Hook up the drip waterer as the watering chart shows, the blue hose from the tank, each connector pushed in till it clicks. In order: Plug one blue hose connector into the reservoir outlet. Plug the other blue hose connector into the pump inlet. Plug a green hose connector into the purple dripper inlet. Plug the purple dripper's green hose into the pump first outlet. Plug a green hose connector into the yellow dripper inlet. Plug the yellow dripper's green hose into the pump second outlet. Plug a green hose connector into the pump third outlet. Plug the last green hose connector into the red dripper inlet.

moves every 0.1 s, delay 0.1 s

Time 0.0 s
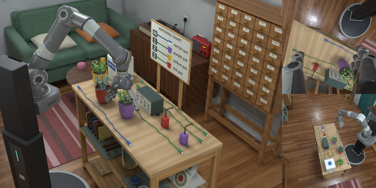C532 R478775675500600500418500557152t500408676i530590678m500590678r470590678e404671731

hold
R500500500500492500500
R500500500500480500500
R500499499500467500500
R500500500500457500500
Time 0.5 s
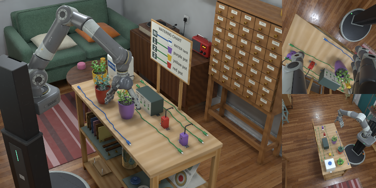C532 R478775675500600500408500539152t500408676i530590678m500590678r470590678e403670729

R500500500500451500500
R499500500500448500500
R500499500500447500500
R500499500500447500500
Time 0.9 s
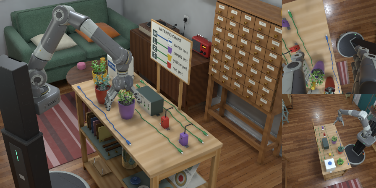C532 R478775675500600500407500463152t500408676i530590678m500590678r470590678e400667722

R500500500500447500500
R500500500501448500500
R500500500501448500500
R500500500500449500500
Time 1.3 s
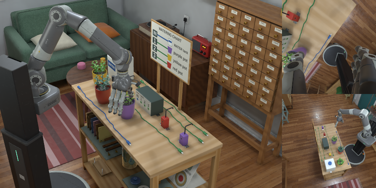C532 R478775675500600500464500407152t500408676i530590678m500590678r470590678e398665715

R499499501500450500500
R499499500500450500500
R500500500500450500500
R500500500500450500500
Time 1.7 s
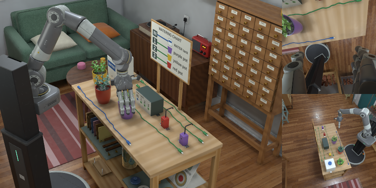C532 R478775675500600500540500409152t500408676i530590678m500590678r470590678e396663710

R500500500500454500500
R500500500500462500500
R497500504500470500500
R491501512500476500500
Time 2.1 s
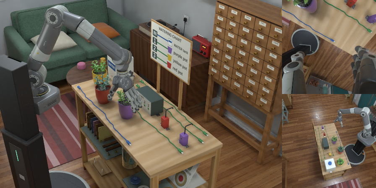C532 R478775675500600500588500452152t500408676i530590678m500590678r470590678e395663707

R484501523500480500500
R478500535500481500500
R473500541500482500500
R472501542500482501500
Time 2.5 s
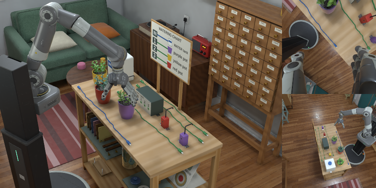C532 R470775687501600500599499483152t500408676i530590678m500590678r470590678e387660708

R472501542500481501500
R472501542500481501500
R472500542501481501500
R472500542501481500500
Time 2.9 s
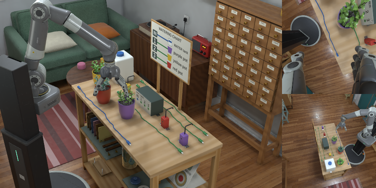C532 R458776706500600500599500512152t500408676i530590678m500590678r470590678e375656710

R472500542500482500500
R471500542500482501500
R472499542500481501500
R472499541501481501500
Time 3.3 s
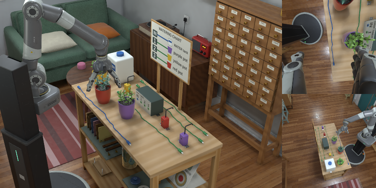C532 R445776725501600499592500540152t500408676i530590678m500590678r470590678e364654710

R471498541501481501500
R471498541500481501500
R472497542500481501500
R472497541501481501500
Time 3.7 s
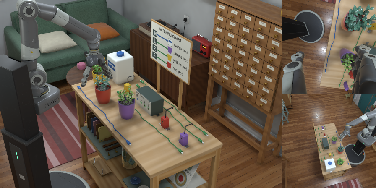C532 R433775744500600499576500565152t500408676i530590678m500590678r470590678e357653710

R471497541501482501500
R471497541501482500500
R472497542500482499500
R472498542499482497500
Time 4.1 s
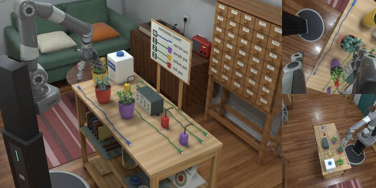C532 R420774762501600499554500584152t500408676i530590678m500590678r470590678e354653710

R472499542498483495500
R472501543497485492500
R473503544497486489500
R474505544497487488500
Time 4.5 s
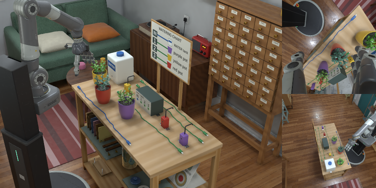C532 R408774781512599496531500595152t500408676i530590678m500590678r470590678e354653713

R475507544497488487500
R477510544498489486500
R478513544499490484500
R480516544499491484500e519512543
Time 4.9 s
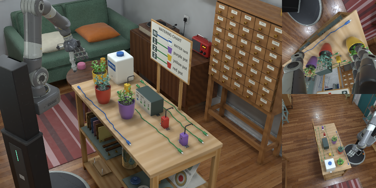C532 R398777801533594495514501599152t500408676i530590678m500590678r470590678e360654723

R483520544500491484500
R487524544500492483500
R491527541500493483500
R498531538501494483500
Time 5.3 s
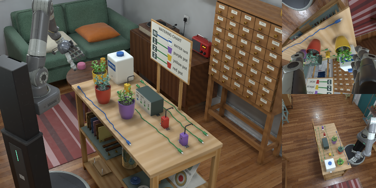C532 R392786821556583498502501600152t500408676i530590678m500590678r470590678e367662746

R507535533501494483500
R515538528501494483500
R520537521502495485500
R521532514502496487500
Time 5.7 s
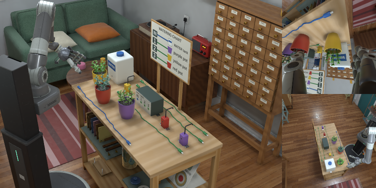C532 R395802835574567504494501600152t500408676i530590678m500590678r470590678e364677770

R519525509501497489500
R515519505501498491500
R511512503501498494500
hold
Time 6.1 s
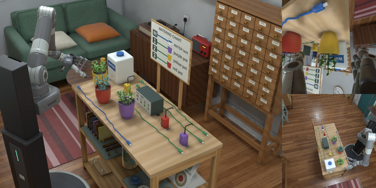C532 R402812840583556508490500600152t500408676i530590678m500590678r470590678e361689783

hold
hold
hold
hold
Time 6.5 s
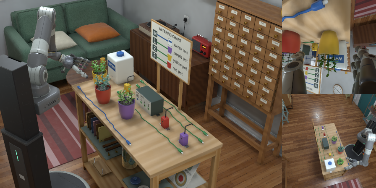C532 R403812840583554509489500599152t500408676i530590678m500590678r470590678e361690784

hold
R501500499
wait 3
R505503500t500507500i500493500m500493500r500493500
R511506501t500512500i500488500m500488500r500488500
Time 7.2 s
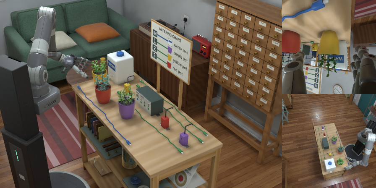C532 R404812839583554509489500599152t500408676i530590678m500590678r470590678e361690784

R517509501t500511500i500489500m500489500r500489500
R521510502t500509499i500496499m500496499r500496499
R525512502t500504502i500498501m500498501r500498501
R526514502t500497500i500498500m500498500r500498500e517511506
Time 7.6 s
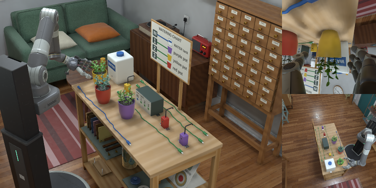C532 R412816840584554509490500599133t500421676i530578678m500578678r470578678e364693785

R526514503t500500499i500497500m500497500r500497500
R526514502t500502498
R523512502501500500500t500503500
R519510501t500515502i500493501m500493501r500493501
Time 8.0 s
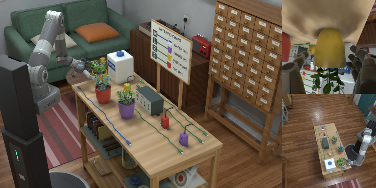C532 R423823841583554508490500599130t500422676i530575679m500575679r470575679e370698788

R512505501500500500500t500501500i500500499m500500499r500500499
Rt500506500i500497500m500497500r500497500
Rt500495498i500503499m500503499r500503499
Rt500500499i500497500m500497500r500497500
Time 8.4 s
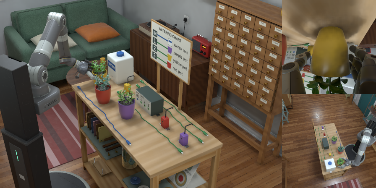C532 R427825841584554508490500600121t500428677i530572678m500572678r470572678e373700789

Rt500508499i500489500m500489500r500489500
Rt500511500i500488500m500488500r500488500
Rt500510500i500489500m500489500r500489500
Rt500506500i500501500m500501500r500501500
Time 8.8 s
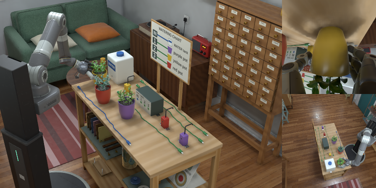C532 R427825841584554508490500600106t500434676i530563678m500564678r470563678e373700789

Rt500505500i500502500
R500500499t500499500i500496500m500496500r500496500
Rt500511501i500488500m500488500r500488500
Rt500524500i500482500m500482500r500482500
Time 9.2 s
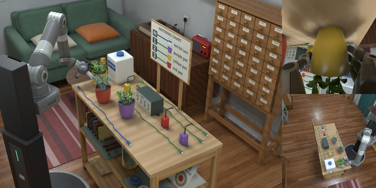C532 R427825841584554508490500600103t500437676i530562678m500563678r470561678e373700789

Rt500529499i500483500m500483500r500484500
Rt500532496i500480499m500480499r500481499
Rt500532496
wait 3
R500496498500501500500
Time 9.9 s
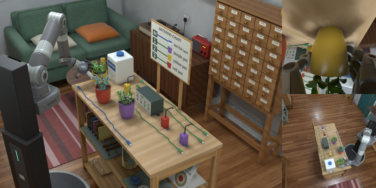C532 R427825842583554508490500600099t500439676i530559678m500560678r470559678e373700789

R500492496500502500500
R499488491500504500500
R498487486500507500500
R497488480500511500500
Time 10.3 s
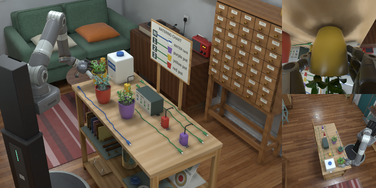C532 R427822838583555504495500600099t500439676i530559678m500560678r470558678e373698788

R498492476500515499500
R499496474500516499500
R500499475500517500500
R500500477500516500500
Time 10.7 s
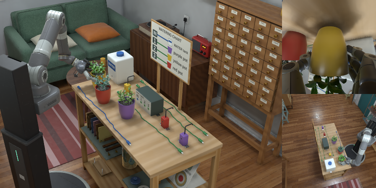C532 R426820827583554486517500599099t500438676i530559678m500560678r470558678e372697787

R500502479500514500500
R500504483500511500500
R500506488500508500500
R500507493500505500500
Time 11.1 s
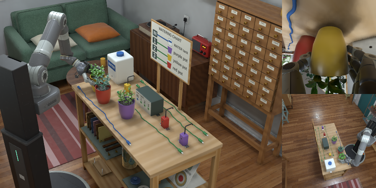C532 R426822819579554471535500594099t500438676i530559678m500560678r470558678e374699788

R500507497
R500503499
hold
hold
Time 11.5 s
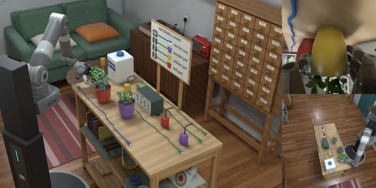C532 R427825817578554468538500592099t500438676i530559678m500560678r470558678e375702789

hold
hold
R498499501
hold
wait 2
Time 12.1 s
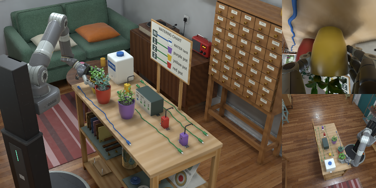C532 R426825818578555468538500592099t500438676i530559678m500560678r470558678e375702789

R500500500t500516500i500490500m500490500r500491500
Rt500499500i500499500m500500501r500499500
Rt500499500i500502500m500502500r500501500
Rt500498500i500503500m500503500r500503500
Rt500497500i500504500m500504500r500504500
Rt500493500i500508500m500507500r500508500
Rt500489500i500510500m500510500r500511500
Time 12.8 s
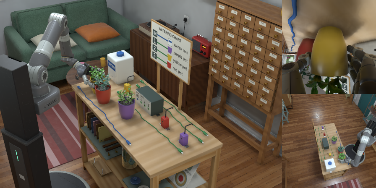C532 R426825818578555468538500592107t500434676i530563678m500564678r470562678e375702789

Rt500492500i500508500m500507500
hold
hold
hold
hold
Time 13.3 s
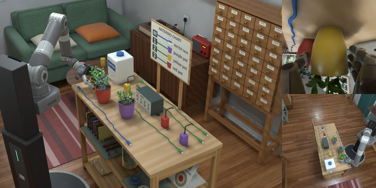C532 R426825818578554468538500592123t500426676i530572678m500572679r470572678e375702789

R496498501t500498500i500502500m500501500r500502500
R490494503e498498499
R483490506t500496500i500503500m500504500r500503500
R478487509
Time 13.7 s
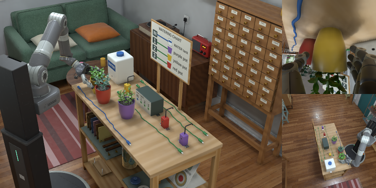C532 R423823819578554468538500592126t500424676i530574678m500573679r470574678e374701789

R472484512t500496500i500505500m500505500r500505500
R469482512
R470483511t500496500i500504500m500504500r500504500
R473485511
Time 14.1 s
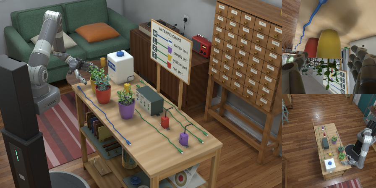C532 R411816824578555469538500593136t500420676i530579678m500579679r470579678e368698789

R481489508
R492495503
hold
hold
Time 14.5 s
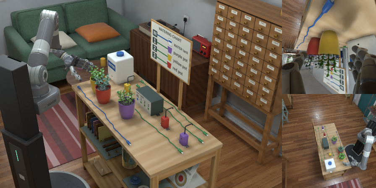C532 R404812826578555468538500593140t500417676i530580678m500581679r470580678e363697788

hold
Ri500503499r500503499
Rt500497500i500515496m500503500r500515496
R500500500t500493500i500528490m500506500r500528490
Rt500493500i500535484m500508499r500535484
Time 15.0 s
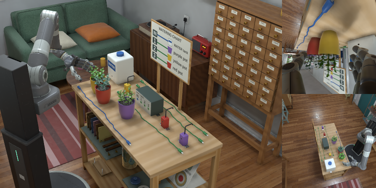C532 R404812826578554468538500592142t500416676i530585677m500582679r470585677e363697788

Rt500493500i500525486m500506500r500525486
Rt500496500i500514490r500514490
Ri500508493m500501500r500508493
hold
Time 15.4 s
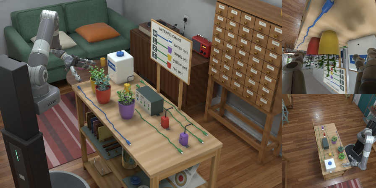C532 R404812826578554468538500592152t500407676i530620661m500591678r470620661e363697788

hold
R499501499500497501500t500509500m500492500
R497503498501493502500t500512500m500488500
R495504497501489503500t500511500m500489500
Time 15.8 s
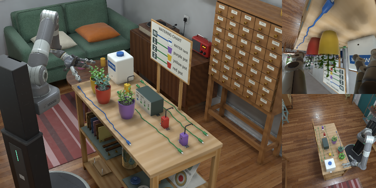C532 R404813826578555470536500593152t500409677i530624657m500588678r470624657e363696788

R494504497501487504500t500509499m500489500e506487489
R494505496501485505500t500507499m500489499
R493506496501483505500t500507499m500489499
R492506495501483505500t500506500m500488500
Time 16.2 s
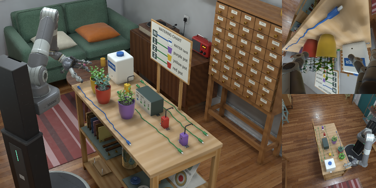C532 R402815825579560486518500598125t500423676i530625657m500572678r470625657e365691784

R492506496500483506500t500507500m500487500
R494506496500483506500t500508500m500487501
R494506495500483506500t500509500m500488500
R493507496499483505500t500509500m500488497
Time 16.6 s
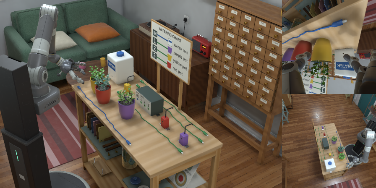C532 R398818824575566507491500600103t500430676i530625657m500556678r470625657e366685778

R493506496499484505500t500509500m500488491
R494506496498484506500t500510500m500487485
R495506496498483505500t500510500m500488486
R495507496498483505500t500510500m500490491
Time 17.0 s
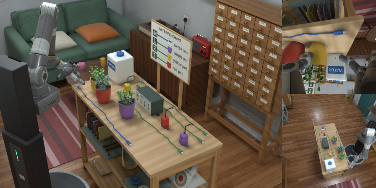C532 R395821823565572524466500594075t500441676i530625657m500539669r470625657e368680773

R494506497498483505500t500510496m500490496
R494506497497484505500t500512490m500494499
R494506497497484505500t500512486m500495500
R494506497497483504500t500512485
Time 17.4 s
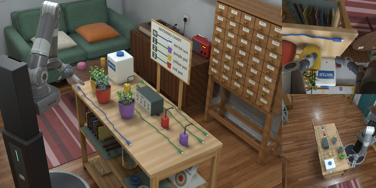C532 R392824822552577536443500582050t500454672i530625657m500527660r470625657e372677769

R494507496497483504500t500510490
R494506497496484504500t500508496
R495506498496484504500t500506499
R495505498496483503500t500505501
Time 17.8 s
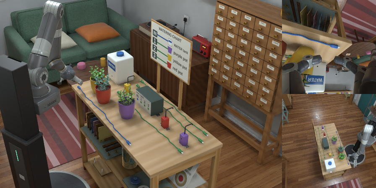C532 R389827820537582543424501565033t500468657i530625657m500524660r470625657e377676765

R496505498496483503500
R497504499496484503500
R498503499495484503500t500501500e519500490
R498502500495484502500
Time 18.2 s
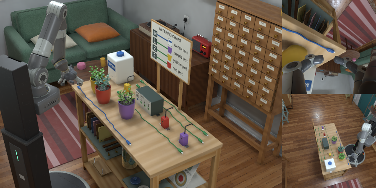C532 R386829820522586546410501543029t500473658i530625657m500524660r470625657e383675761

R499502500496484502500e520502489
R499502500496484502500e521503488
R499501500495484502500e515502491
R499501501495484501500
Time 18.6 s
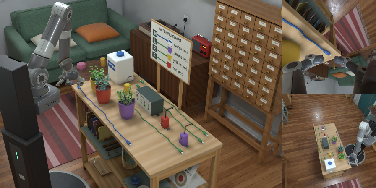C532 R385830820509590543402501519028t500473658i530625657m500524660r470625657e390676757

R499502502495484500500e505501498
R500503502495484500500
R501502502495484500500
R502502503495484500500
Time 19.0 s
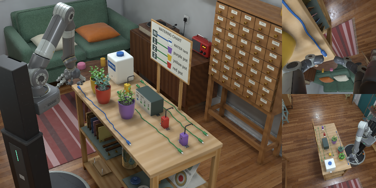C532 R385831820498593537400501494028t500473658i530625657m500524660r470625657e393676756

R502503504495485500500
R503503504495485499500e486502513
R503503504495485498500e481502515
R502502505496485498500e481502515
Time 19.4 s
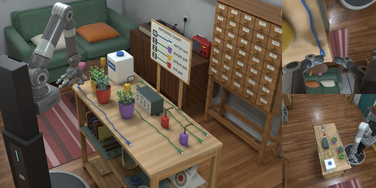C532 R386833821491595528405500470028t500473658i530625657m500524660r470625657e389677760

R503502504496485498500e482503515
R503502504496486498500e482504514
R503503504496487497500e483505513
R502502503497488497500e484504512
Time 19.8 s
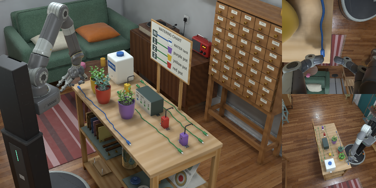C532 R387834823488597520414500448028t500473658i530625657m500524660r470625657e381678766

R502502502497490498500
R501501501498494499500
hold
hold
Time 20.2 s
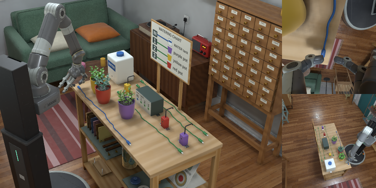C532 R387834824488598514423500436028t500473658i530625657m500524660r470625657e377680770

R503505502e495504506
R506511505500501500500e496509511
R507515508500502499500
R507516508
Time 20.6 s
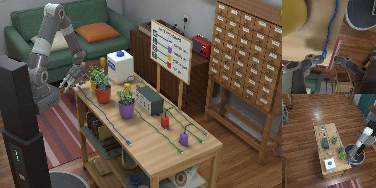C532 R389837825488598514423500437028t500473658i530625657m500524660r470625657e376682773

R503516506501501500500
R500514506
R499511503
R499508501
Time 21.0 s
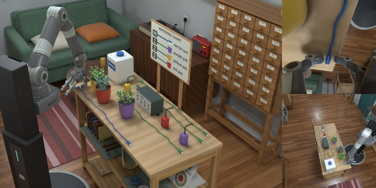C532 R390844828489598515422500438028t500473658i530625657m500524660r470625657e378688778

R499506500
hold
Ri500499501m500499501r500499501
Rt500502500i500495504m500496500r500495504
Rt500504499i500493506m500492498r500493506
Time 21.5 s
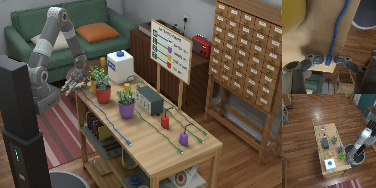C532 R390845828489598515422501438027t500473657i530625657m500524658r470625657e378689778

R499502500t500504499i500492506r500492506
R499499499t500506499i500492506m500492498r500492506
R499498499t500511496i500492506m500485493r500492506
Rt500516493i500492505m500478488r500492505
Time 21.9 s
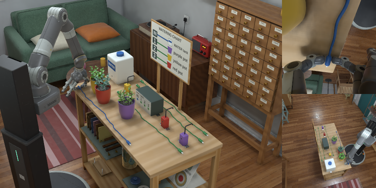C532 R390845828489598515422501438015t500477655i530616664m500516656r470616664e378689778

Rt500511495i500492505m500485492r500492505
Rt500510497i500492505m500488495r500492505
Rt500506498i500492505m500492497r500492505
R500500500t500506498i500492504r500492504
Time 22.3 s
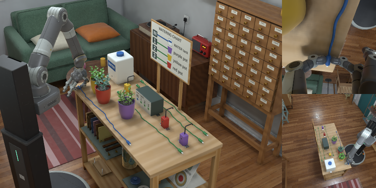C532 R390844828489598515422501438009t500481656i530606670m500513657r470606670e378688778

Rt500507497i500492504m500489495r500492504
Rt500509496i500493503m500486493r500493503
R500500500t500512494i500496502m500482490r500496502
R500496500t500514493m500480488
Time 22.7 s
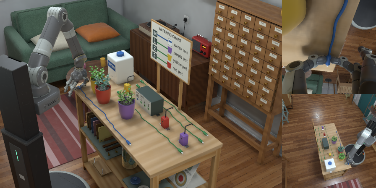C532 R390844828489598515422501438009t500481656i530596675m500513657r470596675e378688778

R500490501500501500500t500513493
R502486503500504500500t500509495i500496502m500485491r500496502
R503484506500507499500t500506497i500495502m500489494r500495502
R504484510500510499500i500498501r500498501
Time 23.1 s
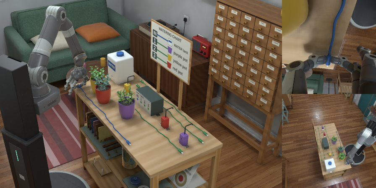C532 R390841829489598515420501440009t500482656i530594677m500514658r470594677e376686777

R505485512500513499500i500501499r500501499
R507487513500515499500t500508495i500503499m500487492r500503499
R509489513500517499500t500510494m500484490
R510491513500517498500t500512493m500482488
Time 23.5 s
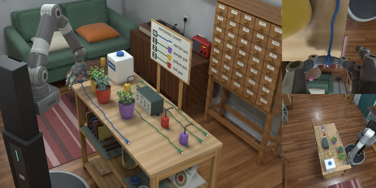C532 R393834834494598517410502456009t500482657i530592677m500514658r470592677e369683776

R510493513501517498500t500513492m500479486
R511495510500517498500t500515491m500477484
R513496509500517498500
R513497509500517498500t500517491m500474484
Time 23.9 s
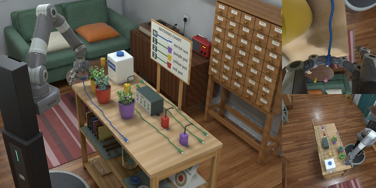C532 R398831839501598518402504482008t500482656i530594677m500514658r470594677e362684778

R513497509500517498500
R513497509500517498500e488508508
R513497509500517498500
R513497509500517498500
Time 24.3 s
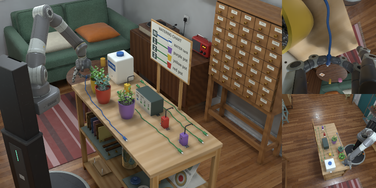C532 R404829843508598517401507508008t500482657i530594677m500514659r470594677e356687782

R513497509499517498500t500517489m500474481
R513497509499517498500
R513497510499517498500
R513497509499517498500
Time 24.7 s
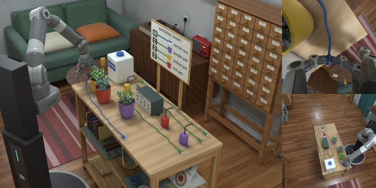C532 R410828847514598513406509534008t500482657i530594677m500514659r470594677e350693786

R513498509499517499500
R515499507499517499500
R518501505499517498500
R522504500499517498500
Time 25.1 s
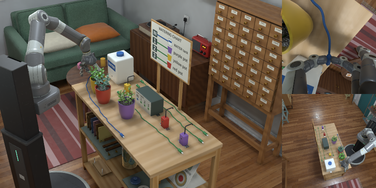C532 R416827851519598507419512558008t500483657i530594677m500514659r470594677e346700791

R527508495499516499500e512516509
R530511492500514499500
R530513492500512499500t500516491m500475483
R525512496500508500500t500516490m500475482
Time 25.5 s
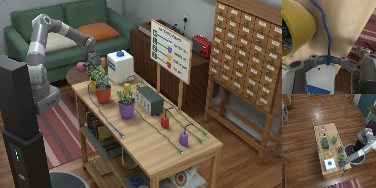C532 R428830849522598501436514575008t500483657i530594677m500514659r470594677e350708795

R519510500500505500500t500513492i500498500m500479486r500498500
R511505500t500510495i500496501m500483490r500496501
Rt500507496m500487492
R499499500500500500500i500501500r500501500
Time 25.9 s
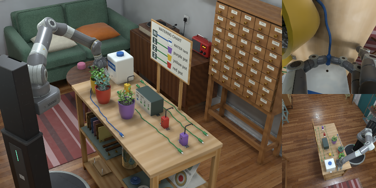C532 R436835848522598498443514581008t500482657i530592677m500513659r470592677e356714798

hold
hold
R503500502i500502499m500488493r500502499
R505501504
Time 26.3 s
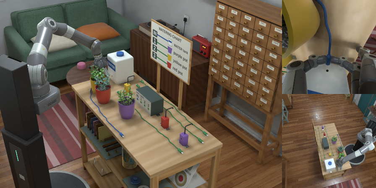C532 R436834848522598498443514581008t500482658i530593677m500513659r470593677e356714798

R508501506
R510501507
R510500507
R508500506
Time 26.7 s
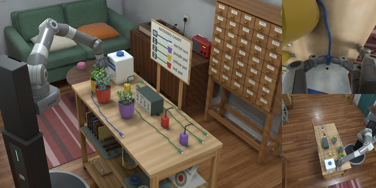C532 R439835850522598498443515581008t500482658i530594676m500513659r470594676e358716799

R507500505
R506500504
R505500503
R504499503t500509496m500486492
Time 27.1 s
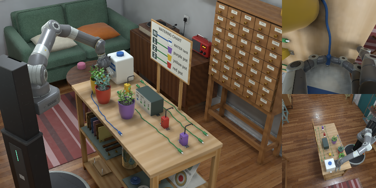C532 R442835853522598498443515581008t500482658i530594676m500513659r470594676e361719799

R504500502501500500500t500510495m500483490
Rt500512493m500481487
Rt500514492m500478485
Rt500516491m500476483
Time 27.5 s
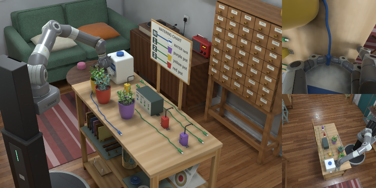C532 R443835853522598498443514581008t500482658i530594676m500513659r470594676e362719799

R502499501t500517490m500474481
R503499502
R505498504
R507498505
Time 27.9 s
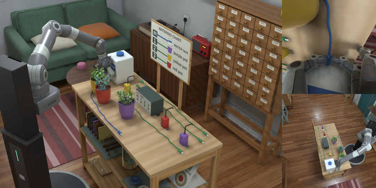C532 R443835853522598498443514581008t500482658i530594676m500513659r470594676e362719799

R509498506
R510498507t500518489m500475483
R511498507
R510498507
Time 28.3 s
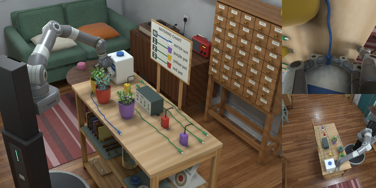C532 R444835854523597499442514580008t500482658i530594676m500513659r470595676e363720800

hold
hold
hold
R504499503500502502500
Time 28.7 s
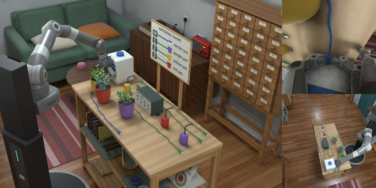C532 R445835854524597500441515579008t500482658i530594676m500513659r470595676e362720800

R501500501500500500500t500513492m500480488
R500500500t500505498m500493497
Rt500499500m500501500
Rt500498500m500502500
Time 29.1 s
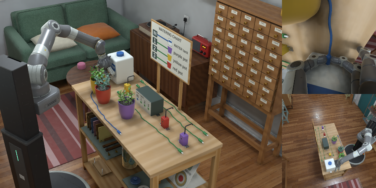C532 R445835854525597501441515579008t500482658i530594676m500514659r470595676e360719800

Rt500496500m500503500
Rt500495500m500504500
Rt500491500i500514493m500509501r500512494
Rt500494500i500520489r500518490
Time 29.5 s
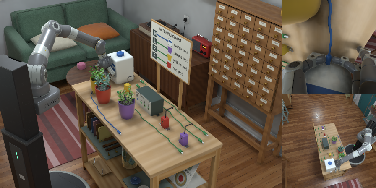C532 R445835854525597500441515579017t500478658i530595676m500518659r470595676e361719800

Ri500522486r500520488
Rt500499500i500516489r500520486
Ri500511492r500519484
Ri500506495r500516485
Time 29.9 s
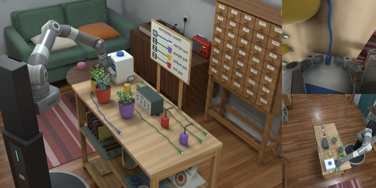C532 R445835854525597500441515579028t500473658i530621661m500525660r470621660e361719799

Rr500510490
R498496499i500502498r500501499
R494490498i500503497r500495505
R490483498501501500500r500494506e492483494
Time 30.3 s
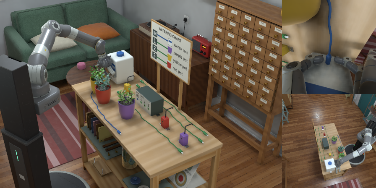C532 R444834854524597500441515579029t500473658i530622659m500525660r470630652e361719799

R487478497502502499500
R484474497503502498500
R481473498503503498500
R480473499504504497500i500504496
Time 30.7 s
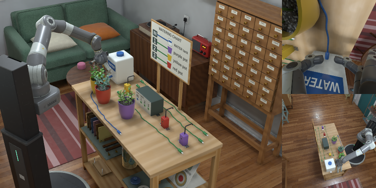C532 R438824853526596504443512581029t500473658i530622659m500525660r470623658e354710796

R482476499504504497500
R489486499502502498500
hold
hold
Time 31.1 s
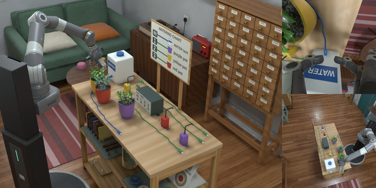C532 R432815852530595507447510584029t500473658i530622659m500525660r470623658e345702792

hold
hold
hold
R500500501501501500500
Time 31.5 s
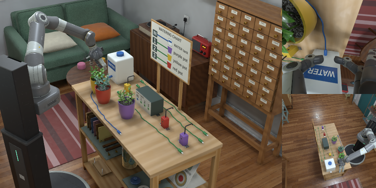C532 R432816853530595507447511584029t500473658i530622659m500525660r470623658e345703792

R500500502503502500500
R501500502504502500500e503494497
R501500502505502500500
R502499503506503500500
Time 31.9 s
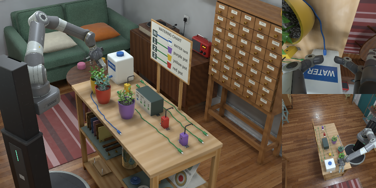C532 R432816853530595510450507586029t500473658i530622659m500525660r470623658e345701792

R502498504508504499500
R502499504508504499500e504490494
R503498504509505499500e506489493
R505496503510506499500e505489493
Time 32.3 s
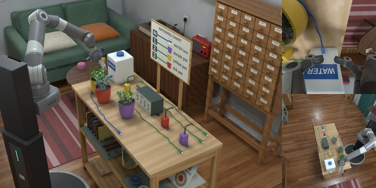C532 R433815855532593519455497589029t500473658i530622659m500525660r470623658e346698790

R504496502510507498500e504489493
R505494502511508497500
R506494501512508497500
R507492500512508497500
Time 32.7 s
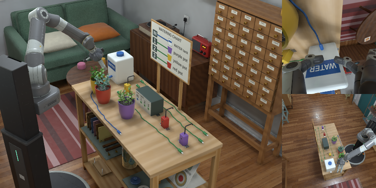C532 R435813857538587530465484592029t500473658i530622659m500525660r470623658e348694787

R506492499511508496500
R506491499510508495500
R506490500510509494500
R505490500510509493500
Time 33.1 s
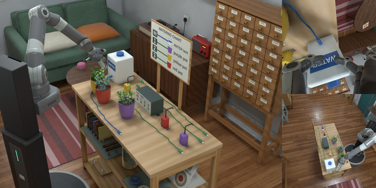C532 R439809857548579538476470592029t500473658i530622659m500525660r470623658e350688783

R504490501509508492500e504493494
R503490502508508491500e503496496
R501491502506508491500e501499499
R499493502504508491500e500501501
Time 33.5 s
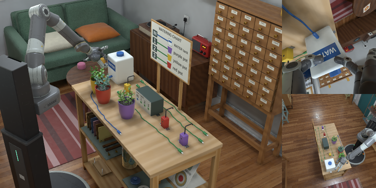C532 R441804857562567541483460590029t500473658i530622659m500525660r470623658e351686780

R497494501503508491500e500503503
R494496499502509491500e499505504
R491499496500510491500e498506506
R489502493497510492500e498507507
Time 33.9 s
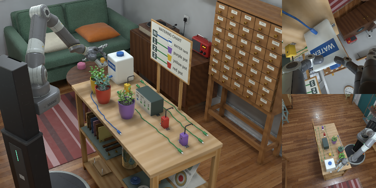C532 R439802857575556534490459590029t500473658i530622659m500525660r470623658e351686781

R487504491496510494500e498508506
R485505487495511495500e498508506
R482506484494511497500e499507506
R480508482493511498500e499507506
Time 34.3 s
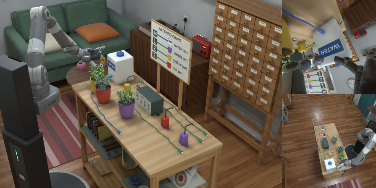C532 R433803852584551518501465594029t500473658i530622659m500525660r470623658e351689784

R479509479492511499500e499508506
R478510478491511500500e499508505
R477510477491510501500e499508505
R477509478492510501500e499507505
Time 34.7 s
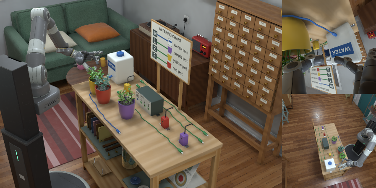C532 R423807842585552497517477596028t500474658i530622659m500525660r470623658e351692786

R477508479492509502500e499506505
R478507480492508503500e499505504
R479505483493507503500e499504503
R481505485494506503500e500504503
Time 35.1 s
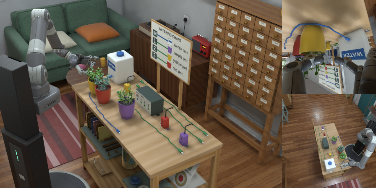C532 R413810833582553480530490595028t500473658i530622659m500525660r470623658e350694787

R484504488494505502500e500504503
R487503490495504502500
R490502492496503502500
R494501495498503501500
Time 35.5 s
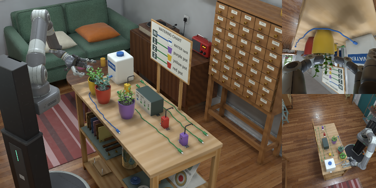C532 R405812827579554471536498593028t500473658i530622659m500525660r470623658e350696788

R497500498
hold
hold
hold
Rt500498502i500503497m500502502r500501499
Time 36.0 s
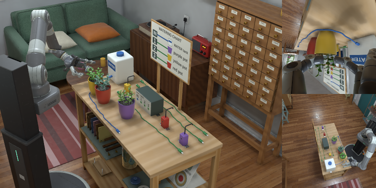C532 R404812826578554468538500593028t500473658i530622659m500525660r470623658e349696789

Rt500486513i500495504m500514512r500494505
Rt500465520i500485511m500538519r500486510
Rt500450517i500476515m500555515r500479514
Rt500449506m500548505r500476513
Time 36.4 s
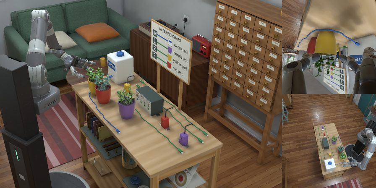C532 R404812826578554468538500593077t500451675i530609670m500552678r470610669e349696789

Rt500467499r500485506
Rt500483496m500511497
Rm500503499
hold
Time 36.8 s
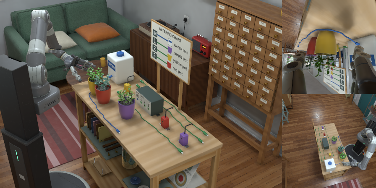C532 R404812826578554468538500593152t500410677i530590680m500590678r470589679e349696789

R503501497t500506500i500493498m500493500r500494500
R508504493500499501500t500511500i500489498m500488500r500488500
R514507489t500511500m500489500r500489500
R519511484500498500500t500508499i500495497m500497499r500492499
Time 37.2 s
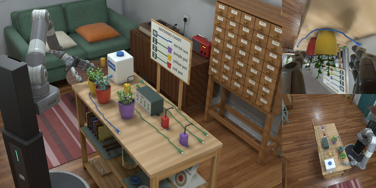C532 R406814824578555469537500593140t500417677i530579680m500580679r470580679e350696788

R523515483i500498499m500496500
R525517484499498500500t500499500i500497500m500497500
R525517486499498500500t500500499i500498500
R522516489500498501500t500499500i500499500r500499500
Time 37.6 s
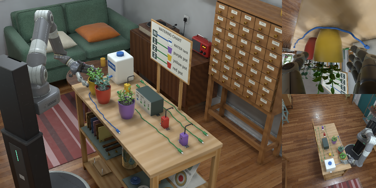C532 R417820817579554471535501594131t500421676i530576678m500575678r470575678e354697789

R516512493t500507502i500496501m500496501r500495501e512504502
R508505497501499500500t500502500i500499500m500499500r500499500e507502501
Rt500507501i500497500m500497500r500497501
Rt500499499i500501499m500501499r500503500
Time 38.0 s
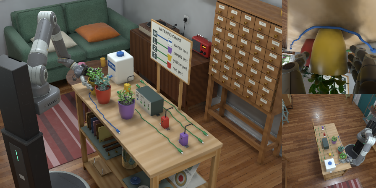C532 R423825815579555472533500594126t500424677i530573679m500573679r470572678e358699790

Rt500504499i500495500m500495500r500493500
Rt500509499i500489500m500489500r500490500
R500500500t500510500i500489500m500488500r500489500
Rt500509500i500489500m500489500r500489500
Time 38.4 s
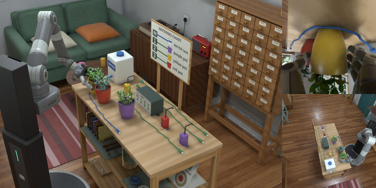C532 R422824815579555472533500594111t500431676i530565678m500565678r470565678e358698790

Rt500506500i500489500m500489500r500489500
Rt500503500i500496500m500501500r500501500
Rt500499500i500499500m500499500r500499500
Rt500513501i500494500m500492500r500493500
Rt500526500i500486500m500484500r500485500
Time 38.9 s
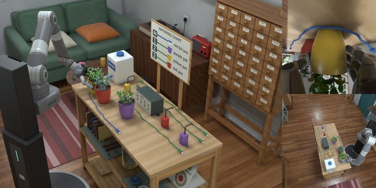C532 R422824815579555472533500594104t500434676i530559678m500561678r470560678e358698790

Rt500531498i500483499m500482499r500483499
Rt500532497i500480498m500478498r500479498
Rt500533496
Rm500479499
Ri500481499
hold
R500496499
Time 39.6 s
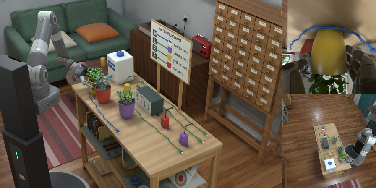C532 R422824815579555473533500594099t500436676i530557678m500559678r470557678e359698790

R500489499
R500480501
R499473504
R498470511
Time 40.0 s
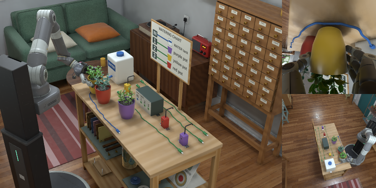C532 R422819815579555473533500594099t500436676i530556678m500558678r470557678e358695788

R498475521500502500500
R497482531
R495489538499502500500
R493494541499503499500
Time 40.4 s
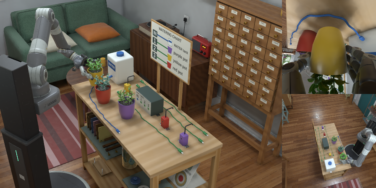C532 R421810826578555471535501594099t500436676i530556678m500558678r470557678e357692786

R491497542500502499500
R490500541501501500500
R491503537501501500500
R493509530500501499500
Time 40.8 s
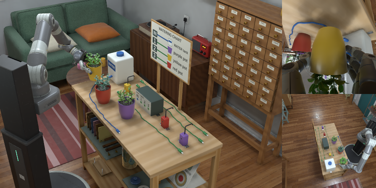C532 R418810844577555468538501592099t500436676i530556678m500558678r470557678e355703793

R495516520
R498520509501500500500
R502519500
R505516495
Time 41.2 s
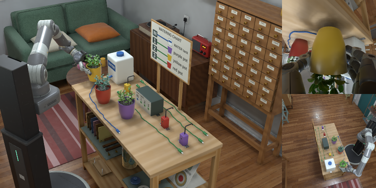C532 R416818852577555466540501592099t500436676i530556678m500558678r470557678e354716799

R506512491e508502501
R507507491
R506505493
R503503496
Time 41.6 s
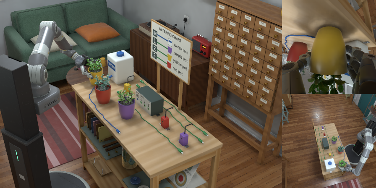C532 R419823848577555467539500592099t500436676i530556678m500558678r470557678e356718799

R500501498
hold
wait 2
R500500499t500527499i500485499m500484499r500485499
Rt500510500i500494500m500494500r500494500
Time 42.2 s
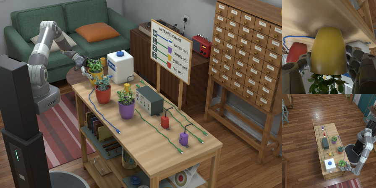C532 R420824848577555467539500592099t500436676i530556678m500558678r470557678e357718799

Rt500499500i500501500m500501500r500501500
Rt500498500i500502500m500502500r500502500
Rt500497500i500503500m500503500r500503500
Rt500497500i500504500m500504500r500504500
Rt500491500i500512500m500510500r500512500
R500500500t500489500i500515500m500512500r500514500
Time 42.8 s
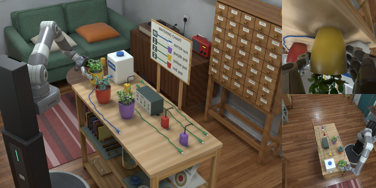C532 R420824847577555467539500592108t500432676i530561678m500563678r470562678e357718799

Rt500492500i500511500
hold
Rt500499500r500501500
Rm500501500
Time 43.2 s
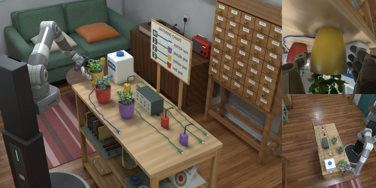C532 R420824847577555467539500592127t500424676i530574678m500574678r470574678e357718799

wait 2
R500499500t500497500i500503500m500503500r500503500
R496495502
R491489504i500503500m500503500
R484483506t500494500i500506500m500506500r500506500
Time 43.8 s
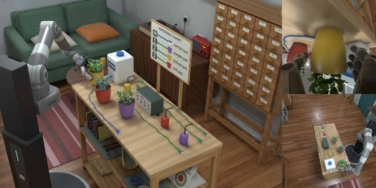C532 R419824848577555467539500592132t500421676i530576678m500576678r470577678e357718799

R480478508t500498500i500502500m500502500r500502500
R480473508t500491500i500509500m500509500r500509500
R483469507t500497500i500502500m500502500r500502500
R491464505t500495501i500508500m500507500r500508500
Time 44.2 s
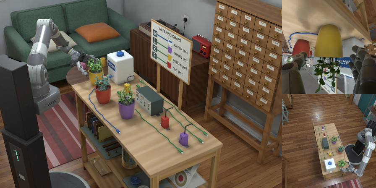C532 R411814851577555467539500592143t500416676i530582678m500582678r470582678e352713798

R499459502t500494500m500505500
R509455498
R516453495499499499500
R519453491
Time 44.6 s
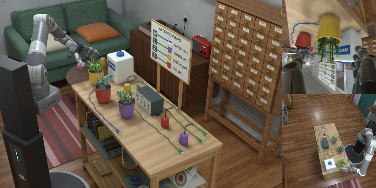C532 R410796852577555467539500592152t500408676i530590678m500590678r470590678e350703793

R520456487500500500500e510470480
R523463480500500500500
R526471472500499500500
R527478465
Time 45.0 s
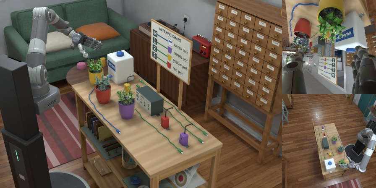C532 R419777846577555468538500593152t500407676i530590678m500590678r470590678e354689784

R527484459500499500500
R528489457499498500500
R528493456
R527498455500499500500
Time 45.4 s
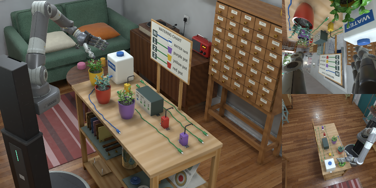C532 R431770829578555471535501594152t500407676i530590678m500590678r470590678e358676770

R527502455500498500500
R527506454
R526509454500499500500
R525510454500498500500
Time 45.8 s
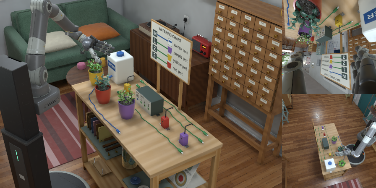C532 R443771808579555472533501595152t500407676i530590678m500590678r470590678e361668758

R525509453500498500500
R526509453
R526509454500499500500
R526509454500498500500
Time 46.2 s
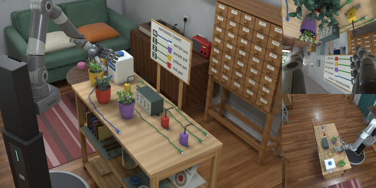C532 R455775788580555475530500595152t500407676i530590678m500590678r470590678e365663750

R525509454500498500500
R525510454
R526510454500498500500
R526509454
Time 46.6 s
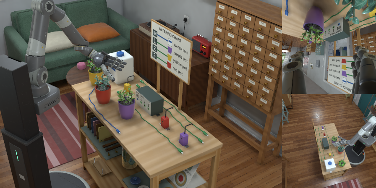C532 R466779767580555477528500596152t500407676i530590678m500590678r470590678e368661744

R524509455500498500500
R522508460
R519507466500499500500
R511504479
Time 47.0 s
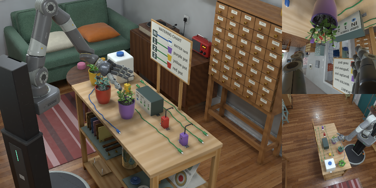C532 R477783748581555479525501597152t500407676i530590678m500590678r470590678e374661740

R503501492
hold
hold
hold
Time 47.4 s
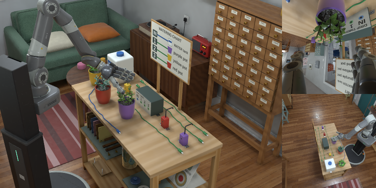C532 R479784742581555479524500597152t500407676i530590678m500590678r470590678e376661740

hold
R500506500
R500514500t500503500i500497500m500497500r500497500
R501521500t500506502i500497501m500497501r500497501
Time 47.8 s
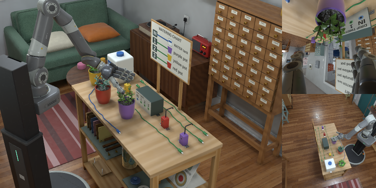C532 R479785742581555479525500597152t500407676i530590678m500590678r470590678e377662741

R500527500t500503500i500498500m500497500r500498500
R500532500t500503501i500499500m500499500r500499500
R500535499t500512504i500494502m500494502r500494502
R500537499t500505499i500495499m500494499r500495499
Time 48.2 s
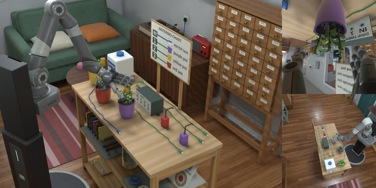C532 R480797742581555479525501597151t500412677i530587679m500586679r470587679e385669750

R499537500t500508498i500490499m500490499r500490499
R499536500t500505497i500492498m500492498r500492498
R500534499t500504501i500499501m500498501r500499501
R500531499t500518503i500492502m500491502r500492502
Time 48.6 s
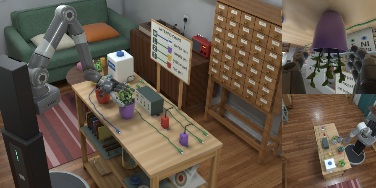C532 R480813742581555479525501597131t500422676i530576678m500576678r470576678e396681760

R500526500t500500499i500498500m500499500r500498500
R499515500t500498498
R499505500t500502500i500500499m500499500r500500499
Rt500517501i500492501m500491501r500492501
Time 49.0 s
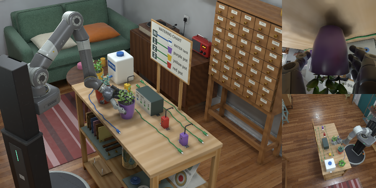C532 R480825742581555479525501597123t500426677i530573679m500573679r470573679e402691766

Rt500501499i500498499m500498499r500498499
Rt500504498i500492499m500492499r500492499
Rt500503498i500491499m500491499r500491499
Rt500506499i500489500m500489500r500489500
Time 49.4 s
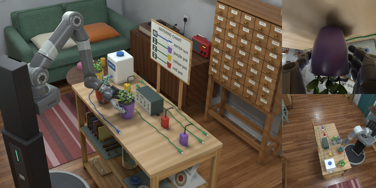C532 R480825742581555479525500597111t500433677i530568678m500567678r470568678e402691766

Rt500506500i500488500m500497500r500489500
R500500499500500499500t500499500i500501500m500501500r500495500
Rt500507501i500496500m500494500r500496500
Rt500520500i500489500m500487500r500491500
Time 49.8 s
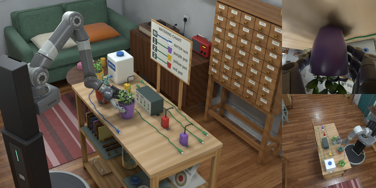C532 R480825742581554479524500597102t500436676i530560678m500562678r470559678e402691766

Rt500532498i500482500m500482500r500484500
Rm500482500
Rt500532496i500479499m500478499r500480499
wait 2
R500494500
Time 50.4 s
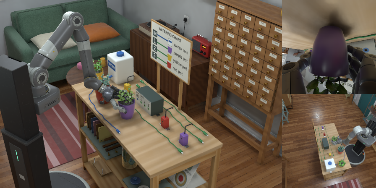C532 R480825742581554479524500597098t500439676i530560678m500561678r470558678e403691766

R500488498
R503483493500502500500
R505481486500505500500
R509483476501509500500
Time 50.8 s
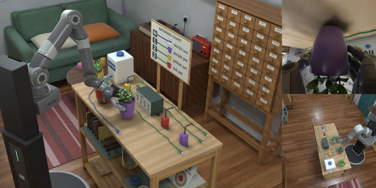C532 R481820740581555478526500596098t500439676i530560678m500560678r470558678e401687764

R513488467500512500500
R516493460500513500500
R517496459500513500500e512504492
R517496456500512500500e513505491
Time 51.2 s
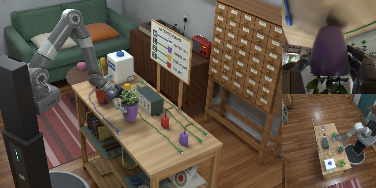C532 R487816724575555464543500590098t500439676i530560678m500560678r470558678e403684758

R517496457500511500500
R517497455500510500500
R517498456500509499500
R516498456500508499500
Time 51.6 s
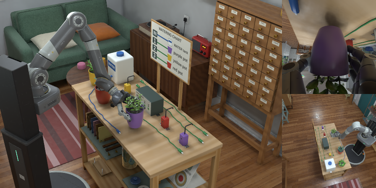C532 R494816704568555452558500582098t500439676i530560678m500560678r470558678e410687753

R516498457500508500500
R517497456500508500500
R517498456500508500500
R516498456500508500500e516510487
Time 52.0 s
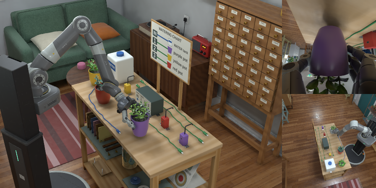C532 R502816684562554443568500574098t500439676i530560678m500560678r470558678e418690746

R516497456500509500500e515511488
R517497457500509500500e516512486
R517497456500509500500e516513485
R517498456501509500500e517516485
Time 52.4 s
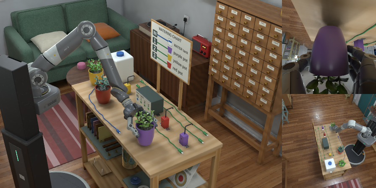C532 R509816664553554435577501564098t500439676i530559678m500560678r470558678e426695740

R517499457501511499500e517518485
R517499457500512499500e518519480
R517500458500513500500e518517473
R515502462500512500500e517516470
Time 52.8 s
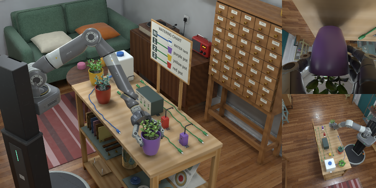C532 R517817643541554427587500549098t500439676i530559678m500560678r470558678e434703733

R512506469500510500500
R508509479500507500500
R505511488500503499500
R502511496500501499500
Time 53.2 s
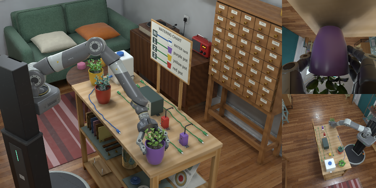C532 R521821631530555422593500536098t500439676i530559678m500560678r470558678e440711720

R499508500
R499503501
R499500501
hold
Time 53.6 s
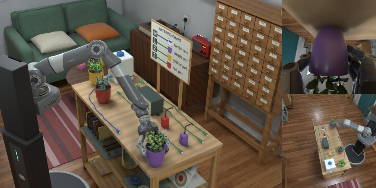C532 R522824630530554421594500535098t500439676i530559678m500560678r470558678e442716720

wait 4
R499497501
hold
hold
hold
R499499500t500516500i500490500m500489500r500490500
Rt500501500i500500501m500500501r500500501
Rt500499500i500502500m500502500r500501500
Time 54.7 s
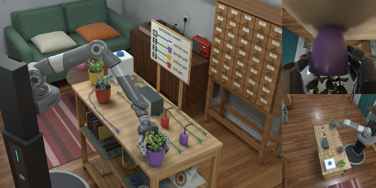C532 R522825630530554422593500536099t500439676i530560678m500560678r470558678e442716720

Rt500498500i500503500m500502500r500502500
Rt500497500i500503500m500503500r500503500
Rt500492500i500507500m500507500r500508500
Rt500488500i500510500m500511500r500513500
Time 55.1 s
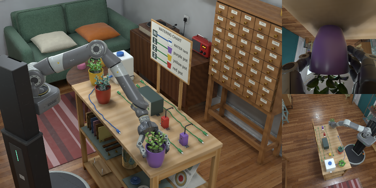C532 R522824630530554422593500536104t500436676i530563678m500563678r470561679e442715720

Rt500491500m500507500r500510500
R500501500r500505499
hold
hold
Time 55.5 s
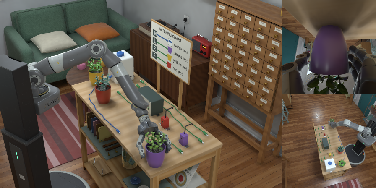C532 R522824630530554422593500536123t500426676i530572678m500572679r470573679e442715720

hold
R498498504t500498499i500501499m500501499r500501500
R496494510t500499500i500501500
R494490517t500497500i500503500m500504500r500503500
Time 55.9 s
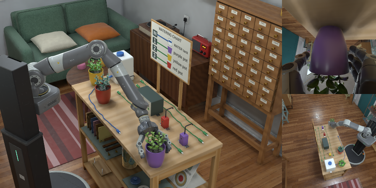C532 R521824631530554422593500536124t500425676i530573678m500572678r470573678e442715720

R491486523t500497500i500503500m500503500
R489484528t500495500i500504500m500505500r500504500
R488482531m500503500
R488483530t500496500i500504500m500504500r500504500
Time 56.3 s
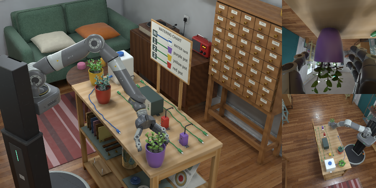C532 R518818640531554422593499536132t500422676i530576678m500576678r470576678e438708727

R489485527i500503500r500503500
R492489519
R496495509
hold
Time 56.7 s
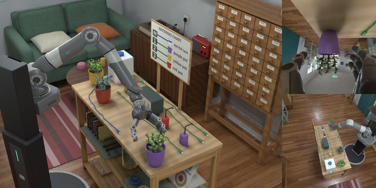C532 R513812652531554422593499536140t500418676i530580678m500580678r470580678e432701733

hold
hold
hold
hold
R501500500
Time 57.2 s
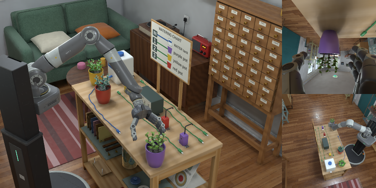C532 R513812652530554422593500536140t500417676i530581678m500580678r470580678e432701733

R501500500e501499496
hold
hold
hold
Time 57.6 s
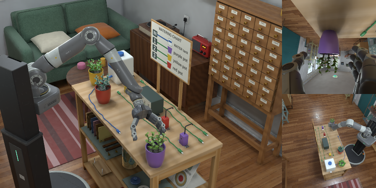C532 R513812652530554422593500536140t500417676i530581678m500580678r470580678e432700732

hold
Rt500498500i500507498m500502500r500507499
Rt500495501i500517495m500505501r500517495
Rt500493501i500533487m500508500r500532487
Rt500494501i500531485m500507500r500530485
Rt500495500i500521487r500522487
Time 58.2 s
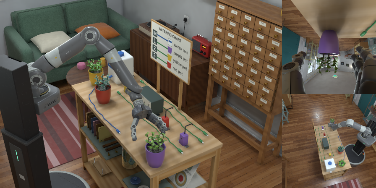C532 R513812652530554422593500536151t500412676i530599673m500586678r470599673e432700732

Ri500512491
Ri500507494r500506495
Ri500505496r500505496
R499500501t500504500m500496500
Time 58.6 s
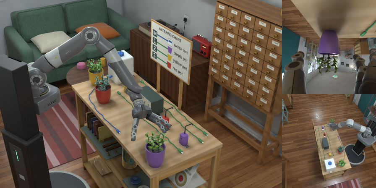C532 R513812652530554422593500536152t500407676i530622659m500590678r470621660e432700732

R497500504502500501500t500512500m500488500
R494501507503499502500m500488500
R491501509504499502500t500509499m500489500
R490502510505499502500t500508499m500489500
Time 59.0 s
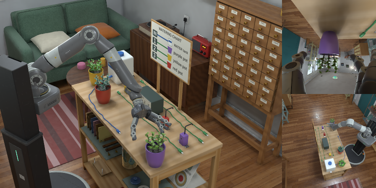C532 R512812654530556423593500536139t500417677i530625656m500579679r470625657e431699732

R489502512506499502500t500507499m500489499
R485503514507499503500t500507499m500489499
R485502516508499503500t500507500m500489500
R485502516508499504500t500507500m500487500
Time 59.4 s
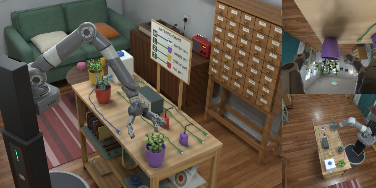C532 R507813660529564429593500538116t500426676i530625656m500566678r470625657e427693730

R484504516508499504500t500508500m500487500
R483504516508499504500t500509500m500488500
R483503517508499504500t500509500m500488493
R483504517509499504500t500510500m500488488
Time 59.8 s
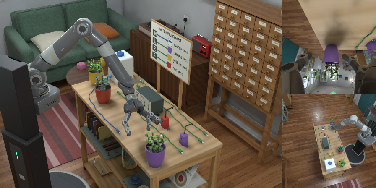C532 R500815667527573438592500540093t500434676i530625656m500550678r470625657e423686726

R484505516509499504500t500510500m500487484
R484505515508499504500t500510500m500489489
R484505516508499504500t500510498m500490494
R484504515508499503500t500511492m500491498
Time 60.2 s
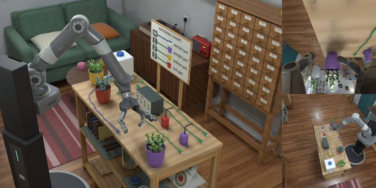C532 R492817675524582448591500542065t500445676i530625656m500533662r470625657e419680721

R484505514507499503500t500512487m500494499
R485506515507499504500t500512484m500497500
R485506515507499504500t500512489
R486505514507499504500t500509494
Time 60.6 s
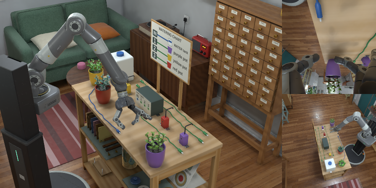C532 R485820682521588457590500544041t500461664i530625656m500525660r470625657e416677717

R486506513507499504500t500507498
R487507513507499503500t500505500
R487507513507499503500t500498502i500499501m500496499
R487506513507499504500t500502501m500499500
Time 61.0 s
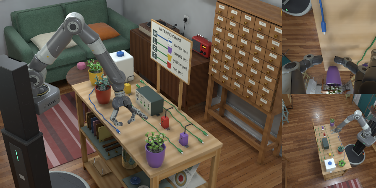C532 R479822689517593467589500545031t500471657i530625656m500525660r470625657e414675712

R488506512506499504500
R489507512506499503500e500500484
R489507512506499503500i500501500m500501500e500501484
R489507510506499503500
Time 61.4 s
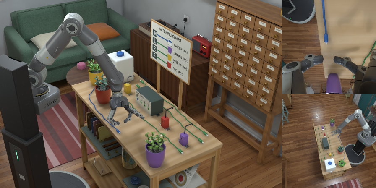C532 R474825695513596476588500547028t500472658i530624657m500523660r470625657e413675707

R490507511506499503500m500501500
R491506511505499503500
R492506509505499503500
R492505508504499502500
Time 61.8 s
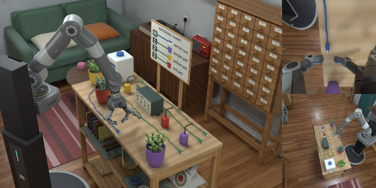C532 R469828700509598483588500548029t500473658i530624658m500524660r470625657e414675702

R492505508504500502500t500501500
R493504508504500502500
R495504506503500502500
R495504505503499502500
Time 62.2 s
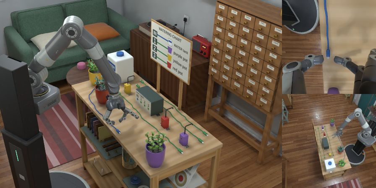C532 R466830703506599489587500549028t500473658i530624658m500524660r470625657e414676699

R495503506
R495503505502500501500
R496503505502500501500
R497503503502499501500
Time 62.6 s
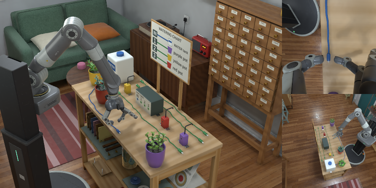C532 R464832706504600493587500550028t500473658i530624658m500524660r470625657e415677697

R498502503502499501500
R498501502
hold
hold
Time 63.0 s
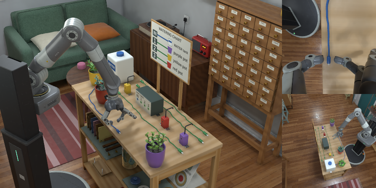C532 R463833707503600495586500550028t500473658i530624658m500524660r470625657e415677696

hold
R502504496
R505509492501499500500
R508514488501498500500
R509517486500498500500
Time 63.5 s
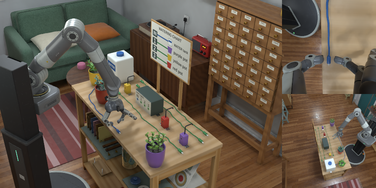C532 R464835706503600496586500551028t500473658i530624658m500524660r470625657e417679694

R508517488
R505515492500499500500
R503512496
R501510498
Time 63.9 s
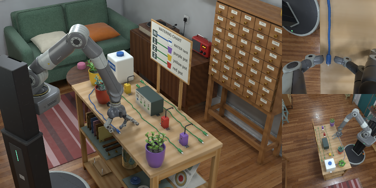C532 R467842701502600496585500553028t500473658i530624658m500524660r470625657e422685691

hold
R500501500
hold
hold
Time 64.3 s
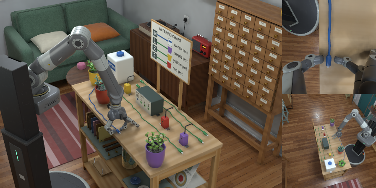C532 R467845700502600496585500553027t500474658i530624658m500524659r470625657e424687691

Rt500504500m500496501
hold
Rt500504500m500496500
Rt500503500m500495500
Rt500503500
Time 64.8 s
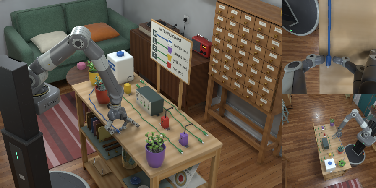C532 R467845700502600496585500553020t500477658i530624658m500520660r470625657e424687691

R500501500t500503500m500496500
Rt500503500m500496500
Rt500503500m500496500
Rt500502499m500496498r500499501
Rt500508495i500497502m500485491r500494505
Rt500515491i500494505m500476484r500493506
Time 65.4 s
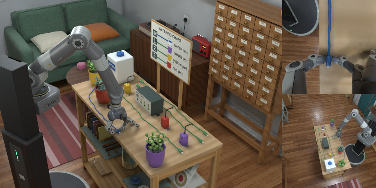C532 R467845700502600496585500553013t500480658i530624658m500516660r470624657e424687691

Rt500516490i500491507m500475483r500492506
Rt500517491i500490508m500474484r500492506
Ri500490507r500492506
Ri500491507r500492505
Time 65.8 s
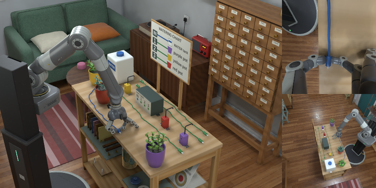C532 R468844700504600497585499553009t500482656i530618663m500514658r470616664e424686691

Rr500492505
Ri500493505m500474483r500492505
R498500499r500492505
R498495499
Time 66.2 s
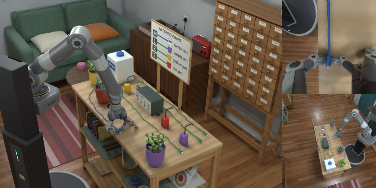C532 R468844700505600498585497553009t500482656i530615665m500514659r470611667e423686691

R498490502498498502500i500494504r500492505
R500485507499495502500i500494504r500492505
R502483512499491501500i500495503r500492504
R504484516499487501500
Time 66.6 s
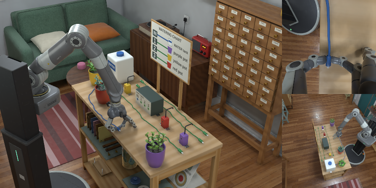C532 R467840702503600497583499556009t500482656i530608670m500514659r470602673e421684691

R504486520500485501500i500497502
R505487522500484500500i500497502r500498501
R504488523500482500500
R504489524500482500500i500499500
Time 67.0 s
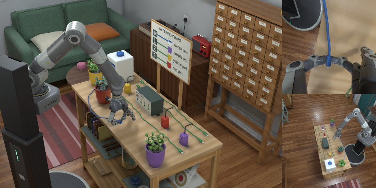C532 R469833710504600497568500573009t500482656i530604673m500514659r470596676e418680693

R505490524500483500500
R505491525500483500500e501501500
R505492527501482500500i500497501e503503500
R505494528500483501500e504503504
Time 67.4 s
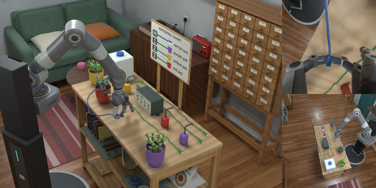C532 R472829721505600498546500589009t500482656i530603673m500514659r470595676e418680694

R505495530500483500500i500496502
R506495530500483500500i500495502
R506495529500483500500
R506496529501482500500
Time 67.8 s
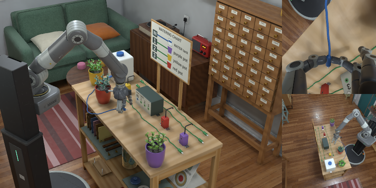C532 R474826733505600499520500598009t500482656i530598675m500514659r470595676e420681697

R505499528501482500500
R505501528500483500500
R505504527500483500500
R505508527500483500500
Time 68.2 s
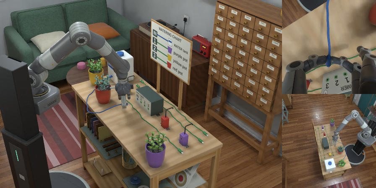C532 R477826746504600500493500600009t500482656i530595676m500514659r470595676e423685700

R506510526500482499500
R505510526500482499500
R506510525501484500500
R507510523501486500500
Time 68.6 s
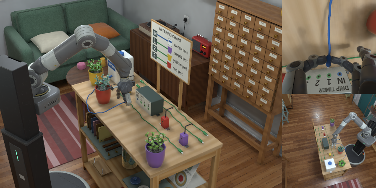C532 R479830758504600501466500594009t500482656i530595676m500514659r470595676e429691705

R509510519500490500500
R510509516500493499500
R508507511500496499500
hold
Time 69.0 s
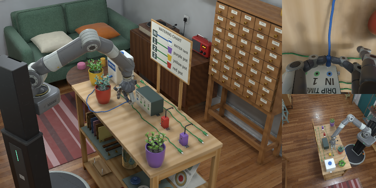C532 R483834767504600502450500587009t500482656i530595676m500514659r470595676e434698709

hold
hold
hold
R504501503
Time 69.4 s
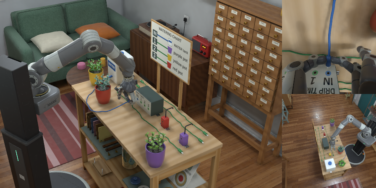C532 R484835768504600502449500586009t500482656i530595676m500514659r470595676e435699710

R508501506e506509499
R511501507500499501500e507511500
R512501507
R510501507
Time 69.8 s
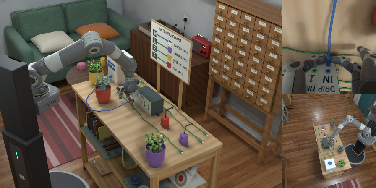C532 R487835770504600502449500586009t500482656i530595676m500514659r470595676e437702710

R508501505
R506500503
R505500503
R504499503501500499500
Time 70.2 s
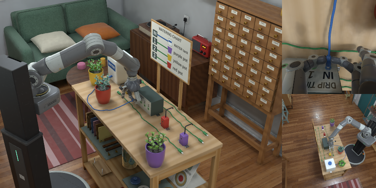C532 R491836772503600502449500586009t500482656i530595676m500514659r470595676e438705712

hold
hold
hold
hold
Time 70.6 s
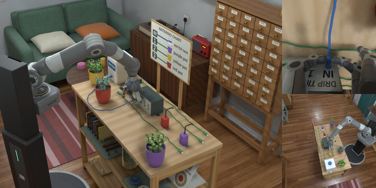C532 R491836772504600503449499586009t500482656i530595676m500514659r470595676e438705712

R504500502
R505500503
R507499504
R508499505
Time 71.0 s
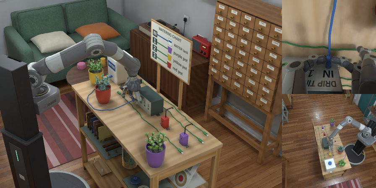C532 R492836773504600503449499586009t500482656i530595676m500514659r470595676e438705712

R509499506
R510499506
R508500505
hold
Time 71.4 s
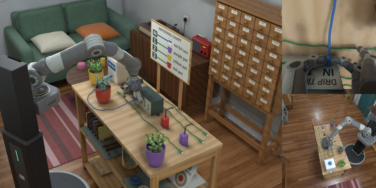C532 R493836773503600503449499586009t500482656i530595676m500514659r470595676e439706713

hold
R504499502500500500500
R501500500t500512493m500479488
R500500500t500504498m500492497
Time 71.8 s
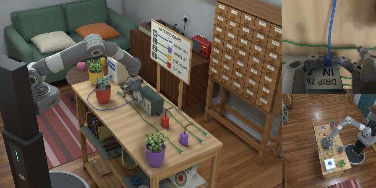C532 R493836773504600503449499586009t500482656i530595676m500514659r470595676e439706713

R500500500500500501500t500499500m500500501
Rt500498500m500501500
Rt500497499m500503499
Rt500496500m500503499
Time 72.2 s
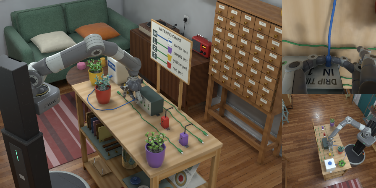C532 R493835773503600503449499586013t500479657i530595676m500516660r470595676e439706713

Rt500492501i500514492m500509500r500514492
R500500500t500495501i500520489m500508501r500517491
Ri500520488m500505501r500519488
Ri500516489r500516489
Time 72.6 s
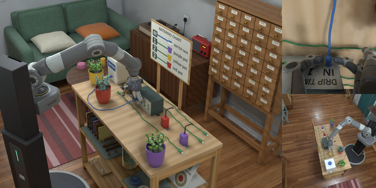C532 R493836773503600503449499586027t500474657i530611668m500524659r470609669e439706713

R499499500i500510492r500512490
R498493498i500506495r500508494
R497486495i500502498
R496479488500502500500i500504496
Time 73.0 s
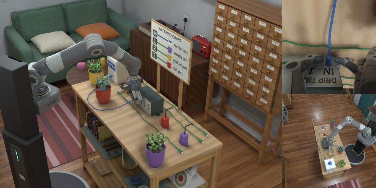C532 R492834773503600503449499586028t500473657i530621660m500524660r470621660e438705712

R495476480500505500500r500504496
R497474470500508501500i500504496
R499473462499510501500i500503497
R500475457499512501500r500503497e484480474
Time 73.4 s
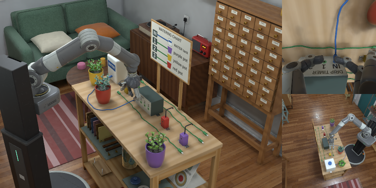C532 R491823762503600503457499590028t500473657i530622660m500524660r470621660e433696706

R501478454500513501500
R504482452500514502500
R507485451499515502500i500503497r500503497
R509490451499516502500
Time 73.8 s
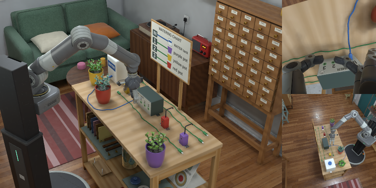C532 R492814741502600502477499597028t500473657i530621661m500524660r470621661e425687694

R510494450499516501500
R510497449499516501500i500503497r500503497
R510498451500516501500
R509500456500514501500i500503497r500503497
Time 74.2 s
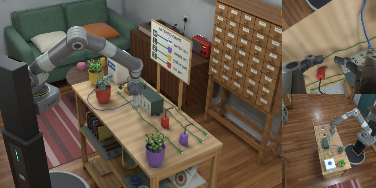C532 R496811719501600501501499600028t500473657i530619662m500524660r470619662e421685687

R507502463499512501500i500503497r500503497
R504502478499507501500i500506494r500506494
hold
R500500500
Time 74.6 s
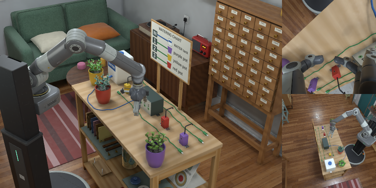C532 R498812706500600501516499599028t500473657i530618663m500524660r470618663e421686681

hold
hold
R501500501 B499500500
R502500503 B497500500
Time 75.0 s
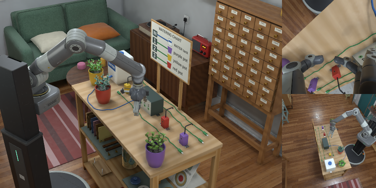C532 R498812706500600500516500599028t500473657i530619662m500524660r470619662e421686682

R502500504 B495500500
R503500505 B494500500
R504500507 B492500500
R505500509 B491500500
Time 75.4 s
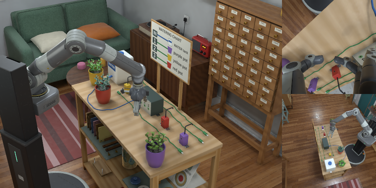C532 R498812706500600500516500599028t500473657i530619662m500524660r470619662e421687681

R506499509e505505501 B489500500
R508499510 B488500500
R508500511 B486500500
R508500512 B485500500
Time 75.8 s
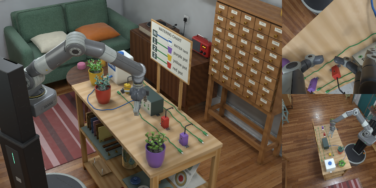C532 R498812707500600500516500599028t500473657i530619662m500524660r470619662e420689678

R508500513 B485500500
R509500513 B485500500
R509500514 B484500500
R509500513 B484500500
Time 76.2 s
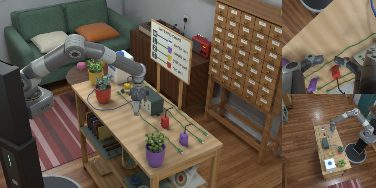C532 R498812707500600500516500599028t500473657i530619662m500524660r470619662e420692676

R508499513 B484500500
R508500512 B485500500
R508501512 B486500500
R508500512 B486500499
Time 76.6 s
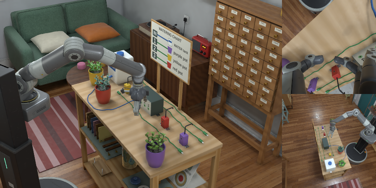C532 R498812707500600500516500599028t500473657i530619662m500524660r470619662e418694674

R507499511 B487500499
R506500509 B488500500
R506500509 B490500500
R505500508 B492500500
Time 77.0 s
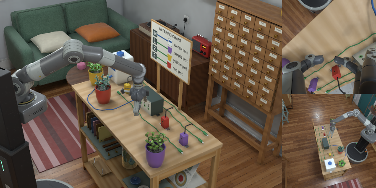C532 R498812706500600500516500599028t500473657i530619662m500524660r470619662e418697673

R504499506 B493500500
R503500504 B494500500
R502500502
R501500502 B499500500
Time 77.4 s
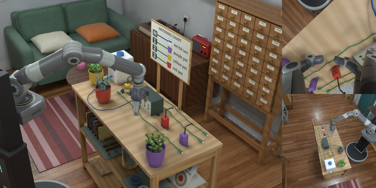C532 R498812706500600500516500599028t500473657i530619662m500524660r470619662e417698672

hold
R498500501
R498500501 B500500499
R499500501 B500500498
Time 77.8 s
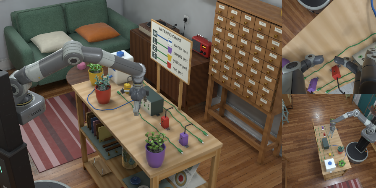C532 R498812707500600500516500599028t500473657i530619662m500524660r470619662e417698672

R500500501 B500500497
R500500501 B500500496
R499500502500499500500 B500500495
R499500504 B500500495
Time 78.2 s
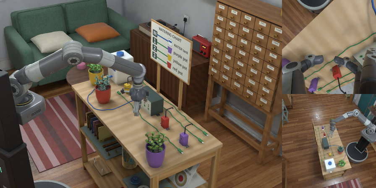C532 R498812706500600500516500599028t500473657i530619662m500524660r470619662e417698672

R499499505500499500500 B500500494
R498500506500499500500 B500500494
R498500506500499500500 B500500493
R498500507500499500500 B500500493
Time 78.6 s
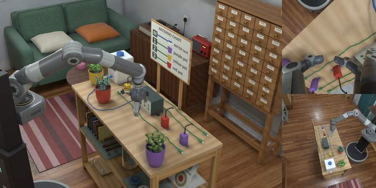C532 R498812705500600500517500599028t500473657i530619662m500524660r470619662e417698671

R498500508500499500500 B500500492
R498500510500498500500 B500500492
R498499510 B500500491
R498500510500498500500 B500500490
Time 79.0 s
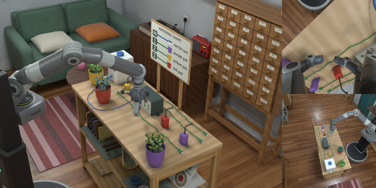C532 R498812704500600500517500599028t500473657i530619662m500524660r470619662e417698670

R498500510 B500500489
R498500511500498500500 B500500489
R497500512500498500500 B500500489
R497500513500498500500 B500500488
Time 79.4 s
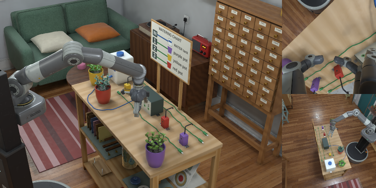C532 R499812703500600500517500598028t500473657i530619662m500524660r470619662e417698670

R497499514500498500500e501501502 B500500487
R497499514501498500500e501501502 B500500487
R497500514501497500500e501501504 B500500487
R497500516500497500500 B500500486
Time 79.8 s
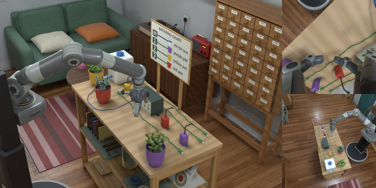C532 R499812703500600501518499598028t500473657i530619662m500524660r470619662e418698668

R496500517500498500500 B500500485
R497500517500497500500 B500500484
R497500516500497500500 B500500484
R496500517500497500500 B500500484
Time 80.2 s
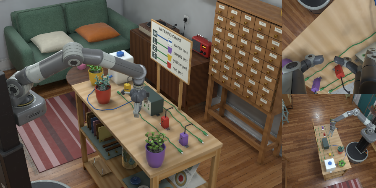C532 R499812702500600500518500598028t500473657i530619662m500524660r470619662e418698667

R496500520500497500500 B500500483
R496499520500497500500 B500500483
R496500519500497500500 B500500482
R496500520500496500500 B500500482
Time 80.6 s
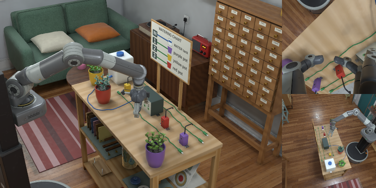C532 R499812702500600500519500598028t500473657i530619662m500524660r470619662e418698666

R496500521500496500500 B500500481
R495500522500496500500 B500500481
R495500522500497500500 B500500481
R495500523500497500500 B500500480
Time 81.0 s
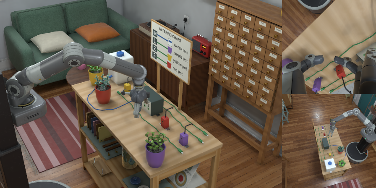C532 R499812701500600500519500598028t500473657i530619662m500524660r470619662e419698665

R495500523500496500500 B500500479
R495500523500496500500 B500500479
R495499524500496500500e502501506 B500500479
R495499525501496500500e503502507 B500500479
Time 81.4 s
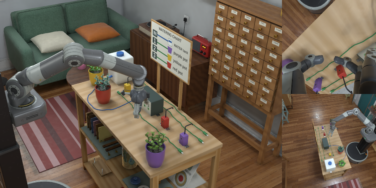C532 R499812700500600500519500598028t500473657i530619662m500524660r470619662e419698664

R496500525501496500500e502501510 B500500479
R495500525500495500500e502500511 B500500478
R495500525500495500500 B500500477
R495500526500496500500 B500500477
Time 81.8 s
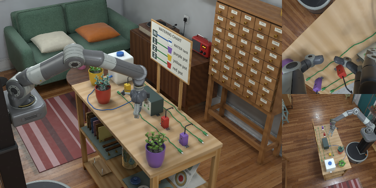C532 R499812700500600500519500598028t500473657i530619662m500524660r470619662e420698662

R495500527500496500500 B500500477
R495500528500495500500 B500500477
R494500528500495500500 B500500477
R494500527500496500500 B500500477
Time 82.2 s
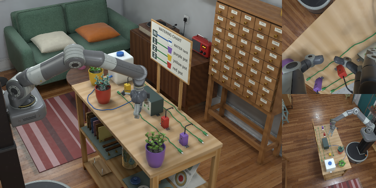C532 R499812700500600500519500598028t500473657i530619662m500524660r470619662e420698661

R495499528500496500500 B500500476
R495500528501495500500 B500500476
R494500528501495500500 B500500476
R494500528500495500500e502501510 B500500475
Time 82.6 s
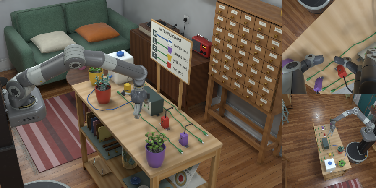C532 R499812699500600501520499598028t500473657i530619662m500524660r470619662e421698660

R494500528500495500500e503502510 B500500475
R494500528500495500500e503501512 B500500475
R495500530500495500500e503501513 B500500475
R495500530500495500500 B500500475
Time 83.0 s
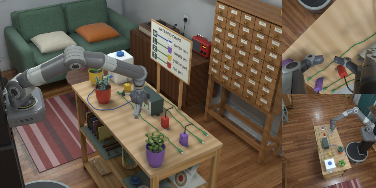C532 R499812699500600500520500598028t500473657i530619662m500524660r470619662e421698658

R494500530500495500500 B500500476
R494499530500495500500 B500500475
R494499529500495500500 B500500475
R494500529500496500500 B500500475
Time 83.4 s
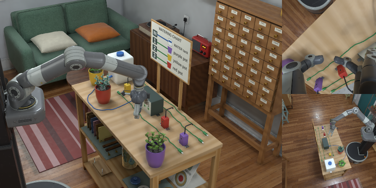C532 R499811699500600500520500598028t500473657i530619662m500524660r470619662e422699657

R494500529500496500500 B500500475
R495500529500495500500 B500500475
R495500530501495500500 B500500475
R494500530501495500500e503502510 B500500475
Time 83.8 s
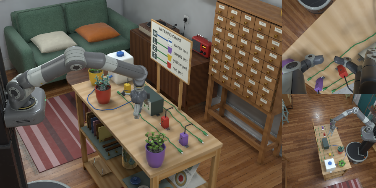C532 R500812699500600500520500598028t500473657i530619662m500524660r470619662e422699656

R494500529500495500500e503502511 B500500475
R494500530500495500500e503501513 B500500475
R494500530500495499500e503501513 B500500475
R494500530500495500500 B500500475
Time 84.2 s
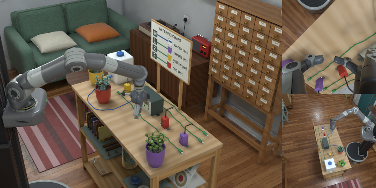C532 R499812699500600500520500598028t500473657i530619662m500524660r470619662e422699654

R495499529500495500500 B500500475
R495499530500495500500 B500500476
R494500530500495500500 B500500476
R494500529501495500500 B500500476
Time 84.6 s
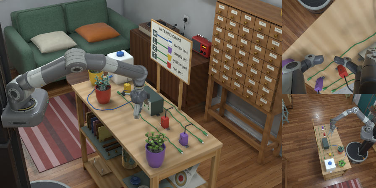C532 R499812699500600500520500598028t500473657i530619662m500524660r470619662e423700653

R495500528501495500500 B500500476
R495500528500495500500 B500500476
R494500529500495500500 B500500477
R494500529500496500500 B500500477
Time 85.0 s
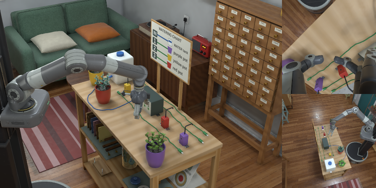C532 R500812699500600500520500598028t500473657i530619662m500524660r470619662e423700653

R494500528500496500500 B500500477
R495500527500495500500e504503510 B500500477
R495500527500495500500 B500500477
R495500526500496500500 B500500478
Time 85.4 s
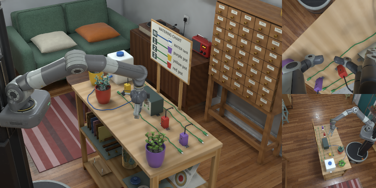C532 R499812699500600500520500598028t500473657i530619662m500524660r470619662e423701652

R495499527500496500500 B500500478
R495499527500495500500 B500500479
R495500526501495500500 B500500479
R495500525501496499500 B500500479
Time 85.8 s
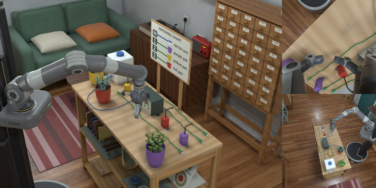C532 R499812699499600500520500598028t500473657i530619662m500524660r470619662e424701651

R495500525500496499500 B500500479
R495499525500496500500 B500500480
R495500524500496500500 B500500481
R496500524500496500500 B500500481
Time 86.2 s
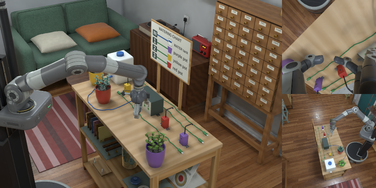C532 R499812700500600500520500598028t500473657i530619662m500524660r470619662e424702650

R496500523500496500500e504504509 B500500481
R496500523500496500500 B500500482
R495500522500496500500 B500500482
R495500522500496500500 B500500482
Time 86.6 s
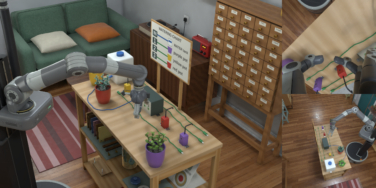C532 R499812700500600500519500598028t500473657i530619662m500524660r470619662e424703650

R496500521501497500500 B500500483
R496500520501497500500 B500500484
R496500520500496500500 B500500484
R496500520500496500500 B500500484
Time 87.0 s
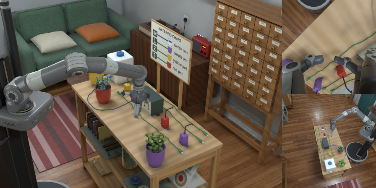C532 R499812700500600501519499598028t500473657i530619662m500524660r470619662e424703649

R496500519500497500500 B500500485
R496499518500497500500 B500500486
R496499518500497500500 B500500486
R496500518500497500500 B500500487
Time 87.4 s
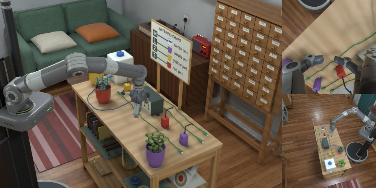C532 R499812701500600500518500598028t500473657i530619662m500524660r470619662e424703649

R497500516 B500500487
R497500515500498500500 B500500488
R497500515500497500500 B500500488
R497500516501497500500 B500500489
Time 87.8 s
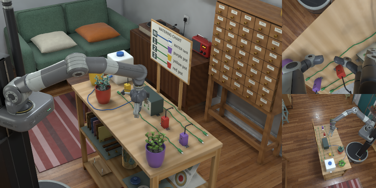C532 R499812701500600500519500598028t500473657i530619662m500524660r470619662e424704650

R498499514500498500500 B500500490
R498499512500498500500 B500500490
R497500512500498500500e502503503 B500500491
R497500512500498500500 B500500491
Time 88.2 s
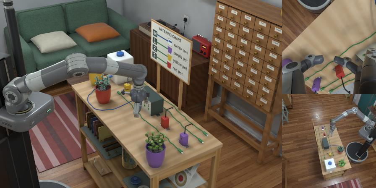C532 R499812702500600500518500598028t500473657i530619662m500524660r470619662e424704650

R498500511500498500500 B500500492
R498500509500498500500 B500500493
R497500509 B500500493
R497500509500499500500 B500500494
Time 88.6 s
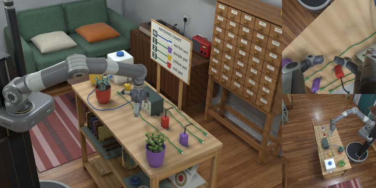C532 R499812703500600500518500598028t500473657i530619662m500524660r470619662e425705649

R498500508500498500500 B500500494
R499500507 B500500495
R499500506501499500500 B500500496
R498500507 B500500497
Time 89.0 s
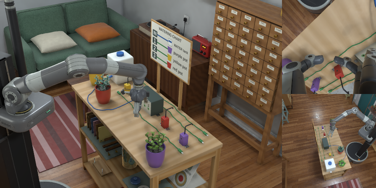C532 R499812703500600500518500598028t500473657i530619662m500524660r470619662e425705649

R498500506500499500500 B500500497
R499500504 B500500497
R500500502
R499500502500499500500
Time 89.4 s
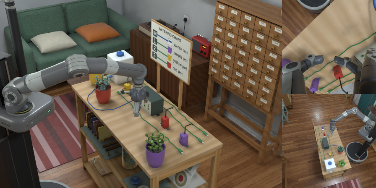C532 R499812704500600500517500599028t500473657i530619662m500524660r470619662e425705650

R498500505
R498499507
B501500501
R498500501 B502500503
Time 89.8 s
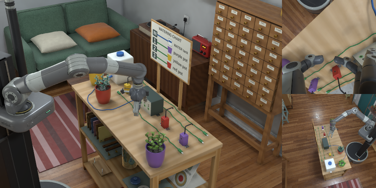C532 R498812706500600500516500599028t500473657i530619662m500524660r470619662e425705651

R497500500 B503500504
R497500500 B504500504
R497500499 B505500505
R496500498 B506500506
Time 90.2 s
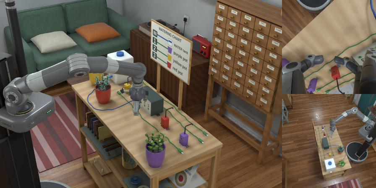C532 R498812707500600500515500599028t500473657i530619662m500524660r470619662e426705651

R496499497500501500500 B507500507
R495499497 B507500507
R495500496500501500500 B508500508
R495500495500502500500 B508500509
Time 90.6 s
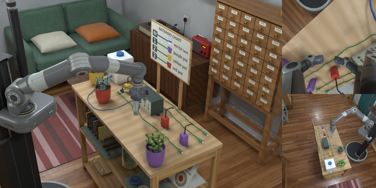C532 R498812708500600500514500599028t500473657i530619662m500524660r470619662e428703650

R494500495500502500500 B509500510
R493500495500502500500 B510500511
R493500494500502500500 B511500511
R493500493500502500500 B512500512
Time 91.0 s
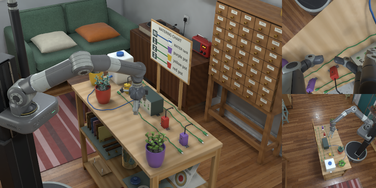C532 R497812709500600500514500599028t500473657i530619662m500524660r470619662e430701649

R492499492500502500500 B512500512
R492499492500502500500 B512500513
R492500492500502500500 B513500514
R492500492500503500500 B514500515
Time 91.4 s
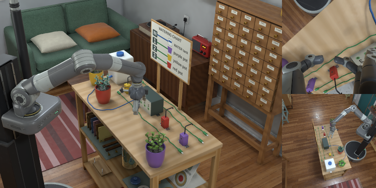C532 R497812709500600500514500599028t500473657i530619662m500524660r470619662e434698647

R492500491500503501500 B514500515
R491500490500503501500e496496489 B515500515
R491499489500503500500 B515500515
R491500488500503500500 B515500516
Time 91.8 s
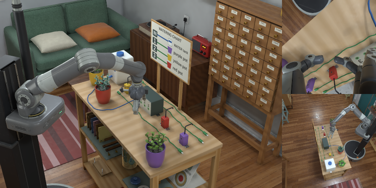C532 R497812710500600500514500599028t500473657i530619662m500524660r470619662e438696645

R490500490500503500500 B516500517
R489500490500503500500 B517500517
R490500489500503501500 B517500517
R490500488500503501500 B516500518
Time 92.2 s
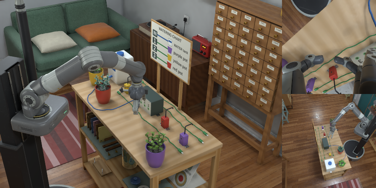C532 R497812710500600501513499599028t500473657i530619662m500524660r470619662e443692644

R490500488500503500500 B516500518
R490499488500503500500 B517500517
R491499487500504500500 B517500518
R490501487500504500500 B517500518
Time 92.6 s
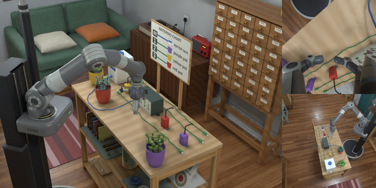C532 R497811710500600501513499599028t500473657i530619662m500524660r470619662e447689642

R490500488500503500500 B517500518
R490500488500503501500 B517500518
R490500487500504501500 B517500518
R490500487500504500500e493495491 B517500517
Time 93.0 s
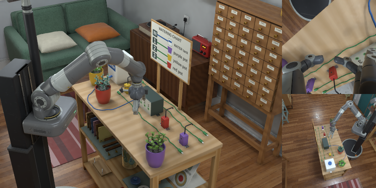C532 R497812710500600501513499599028t500473657i530619662m500524660r470619662e452686642

R490500487500503500500 B517500518
R491500488500503500500 B517500518
R491499488499503500500 B516500517
R491500488499503501500 B516500516
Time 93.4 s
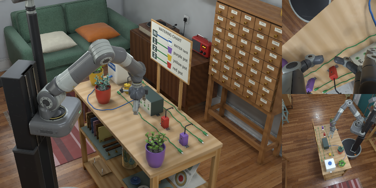C532 R497812709501600501513499599028t500473657i530619662m500524660r470619662e457683641

R491500487500504501500 B516500516
R492500487500504500500 B515500516
R492500489500503500500 B515500516
R491499490500503500500 B515500515
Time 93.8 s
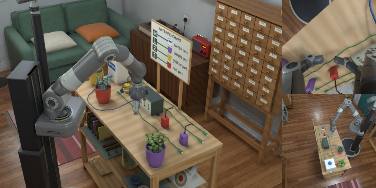C532 R497812709500600500513500599028t500473657i530619662m500524660r470619662e460680642

R493500489500503500500 B514500514
R493500488500503500500 B513500514
R493499489500503500500 B513500513
R493500491500502500500 B512500513
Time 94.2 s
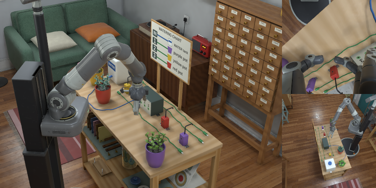C532 R497811708500600501514499599028t500473657i530619662m500524660r470619662e464677642

R494501491500502501500 B512500512
R493500491500503501500 B511500511
R495499491500503500500 B510500511
R495500491500502500500 B510500510
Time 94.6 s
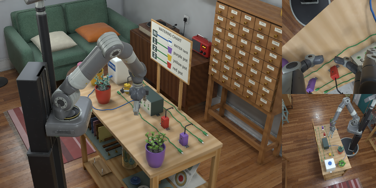C532 R498812708500600501514499599028t500473657i530619662m500524660r470619662e467675643

R495500492500502500500 B509500509
R497500493500502500500 B508500508
R496500493500502500500 B508500507
R496500494500502500500e498499495 B507500507
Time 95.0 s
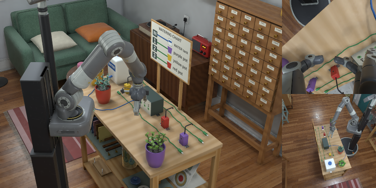C532 R498812707500600501514499599028t500473657i530619662m500524660r470619662e468673643

R498500495 B506500506
R498500495499501500500 B505500505
R498500495 B504500504
R498500496500501500500 B503500503
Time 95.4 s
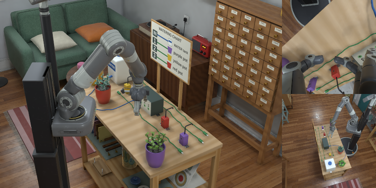C532 R499812707500600500514500599028t500473657i530619662m500524660r470619662e470672643

R499499497 B503500502
R500499497500501500500
B501500501
R500500499
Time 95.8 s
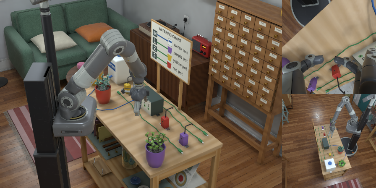C532 R499812706500600500515500599028t500473657i530619662m500524660r470619662e470672643

R501500498500501500500
hold
hold
hold
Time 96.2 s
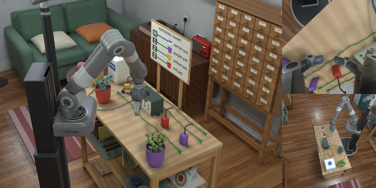C532 R499812706500600500516500599028t500473657i530619662m500524660r470619662e470671643

R505496493500503500500
R512492485500507501500
R518489476500510501500
R523486470500513501500
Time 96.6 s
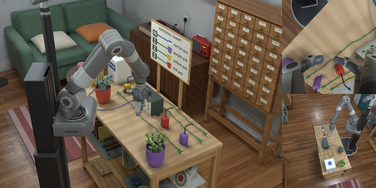C532 R503809701500600500523500597028t500473657i530619662m500524660r470619662e469671641

R528485467501515502500
R531486465501516502500
R533491464500517502500
R535495466500517501500
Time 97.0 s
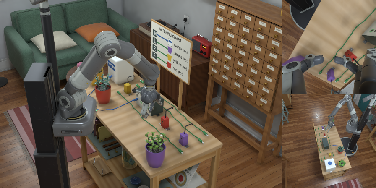C532 R515803686498600502545499589028t500473657i530619662m500524660r470619662e464669632

R537499469500517501500e510511485
R538502470500517501500
R539505470501517501500
R539505470501517501500
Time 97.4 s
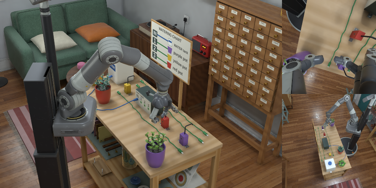C532 R532803672496600504567500574028t500473657i530619662m500524660r470619662e468674626

R539505470501518501500
R539506470501517501500
R536508473501516500500
R532512476501515500500
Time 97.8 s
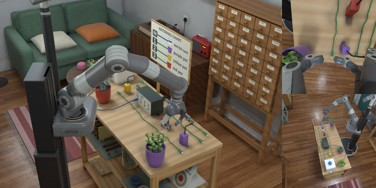C532 R549806659495600507584500554028t500473657i530619662m500524660r470619662e476682621

R525520483500513500500
R516529490500511499500e517521494
R507538498500508499500
R501543503501506499500
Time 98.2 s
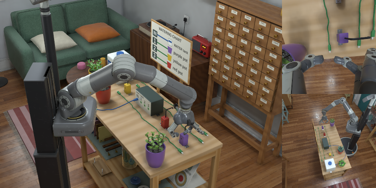C532 R559816652496599509593501536028t500473657i530619662m500524660r470619662e483691618

R498543506500504499500
R497537506500503499500
R497521504500502499500
hold
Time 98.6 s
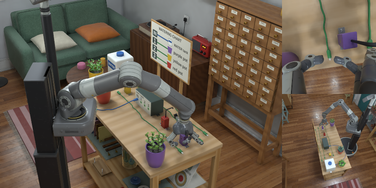C532 R558833654496599510595501530028t500473657i530619662m500524660r470619662e490700618

hold
hold
R501508502
R501515502
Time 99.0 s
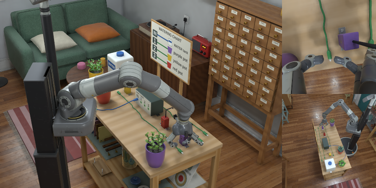C532 R558834654497599510595500530028t500473657i530619662m500524660r470619662e491700618

R501520501
R501520500501499500500
R500517499
R501512498
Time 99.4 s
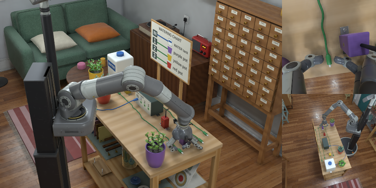C532 R558843655496599511595500531028t500473657i530619662m500524660r470619662e494706619

R500506499
R499503499r500505495
Rr500505495
Rr500505495
Rt500504501m500496501r500504496
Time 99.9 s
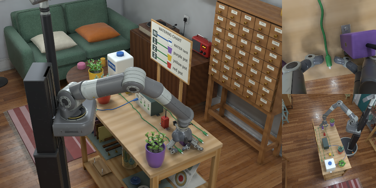C532 R558844654498599511595499531028t500473657i530619662m500524660r470621660e495707618

Rt500505501
Rm500495500r500503497
Rt500504500m500495500
Rm500495500
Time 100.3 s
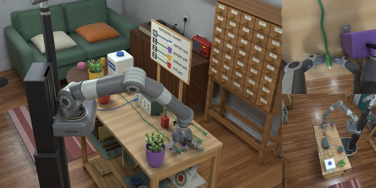C532 R558844654498599511595499531019t500477658i530619662m500520660r470622660e495707618

Rt500503500m500495500
Rt500503500m500495500
Rt500502499i500505495m500495498r500502498
Rt500508495i500502498m500485491r500499501
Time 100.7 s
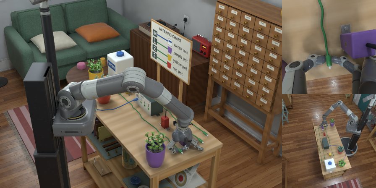C532 R558844654498599511595499531013t500479658i530619662m500516660r470622660e495707618

Rt500515491i500498501m500476484r500496504
Rt500516490i500495504m500475483r500492506
Rt500517490i500495504m500474483r500490508
Rt500517491i500496503m500474484r500492506
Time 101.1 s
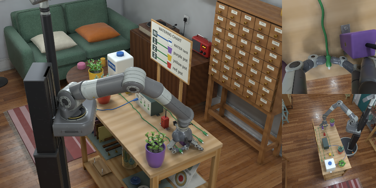C532 R559844654498599511595498531009t500481656i530613667m500513658r470620661e495707618

Ri500496503r500492506
Rr500489508
R498502500
R497497500
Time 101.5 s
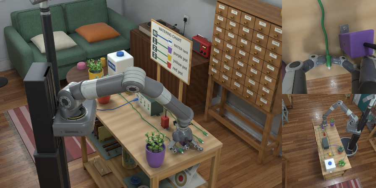C532 R559844654499599511595497531009t500481657i530610669m500513659r470616664e494707618

R497489499e497496499
R497478499e493490498
R499466500e489482500
R500455501e485476501
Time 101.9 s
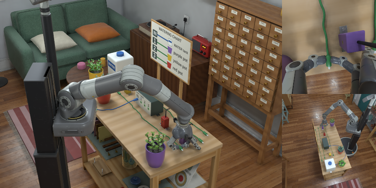C532 R558837654498599511595499531009t500481657i530609670m500513659r470605672e492704618

R500450499e482473501
R498449496500499501500e480473500
R496450491500497501500e478475497
R492454483500493501500e476477493
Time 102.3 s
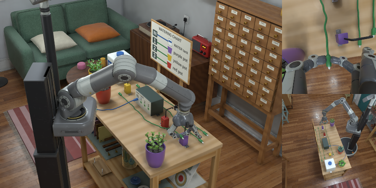C532 R558815653497599510595499532009t500481657i530609670m500513659r470604673e484692618

R488459475500490501500e474479491
R484463467500488501500e472481488
R482465462500486501500
R481466460500485501500
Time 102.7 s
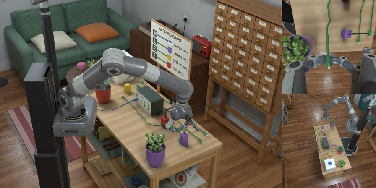C532 R552797641496599509588499547009t500481657i530609670m500513659r470604673e472682614

R481467461500485501500
R481467461500485501500
R481466460500486501500
R481466459500486501500
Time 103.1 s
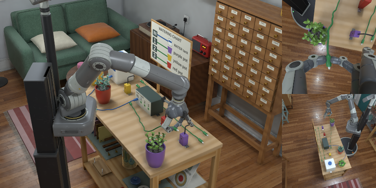C532 R543782624494599508575499566009t500481657i530609670m500513659r470604673e459674611

R482467462500485501500
R480470469499485501500e478491499
R479474481499485501500e479490502
R476480499500485501500
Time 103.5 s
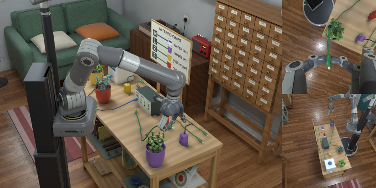C532 R535768609492600506559499581009t500481657i530609670m500513659r470604673e447669610

R474486517500485501500
R472492532499486501500
R471495542499486501500
R470496546500486501500
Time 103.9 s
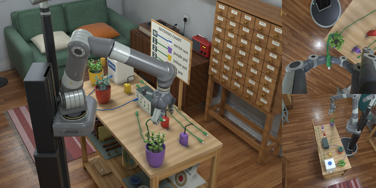C532 R523763619491600504539500592009t500481657i530609670m500513659r470604673e437662618

R470496546501486501500
R473497543500487501500
R476498540500488501500
R482504539501490501500
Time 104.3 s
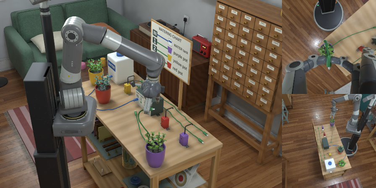C532 R510761638490599501519501598009t500481657i530609670m500513659r470604673e427655639

R488512539501492500500
R496517534501494500500
R504520527
R509522522501499501500
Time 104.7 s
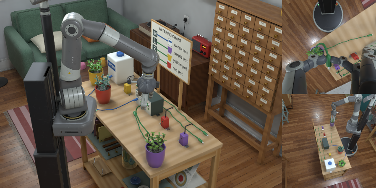C532 R507767655490599500508501600009t500481657i530609670m500513659r470604673e425654649

R512526520501499500500
R516531521
R519535520500499500500
R523539515501498500500
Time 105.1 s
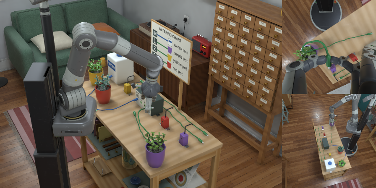C532 R512779664489599500507500600009t500481657i530609670m500513659r470604673e440659631

R527543511501497499500
R528545505500494498500
R528545500500491498500
R528545493501487498500
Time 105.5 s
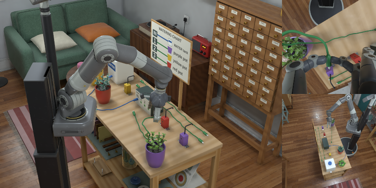C532 R524799668488599499499501600009t500481657i530609670m500513659r470604673e463671623

R529545488501485498500
R529544487500484498500
R529543487500483499500
R528540489500485499500e527535494
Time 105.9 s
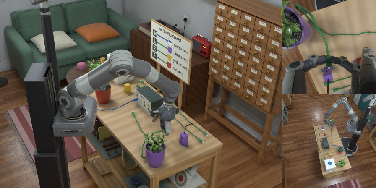C532 R536819664489599498476500597009t500481657i530609670m500513659r470604673e480686620

R526535491500488498500
R523526495500491498500
R518517499500494498500
R510508500
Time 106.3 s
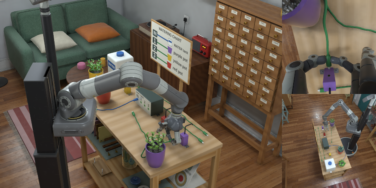C532 R547833661489599496460499592009t500481657i530609670m500513659r470604673e491701620

hold
hold
hold
hold
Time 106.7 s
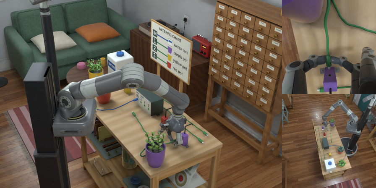C532 R548835661491599496459500591009t500481657i530609670m500513659r470604673e493703620

hold
hold
hold
R504501502
R508501505
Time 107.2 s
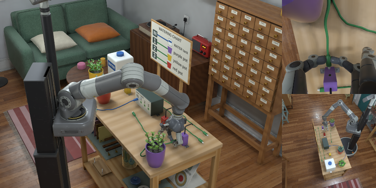C532 R548835661491599496459500591009t500481657i530609670m500513659r470604673e493703620

R511501507500501500500
R512501508
R510500506
R508500505500500499500
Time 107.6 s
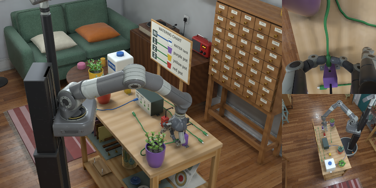C532 R553835664490599496460500592009t500481657i530609670m500513659r470604673e495705623

R506500504
R505500504
R505500502
hold
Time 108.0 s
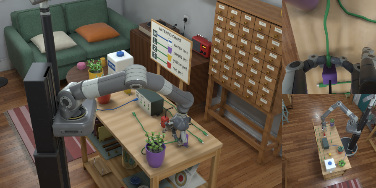C532 R555835665491599496460500592009t500481657i530609670m500513659r470604673e496707624

hold
hold
hold
hold
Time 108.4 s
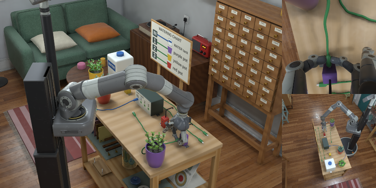C532 R555835666491600496460500592009t500481657i530609670m500513659r470604673e497707624

R504499502
R506500503
R507500504
R509500504
R510499505
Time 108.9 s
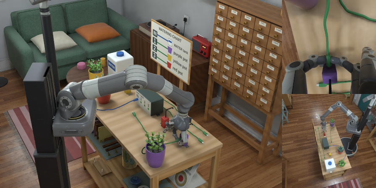C532 R556836666491600496460500592009t500481657i530609670m500513659r470604673e497707625

R510499506
R508500504
hold
hold
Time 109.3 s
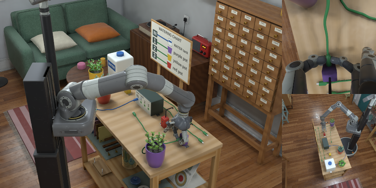C532 R557835666491600496460500592009t500481657i530609670m500513659r470604673e498708625

hold
R504500502
R501500500t500513493i500499501m500479488r500503498
R501500500t500504498i500499500m500492497r500501499
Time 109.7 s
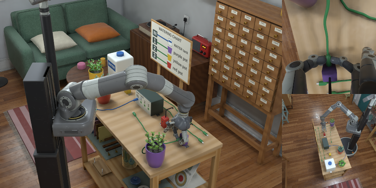C532 R557835666491600496460500592009t500481657i530609670m500513659r470604673e497708625

R501500500t500499500i500501500m500500501r500501500
Rt500498500m500501500
Rt500497499m500502499
Rt500496499m500503499r500501500
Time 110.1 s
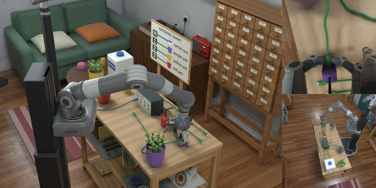C532 R557835667491600496460500592013t500479657i530608670m500515660r470603674e497707625

Rt500492500i500508495m500509500r500511493
Rt500495501i500512491m500511501r500515489
Rt500498501i500512491m500506501r500512491
Ri500508493r500508493
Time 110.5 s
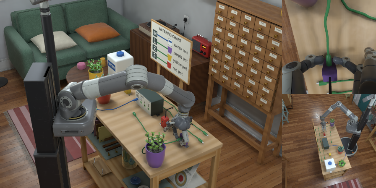C532 R557835666491600496460500592027t500473657i530615665m500523660r470612667e497708625

R500498499i500505496r500507494
R498493499i500503497r500506495
R496487499500499500500
R493482500500496499500i500501499r500502498
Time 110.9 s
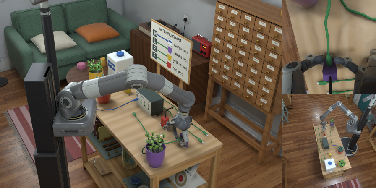C532 R557834666491600496460500592029t500473657i530624658m500525660r470623659e497707625

R490481502501493499500
R486483505501489499500e489485493
R483487508501485499500
R482490509501484498500
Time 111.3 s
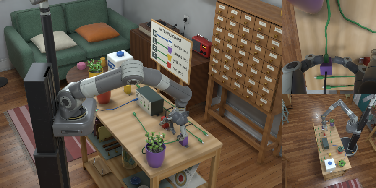C532 R552826667494600496450500587029t500473657i530625657m500525660r470624657e492700623

R481491512502483498500
R479493515502482498500
R477495519502482498500
R475497525502482499500
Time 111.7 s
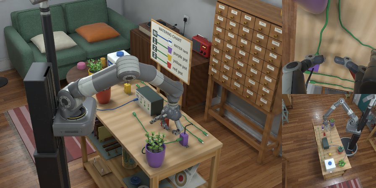C532 R544822673498600497429501570029t500473657i530625657m500525660r470624657e487693622

R474498529503482499500
R473500531503482499500
R472500532503483499500e500498506
R471500534503483499500e501499506
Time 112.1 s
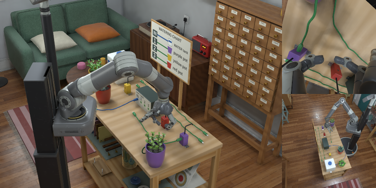C532 R533822685501600501412500548029t500473657i530625657m500525660r470625657e485690625

R472500533503482499500
R472501533503482500500
R472503532503482500500
R473506531503482500500
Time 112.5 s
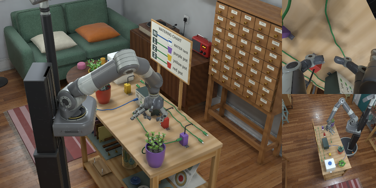C532 R520822700502600505402500522029t500473657i530625657m500525660r470625657e486689629

R472509530503482500500
R473512530504482500500
R473514529503482501500
R474515529503483501500e515517515
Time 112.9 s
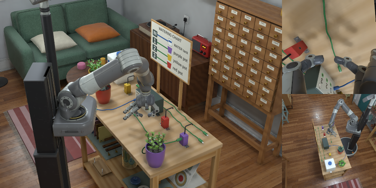C532 R508826714500600510400501494029t500473657i530625657m500525660r470625657e490692635

R474515528503483501500
R476513525503485501500
R481510521503487501500
R489506512
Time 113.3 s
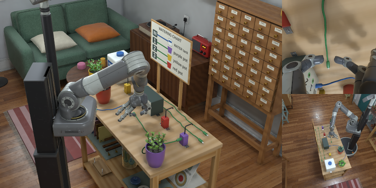C532 R497832726496599513405500469029t500473657i530625657m500525660r470625657e496699643

R497502503501498500500
hold
hold
R499503507
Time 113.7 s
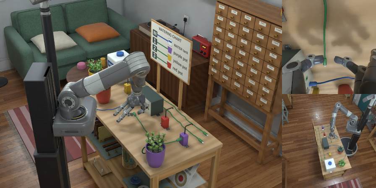C532 R494834730495599514407500462029t500473657i530625657m500525660r470625657e497700646

R499508515
R498512521499501500500
R497514524
R497514521500501500500
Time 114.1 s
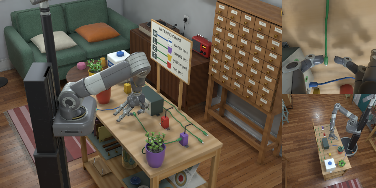C532 R494837735494599514407500463029t500473657i530625657m500525660r470625657e499703652

R497514515
R498513508
R499511503
R499505501
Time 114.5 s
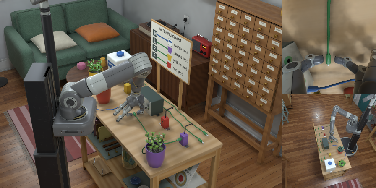C532 R492843742494599513407499464029t500473657i530625657m500525660r470625657e501709660

hold
Rt500500501m500500501
hold
Rt500503501m500497501
Rt500504500m500496500
Rt500504500m500495500
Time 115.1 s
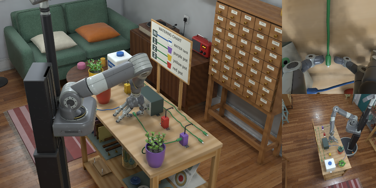C532 R492844743494599514407500464025t500475658i530625657m500523660r470625657e502709660

Rt500504500m500495500
Rm500496500
Rt500503500m500496500
Rt500503500m500496500
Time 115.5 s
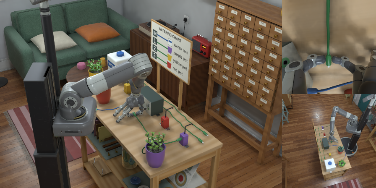C532 R492844743494599514407500464016t500479657i530625657m500517660r470625657e502709660

Rt500503501m500499501
Rt500504497i500497503m500491495r500497503
Rt500511493i500493506m500481488r500493506
Rt500516490m500473482r500493506
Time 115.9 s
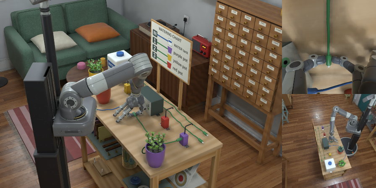C532 R492844743494599514407500464011t500481657i530624657m500515659r470623658e502709660

Rt500515491i500493506m500475484r500492506
Rt500516491i500493506m500474484r500492506
Ri500492506r500492506
Rr500492505
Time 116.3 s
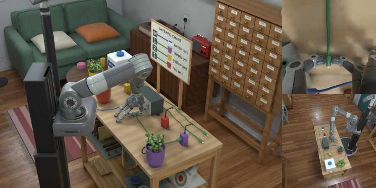C532 R492845742493599513407499464009t500482656i530623659m500514658r470613666e502710660

Ri500492506r500492505
R502496501r500492505
R502491501500501499500i500492506r500492505e499496494
R500488501500504501500i500492506r500492505e498495495
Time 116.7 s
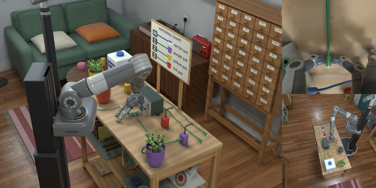C532 R492843743493599513407498464009t500482656i530617663m500514658r470606671e502709660

R499487501499506503500t500514493i500492505m500478488r500494503e498495495
R500488503498509505500t500510495i500492505m500483491r500494503e501500495
R500491504498512507500t500507497i500492505m500488495r500495502
R499495503498513509500t500509496i500492505m500485493
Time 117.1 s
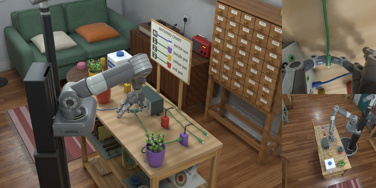C532 R492838744489599512403492475010t500481657i530607670m500514659r470598675e502708658

R498497504499514510500t500511494i500492505m500482490r500498501
R498497504499514510500t500513493i500492504m500479487r500498500
R499496503499514509500t500514492m500477485
R498497503500515510500t500516490m500475483
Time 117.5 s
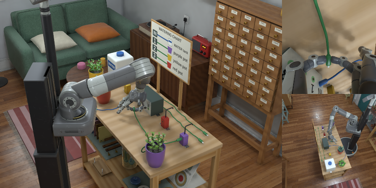C532 R491836745477596514403478496009t500481657i530598675m500514659r470594677e504713655

R499497504501515510500t500517490i500498501m500474482r500501500
R499497503501514510500
R498497504502514510500
R498497504503515510500
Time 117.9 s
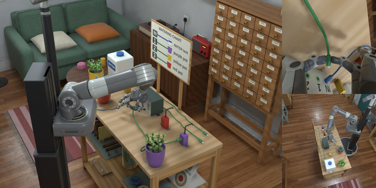C532 R490835747467592521409463518009t500482657i530595676m500514659r470595676e506718650

R498497504503515509500
R498497504503514509500
R498497505504514509500
R498498505505515509500e502519477
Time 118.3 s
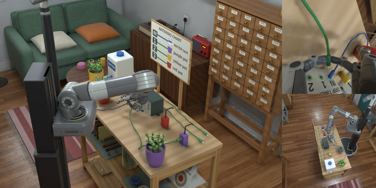C532 R489833749461586533421450535009t500482657i530595676m500514659r470595677e507723643

R498498504505515509500
R498497504506514509500
R498497505506514508500
R498498505507515507500
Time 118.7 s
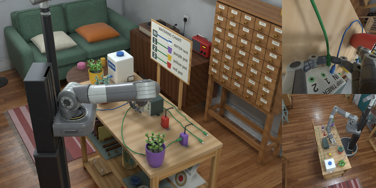C532 R488832752459577549438437547009t500482657i530595676m500514659r470595677e507730633

R497498505507515507500
R497498506507514507500
R498498506508514506500
R500500506507513505500
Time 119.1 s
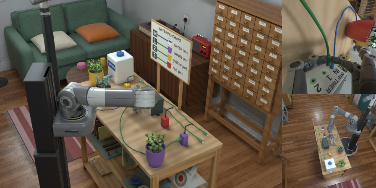C532 R487831755464567565457426552009t500482657i530595676m500514659r470595677e506736625

R503501506506511505500
R505504507505507503500
R507505507503505501500t500515492i500499500m500475484r500499500
R505503504t500512494i500496501m500480488r500497501
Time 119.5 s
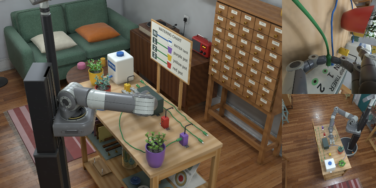C532 R489832758470559575469420551009t500482657i530595676m500514659r470594677e505743620

Rt500508496i500495502m500485492r500495502
R500500500501500500500t500507497i500498501m500488494r500497501
Ri500501500m500488493r500501500
Ri500502499
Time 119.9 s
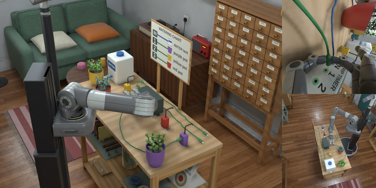C532 R490832759471558576470419551010t500481657i530591678m500514660r470590678e506745620

hold
R502501501499501501500i500502499r500501499
R506503503
R508504506499501501500
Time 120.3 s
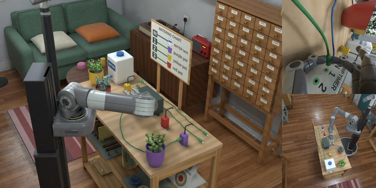C532 R491832759471559576471419551010t500481658i530593677m500514660r470593677e506745620

R510504507498501502500
R509503506
R508502505
R508501504t500508495i500501500m500486492r500501500
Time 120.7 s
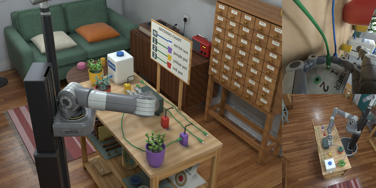C532 R494834762471559575472420553010t500481658i530593677m500514660r470595676e507747623

R507501504t500510494m500483490r500499501
R505501503t500512493m500481488
R505500503t500514492m500478486
Rt500515491m500476484
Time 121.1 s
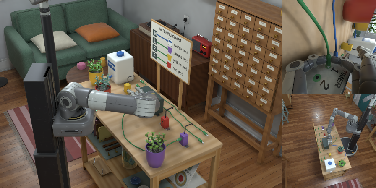C532 R496834763470559575473420553009t500481657i530595677m500514659r470597675e507748624

R505500503t500517490m500474482
Rm500474483
hold
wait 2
R508500503
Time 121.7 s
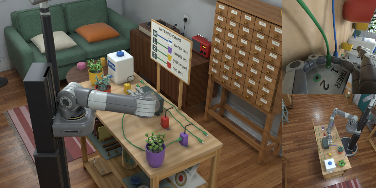C532 R496834763471559575473420553009t500482657i530595677m500514659r470597675e507749624

R510499503
R512499504
R514499506
R516499507
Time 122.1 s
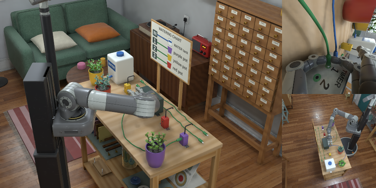C532 R496834763470559575473420553009t500482657i530595677m500514658r470597675e507749624

R517500508
R517500508
R514500506
hold
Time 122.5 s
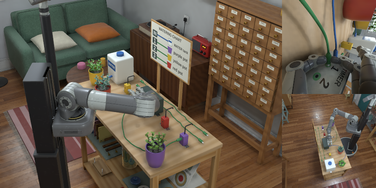C532 R497834764472559576473420553009t500482657i530595677m500514658r470597675e507748625

hold
hold
R507500503
R501499501499500500500t500512493m500480488
R500500501t500504498m500492497r500499500
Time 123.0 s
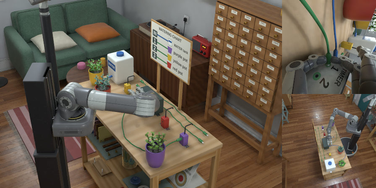C532 R497834764473559576473420553009t500482657i530595677m500514658r470596676e507748624

Rt500499500m500500501r500501500
R501500501500499501500t500498500m500501500r500501500
Rt500497499m500502499r500499500
Rt500496500m500503499r500499500
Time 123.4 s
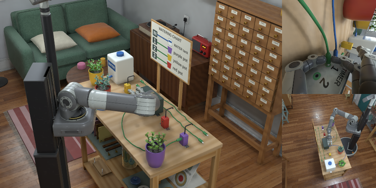C532 R497834764473560575473420554012t500480657i530595677m500515660r470598675e507747624

Rm500503499
Rt500499500
Rm500501500
Rt500501500
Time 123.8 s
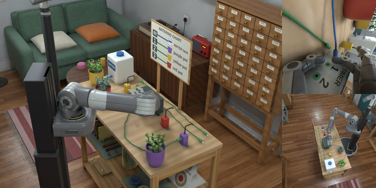C532 R497834764473560575473420554018t500476657i530595677m500518658r470597675e507747625

hold
R500500500
hold
hold
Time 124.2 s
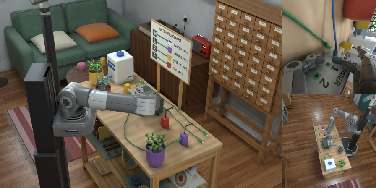C532 R497834764472560575473420554018t500477657i530595677m500518659r470597675e507747624

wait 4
R499499497498497499500t500499501i500514493m500503501r500512493
R497498493495494498500t500497501i500517491m500505501r500517490
R495496488492491496500i500520487r500516490
R494494485490489495500t500497501i500516488m500504501r500513491
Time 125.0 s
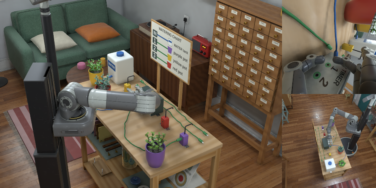C532 R496833761470564571468423556022t500476658i530608670m500521659r470610668e507744626

R493493482489488494500t500498500i500512491r500510493
R492494481488487493500i500508494r500508494
R491495481488486493500r500506495
R490494481489486492500
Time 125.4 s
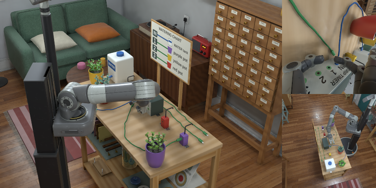C532 R493831753465577553450437559027t500474658i530624658m500524660r470622659e507729631

R490494480489486492500i500501499
R490495480489486491500i500502498
R490495480490486490500
R490495480490487490500
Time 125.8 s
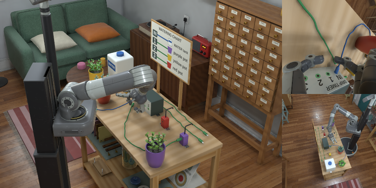C532 R489829744467589533431454555028t500474658i530623659m500524660r470624657e503714639

R489496480490487490500i500503497
R489498480491487489500
R489501480492487489500e486474518
R489503480492487489500e486477519
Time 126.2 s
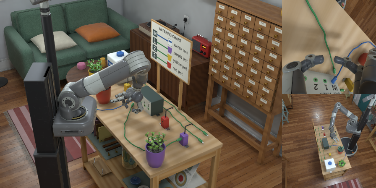C532 R485828735478596515415474545028t500474658i530622659m500524660r470624657e497700647

R489507480493487488500
R489509481494488488500
R490508483495489489500
R492507485496491491500
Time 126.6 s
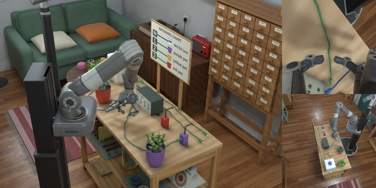C532 R480831726494600503405493529028t500474658i530622659m500524660r470625657e490690656

R495504491497495495500
R498501498499498498500
hold
hold
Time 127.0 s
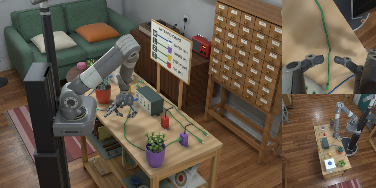C532 R479833723500600500403500522028t500474658i530622659m500524660r470625657e486686662

R501504504
R502509508
R502514512
R502517515
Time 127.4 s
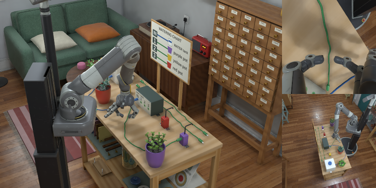C532 R479836725500600499403500522028t500474658i530622659m500524660r470625657e487688664

R503518513500500501500
R502517510
R501513505
R500509502
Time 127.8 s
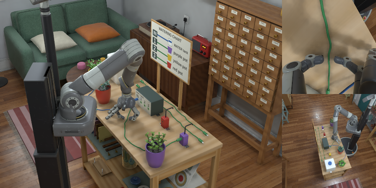C532 R480843730499600499403499523028t500474658i530622659m500524660r470625657e492695671

R501505501
R501503500
hold
Rt500499501
Rt500499502
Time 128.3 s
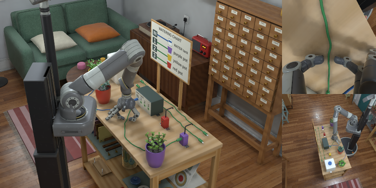C532 R480845730499600500403500523027t500474657i530622659m500524659r470625657e492697672

R500501500
R500500500t500503501i500503498m500497501
Rt500504501m500496501
Rt500504500m500495500
Rt500504500m500495500
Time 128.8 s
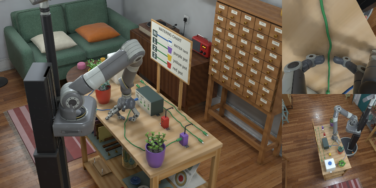C532 R480845730499600500403500522022t500476658i530624658m500521660r470625657e492697672

Rm500495500
Rt500503500m500495500
Rt500503500m500495500
Rt500503500m500495500
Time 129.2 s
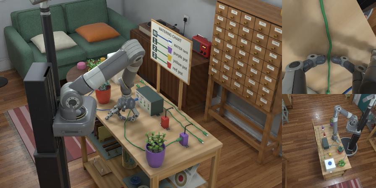C532 R480845730499600499403500522013t500479657i530625657m500516660r470625657e492697672

Rt500504500m500496500
Rm500496500
Rt500504500m500496500
Rt500504501m500496501
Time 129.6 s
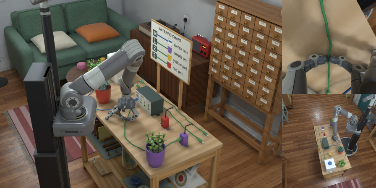C532 R480845730499600499403500522004t500483657i530625657m500510660r470625657e492697672

Rt500504501m500496501
Rt500504500m500495500
Rt500505500m500494500
Rt500504497i500499501m500494496r500499501
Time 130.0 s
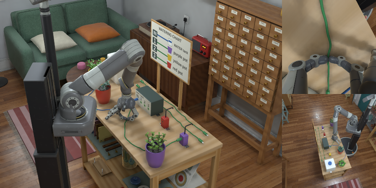C532 R480844731499600500403500522000t500485659i530625657m500509661r470625657e492696672

Rt500511493i500494505m500483489r500494505
Rt500517488i500493506m500473480r500493506
Rt500518488i500492506m500472479r500492506
Ri500492506r500492506
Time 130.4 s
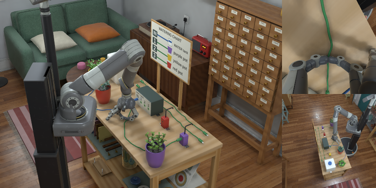C532 R480845731499600500403499522000t500487657i530619661m500506659r470620661e492697672

Ri500492506r500492506
Ri500492506r500492506
Rt500518488i500492505m500473479r500492505
R502500499i500492505r500492505
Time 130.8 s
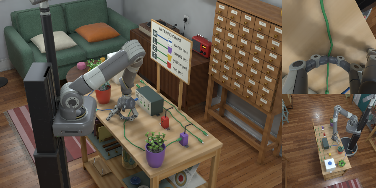C532 R480844731498600500403498523000t500487658i530615664m500506660r470616664e493697672

R502497499500500498500i500492505r500492505
R502493497i500492505r500492505
R503490492i500492505m500472479r500492505
R504489485i500492505r500492505
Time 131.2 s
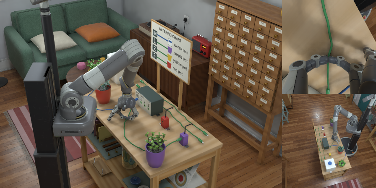C532 R480842730499600500403499523000t500487658i530607669m500506660r470608669e492696670

R506491476500498499500i500492504r500492504
R508494468500496500500i500492504r500492504e497490474
R510498461500494500500i500493503r500493504e498492470
R511503457500493500500e498494471
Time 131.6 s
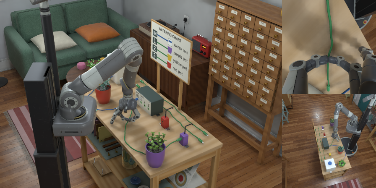C532 R483839718499600500402499518000t500487658i530598674m500506660r470598674e490690662

R511507458500494500500e498497474
R510509462499495500500i500499501
R509510469499496500500
R507510476499497500500
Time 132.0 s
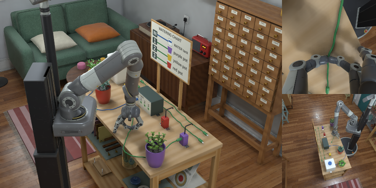C532 R488842701499600500400499509000t500487658i530597675m500506660r470598675e489688650

R504509485
R503506493499499497500
Rr500494503
R502504499
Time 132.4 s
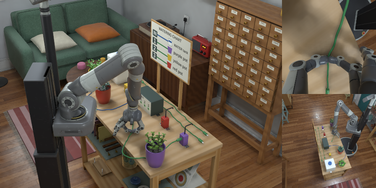C532 R489843696495600501400495509000t500487658i530602673m500506660r470602673e490690644

hold
Rr500493504
R501501499499500497500
R500500499499500500500t500518488i500494503m500473479r500494503
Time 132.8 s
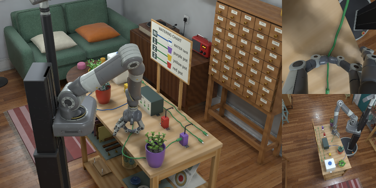C532 R488843696495600501401494509000t500487658i530601673m500506660r470602673e490690644

R501500500t500511492i500502499m500482486r500502499
Rt500497498i500506497m500502496r500511493
Rt500487500i500516490m500517500r500522485
Rt500485501i500516490m500519501r500521485
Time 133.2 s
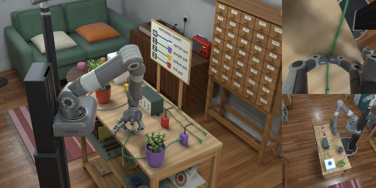C532 R489843696494600500401494509000t500485657i530603672m500509659r470607670e490690643

Rt500487501i500516489m500516501r500513490
Rt500494500i500512491m500506500
Rt500499500m500501500r500502498
R500499500r500501499
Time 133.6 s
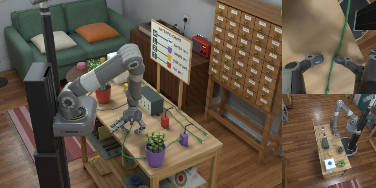C532 R489843696495600500401495509030t500472657i530623659m500526660r470624658e490690644

R500494501
R499489503
R500486509501501500500
R500486516502501500500
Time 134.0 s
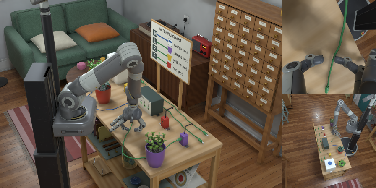C532 R488840697495600500401495509029t500473658i530624658m500525660r470625657e488688644

R501488526503501499500
R501490534504501498500
R501493540505502498500
R501496542507503498500
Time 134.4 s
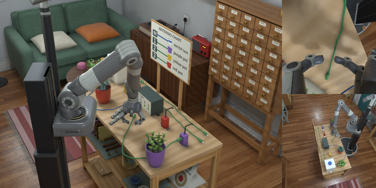C532 R489835710497600505401497510029t500473658i530624658m500525660r470625657e487686647

R501498538508503497500e503503516
R500499532507502497500e501502514
R499499519505501498500
hold
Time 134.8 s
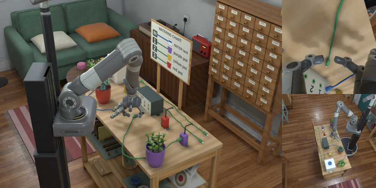C532 R489834726501599515401499514029t500473658i530624658m500525660r470625657e488687654

hold
R501500499
R501501501500501500500
R501504506500503500500
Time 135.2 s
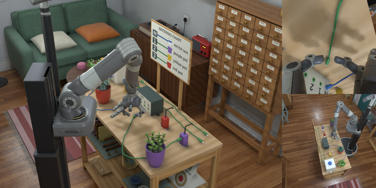C532 R490834726502599516401500515029t500473658i530624658m500525660r470625657e488687655

R502508512500506500500
R502512518500509499500
R503514521500510499500
R503514519500508499500
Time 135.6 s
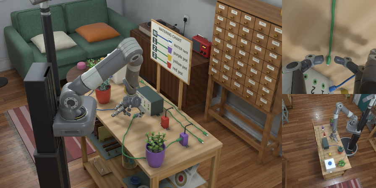C532 R490838732504599516403500525029t500473658i530624658m500525660r470625657e489689661

R502514513500505500500
R501512507
R501510504
hold
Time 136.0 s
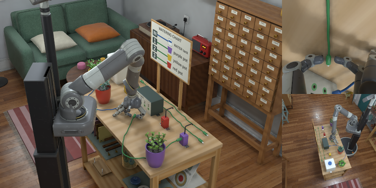C532 R491844737505599515405500531029t500473658i530624658m500525660r470625657e491695670

R500502500i500498501
hold
Rt500500501i500497502m500500501
Rt500503501i500502498m500497501
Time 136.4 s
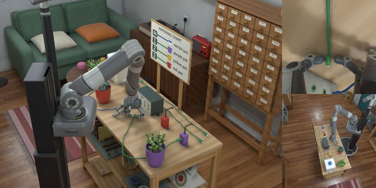C532 R491844738504599515405499531028t500473657i530623658m500524659r470625657e492696670

Rt500504501i500502498m500496501
Rt500504500m500495500
Rt500503500m500495500
Rt500503500m500495500
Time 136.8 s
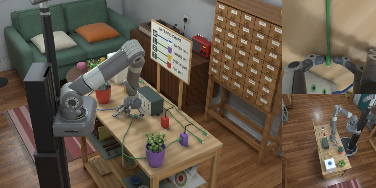C532 R491844738504599516405499531020t500477657i530623658m500520660r470625657e492696670

Rm500496501
Rt500503501m500496501
Rt500503501m500499501
Rt500505497i500499500m500490495r500497503
Rt500512493i500497503m500479487r500493506
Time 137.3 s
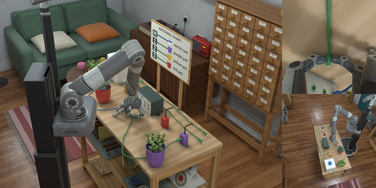C532 R491844738504599516405499531013t500480658i530623658m500516660r470625657e492696670

Rt500517490i500493506m500471481r500493506
Ri500490508m500473482r500492506
Rt500517490r500492506
Ri500491507r500492506
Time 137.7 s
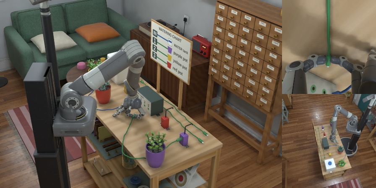C532 R491845738503599516405498531009t500481657i530623659m500513659r470617663e493696669

Ri500492506r500492505
R502500499r500492505
R502496499r500492505
R502491500500501498500r500492505
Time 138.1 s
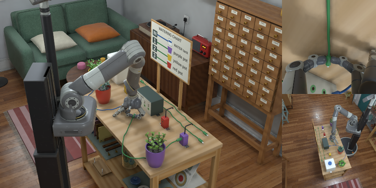C532 R491844738503599516405498531009t500482657i530621660m500513659r470609669e493696669

R501487502501502501500i500492506r500492504
R500485504502504504500t500514493i500492505m500477486r500494503
R500487505503507508500t500510495i500492505m500482490r500493503
R499490507504509511500t500507497i500492505m500487494r500493503
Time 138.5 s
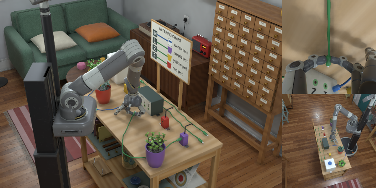C532 R491839739501598517406495535009t500481657i530612667m500513659r470600674e492694665

R500492509506510512500t500509495i500492505m500484491r500495502
R499494510507511513500t500511494i500492505m500481489
R498495510507511513500t500513493i500491504m500479487
R498495510508511513500t500515491i500494503m500476484r500501500
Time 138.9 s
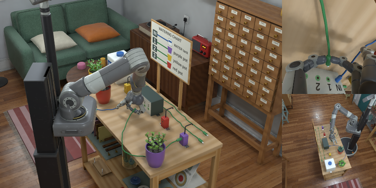C532 R491835743487596526415476547009t500481657i530602673m500513659r470593677e498701653

R498495510509511512500t500517490i500495502m500474482
R497496510509511512500m500473481
R497496511509510511500m500473482
R497497510510510511500
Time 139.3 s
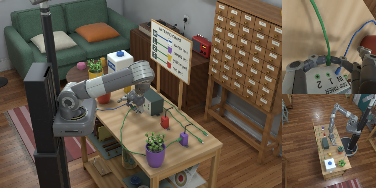C532 R489833748476588541431455556009t500481657i530595676m500513659r470595677e503712641

R497497510511511511500t500516490m500475483r500499500
R497497509511511510500
R497498509511511510500t500517490m500473482
R497499508512511509500r500501499
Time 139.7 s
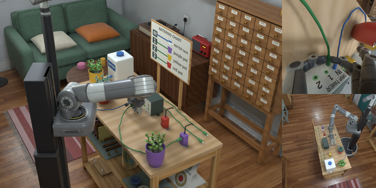C532 R488831753471576558449437558009t500481657i530595676m500513659r470593677e505725630

R500500508511510508500
R503501509509508506500
R505503509507506504500t500514492i500498501m500477486r500499501
R506505507504504503500t500511494i500494502m500482490r500495502
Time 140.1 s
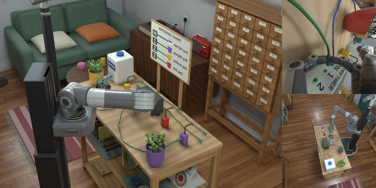C532 R488831757472563573466423553009t500481657i530595676m500513659r470594676e505739621

R505503504502502501500t500508496i500495502m500487493
Ri500499501r500499501
R500500500i500502499r500502499
hold
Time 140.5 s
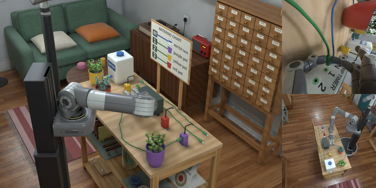C532 R490832759473559576469420551009t500481658i530590678m500513660r470590678e505745619

Ri500503499r500502499
R503502502
R507504504500499501500
R510505506
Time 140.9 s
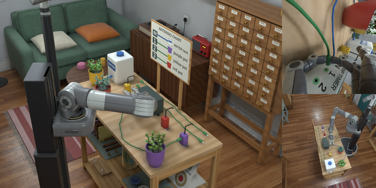C532 R491833760473559576469420551009t500481658i530594677m500513660r470593677e506745620

R511504507
R510502506
R508501505
R507500504t500509495m500486492r500501500
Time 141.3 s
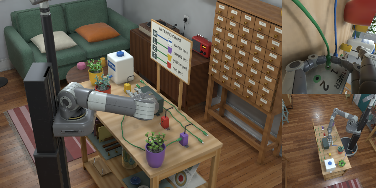C532 R495834762472559576469420551009t500481658i530594677m500513660r470595676e506750621

R506500504500500500500t500511494m500483490r500499500
R504500503t500513493m500480488
Rt500514491m500478486
Rt500516490m500476484
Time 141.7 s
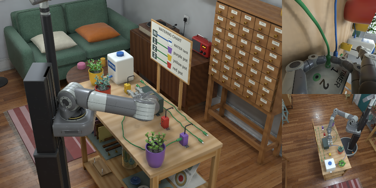C532 R497834763472558576469419551009t500481658i530594677m500513659r470596675e506751622

Rt500518489m500474482
hold
R505500502
R507499502
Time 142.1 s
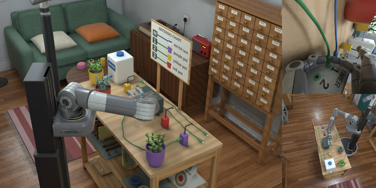C532 R497834763472559576469419551008t500481657i530594677m500513659r470596675e506751622

R508499503
R510499504
R511500505
R512500505
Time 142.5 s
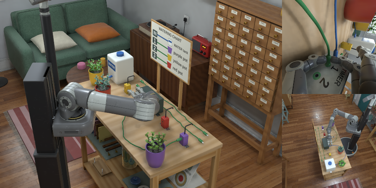C532 R498834764472558576470419551008t500481657i530594677m500513659r470596675e507752622

R512500505
hold
hold
R504500502500499501500
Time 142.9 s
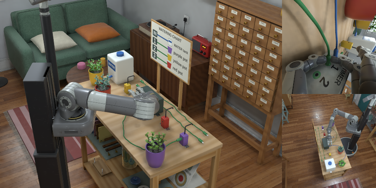C532 R498834764474558577470420551008t500481657i530594677m500513659r470595675e507751623

R501500500500500500500t500513492m500479487
R500500500t500505498m500492497r500500501
Rt500499500m500500501r500501500
Rt500498500m500502500r500499500
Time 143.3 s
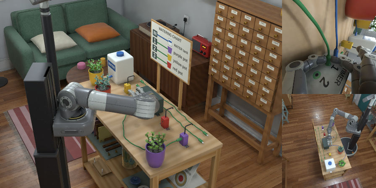C532 R498834764475559577469420551010t500480658i530594677m500513660r470596676e507749623

R500500500500499501500t500497499m500503499r500499500
Rt500496499m500503499
Rt500492501i500515492m500510500r500514492
Rt500495500i500522487m500508500r500517491
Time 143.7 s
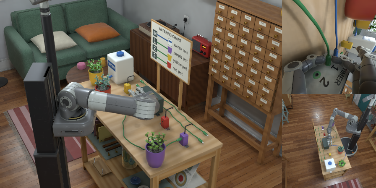C532 R498834764475558577470420551017t500477657i530595676m500517659r470596675e507750622

Rt500498500i500522486r500521487
Ri500515489m500502501r500516489
R501500499i500509492r500511492
R501496494i500506495r500506495
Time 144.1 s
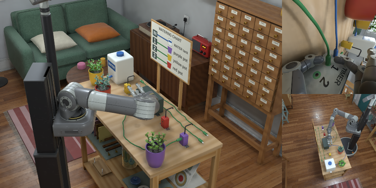C532 R498834764475558577470420551028t500473657i530620661m500524660r470620661e507750622

R502492487500500500500
R505486478498502500500r500501499e493485481
R511482471496504499500r500505496e490472477
R518480466494507499500r500505496
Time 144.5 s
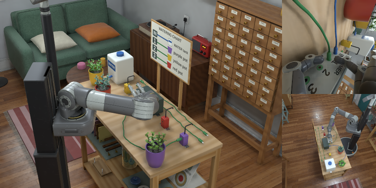C532 R500829757477560576471421553028t500473657i530624657m500525660r470621660e505746617

R523480463492509499500r500502498
R527478463491511499500
R530478463490512499500
R531478462490512500500r500502498
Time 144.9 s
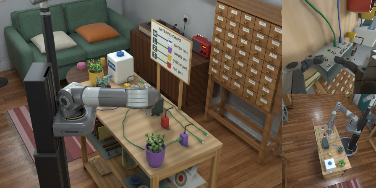C532 R511820740490569571478429567028t500473657i530624657m500525660r470623659e498726609

R531478462490512501500
R532480463489512501500
R533482464489512501500
R535485465490512502500
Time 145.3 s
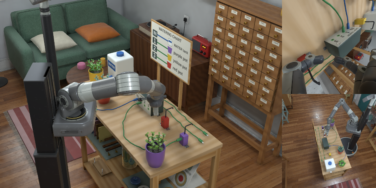C532 R525811723501580560493440580028t500473657i530624657m500525660r470623659e488705607

R538488466491511503500
R541492467491511503500
R543495468491511503500
R543496468491511504500
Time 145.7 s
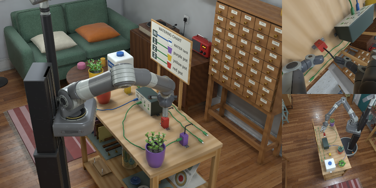C532 R543807707507587548510452587028t500473657i530624657m500525660r470623659e483696609

R542496467491512504500
R543496467492512504500e508502512
R543496468492512505500e511507512
R543497468492512505500
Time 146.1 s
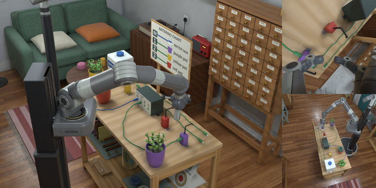C532 R562805692508593536529463588028t500473657i530624657m500525660r470623659e485696614

R542498469492512505500
R540501472493512506500
R537507476493512507500
R529520485493513507500
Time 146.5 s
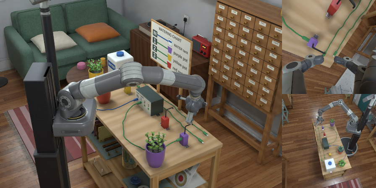C532 R579805678504597525549476584028t500473657i530624657m500525660r470623659e492701621

R522532494493513507500
R515543502494513508500
R511548507494514508500
R508547509495513507500
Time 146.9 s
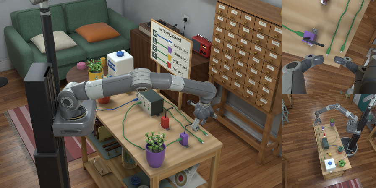C532 R588820676495599516567491574028t500473657i530624657m500525660r470623659e503715632

R505540508496510506500
R502524504498505503500
R501508501499502500500
hold
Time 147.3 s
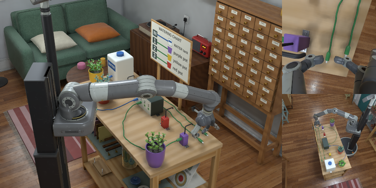C532 R590834678489599512576500565028t500473657i530624657m500525660r470623659e509731643

hold
R500500501
hold
hold
hold
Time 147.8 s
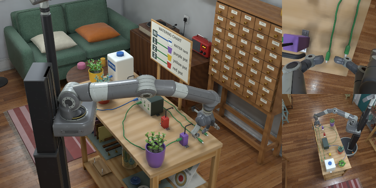C532 R590834678490599512576500564028t500473657i530624657m500525660r470623659e509731643

hold
R500507500
R500515500
R500520499500501500500e503515497
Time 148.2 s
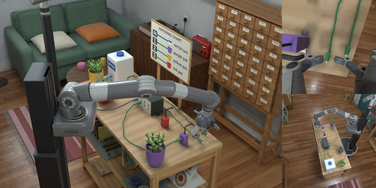C532 R590836678490599512576500565028t500473657i530624657m500525660r470623659e509731643

R501520498
R501517498
R501512500
R501506500
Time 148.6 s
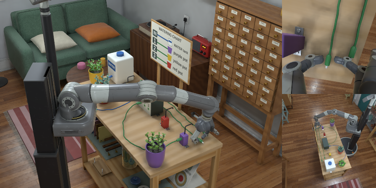C532 R591844678490599512577500564028t500473657i530624657m500525660r470623659e510738643

hold
hold
Rt500505500m500495500r500502498
hold
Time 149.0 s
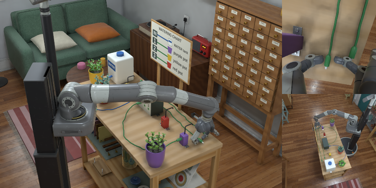C532 R591844678490599512577500564027t500473657i530624657m500524660r470623659e510739643

hold
Rt500503501m500496501
Rm500496501
Rt500503500m500496500
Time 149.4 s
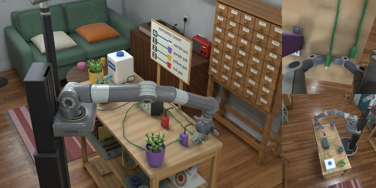C532 R591844677490599512577500564017t500478658i530624657m500518660r470622660e510739643

Rt500504500m500495500
Rt500499500m500499500
Rt500505497i500497503m500489494r500501499
Rt500512493i500493506m500479487r500498502
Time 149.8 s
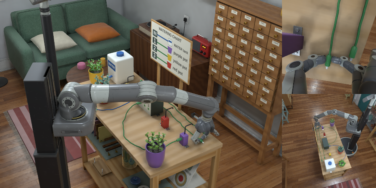C532 R591844677490599512577500564013t500480658i530624657m500516660r470622660e510739643

Rt500517490i500493506m500473482r500494505
Ri500492506m500475484r500492506
Rt500518491i500492506m500474484r500491506
R500500500i500492506r500493505
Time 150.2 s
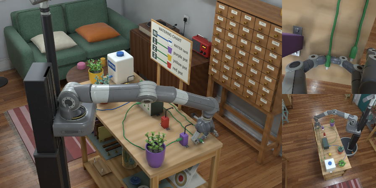C532 R591845678490599512577500564009t500481657i530615665m500513658r470614666e510739643

Ri500492505m500474483r500492505
Ri500492505r500492505
hold
Ri500492505r500493504
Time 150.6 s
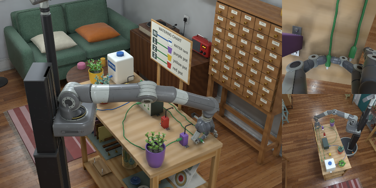C532 R591844678491599513577499564009t500482657i530610668m500514659r470608670e510739643

R499494499
R499482499
R499468499i500494503r500493504
R501457500500499498500
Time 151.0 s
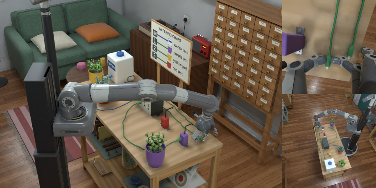C532 R591839678490599512577499564009t500482657i530603673m500514659r470603673e510736642

R503451500500499497500i500496502r500496502
R504448500500498496500i500495502
R504447501499497495500
R505446501499497494500i500497501r500498501
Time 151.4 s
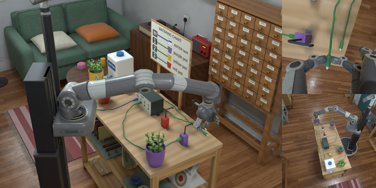C532 R593817678496599512575495566009t500482657i530597675m500514659r470599675e506721640

R506446501499497493500i500498501e487470496
R506447501498496493500
R505447501498496492500
R504447502498496491500
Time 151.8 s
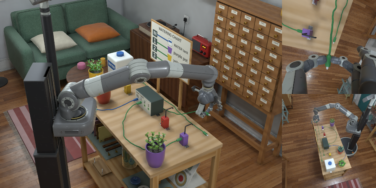C532 R595794678507599510570488570009t500482657i530595676m500514659r470597676e500707639

R504447502497495491500
R504447502496494491500
R503447502496494491500
R501447502496494491500e482476501
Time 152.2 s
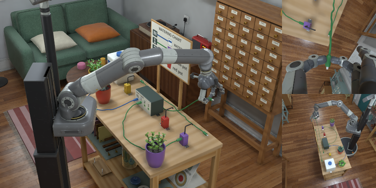C532 R597770679521598506562482576009t500482657i530595676m500514659r470597676e492693641

R500447502495494491500e481477501
R499447501495494491500e480477504
R498447502495494491500e478478504
R495447502495494491500e478480504
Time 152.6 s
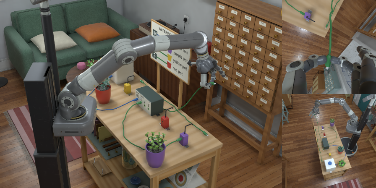C532 R598746680534594502552480583009t500482657i530595676m500514659r470597676e483683642

R493447501494494491500e478480504
R491447501494493492500
R489448502494492493500
R487449501493492493500
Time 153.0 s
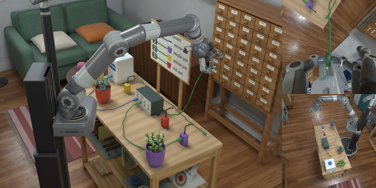C532 R594722680546589498540481590009t500482657i530595676m500514659r470597676e473674643

R485449501492493493500
R481450501492493494500
R478451501492492495500
R475453500491492496500
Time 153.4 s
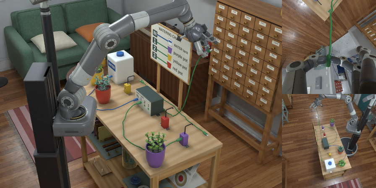C532 R587700681555583494527489596009t500482657i530595676m500514659r470597676e462666646

R473455500491492497500
R470456501490491497500
R467458501490491497500
R465460502490491498500
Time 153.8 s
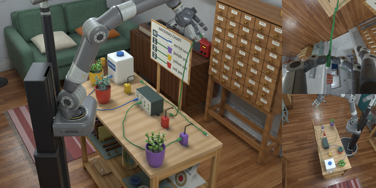C532 R575680681561578490513502599009t500482657i530595676m500514659r470597676e450660649

R463462503489491499500
R460465504489491500500
R457469507489491500500
R454473509489490501500
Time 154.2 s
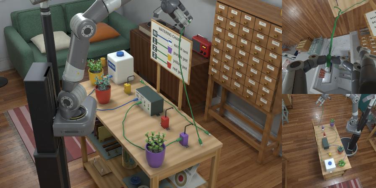C532 R558663683565575487499518598009t500482657i530595676m500514659r470597676e435655652

R453480513489490502500
R453489517490490504500
R453498522492490506500
R455507525494491507500
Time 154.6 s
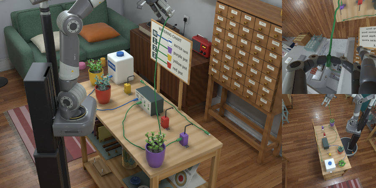C532 R537656690564575485482533593009t500482657i530595676m500514659r470597676e419653657

R459516528495492508500e476501510
R463523529497493509500e482502509
R467527529497494510500
R468530529498494511500
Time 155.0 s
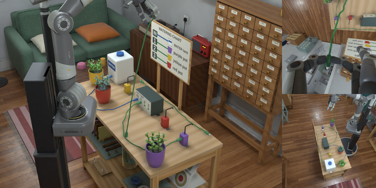C532 R519664702557581488467536587009t500482657i530595676m500514659r470597676e408654662

R471534528499495511500
R473536528499496511500
R475537527499496511500
R476539525499496511500
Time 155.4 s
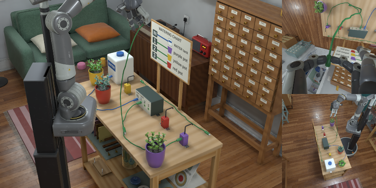C532 R506679715545589489456533583009t500482657i530595676m500514659r470597676e406654662

R477540523499496511500
R477541523499497511500
R478542522499497511500
R480543520499497511500
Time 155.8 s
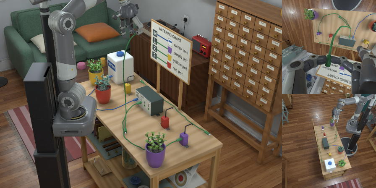C532 R495697726531594489447527580009t500482657i530595676m500514659r470597676e410654661

R480544518500498511500
R480545517500499511500
R480546516500499511500
R482547515500499511500
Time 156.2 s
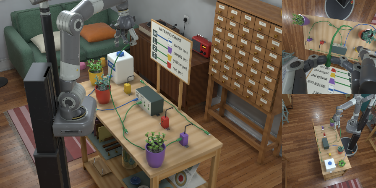C532 R486717734515598488441519579009t500482657i530595676m500514659r470597676e419654660

R483547515501499512500e538505498
R485547515501499512500e542507499
R487548515502500512500e543510502
R488549516503500512500e544514504
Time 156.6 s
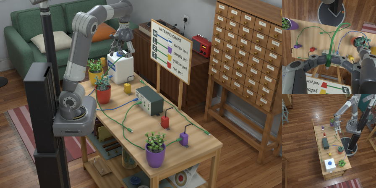C532 R478739741498599488438508578009t500482657i530595676m500514659r470597676e437656659

R492548518504500513500
R497547521505500513500
R502546525507500514500
R506543530509500514500
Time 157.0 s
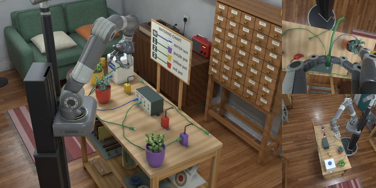C532 R474760750479597493438492578009t500482657i530595676m500514659r470597676e458664663

R511539534510500513500
R514536537511500512500
R515534539512500511500
R514533539513501509500
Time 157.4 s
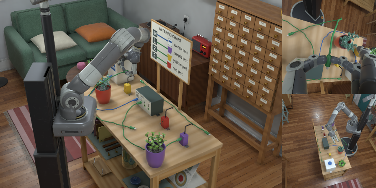C532 R478778765460591505441470575009t500482657i530595676m500514659r470597676e480681670

R509535538513502507500
R503537537513502505500
R497538534512503503500
R491540530510504501500
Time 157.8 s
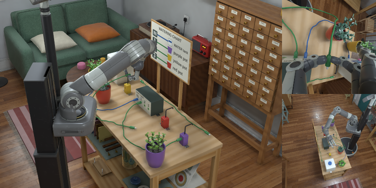C532 R480794782450584521447451569009t500482657i530595676m500514659r470597676e493699677

R485541526509504500500
R481542524508504498500
R480542522507505497500
R478541520507504497500
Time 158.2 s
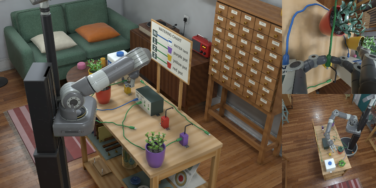C532 R472812794451581533450444566009t500482657i530595676m500514659r470597676e498712682

R480539518505504497500
R484535516504503497500
R488528514503502497500
R492522512
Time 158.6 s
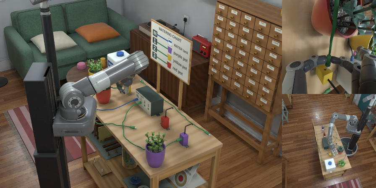C532 R463829802455580539451441565009t500482657i530595676m500514659r470597676e498720690

R497515508501501498500
R499507504
R501500501501501499500
hold
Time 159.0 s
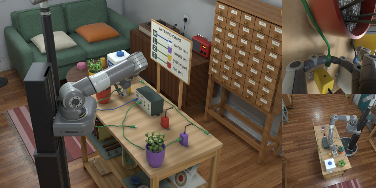C532 R461834806457581540451441565009t500482657i530595676m500514659r470597676e497724695

hold
hold
hold
R500500499
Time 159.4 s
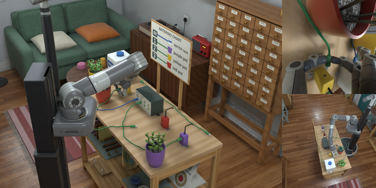C532 R462834806457581541451441565009t500482657i530595676m500514659r470597676e497724695

hold
R500500499
Rt500517489m500474483r500499500
hold
hold
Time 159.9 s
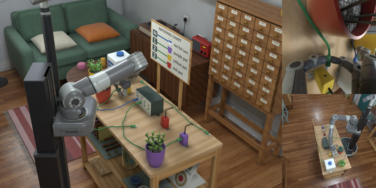C532 R462834805458581541451441565009t500482657i530595676m500514659r470596676e497724695

Rr500498500
hold
hold
hold
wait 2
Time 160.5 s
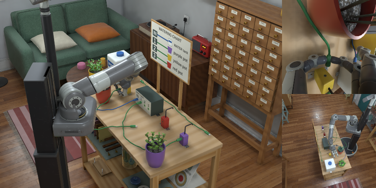C532 R462834805458581541451441565009t500482657i530595676m500514659r470594676e497724695

hold
hold
hold
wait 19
R504500502
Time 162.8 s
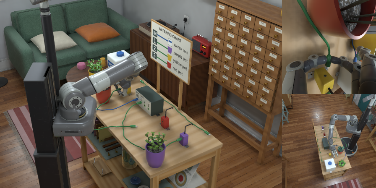C532 R462834805458581541451441565009t500482657i530595676m500514659r470594676e497724695

R508501504500501500500
R511501505
R512501506
R510500506
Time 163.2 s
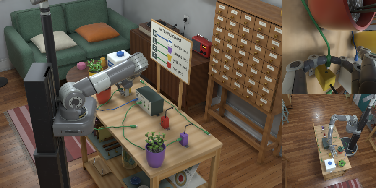C532 R465834807458581541452441565009t500482657i530595676m500514659r470594676e497725695

R508500505
R506500504
R505500503
hold
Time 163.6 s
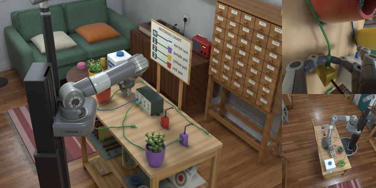C532 R468835809458581541452441565008t500482657i530595676m500514659r470594676e497727696

hold
hold
hold
R505499503
R506499504
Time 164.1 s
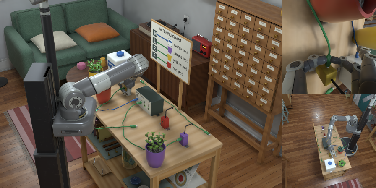C532 R469835809458581541452441565009t500482657i530595676m500514659r470594676e497728696

R507500504
R508500505
R510499506
R511499506
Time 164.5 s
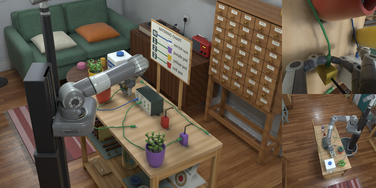C532 R469835810457581541452441565009t500482657i530595676m500514659r470594676e497729697

R510499506501501499500t500516490m500473482
hold
hold
R504499502
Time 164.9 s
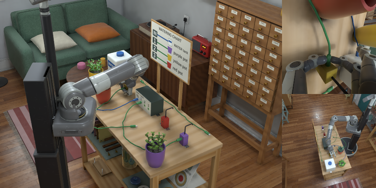C532 R470835810458581542452441565008t500482657i530595676m500513659r470594676e497729697

R500499500t500513493m500479487
Rt500504498m500492497
Rt500499500m500500501
R500500500t500498500m500501500
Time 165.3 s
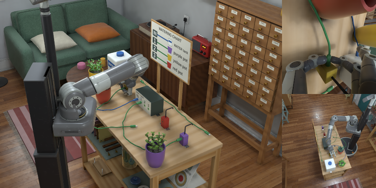C532 R470835810459581542452441565009t500481657i530595676m500514660r470594676e497728696

Rt500497499m500503499
Rt500496499m500503499
Rt500492501i500515492m500509500r500514493
R499500500t500495501i500517491r500517491
Ri500520487r500521488
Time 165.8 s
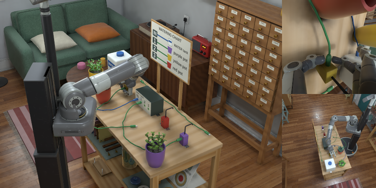C532 R470835810458581542452441565020t500476657i530598675m500519659r470597675e497728696

Ri500515489r500514491
R500499499i500512491r500512491
R502494495i500508494r500508493
R503487491499501500500
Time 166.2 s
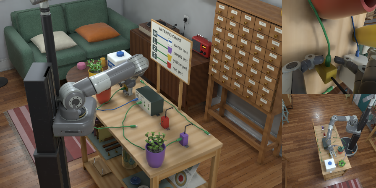C532 R470835810458581542452441565029t500473658i530621660m500525660r470619662e497728697

R501479485498503498500i500501499
R499474481496506496500e493462487
R498473476494509495500r500501499e485452488
R499474471493511494500i500502498
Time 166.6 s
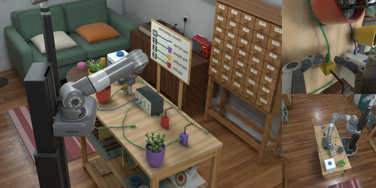C532 R471826804463583541454445569029t500473658i530623659m500525660r470624657e496717692

R502481465492511493500
R506488459492510494500i500503497
R510494453492510495500
R513498450492510495500
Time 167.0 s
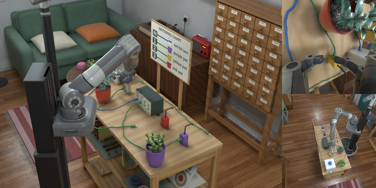C532 R472818789478590537462457582029t500473658i530623659m500525660r470625657e485694686

R514500449492509495500
R514501448491509495500
R513502448491509496500
R512503449491509496500
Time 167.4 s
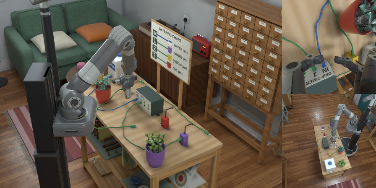C532 R478818766490595529473469591029t500473658i530622659m500525660r470625657e475680679

R509506450491509496500
R505510451491509497500
R501515451491509497500
R499518450492508497500
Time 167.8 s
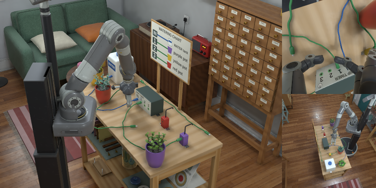C532 R482821743498598518485482597029t500473658i530622659m500525660r470625657e466672675

R497519451492508497500
R497519453491508498500
R497518458492507498500
R498515465493506498500
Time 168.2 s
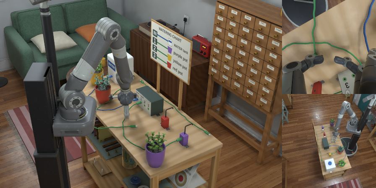C532 R481829721503600506498494600029t500473658i530622659m500525660r470625657e461670679

R499508479
hold
hold
hold
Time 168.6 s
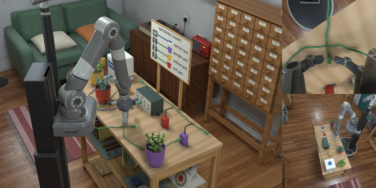C532 R480833711505600500503499600029t500473658i530622659m500525660r470625657e460671683

hold
R505505500
R510510500
R515515500
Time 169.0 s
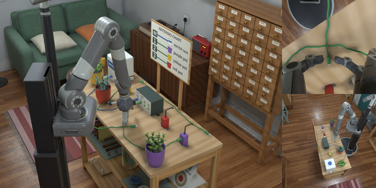C532 R481834711505600500503500600029t500473658i530622659m500525660r470625657e460671683

R517517500
R515517500
R511515500
R506512500i500504496
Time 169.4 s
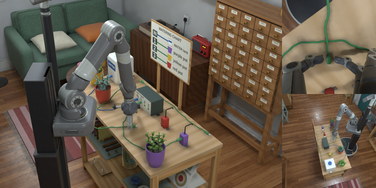C532 R488841711505600500503500600029t500473658i530622659m500525660r470625657e468677687

R502509500i500505495
R501506500i500505495
hold
hold
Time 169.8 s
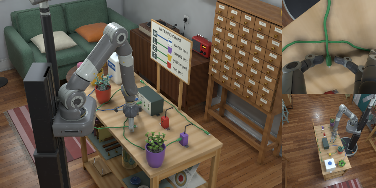C532 R489844711505600502503498600029t500473658i530625657m500525660r470625657e470680688

Ri500503496
Rt500503501i500500499m500496501
Rt500504500i500499500m500495500
Rm500495500
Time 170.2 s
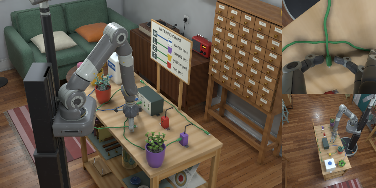C532 R489844711505600502502498600026t500474658i530625657m500523660r470625657e470680688

Rt500504500m500495500
Rm500495500
Rm500495500
Rt500503501m500495500
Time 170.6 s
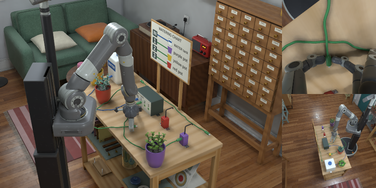C532 R489844711505600502502497600016t500478657i530624657m500517660r470625657e470680688

Rt500500501m500499500
Rt500506497i500499501m500489494r500497503
Rt500513493i500496504m500479487r500495504
R501503500497501500500t500518490i500492507m500472481r500493506
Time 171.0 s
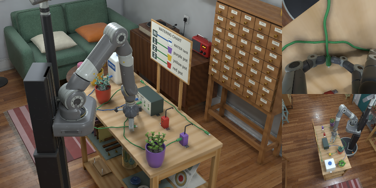C532 R489844711505600502502497600011t500479657i530624658m500513659r470623658e470680688

Rt500518490i500489509r500492506
Rr500492506
Ri500489509r500492506
Ri500488510m500473482r500492505
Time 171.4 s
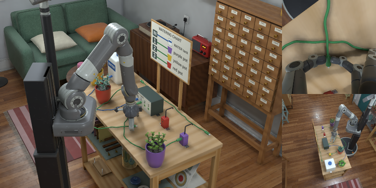C532 R489844712504600503502497600009t500481657i530622659m500513659r470614665e471680687

R500501499496501499500r500492505
R502493500498500499500r500492505
R504486503500498500500r500492505
R506484508505495500500i500491507r500492505
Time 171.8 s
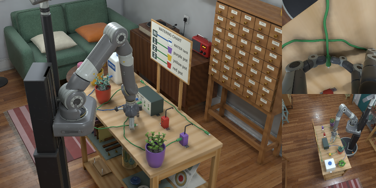C532 R490842712505600504501496600009t500481657i530615665m500513659r470605671e470679686

R507486513509493501500r500491504
R508489515511492501500
R508492515513492502500
R507493515513492503500e526512453
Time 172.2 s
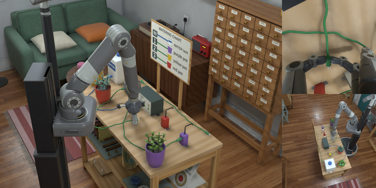C532 R493837718503598518490482598009t500481657i530607671m500513659r470595676e474677672

R507494515514492503500e527518451
R506496516515492504500e530526445
R505496517515492505500e531536439
R505496517515493506500
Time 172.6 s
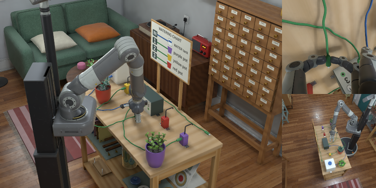C532 R495834726494593537480462590009t500481657i530606671m500513659r470595676e486684652

R504496517515493506500
R502496518516493506500
R501496519516493507500
R500497519515494508500
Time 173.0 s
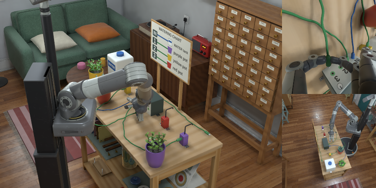C532 R496832734481581555475442577009t500481657i530606671m500513659r470595676e496705627

R499498520514494508500
R498499520513495507500
R498501519511496506500
R498503518508496505500
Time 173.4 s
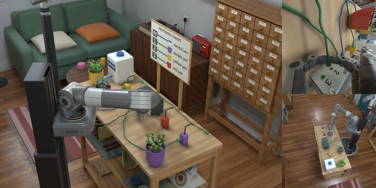C532 R496831743468566568476425562009t500481657i530606671m500513659r470595676e501732613

R499505518506497503500
R499505513504499502500
R499502505
hold
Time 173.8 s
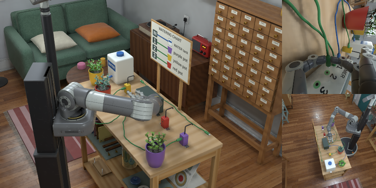C532 R495833750463559571477420555009t500481657i530606671m500513659r470595676e503746614

hold
R501500501
R503502502
R505503503
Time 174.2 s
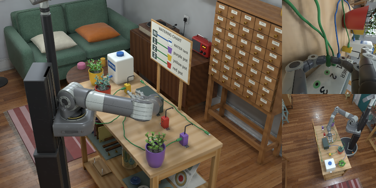C532 R496832750463559572477420555009t500481657i530606671m500513659r470595676e503746614

R508504505
R509504507
R509503506
R508502505
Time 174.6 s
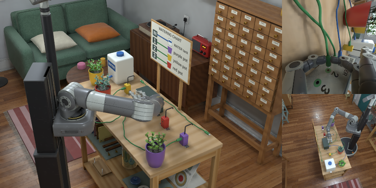C532 R499834752463559572477419554009t500481657i530606671m500513659r470596675e505748616

R509501505
R507501504499500500500
R506501503
R505500503
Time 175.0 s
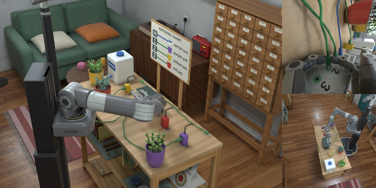C532 R502834753463559571476419554009t500481657i530606671m500513659r470599674e505750618

hold
hold
R502501502
hold
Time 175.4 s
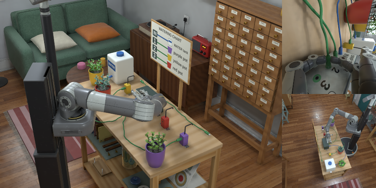C532 R503834754463559572477419554009t500481657i530606671m500513659r470599674e505750619

hold
R504501502
R506501503
R508501504
R509501505
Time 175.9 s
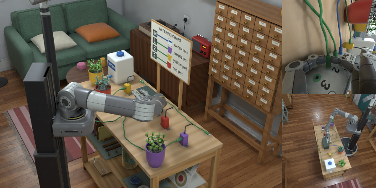C532 R503834754463559572477419554009t500481657i530606671m500513659r470599673e506750619

R510501505
R511501506
hold
hold
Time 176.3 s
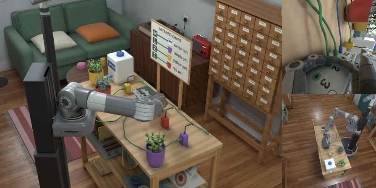C532 R504835755463559572477419554009t500481657i530606671m500513659r470600673e506751620

R504500502
R501500501500500500500t500513493i500501499m500479488r500497502
R501500501t500505498m500492497r500499501
R501500501t500499500i500501500m500499500r500500499
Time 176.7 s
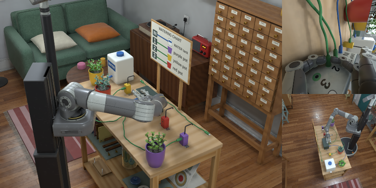C532 R504835755463558572477419554009t500481657i530605672m500513659r470600674e506751619

Rt500498500m500501500r500500499
Rt500497499m500502499
Rt500496499m500503499r500500501
Rt500492501i500510493m500510500r500511494
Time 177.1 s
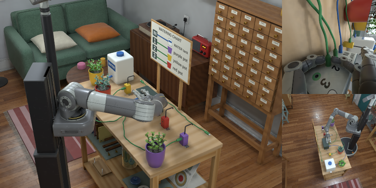C532 R504835755463559572477419554015t500477657i530606671m500515659r470600673e506751620

Rt500495501i500514490m500510501r500518489
Rt500498501i500512491m500506501r500518489
Ri500509492r500513491
R500500499i500505495r500507495
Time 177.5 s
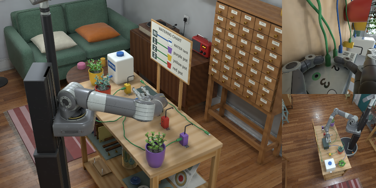C532 R504834755463559572477419554027t500474657i530619662m500524660r470620661e506751620

R500497494t500499501i500505496
R502492487499501500500r500503497
R506486480498503499500
R510482475497506498500i500504496
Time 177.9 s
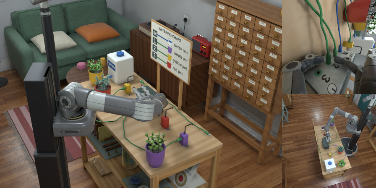C532 R505832751464560572477420555028t500473658i530621660m500524660r470624658e505749617

R515479471495509497500
R519477469493512497500i500504497
R521477468491514497500
R522477469490516497500i500503497
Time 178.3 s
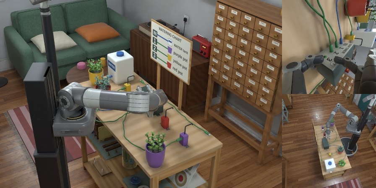C532 R513823738478567571484426565028t500473658i530623659m500524660r470625657e499732608

R523476469490516497500
R524476469490515497500
R526478471490515497500
R527480473490515498500
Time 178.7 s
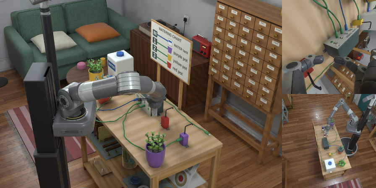C532 R524812724498578562499438578028t500473658i530625657m500524660r470625657e488705608

R530485476489515499500
R534490479489516499500
R537497485489516500500
R539503489489515500500
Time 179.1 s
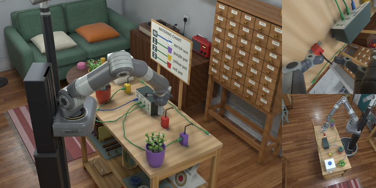C532 R538807713513587548518450585028t500473658i530625657m500524660r470625657e480687618

R540510492489515501500
R540515495489515501500
R540519497489515501500
R540521497489515502500
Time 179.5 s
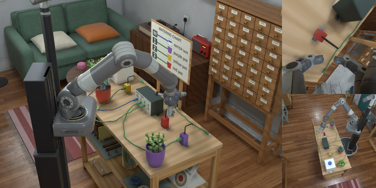C532 R556812709519593530539464585028t500473658i530625657m500524660r470625657e483684636

R540522497489515502500
R540522498489515503500e522528540
R540523498489515503500e523535537
R540523497489515504500
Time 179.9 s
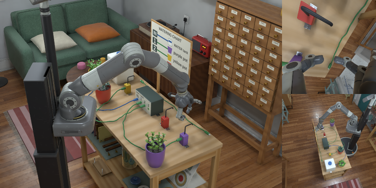C532 R574821707519598511560480578028t500473658i530625657m500524660r470625657e492693654

R537522498491513504500
R534520498492511504500
R530518498493510503500
R525516499494509503500
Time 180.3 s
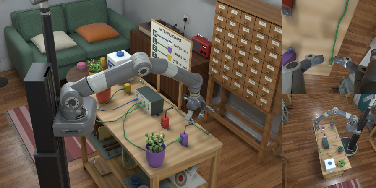C532 R590829705512599495575494566028t500473658i530625657m500524660r470625657e502712667

R521514499495507503500
R513509499497504501500
hold
hold
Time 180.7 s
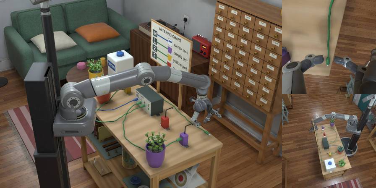C532 R597834705507599489581500559028t500473658i530625657m500524660r470625657e506731676

hold
hold
hold
R503504495499500500500t500501500m500498500
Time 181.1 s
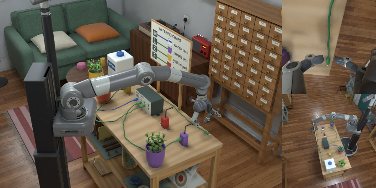C532 R597834705508599489581500559028t500473658i530625657m500524660r470625657e506731676

R507508490498500499500t500504499i500497503m500494498r500496503
R510513486498500498500t500502499i500500501m500497499r500499501
R512514483498500498500t500507497i500495505m500491496r500495505
R510516485498500499500t500501500i500501499m500499500r500502499
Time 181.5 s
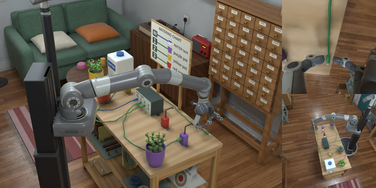C532 R600838700510599486581500559022t500475657i530624658m500520659r470623658e507735676

R508515490499500499500t500504499i500499501m500494498r500497502
R504512495t500499502i500503497m500504503r500503497
R502509497
R501505499t500499501
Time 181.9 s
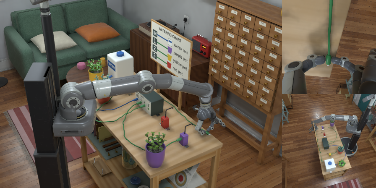C532 R603844696510598485581501559017t500478657i530623659m500518659r470622659e508743675

Ri500504496
hold
Rm500502501
Rt500504501i500503497m500497501
Rt500505501m500496501
Rm500495500
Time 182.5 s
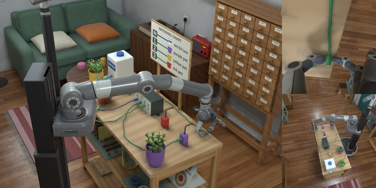C532 R603844695511598485581500559018t500478657i530622660m500519660r470624657e508744675

Rt500501500m500495500
Rt500505497i500502498m500490495r500497502
Rt500511493i500499501m500480488r500493506
Rt500517489i500495504m500474481r500492506
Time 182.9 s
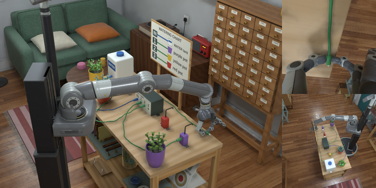C532 R603844695511598485581500559011t500481658i530620661m500515660r470624658e508744675

Rt500516490i500493505m500475483r500492506
Rt500514493i500491506m500478487r500492506
Rt500510495i500492505m500483491r500492505
Rt500507497i500492505m500488495r500492505
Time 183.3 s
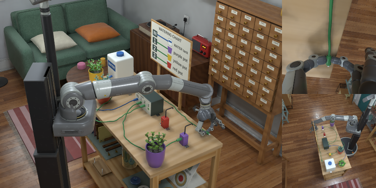C532 R603845695511598485581500559009t500482656i530612667m500514658r470614665e508744675

Ri500492505r500492505
Ri500492505r500492505
R500494500i500493504m500487493r500492504
R500482500500500499500t500509496m500484492r500491504
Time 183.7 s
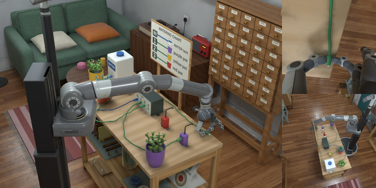C532 R603844696511598485581500559010t500482657i530603673m500515659r470604672e508744675

R501467499500499498500t500508496m500487493r500493504
R500455497500497497500i500498500
R501449496500496496500m500486493r500498501
R501447494500495494500i500498501m500487493
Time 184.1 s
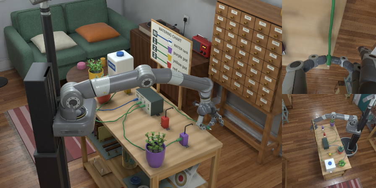C532 R604832695514598485579498561010t500482657i530598675m500515659r470595676e507730673

R502447493500494492500i500497501
R503446492500493491500e483451483
R504446491500492490500
R505447491500492489500t500510495m500485492
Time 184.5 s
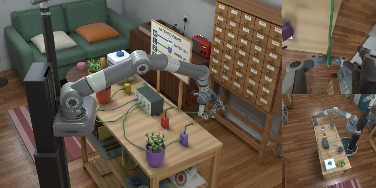C532 R605808693527595487572489568010t500482657i530594676m500515659r470594676e500708667

R505448491499492489500t500511494i500501500m500482490
R506448491499492489500i500500501m500483490
R508448490499492488500t500508496i500498501m500488493r500499501
R508448490499492488500t500509495i500499500m500485492
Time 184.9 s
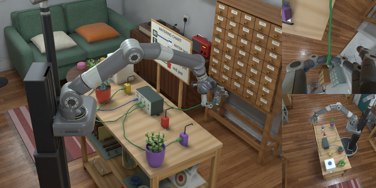C532 R608784689545589491560478577009t500482657i530595676m500515659r470594676e490690661

R508448491498493488500t500508496m500488493
R508448492498494488500m500486493
R508448492499494488500m500487493r500501499
R508448491499494488500
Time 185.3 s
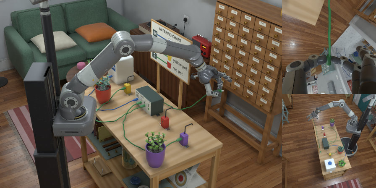C532 R612761685562579494546470583010t500482657i530594677m500515659r470593677e480679657

R508448491498494489500
R508448492498495489500
R508447494499496489500
R507448494499496490500
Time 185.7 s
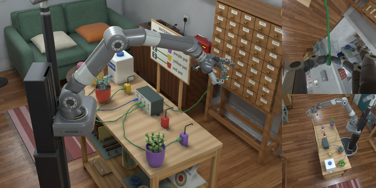C532 R616737681575567499533465588010t500482657i530594676m500515659r470594676e471672654

R506448494499496491500
R506447494499496491500
R504447496498496492500i500501500
R503446496498497493500
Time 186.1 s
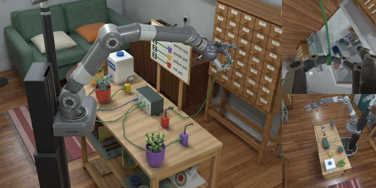C532 R619714679583555503522463590010t500482657i530594676m500515659r470594676e466668651

R500446499498498494500e495498494
R498446499497498495500e496499496
R494447500496498498500
R488447502496499500500
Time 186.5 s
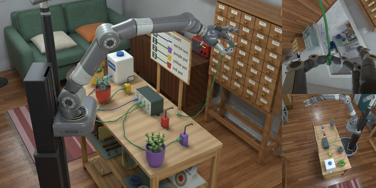C532 R619690677588548504515465592010t500482657i530595676m500515659r470594676e463667649

R480451503494499503500t500510495m500485492
R470457503493499507500t500511494m500482490
R460469502492499511500t500513493m500479488
R452485501492499513500t500515491m500477485
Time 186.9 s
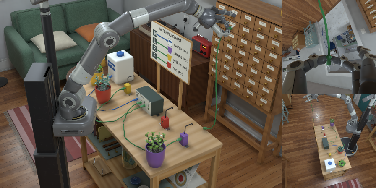C532 R610668679585552501515474595009t500482657i530595676m500515659r470594676e462666651

R449501499492499515500t500517490m500475484
R449512496493499515500t500517489m500474482
R452520495494499515500
R453526494495499514500m500474483
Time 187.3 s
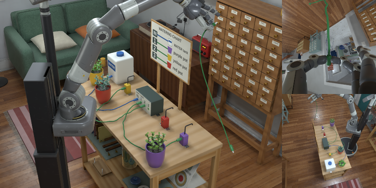C532 R588667679574568497516488598009t500483657i530595676m500514659r470594676e452661653

R455530494496499514500
R457533493496498514500
R459536493496498513500
R461538493497499512500
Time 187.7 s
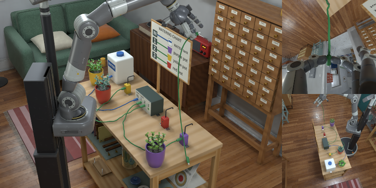C532 R568679676560580494514498599009t500483657i530595676m500514659r470594676e438656653

R462540494497499511500
R465542494497498511500
R467543493498498511500
R469544493498498510500
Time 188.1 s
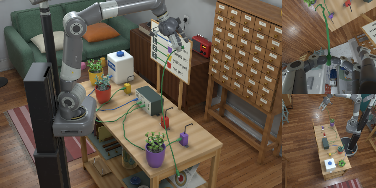C532 R551696674547588491510504599009t500483657i530595676m500514659r470594676e425654654

R471545494499498509500
R473546495499498508500
R475548495499497507500
R476548495500497506500
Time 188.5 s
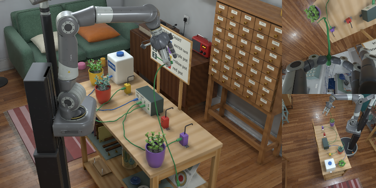C532 R537716672536593491506507600009t500483657i530595676m500514659r470594676e416653655

R477548496501496506500
R479549497501496506500
R481550498501496506500
R482550499502495505500
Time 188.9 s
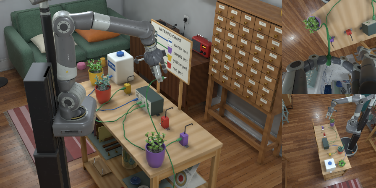C532 R527738670529596493500507600009t500483657i530595676m500514659r470594676e412653656

R482550501503494504500
R483551503503493504500
R485551506504492504500
R486550509505492504500
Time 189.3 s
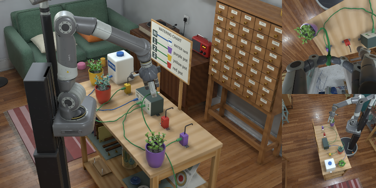C532 R519761671522597499490503599009t500483657i530595676m500514659r470594676e415653655

R486547515507490504500
R488544523509488504500
R490539529510487505500
R493532533512486505500e538506491
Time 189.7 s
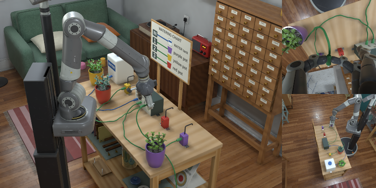C532 R513783678515598512475492597009t500483657i530595676m500514659r470594676e427654653

R495524537513487505500e539509488
R496519539513488506500e540511488
R497517541514488507500
R498516542515490507500
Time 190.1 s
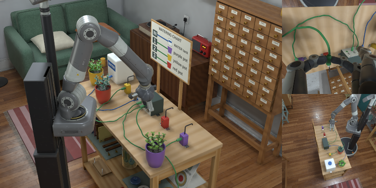C532 R510795694503595530459473587009t500483657i530595676m500514659r470594676e444658649

R498517541516492508500
R497520539516493509500
R496525536516496510500
R494529533516499510500e551542483
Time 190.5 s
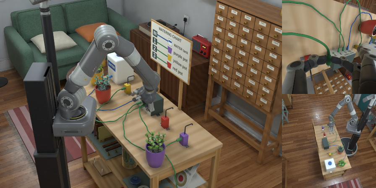C532 R508803712486586549452450573009t500483657i530595676m500514659r470594676e466668642

R493531530515500510500
R492534528513501509500
R493535526512503508500e542555482
R493533525511503507500e535555484
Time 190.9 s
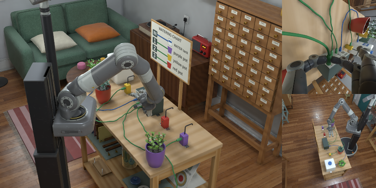C532 R505817726473570566461430559009t500483657i530595676m500514659r470594676e487689635

R494530524508503505500e528553484
R497523522505503503500
R498515518503502501500
R499508510
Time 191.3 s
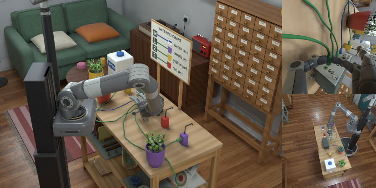C532 R502830737470559575470420551009t500483657i530595676m500514659r470594676e500710630

hold
Rt500515491i500499500m500476485
Rt500512493i500496501m500480489r500497502
Rt500511494i500497501m500483491r500497501
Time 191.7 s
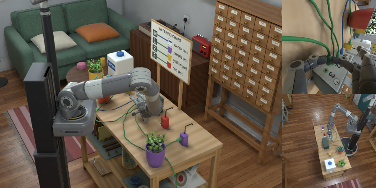C532 R502832739470559575470419551009t500483657i530594676m500514659r470594676e501714630

Rt500507496m500488494
Ri500501500r500500499
Rr500502499
Ri500502499
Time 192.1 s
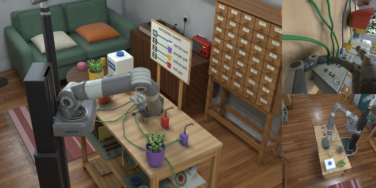C532 R502832740471559575470419551010t500482658i530592677m500514659r470591677e501714630

hold
hold
hold
hold
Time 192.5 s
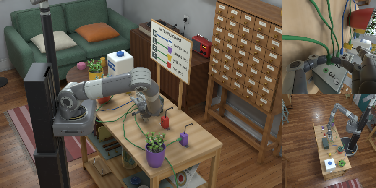C532 R502832740471559575470419551010t500482658i530594676m500514659r470593676e501714630

hold
hold
hold
hold
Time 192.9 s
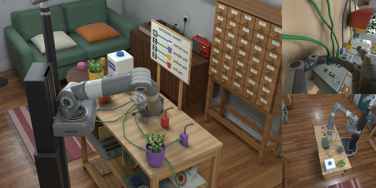C532 R502832740471559575470419551010t500482658i530594676m500514659r470593676e501714630

hold
hold
hold
hold
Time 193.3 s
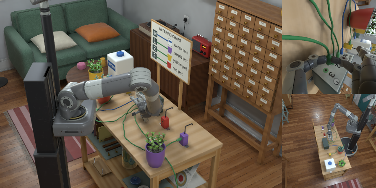C532 R502832740471559575470419551010t500482658i530594676m500514659r470593676e501714630

hold
hold
hold
hold
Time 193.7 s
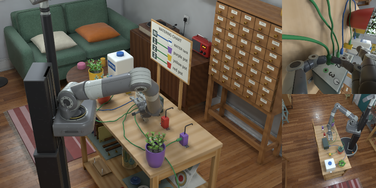C532 R502832740471559575470419551010t500482658i530594676m500514659r470593676e501714630

hold
hold
hold
hold
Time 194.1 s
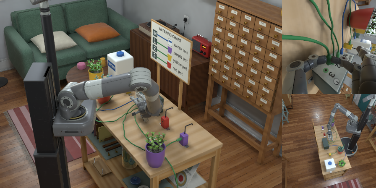C532 R502832740471559575470419551010t500482658i530594676m500514659r470593676e501714630

hold
hold
hold
hold
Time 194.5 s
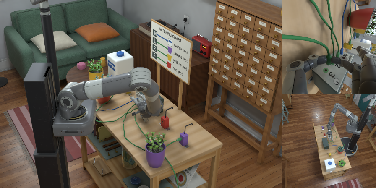C532 R502832740471559575470419551010t500482658i530594676m500514659r470593676e501714630

hold
hold
hold
hold
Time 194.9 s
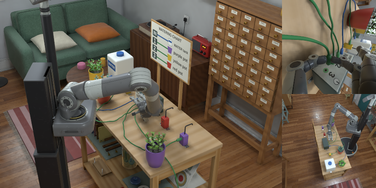C532 R502832740471559575470419551010t500482658i530594676m500514659r470593676e501714630

hold
hold
hold
hold
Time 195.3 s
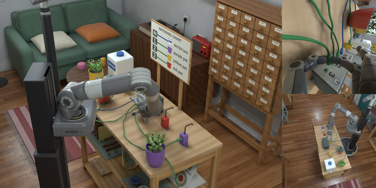C532 R502832740471559575470419551010t500482658i530594676m500514659r470593676e501714630

R500498500
R499488500
R497475501
R498465504499500500500
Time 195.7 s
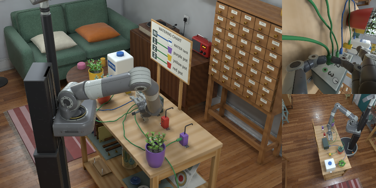C532 R502830740471559576470419551010t500482658i530594676m500514659r470593676e501712630

R500459508498500499500
R502457513498500499500t500508495m500489495r500501500e478459517
R503457515498500499500t500510494i500501500m500486493
R503458517497499499500t500512493m500483491
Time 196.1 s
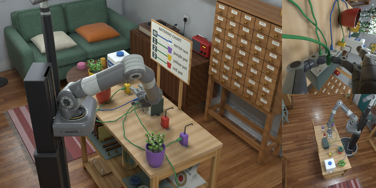C532 R502813743472561574469421553010t500482658i530594676m500514659r470594676e492696634

R504459518497499499500i500499500r500499500
R504459520498499499500t500510494i500498501m500486493r500498501
R504459521498500499500t500508495m500489494r500499500
R504460522497500499500t500509495i500501500m500487494
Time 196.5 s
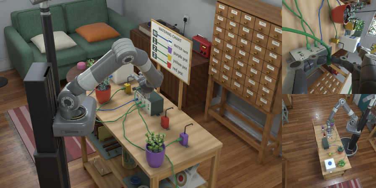C532 R503794751472565571467424556009t500482657i530594677m500514659r470593676e482681643

R502461524497499499500t500508495m500488494r500501500
R502462525497499499500
R502462525496499498500e480485522
R500463526496499498500e481488522
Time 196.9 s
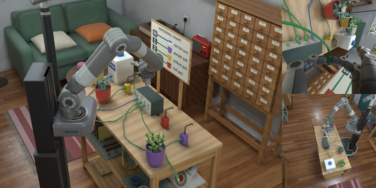C532 R505777761473569567465428560010t500482657i530594677m500515660r470594676e472672652

R499464528497499499500e485492520
R499465529497499499500e489495519
R498465530496499499500e492497518
R496466531496499499500
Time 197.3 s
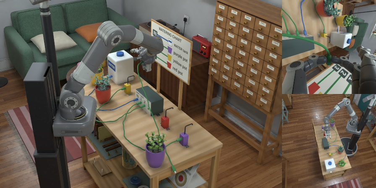C532 R505761773473573563462432563010t500482657i530594677m500515660r470594677e465668662

R495467531496499499500
R494470530496499499500
R494473528496499500500
R494479524497500500500
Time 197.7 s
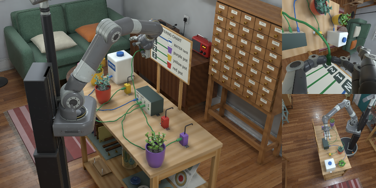C532 R503746786473578557460437567010t500482657i530594677m500515660r470594677e463669670

R495484519498500499500
R496491511
R499497503500500500500
hold
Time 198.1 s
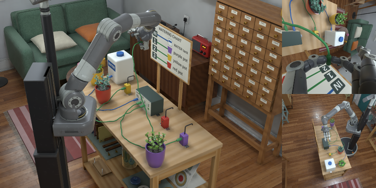C532 R501739795474580554459440569010t500482657i530594677m500515660r470594677e463670677

R501499499
hold
hold
hold
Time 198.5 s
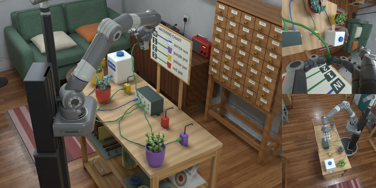C532 R501739795473580554460440569010t500482657i530594677m500515660r470594677e464671677

hold
hold
hold
hold
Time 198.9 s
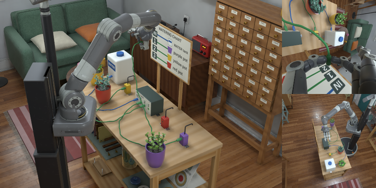C532 R501739795473580554460440569010t500482657i530594677m500515660r470594677e464671677

hold
hold
hold
hold
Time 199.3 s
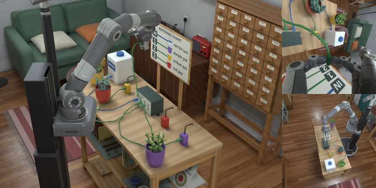C532 R501739795473580554460440569010t500482657i530594677m500515660r470594677e464671677

hold
hold
hold
hold
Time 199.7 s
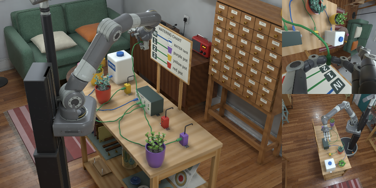C532 R501739795473580554460440569010t500482657i530594677m500515660r470594677e464671677

hold
hold
hold
hold
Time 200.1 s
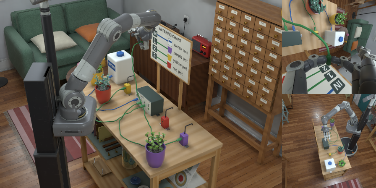C532 R501739795473580554460440569010t500482657i530594677m500515660r470594677e464671677

hold
Rt500509495
hold
Rt500508495
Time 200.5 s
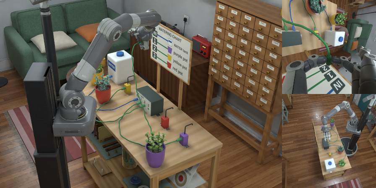C532 R501739795473580554460440569010t500482657i530594677m500515660r470594677e464671677

hold
hold
hold
hold
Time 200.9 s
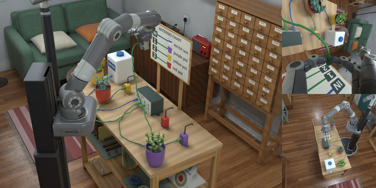C532 R501739795473580554460440569010t500482657i530594677m500515660r470594677e464671677

Rt500509495
Rt500508495
Rt500509495
Rt500508495
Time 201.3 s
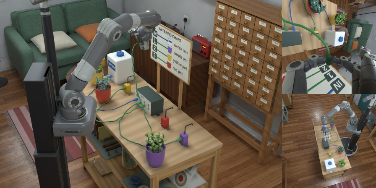C532 R501739795473580554460440569010t500482657i530594677m500515660r470594677e464671677

hold
hold
Rt500509495
hold
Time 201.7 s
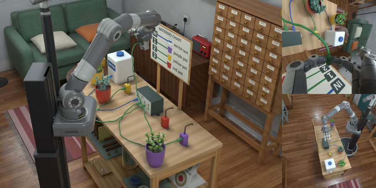C532 R501739795473580554460440569010t500482657i530594677m500515660r470594677e464671677

hold
Rt500508495
Rt500509495
hold
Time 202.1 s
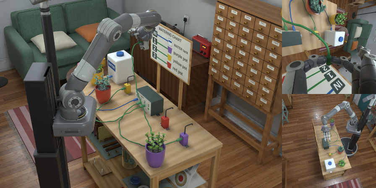C532 R501739795473580554460440569010t500482657i530594677m500515660r470594677e464671677

Rt500510494m500486493
Rt500509495m500487494
hold
hold
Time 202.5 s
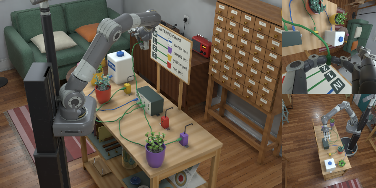C532 R501739795473580554460440569010t500482657i530594677m500515660r470594677e464671677

hold
hold
hold
hold
hold
Rm500487493
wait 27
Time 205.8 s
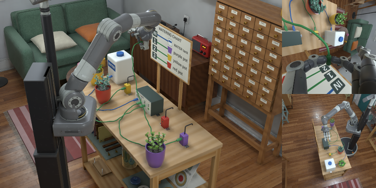C532 R501739795473580554460440569010t500482657i530594677m500515660r470594677e464671677

hold
R501493492501500499500t500508495m500488494
R502484484502500499500
R503477479503499498500t500510494m500485492
R503475478503499498500t500512493m500483490
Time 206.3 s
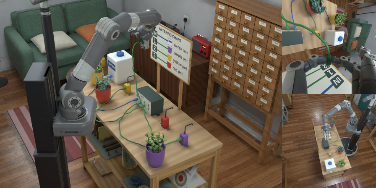C532 R502735790475579556459439568010t500482657i530594677m500515660r470594677e461668674

R502474478503500498500t500514492m500480488
R501473479504500498500t500515491m500478487
R500471479504499497500t500516489m500475484
R501470481504499497500t500517489m500474483
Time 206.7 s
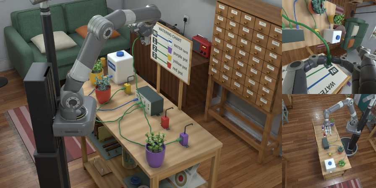C532 R502723781478576560456437564009t500483657i530594677m500514659r470594677e454663666

R500470484504500498500
R498469486504500498500
R496469488504500497500
R496471491504500497500
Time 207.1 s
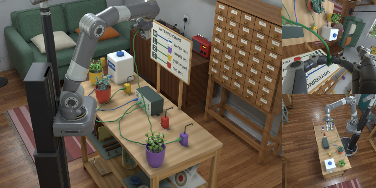C532 R502709774481573565453435559008t500483657i530594677m500514659r470594677e445659661

R496476494503499498500
R497481496503499499500
R498490498
hold
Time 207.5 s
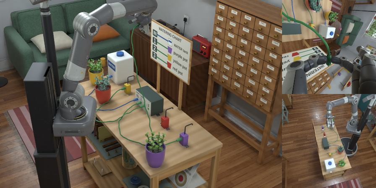C532 R501699771483570569450434556008t500483657i530594677m500514659r470594677e438656659

Rt500514491i500498500m500478487r500499500
R501500500t500511493i500495502m500483491r500495502
Rt500507496m500489495
Ri500499500r500499500
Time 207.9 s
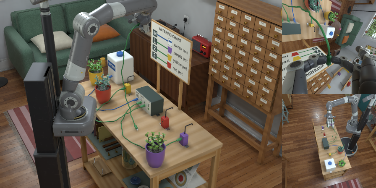C532 R500699771483570569450433556009t500482657i530591678m500514659r470591678e438656659

Ri500502499r500502499
hold
hold
Rt500508495i500502499r500502499
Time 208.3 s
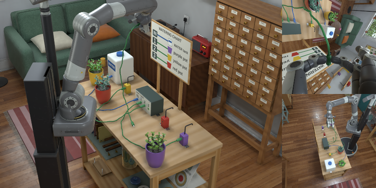C532 R500699771483570569450433556009t500482657i530592677m500514660r470592677e438656659

hold
hold
hold
hold
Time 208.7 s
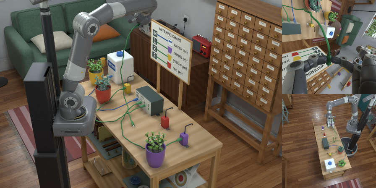C532 R500699771483570569450433556009t500482657i530594676m500514660r470594676e438656659

hold
hold
hold
hold
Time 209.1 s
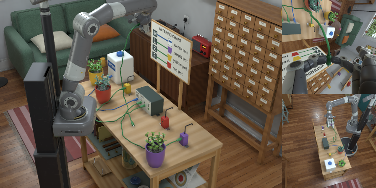C532 R500699771483570569450433556009t500482657i530594676m500514660r470594676e438656659

hold
hold
hold
hold
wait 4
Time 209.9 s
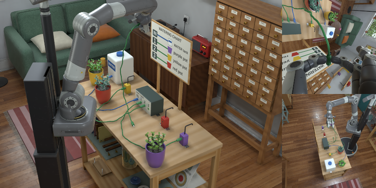C532 R500699771483570569450433556009t500482657i530594676m500515660r470594676e438656659

hold
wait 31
R503511506498498500500
R506523513496495501500
R509533518494492502500
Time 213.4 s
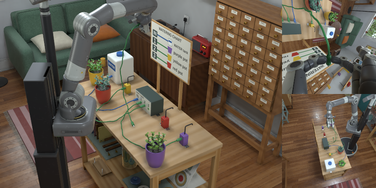C532 R501701772482571568449434556009t500482657i530594676m500515660r470594676e440657659

R510540519493491502500
R508545518494491503500
R507548517494491503500i500501500m500488494r500501500
R506551513495492503500t500509495m500487493
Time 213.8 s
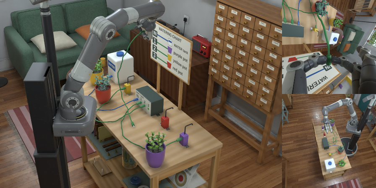C532 R504718780471576558445437555009t500482657i530594676m500515660r470594676e459665666

R504552509496493503500t500511494m500484491
R500552503496494504500t500512493m500481489
R499552499497495504500t500514492m500479487e518517510
R497552494499496504500t500511494i500497501m500483491r500497501
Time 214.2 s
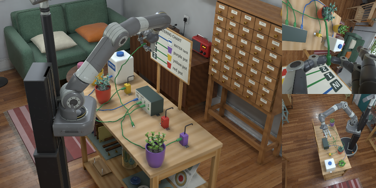C532 R506741784460578548442438553009t500482657i530595676m500514660r470595676e473676674

R494551489500497505500t500509495m500487493
R492549484501498505500t500510494i500499500m500484491r500499500
R491548481502499505500t500512492i500501500m500481489
R489546477503501505500t500514491m500479487r500502500
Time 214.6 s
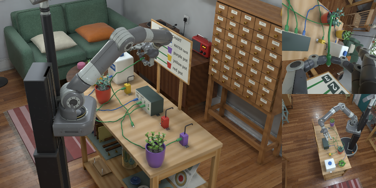C532 R503764780452575545444434550009t500482657i530592677m500514660r470592677e480682673

R487544474504502505500t500516490m500476485
R485542471505502504500t500517489m500474483r500501500
R484541469505502504500
R483539467505503504500e511509474
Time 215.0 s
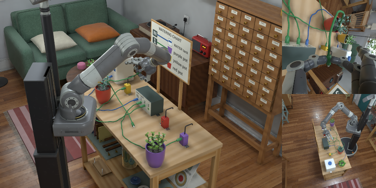C532 R497784769448568551450427547008t500483657i530594677m500514659r470595677e486686664

R483537466505504504500t500516490m500476485r500499500
R481535464505504503500m500476484
R480533462505504502500t500513492i500499500m500480488r500498500
R480530460505504500500m500481489r500499500
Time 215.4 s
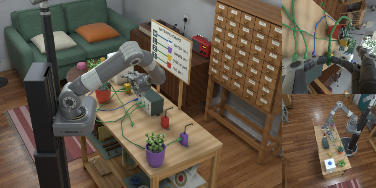C532 R489801754447561559457421543008t500483657i530594677m500514659r470594677e491691650

R483528459504505498500t500514491m500478486r500501500
R495528461502509497500t500513492m500481488r500501500
R510528467501513497500m500481489
R525528481500514498500i500501500e506526465
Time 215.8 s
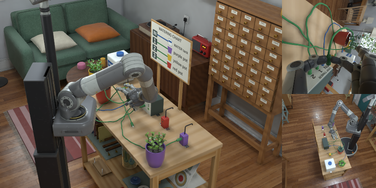C532 R483814737455558568459419542008t500483657i530593677m500514659r470594677e493698631

R535527496499514500500t500510494i500499501m500485492r500498501e510529480
R534526507499511501500t500509495i500499500m500486493r500499500
R528523513499509502500t500511494i500500499m500483491
R518518516499506501500t500513492m500480488r500501499
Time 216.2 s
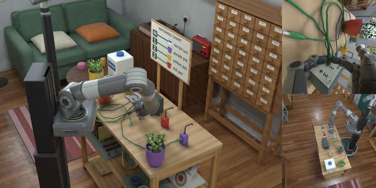C532 R496826733469558575468419549009t500482657i530592677m500514659r470592677e497710621

R510513515499503500500t500515491i500502499m500478486r500502499
R504507510t500516490m500476484
Rt500515490
Rt500513492i500500501m500478487r500500501
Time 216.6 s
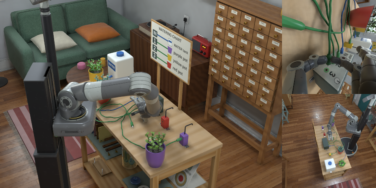C532 R502832739472558576472419552008t500483657i530594676m500514660r470594676e501717625

Rt500510494i500496502m500483490r500496502
Rt500507496m500489494
R501500500i500498501r500498500
R503501501500499500500i500502499r500502499
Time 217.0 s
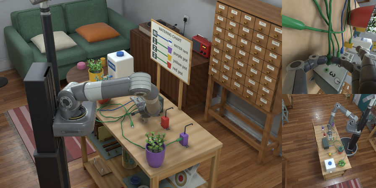C532 R502832739473559576472419552008t500483657i530591678m500514660r470591678e501717625

R506503503500498500500
R509504506501497500500
R510504506501496499500
R510503505
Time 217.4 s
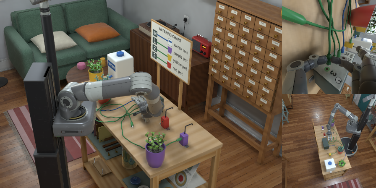C532 R504833741471558576470419551008t500483657i530593677m500514660r470593677e503718628

R509502505i500501500r500502499
R507500505
R506500504t500508495m500485492
R505500503t500510494m500483490
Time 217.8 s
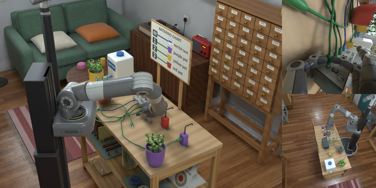C532 R508834743469558575468419549008t500483657i530594677m500514660r470595676e504720631

R505500503t500512493m500480488
R505500503t500514491m500478485
Rt500516490m500475484
Rt500516489m500474482
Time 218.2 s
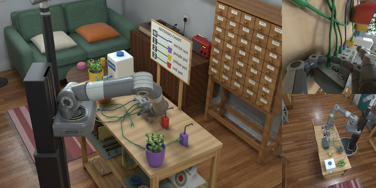C532 R509834744469558575469419549008t500483657i530594677m500514660r470596675e504720632

Rt500518489m500472482
hold
R505499501
R507499502
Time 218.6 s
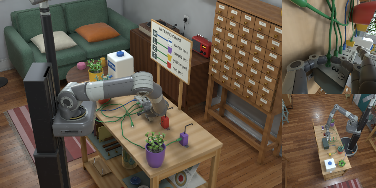C532 R509834744469558575469419550007t500483658i530594677m500513660r470596675e504720632

R509499503
R511499504
R512499505m500472480
R510499504
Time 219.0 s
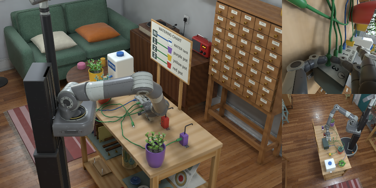C532 R511834744469558575469419550007t500483658i530594677m500513660r470596676e504720633

R509499504500500499500
hold
hold
R505499502
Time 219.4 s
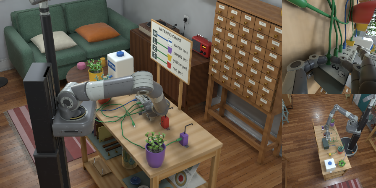C532 R511834744468558575469419549007t500483658i530594677m500513660r470596676e505720634

R501500500t500514492m500478486
Rt500505497m500492496
R501500500500500500500t500499500m500501500r500501500
Rt500498500m500502500r500501500
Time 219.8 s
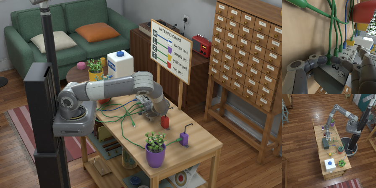C532 R511834744469558575468419550007t500483658i530594677m500513661r470596676e504720633

Rt500496500m500503500r500499500
Rt500495500m500504500r500499500
Rt500491500i500515492m500511500r500514492
R499500500t500493500i500519489m500509500r500517490
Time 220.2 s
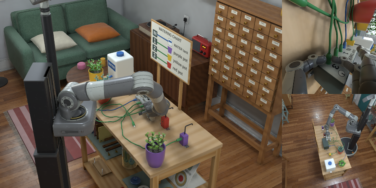C532 R511834744469558575469419550014t500479658i530594677m500517661r470595676e504720633

Rt500496500i500519488m500505500r500517490
Ri500515489r500513491
Ri500511492m500500499r500510493
Ri500508494r500509493
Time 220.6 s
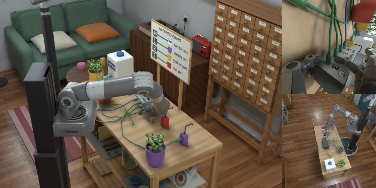C532 R511834744469558575469419550028t500473658i530616664m500525661r470615664e504720633

R500498498i500505496
R500493489499500500500
R500486479497501499500e489475493
R500480472493504498500r500501499e481458496
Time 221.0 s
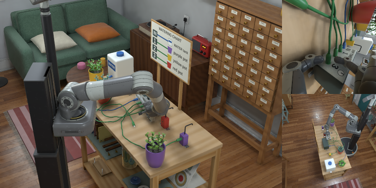C532 R511833742469559575469419550028t500473658i530624657m500525660r470624658e503718632

R498478470488506498500
R496481474485508498500
R495484480485509498500
R495487483485510499500
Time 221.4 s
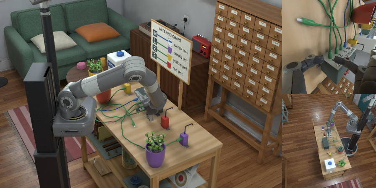C532 R510824730478571567472429565028t500473658i530624657m500525660r470624657e493697633

R495490485485511500500
R493492487485511501500
R493494489485512502500
R493495490486513502500
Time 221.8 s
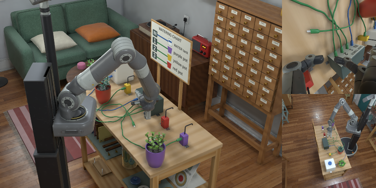C532 R508820722488584553484446583029t500473658i530624657m500525660r470625657e480680645

R492496490488513502500
R492497490489514502500
R493499491489514502500
R492501492489514503500
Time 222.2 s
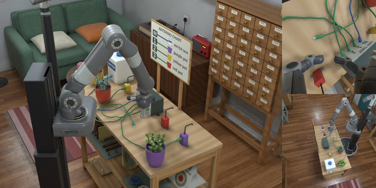C532 R505818717494592538505462592029t500473658i530624657m500525660r470625657e469670658

R491501492490515503500
R491502493491516503500
R491503494492516504500
R492503495493516503500
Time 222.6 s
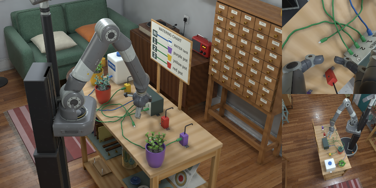C532 R501819714497597526529476593029t500473658i530624657m500525660r470625657e461667669

R493504495493517503500
R492504495494517503500
R492505497495517503500
R493506497495517502500
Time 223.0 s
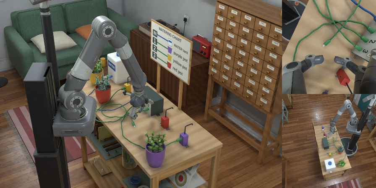C532 R498821711498599517553487584029t500473658i530624657m500525660r470625657e457667676

R493506498495517502500
R493506500496518502500
R493507500497518502500
R493509501497517501500
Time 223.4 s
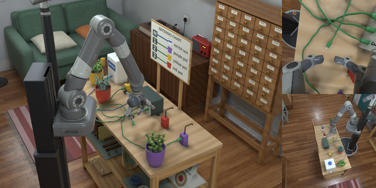C532 R495823710498599511574494567029t500473658i530624657m500525660r470625657e454667683

R494509503497517501500
R495509506497518501500e495507521
R496510507497517501500e495508523
R497511509498515500500e496509522
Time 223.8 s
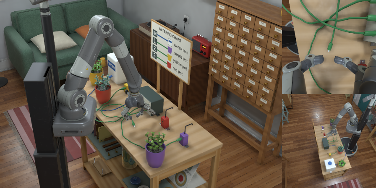C532 R492827712498600507590499544029t500473658i530624657m500525660r470625657e452670690

R498511511498513500500e497510520
R500511511498510500500
R501510511498507499500
R500505507499504499500
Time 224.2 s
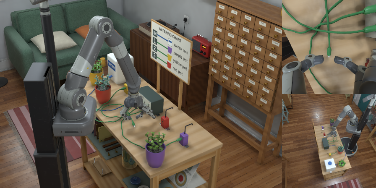C532 R491832716499600504597500524029t500473658i530624657m500525660r470625657e451674700

hold
hold
hold
R500508500500498500500
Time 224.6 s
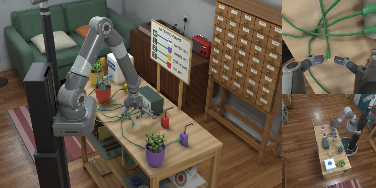C532 R491834718500600503598500521029t500473658i530624657m500525660r470625657e450676702

R500515500500496500500
R500520499500496500500
R500520498500497500500
R499517498500498500500
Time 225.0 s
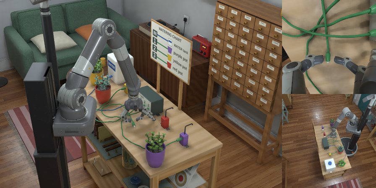C532 R491839718499600503597500525029t500473658i530624657m500525660r470625657e455679704

R500512499
R500506499
hold
Rm500500501
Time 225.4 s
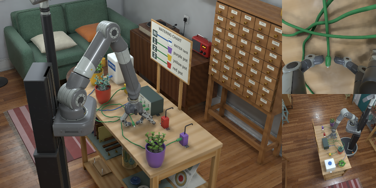C532 R491845717499600503596500527028t500473657i530624657m500524659r470625657e460683705

hold
Rt500504501m500497501
Rm500496501
Rt500504500m500496500
Rt500504500m500495500
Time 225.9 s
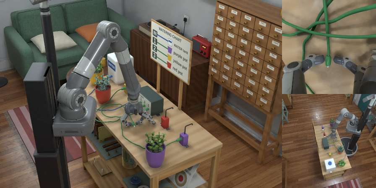C532 R491845717499600503596500527023t500476658i530624657m500522660r470625657e460683704

Rm500495500
R500501500t500503500
Rt500503500m500496500
Rt500503500m500496500
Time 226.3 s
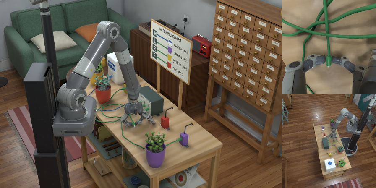C532 R491845717499600503596500527015t500479658i530624657m500517660r470625657e460683704

Rt500502499i500499501m500496498r500499501
Rt500508495i500495505m500485491r500494505
Rt500514491i500493506m500476484r500493506
Rt500516490i500492506m500475483r500492506
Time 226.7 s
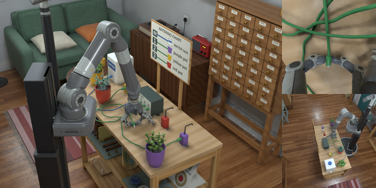C532 R491845717499600503596500527011t500480657i530623658m500515659r470623658e460683704

Rt500517491i500491507m500474484r500492506
Ri500492506r500492506
Ri500493505r500492506
Rr500492505
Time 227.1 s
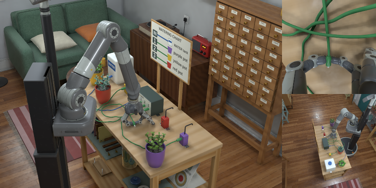C532 R492844717501600503596498527009t500482656i530615665m500514658r470617663e460682704

Ri500495504r500492505
R498501498r500492505
R500491496498499502500i500496503r500492505
R503479493498497501500
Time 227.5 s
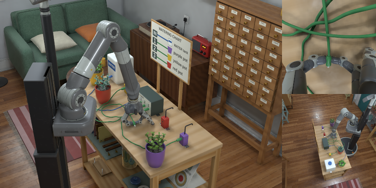C532 R492844717502600504596497527009t500482656i530612667m500514658r470613666e460682703

R511469487498494498500r500492505
R518464481498492496500r500492504
R522464476497490495500r500492504
R525465473497488494500r500493504
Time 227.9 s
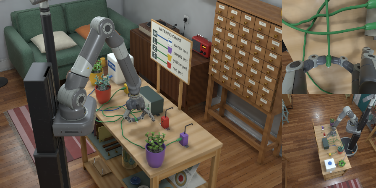C532 R496832712505600501594495535009t500482656i530608670m500514659r470602672e451674699

R528466472498487494500
R529467472498487494500
R530468472498487495500
R531468472498487496500
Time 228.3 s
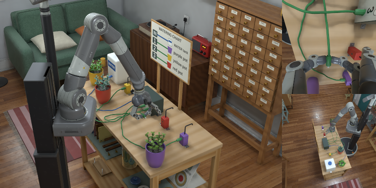C532 R508816700514599500584488553009t500482656i530608670m500514658r470596676e446665687

R533468473499487498500
R534469474499487500500e501495481
R535469475498486501500e505498486
R536470478497486503500
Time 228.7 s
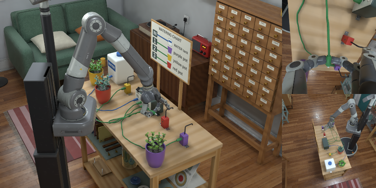C532 R523802687517598502571486569009t500482656i530608670m500514659r470595676e445661675

R536471478497485504500
R536474479496484505500
R532479481496484505500
R527486485495484504500
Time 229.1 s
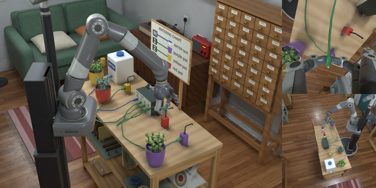C532 R538789677511599501553493584009t500482656i530608670m500514659r470595676e451662671

R520494488495483503500
R513502491496483502500
R506511493497483500500
R498520496499482498500
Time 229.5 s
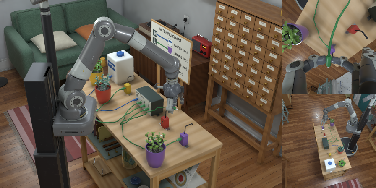C532 R547786672506600497530501596009t500482656i530608670m500514659r470595676e458666671

R491526499500482497500
R486530502501483496500
R482535506503483496500
R479538508504483496500
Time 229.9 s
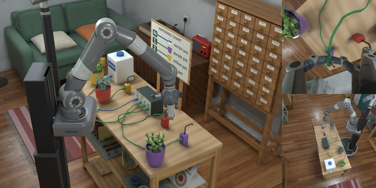C532 R544797671510599498502502600009t500482656i530608670m500514659r470595676e460666669

R477539512506483496500
R475539516507484497500e513506486
R474538522507484498500
R475535528507484500500
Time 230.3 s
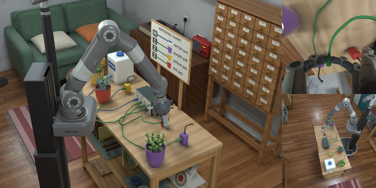C532 R535814677514599509477495597009t500482656i530608670m500514659r470595676e464668664

R478530534507486502500
R482525538507488503500
R487520537505490504500
R492517533504492504500
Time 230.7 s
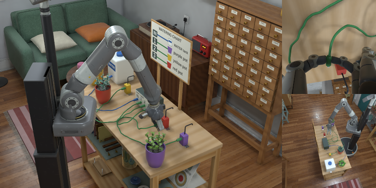C532 R525828691509597521456485589009t500482656i530608670m500514659r470595676e474674659

R498515527503495503500
R502513518502498502500
R502507509
R500502503
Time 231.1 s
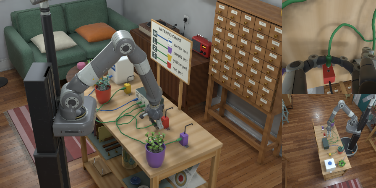C532 R524835703503597525450480584009t500482656i530608670m500514659r470595676e481681662

hold
hold
hold
R504500502
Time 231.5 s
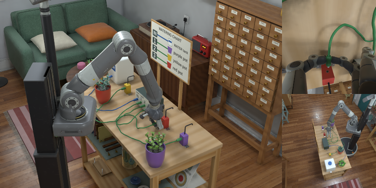C532 R524835704503597525450479584009t500482656i530608670m500514659r470595676e482682662

R508501504499501501500
R511502506499501502500
R512502507
R510501505
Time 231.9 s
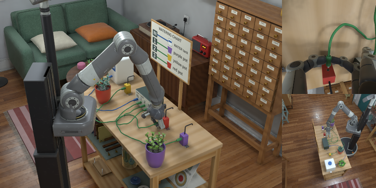C532 R527836706502597525451479585009t500482656i530608670m500514659r470595676e483683664

R508500504e501503509
R507499504500500500500e500502508
R505500504e501502504
Re501501502
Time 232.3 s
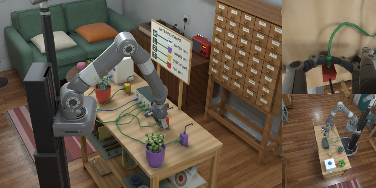C532 R530836708501597525451479585009t500482656i530608670m500514659r470595676e484685668

hold
hold
hold
R505498502
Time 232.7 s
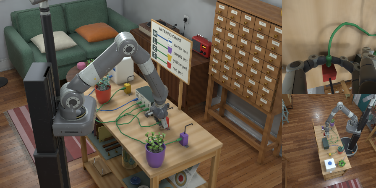C532 R531836708501597525451479585009t500482656i530608670m500514659r470595676e484685668

R507498503
R507499504
R509498505
R510498505
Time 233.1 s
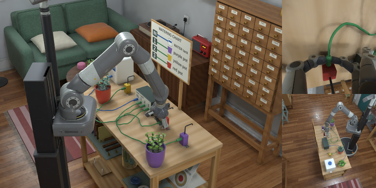C532 R531836708501597525451479585009t500482656i530608670m500514659r470595676e484685668

R511498506
hold
hold
hold
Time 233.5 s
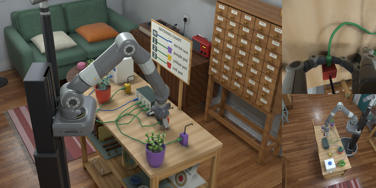C532 R533836709501597525451479585009t500482656i530608670m500514659r470595676e485686669

R504499502
R501500500t500512494m500479488r500499500
R501500500t500504498m500492497r500499500
Rt500499500m500500501r500501500
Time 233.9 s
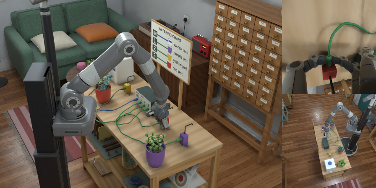C532 R532836709501597525451479585009t500482656i530608670m500514659r470595676e485686668

Rt500498500m500501500r500501500
R501500500t500497499m500502499
Rt500496500m500503499
R500500500t500492502i500508494m500508500r500514492
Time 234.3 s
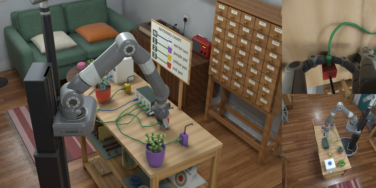C532 R533836709501597525451479585014t500479657i530608670m500517660r470596676e485686668

Rt500495501i500511491m500509500r500517490
Ri500509493m500505501r500516490
Rr500515490
R499498499i500504497r500512491
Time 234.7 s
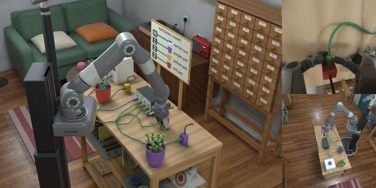C532 R533836709501597525451479585028t500474657i530613666m500525660r470611667e485686669

R498491496i500505496r500509493
R496483492501502500500i500505496
R495477487501506498500i500505496r500504496
R495475483501509495500i500505496r500502498
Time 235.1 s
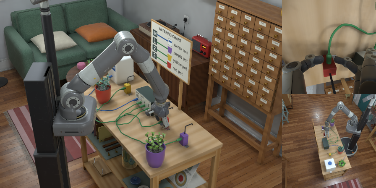C532 R532832707502597525452479585028t500473657i530617664m500525660r470623659e482682667

R495477483501512494500i500505495r500502498
R496481483501515493500i500505496
R496484483500516492500i500505496
R496486483500516492500
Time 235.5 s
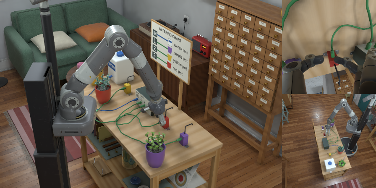C532 R530822700515596525466481592028t500473657i530620661m500525660r470623659e472672661

R496487484500516492500i500503497
R497489484499516492500i500501499
R497491484498516492500
R496492485498516492500
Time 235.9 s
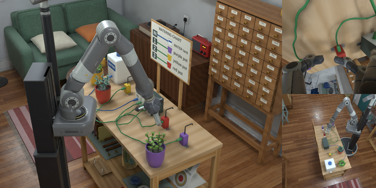C532 R529817692532593519489484598028t500473657i530625657m500525660r470623659e462666660

R496493484498517492500
R496494484497516492500
R495495484496516492500e488498515
R495496484496517492500
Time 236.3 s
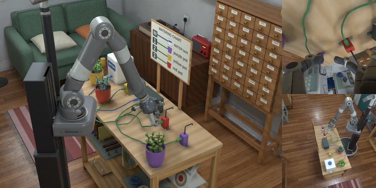C532 R528813685547588506512487598028t500473657i530625657m500525660r470623659e455663665

R495497483496517493500
R495497485495516493500
R494498486494516493500
R493499485494516494500
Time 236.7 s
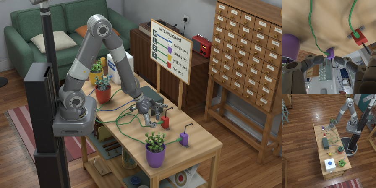C532 R525811678555582488535489593028t500473657i530625657m500525660r470623659e452663671

R493499485494516494500
R493500485493517494500
R493501486493517495500
R493502486493516495500
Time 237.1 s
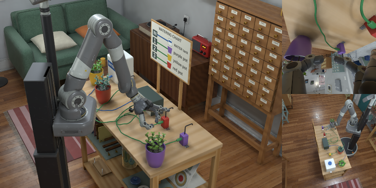C532 R522810670557575467557493582028t500473657i530625657m500525660r470623659e453665678

R492502485492516496500
R491502485492516496500
R491503485492516496500
R492503485492516497500
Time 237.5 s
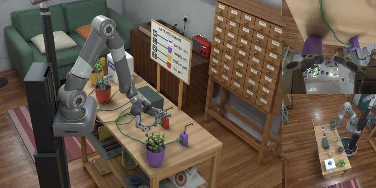C532 R518811663551567446575496566028t500473657i530625657m500525660r470623659e456670687

R492503486493515498500
R492503487493514498500
R493503489494512499500
R495502491495509499500
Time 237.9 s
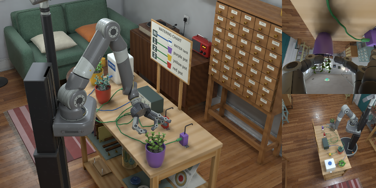C532 R514811656539558429588499547028t500473657i530625657m500525660r470623659e461677694

R498501494497505500500
R499500498499502500500
hold
hold
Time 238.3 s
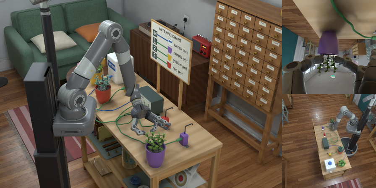C532 R513812653533555423592500539028t500473657i530625657m500525660r470623659e463680697

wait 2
Rt500498504i500498502m500503503r500501499
Rt500485513i500490508m500516513r500493505
Rt500462521i500479515m500540519r500483512
Rt500447516i500472517m500550514r500475515
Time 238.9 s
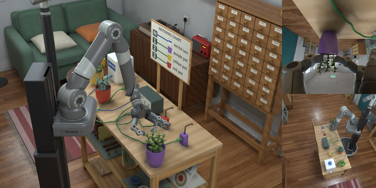C532 R513812653533555423592500539038t500469663i530622659m500530666r470620661e463680697

Rt500454506i500476513m500542505r500483509
Rt500469497
Rt500484496m500514498
hold
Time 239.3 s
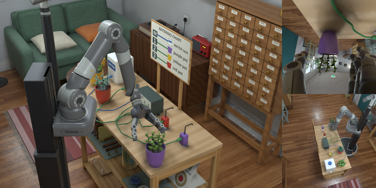C532 R513812653533555423592500539146t500415678i530593677m500583680r470590680e463680697

Rm500504499r500506496
R501502497t500507499i500491500m500491499r500493497
R503504493t500512500i500487501m500488500r500490498
R506507487t500511500i500488500m500490500
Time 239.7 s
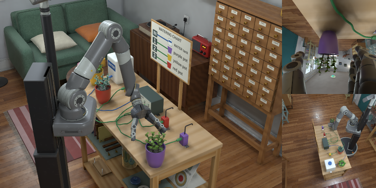C532 R513812653533555423592500539152t500410676i530588678m500587679r470588681e463680697

R508509482t500508499i500496499r500495497
R509512478t500500499i500497500m500496500r500499499
R510513475t500500499i500498500r500497500
R510514475t500501500r500498500
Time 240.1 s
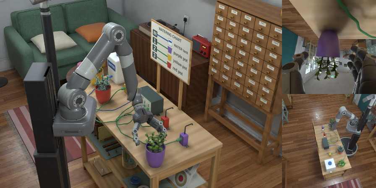C532 R516816645533554423592500539133t500421676i530577678m500577679r470577678e468683696

R510514475t500502501r500499500
R509513476t500510503i500494501m500495501r500495501
R508511479t500504501i500499500m500499500r500499500
R506507485t500510501i500496500m500496500r500495500
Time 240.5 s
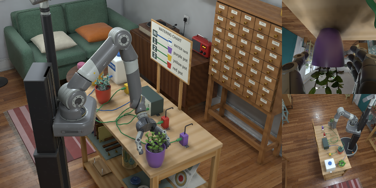C532 R520823634532554423592500539128t500423677i530574679m500574679r470574679e476689695

R502503494t500499499i500500499m500501499r500501499
Rt500496498i500502499m500502499r500502499
hold
R500500500t500506499i500492500m500492500r500492500
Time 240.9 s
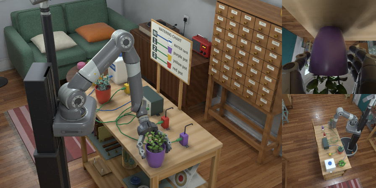C532 R522825631533555423592500539123t500427677i530572678m500573678r470573678e478691694

Rt500512500i500487500m500488500r500488500
Rt500512500i500487500m500488500r500488500
Rt500508500i500488500m500488500r500488500
Rt500505500i500494500m500490500r500495500
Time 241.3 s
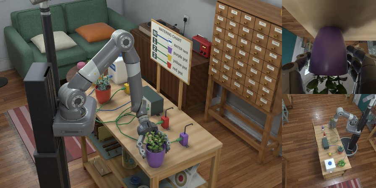C532 R522825631533555423592500539105t500434676i530562678m500563678r470563678e478691694

Rt500492500i500499500m500501500r500499500
Rt500506501i500494500m500495500r500495500
Rt500521500i500488500m500489500r500489500
Rt500533498i500482499m500482499r500482499
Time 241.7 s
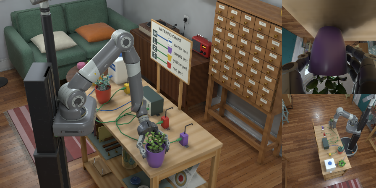C532 R522825631533555423592500539104t500433676i530558678m500560678r470558678e478691693

Rt500529498i500482499m500482499
Rt500533497i500477499m500477499r500478499
hold
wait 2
R499488502499500500500
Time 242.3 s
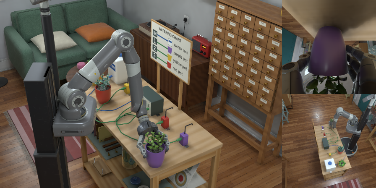C532 R522825631533555423592500539099t500437676i530557678m500558678r470556678e478691693

R498475507499499500500
R496467517500497500500
R494465528500495500500
R491470538499493500500
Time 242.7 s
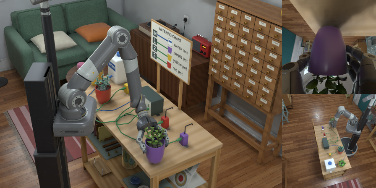C532 R521816634535555424591500541099t500436676i530556678m500558678r470556678e472683691

R489477543499492500500
R486483545499491500500
R484486545500491500500
R481489545500491500500
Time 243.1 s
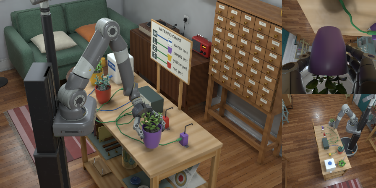C532 R517806652544554428585500552099t500436676i530556678m500558678r470556678e458674692

R480491545499491500500
R479493544499490500500
R477494543500490500500
R475495542500490500500
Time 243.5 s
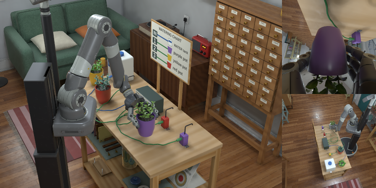C532 R508802673554554436576500565099t500436676i530556678m500558678r470556678e448671696

R474496542500490500500
R473497542500490500500
R472497541500490500500
R470498539500490500500
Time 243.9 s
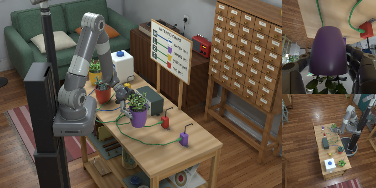C532 R497801692564554445565500576099t500436676i530556678m500558678r470556678e440670700

R469499539500490500500
R468500538500489501500
R468501537500489501500
R467502535500489500500
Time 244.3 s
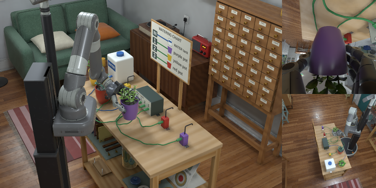C532 R484801710572554456552500585099t500436676i530556678m500558678r470556678e432671705

R465504534500489500500
R465506534500489500500
R465508533500489500500e479511517
R466513531500489500500
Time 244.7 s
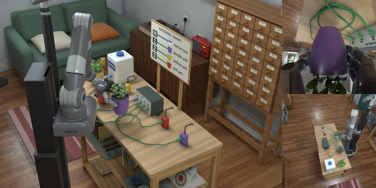C532 R469803726578554469537500593099t500436676i530556678m500558678r470556678e425674711

R467519528500490500500
R475525521500492501500
R484529515501495501500
R492528507
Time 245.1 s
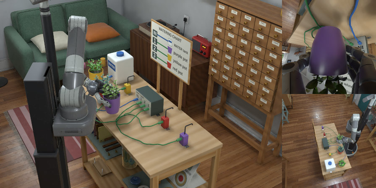C532 R456812738582554480523501597099t500436676i530556678m500558678r470556678e417682721

R497524502500499500500
R499515501
R501507500
R505502501
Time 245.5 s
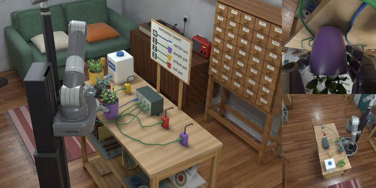C532 R454823741582554482521501598099t500436676i530556678m500558678r470556678e415692729

R509501502
R513500503
R515499504
R515498504
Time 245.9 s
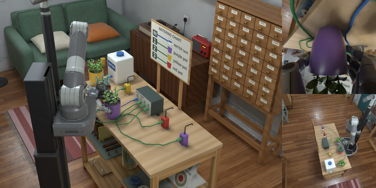C532 R458824742582554482521500598099t500436676i530556678m500558678r470556678e418693730

R515498504
R513498504
R512498503
R512498503
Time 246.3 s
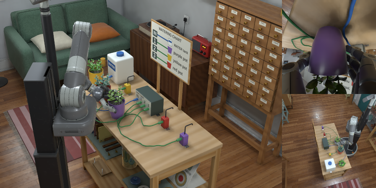C532 R464824744582554482521500598099t500436676i530556678m500558678r470556678e422693730

R512499503
R511499502
R509498502
R506498502
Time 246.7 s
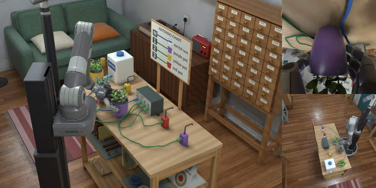C532 R469825745582554482521500598099t500436676i530556678m500558678r470556678e425693729

hold
hold
hold
R500500499t500518500i500489500m500490500r500490500
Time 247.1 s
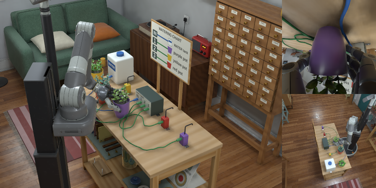C532 R471824745582554482521500598099t500436676i530556678m500558678r470556678e426693729

Rt500501500i500499500m500500501r500499500
Rt500499500i500501500m500501500r500501500
Rt500498500i500502500m500502500r500503500
Rt500497500i500503500m500503500r500504500
Rt500494500i500510500m500508500r500510500
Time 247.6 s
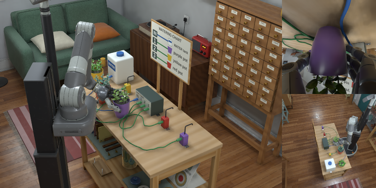C532 R471825745582554483521500598105t500433676i530558678m500560678r470558678e426693729

Rt500487500i500515500m500513500r500514500
Rt500492500
Rt500496500
Rt500501500
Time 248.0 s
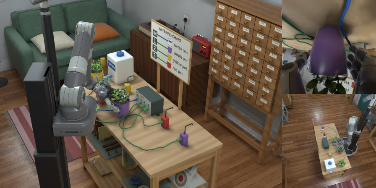C532 R471824745582554482521500598126t500424676i530573678m500573679r470572679e426693729

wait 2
R498495500t500498500i500502500m500502500r500503500
R493486501
R488476501t500496500i500503500m500503500r500504500
R485468501
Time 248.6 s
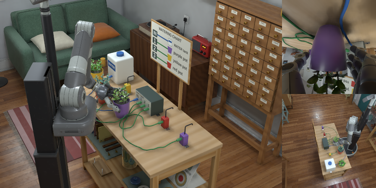C532 R470822746582554482521500598128t500423676i530575678m500575679r470575679e425691728

R484463501t500496500i500504500m500504500r500503500
R484459500t500498500
R484456499t500498500i500503500r500503500
R485455498
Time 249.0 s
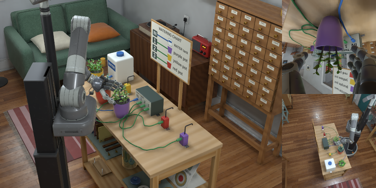C532 R463806746582555483520500598137t500419676i530579678m500579679r470578679e421679718

R487456498t500499500m500501500
R488458498t500499500
R490462497
R491467497
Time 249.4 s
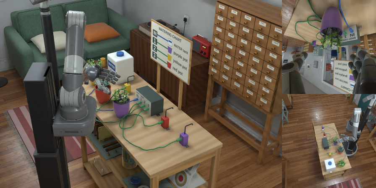C532 R456786745582555483520500598139t500418676i530580678m500580679r470580679e418668703

R493472498
R495477498
R497485499
R499493500
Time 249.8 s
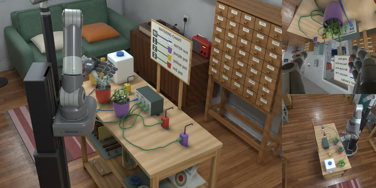C532 R453774744582555483520500598140t500417676i530580678m500580679r470580679e416662693

hold
R500501500
hold
hold
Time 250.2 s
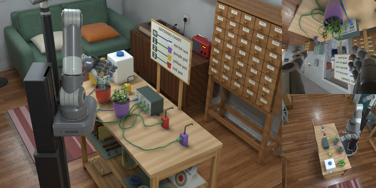C532 R453772744582554482521500598140t500417676i530580678m500580679r470580679e416662692

hold
hold
hold
hold
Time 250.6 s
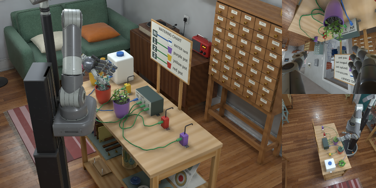C532 R453772744582554482521500598140t500417676i530580678m500580679r470580679e416662692

hold
hold
hold
hold
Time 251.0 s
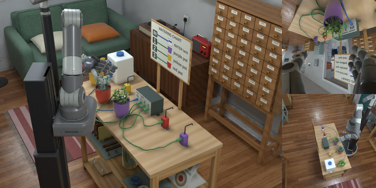C532 R453772744582554482521500598140t500417676i530580678m500580679r470580679e416662692

done
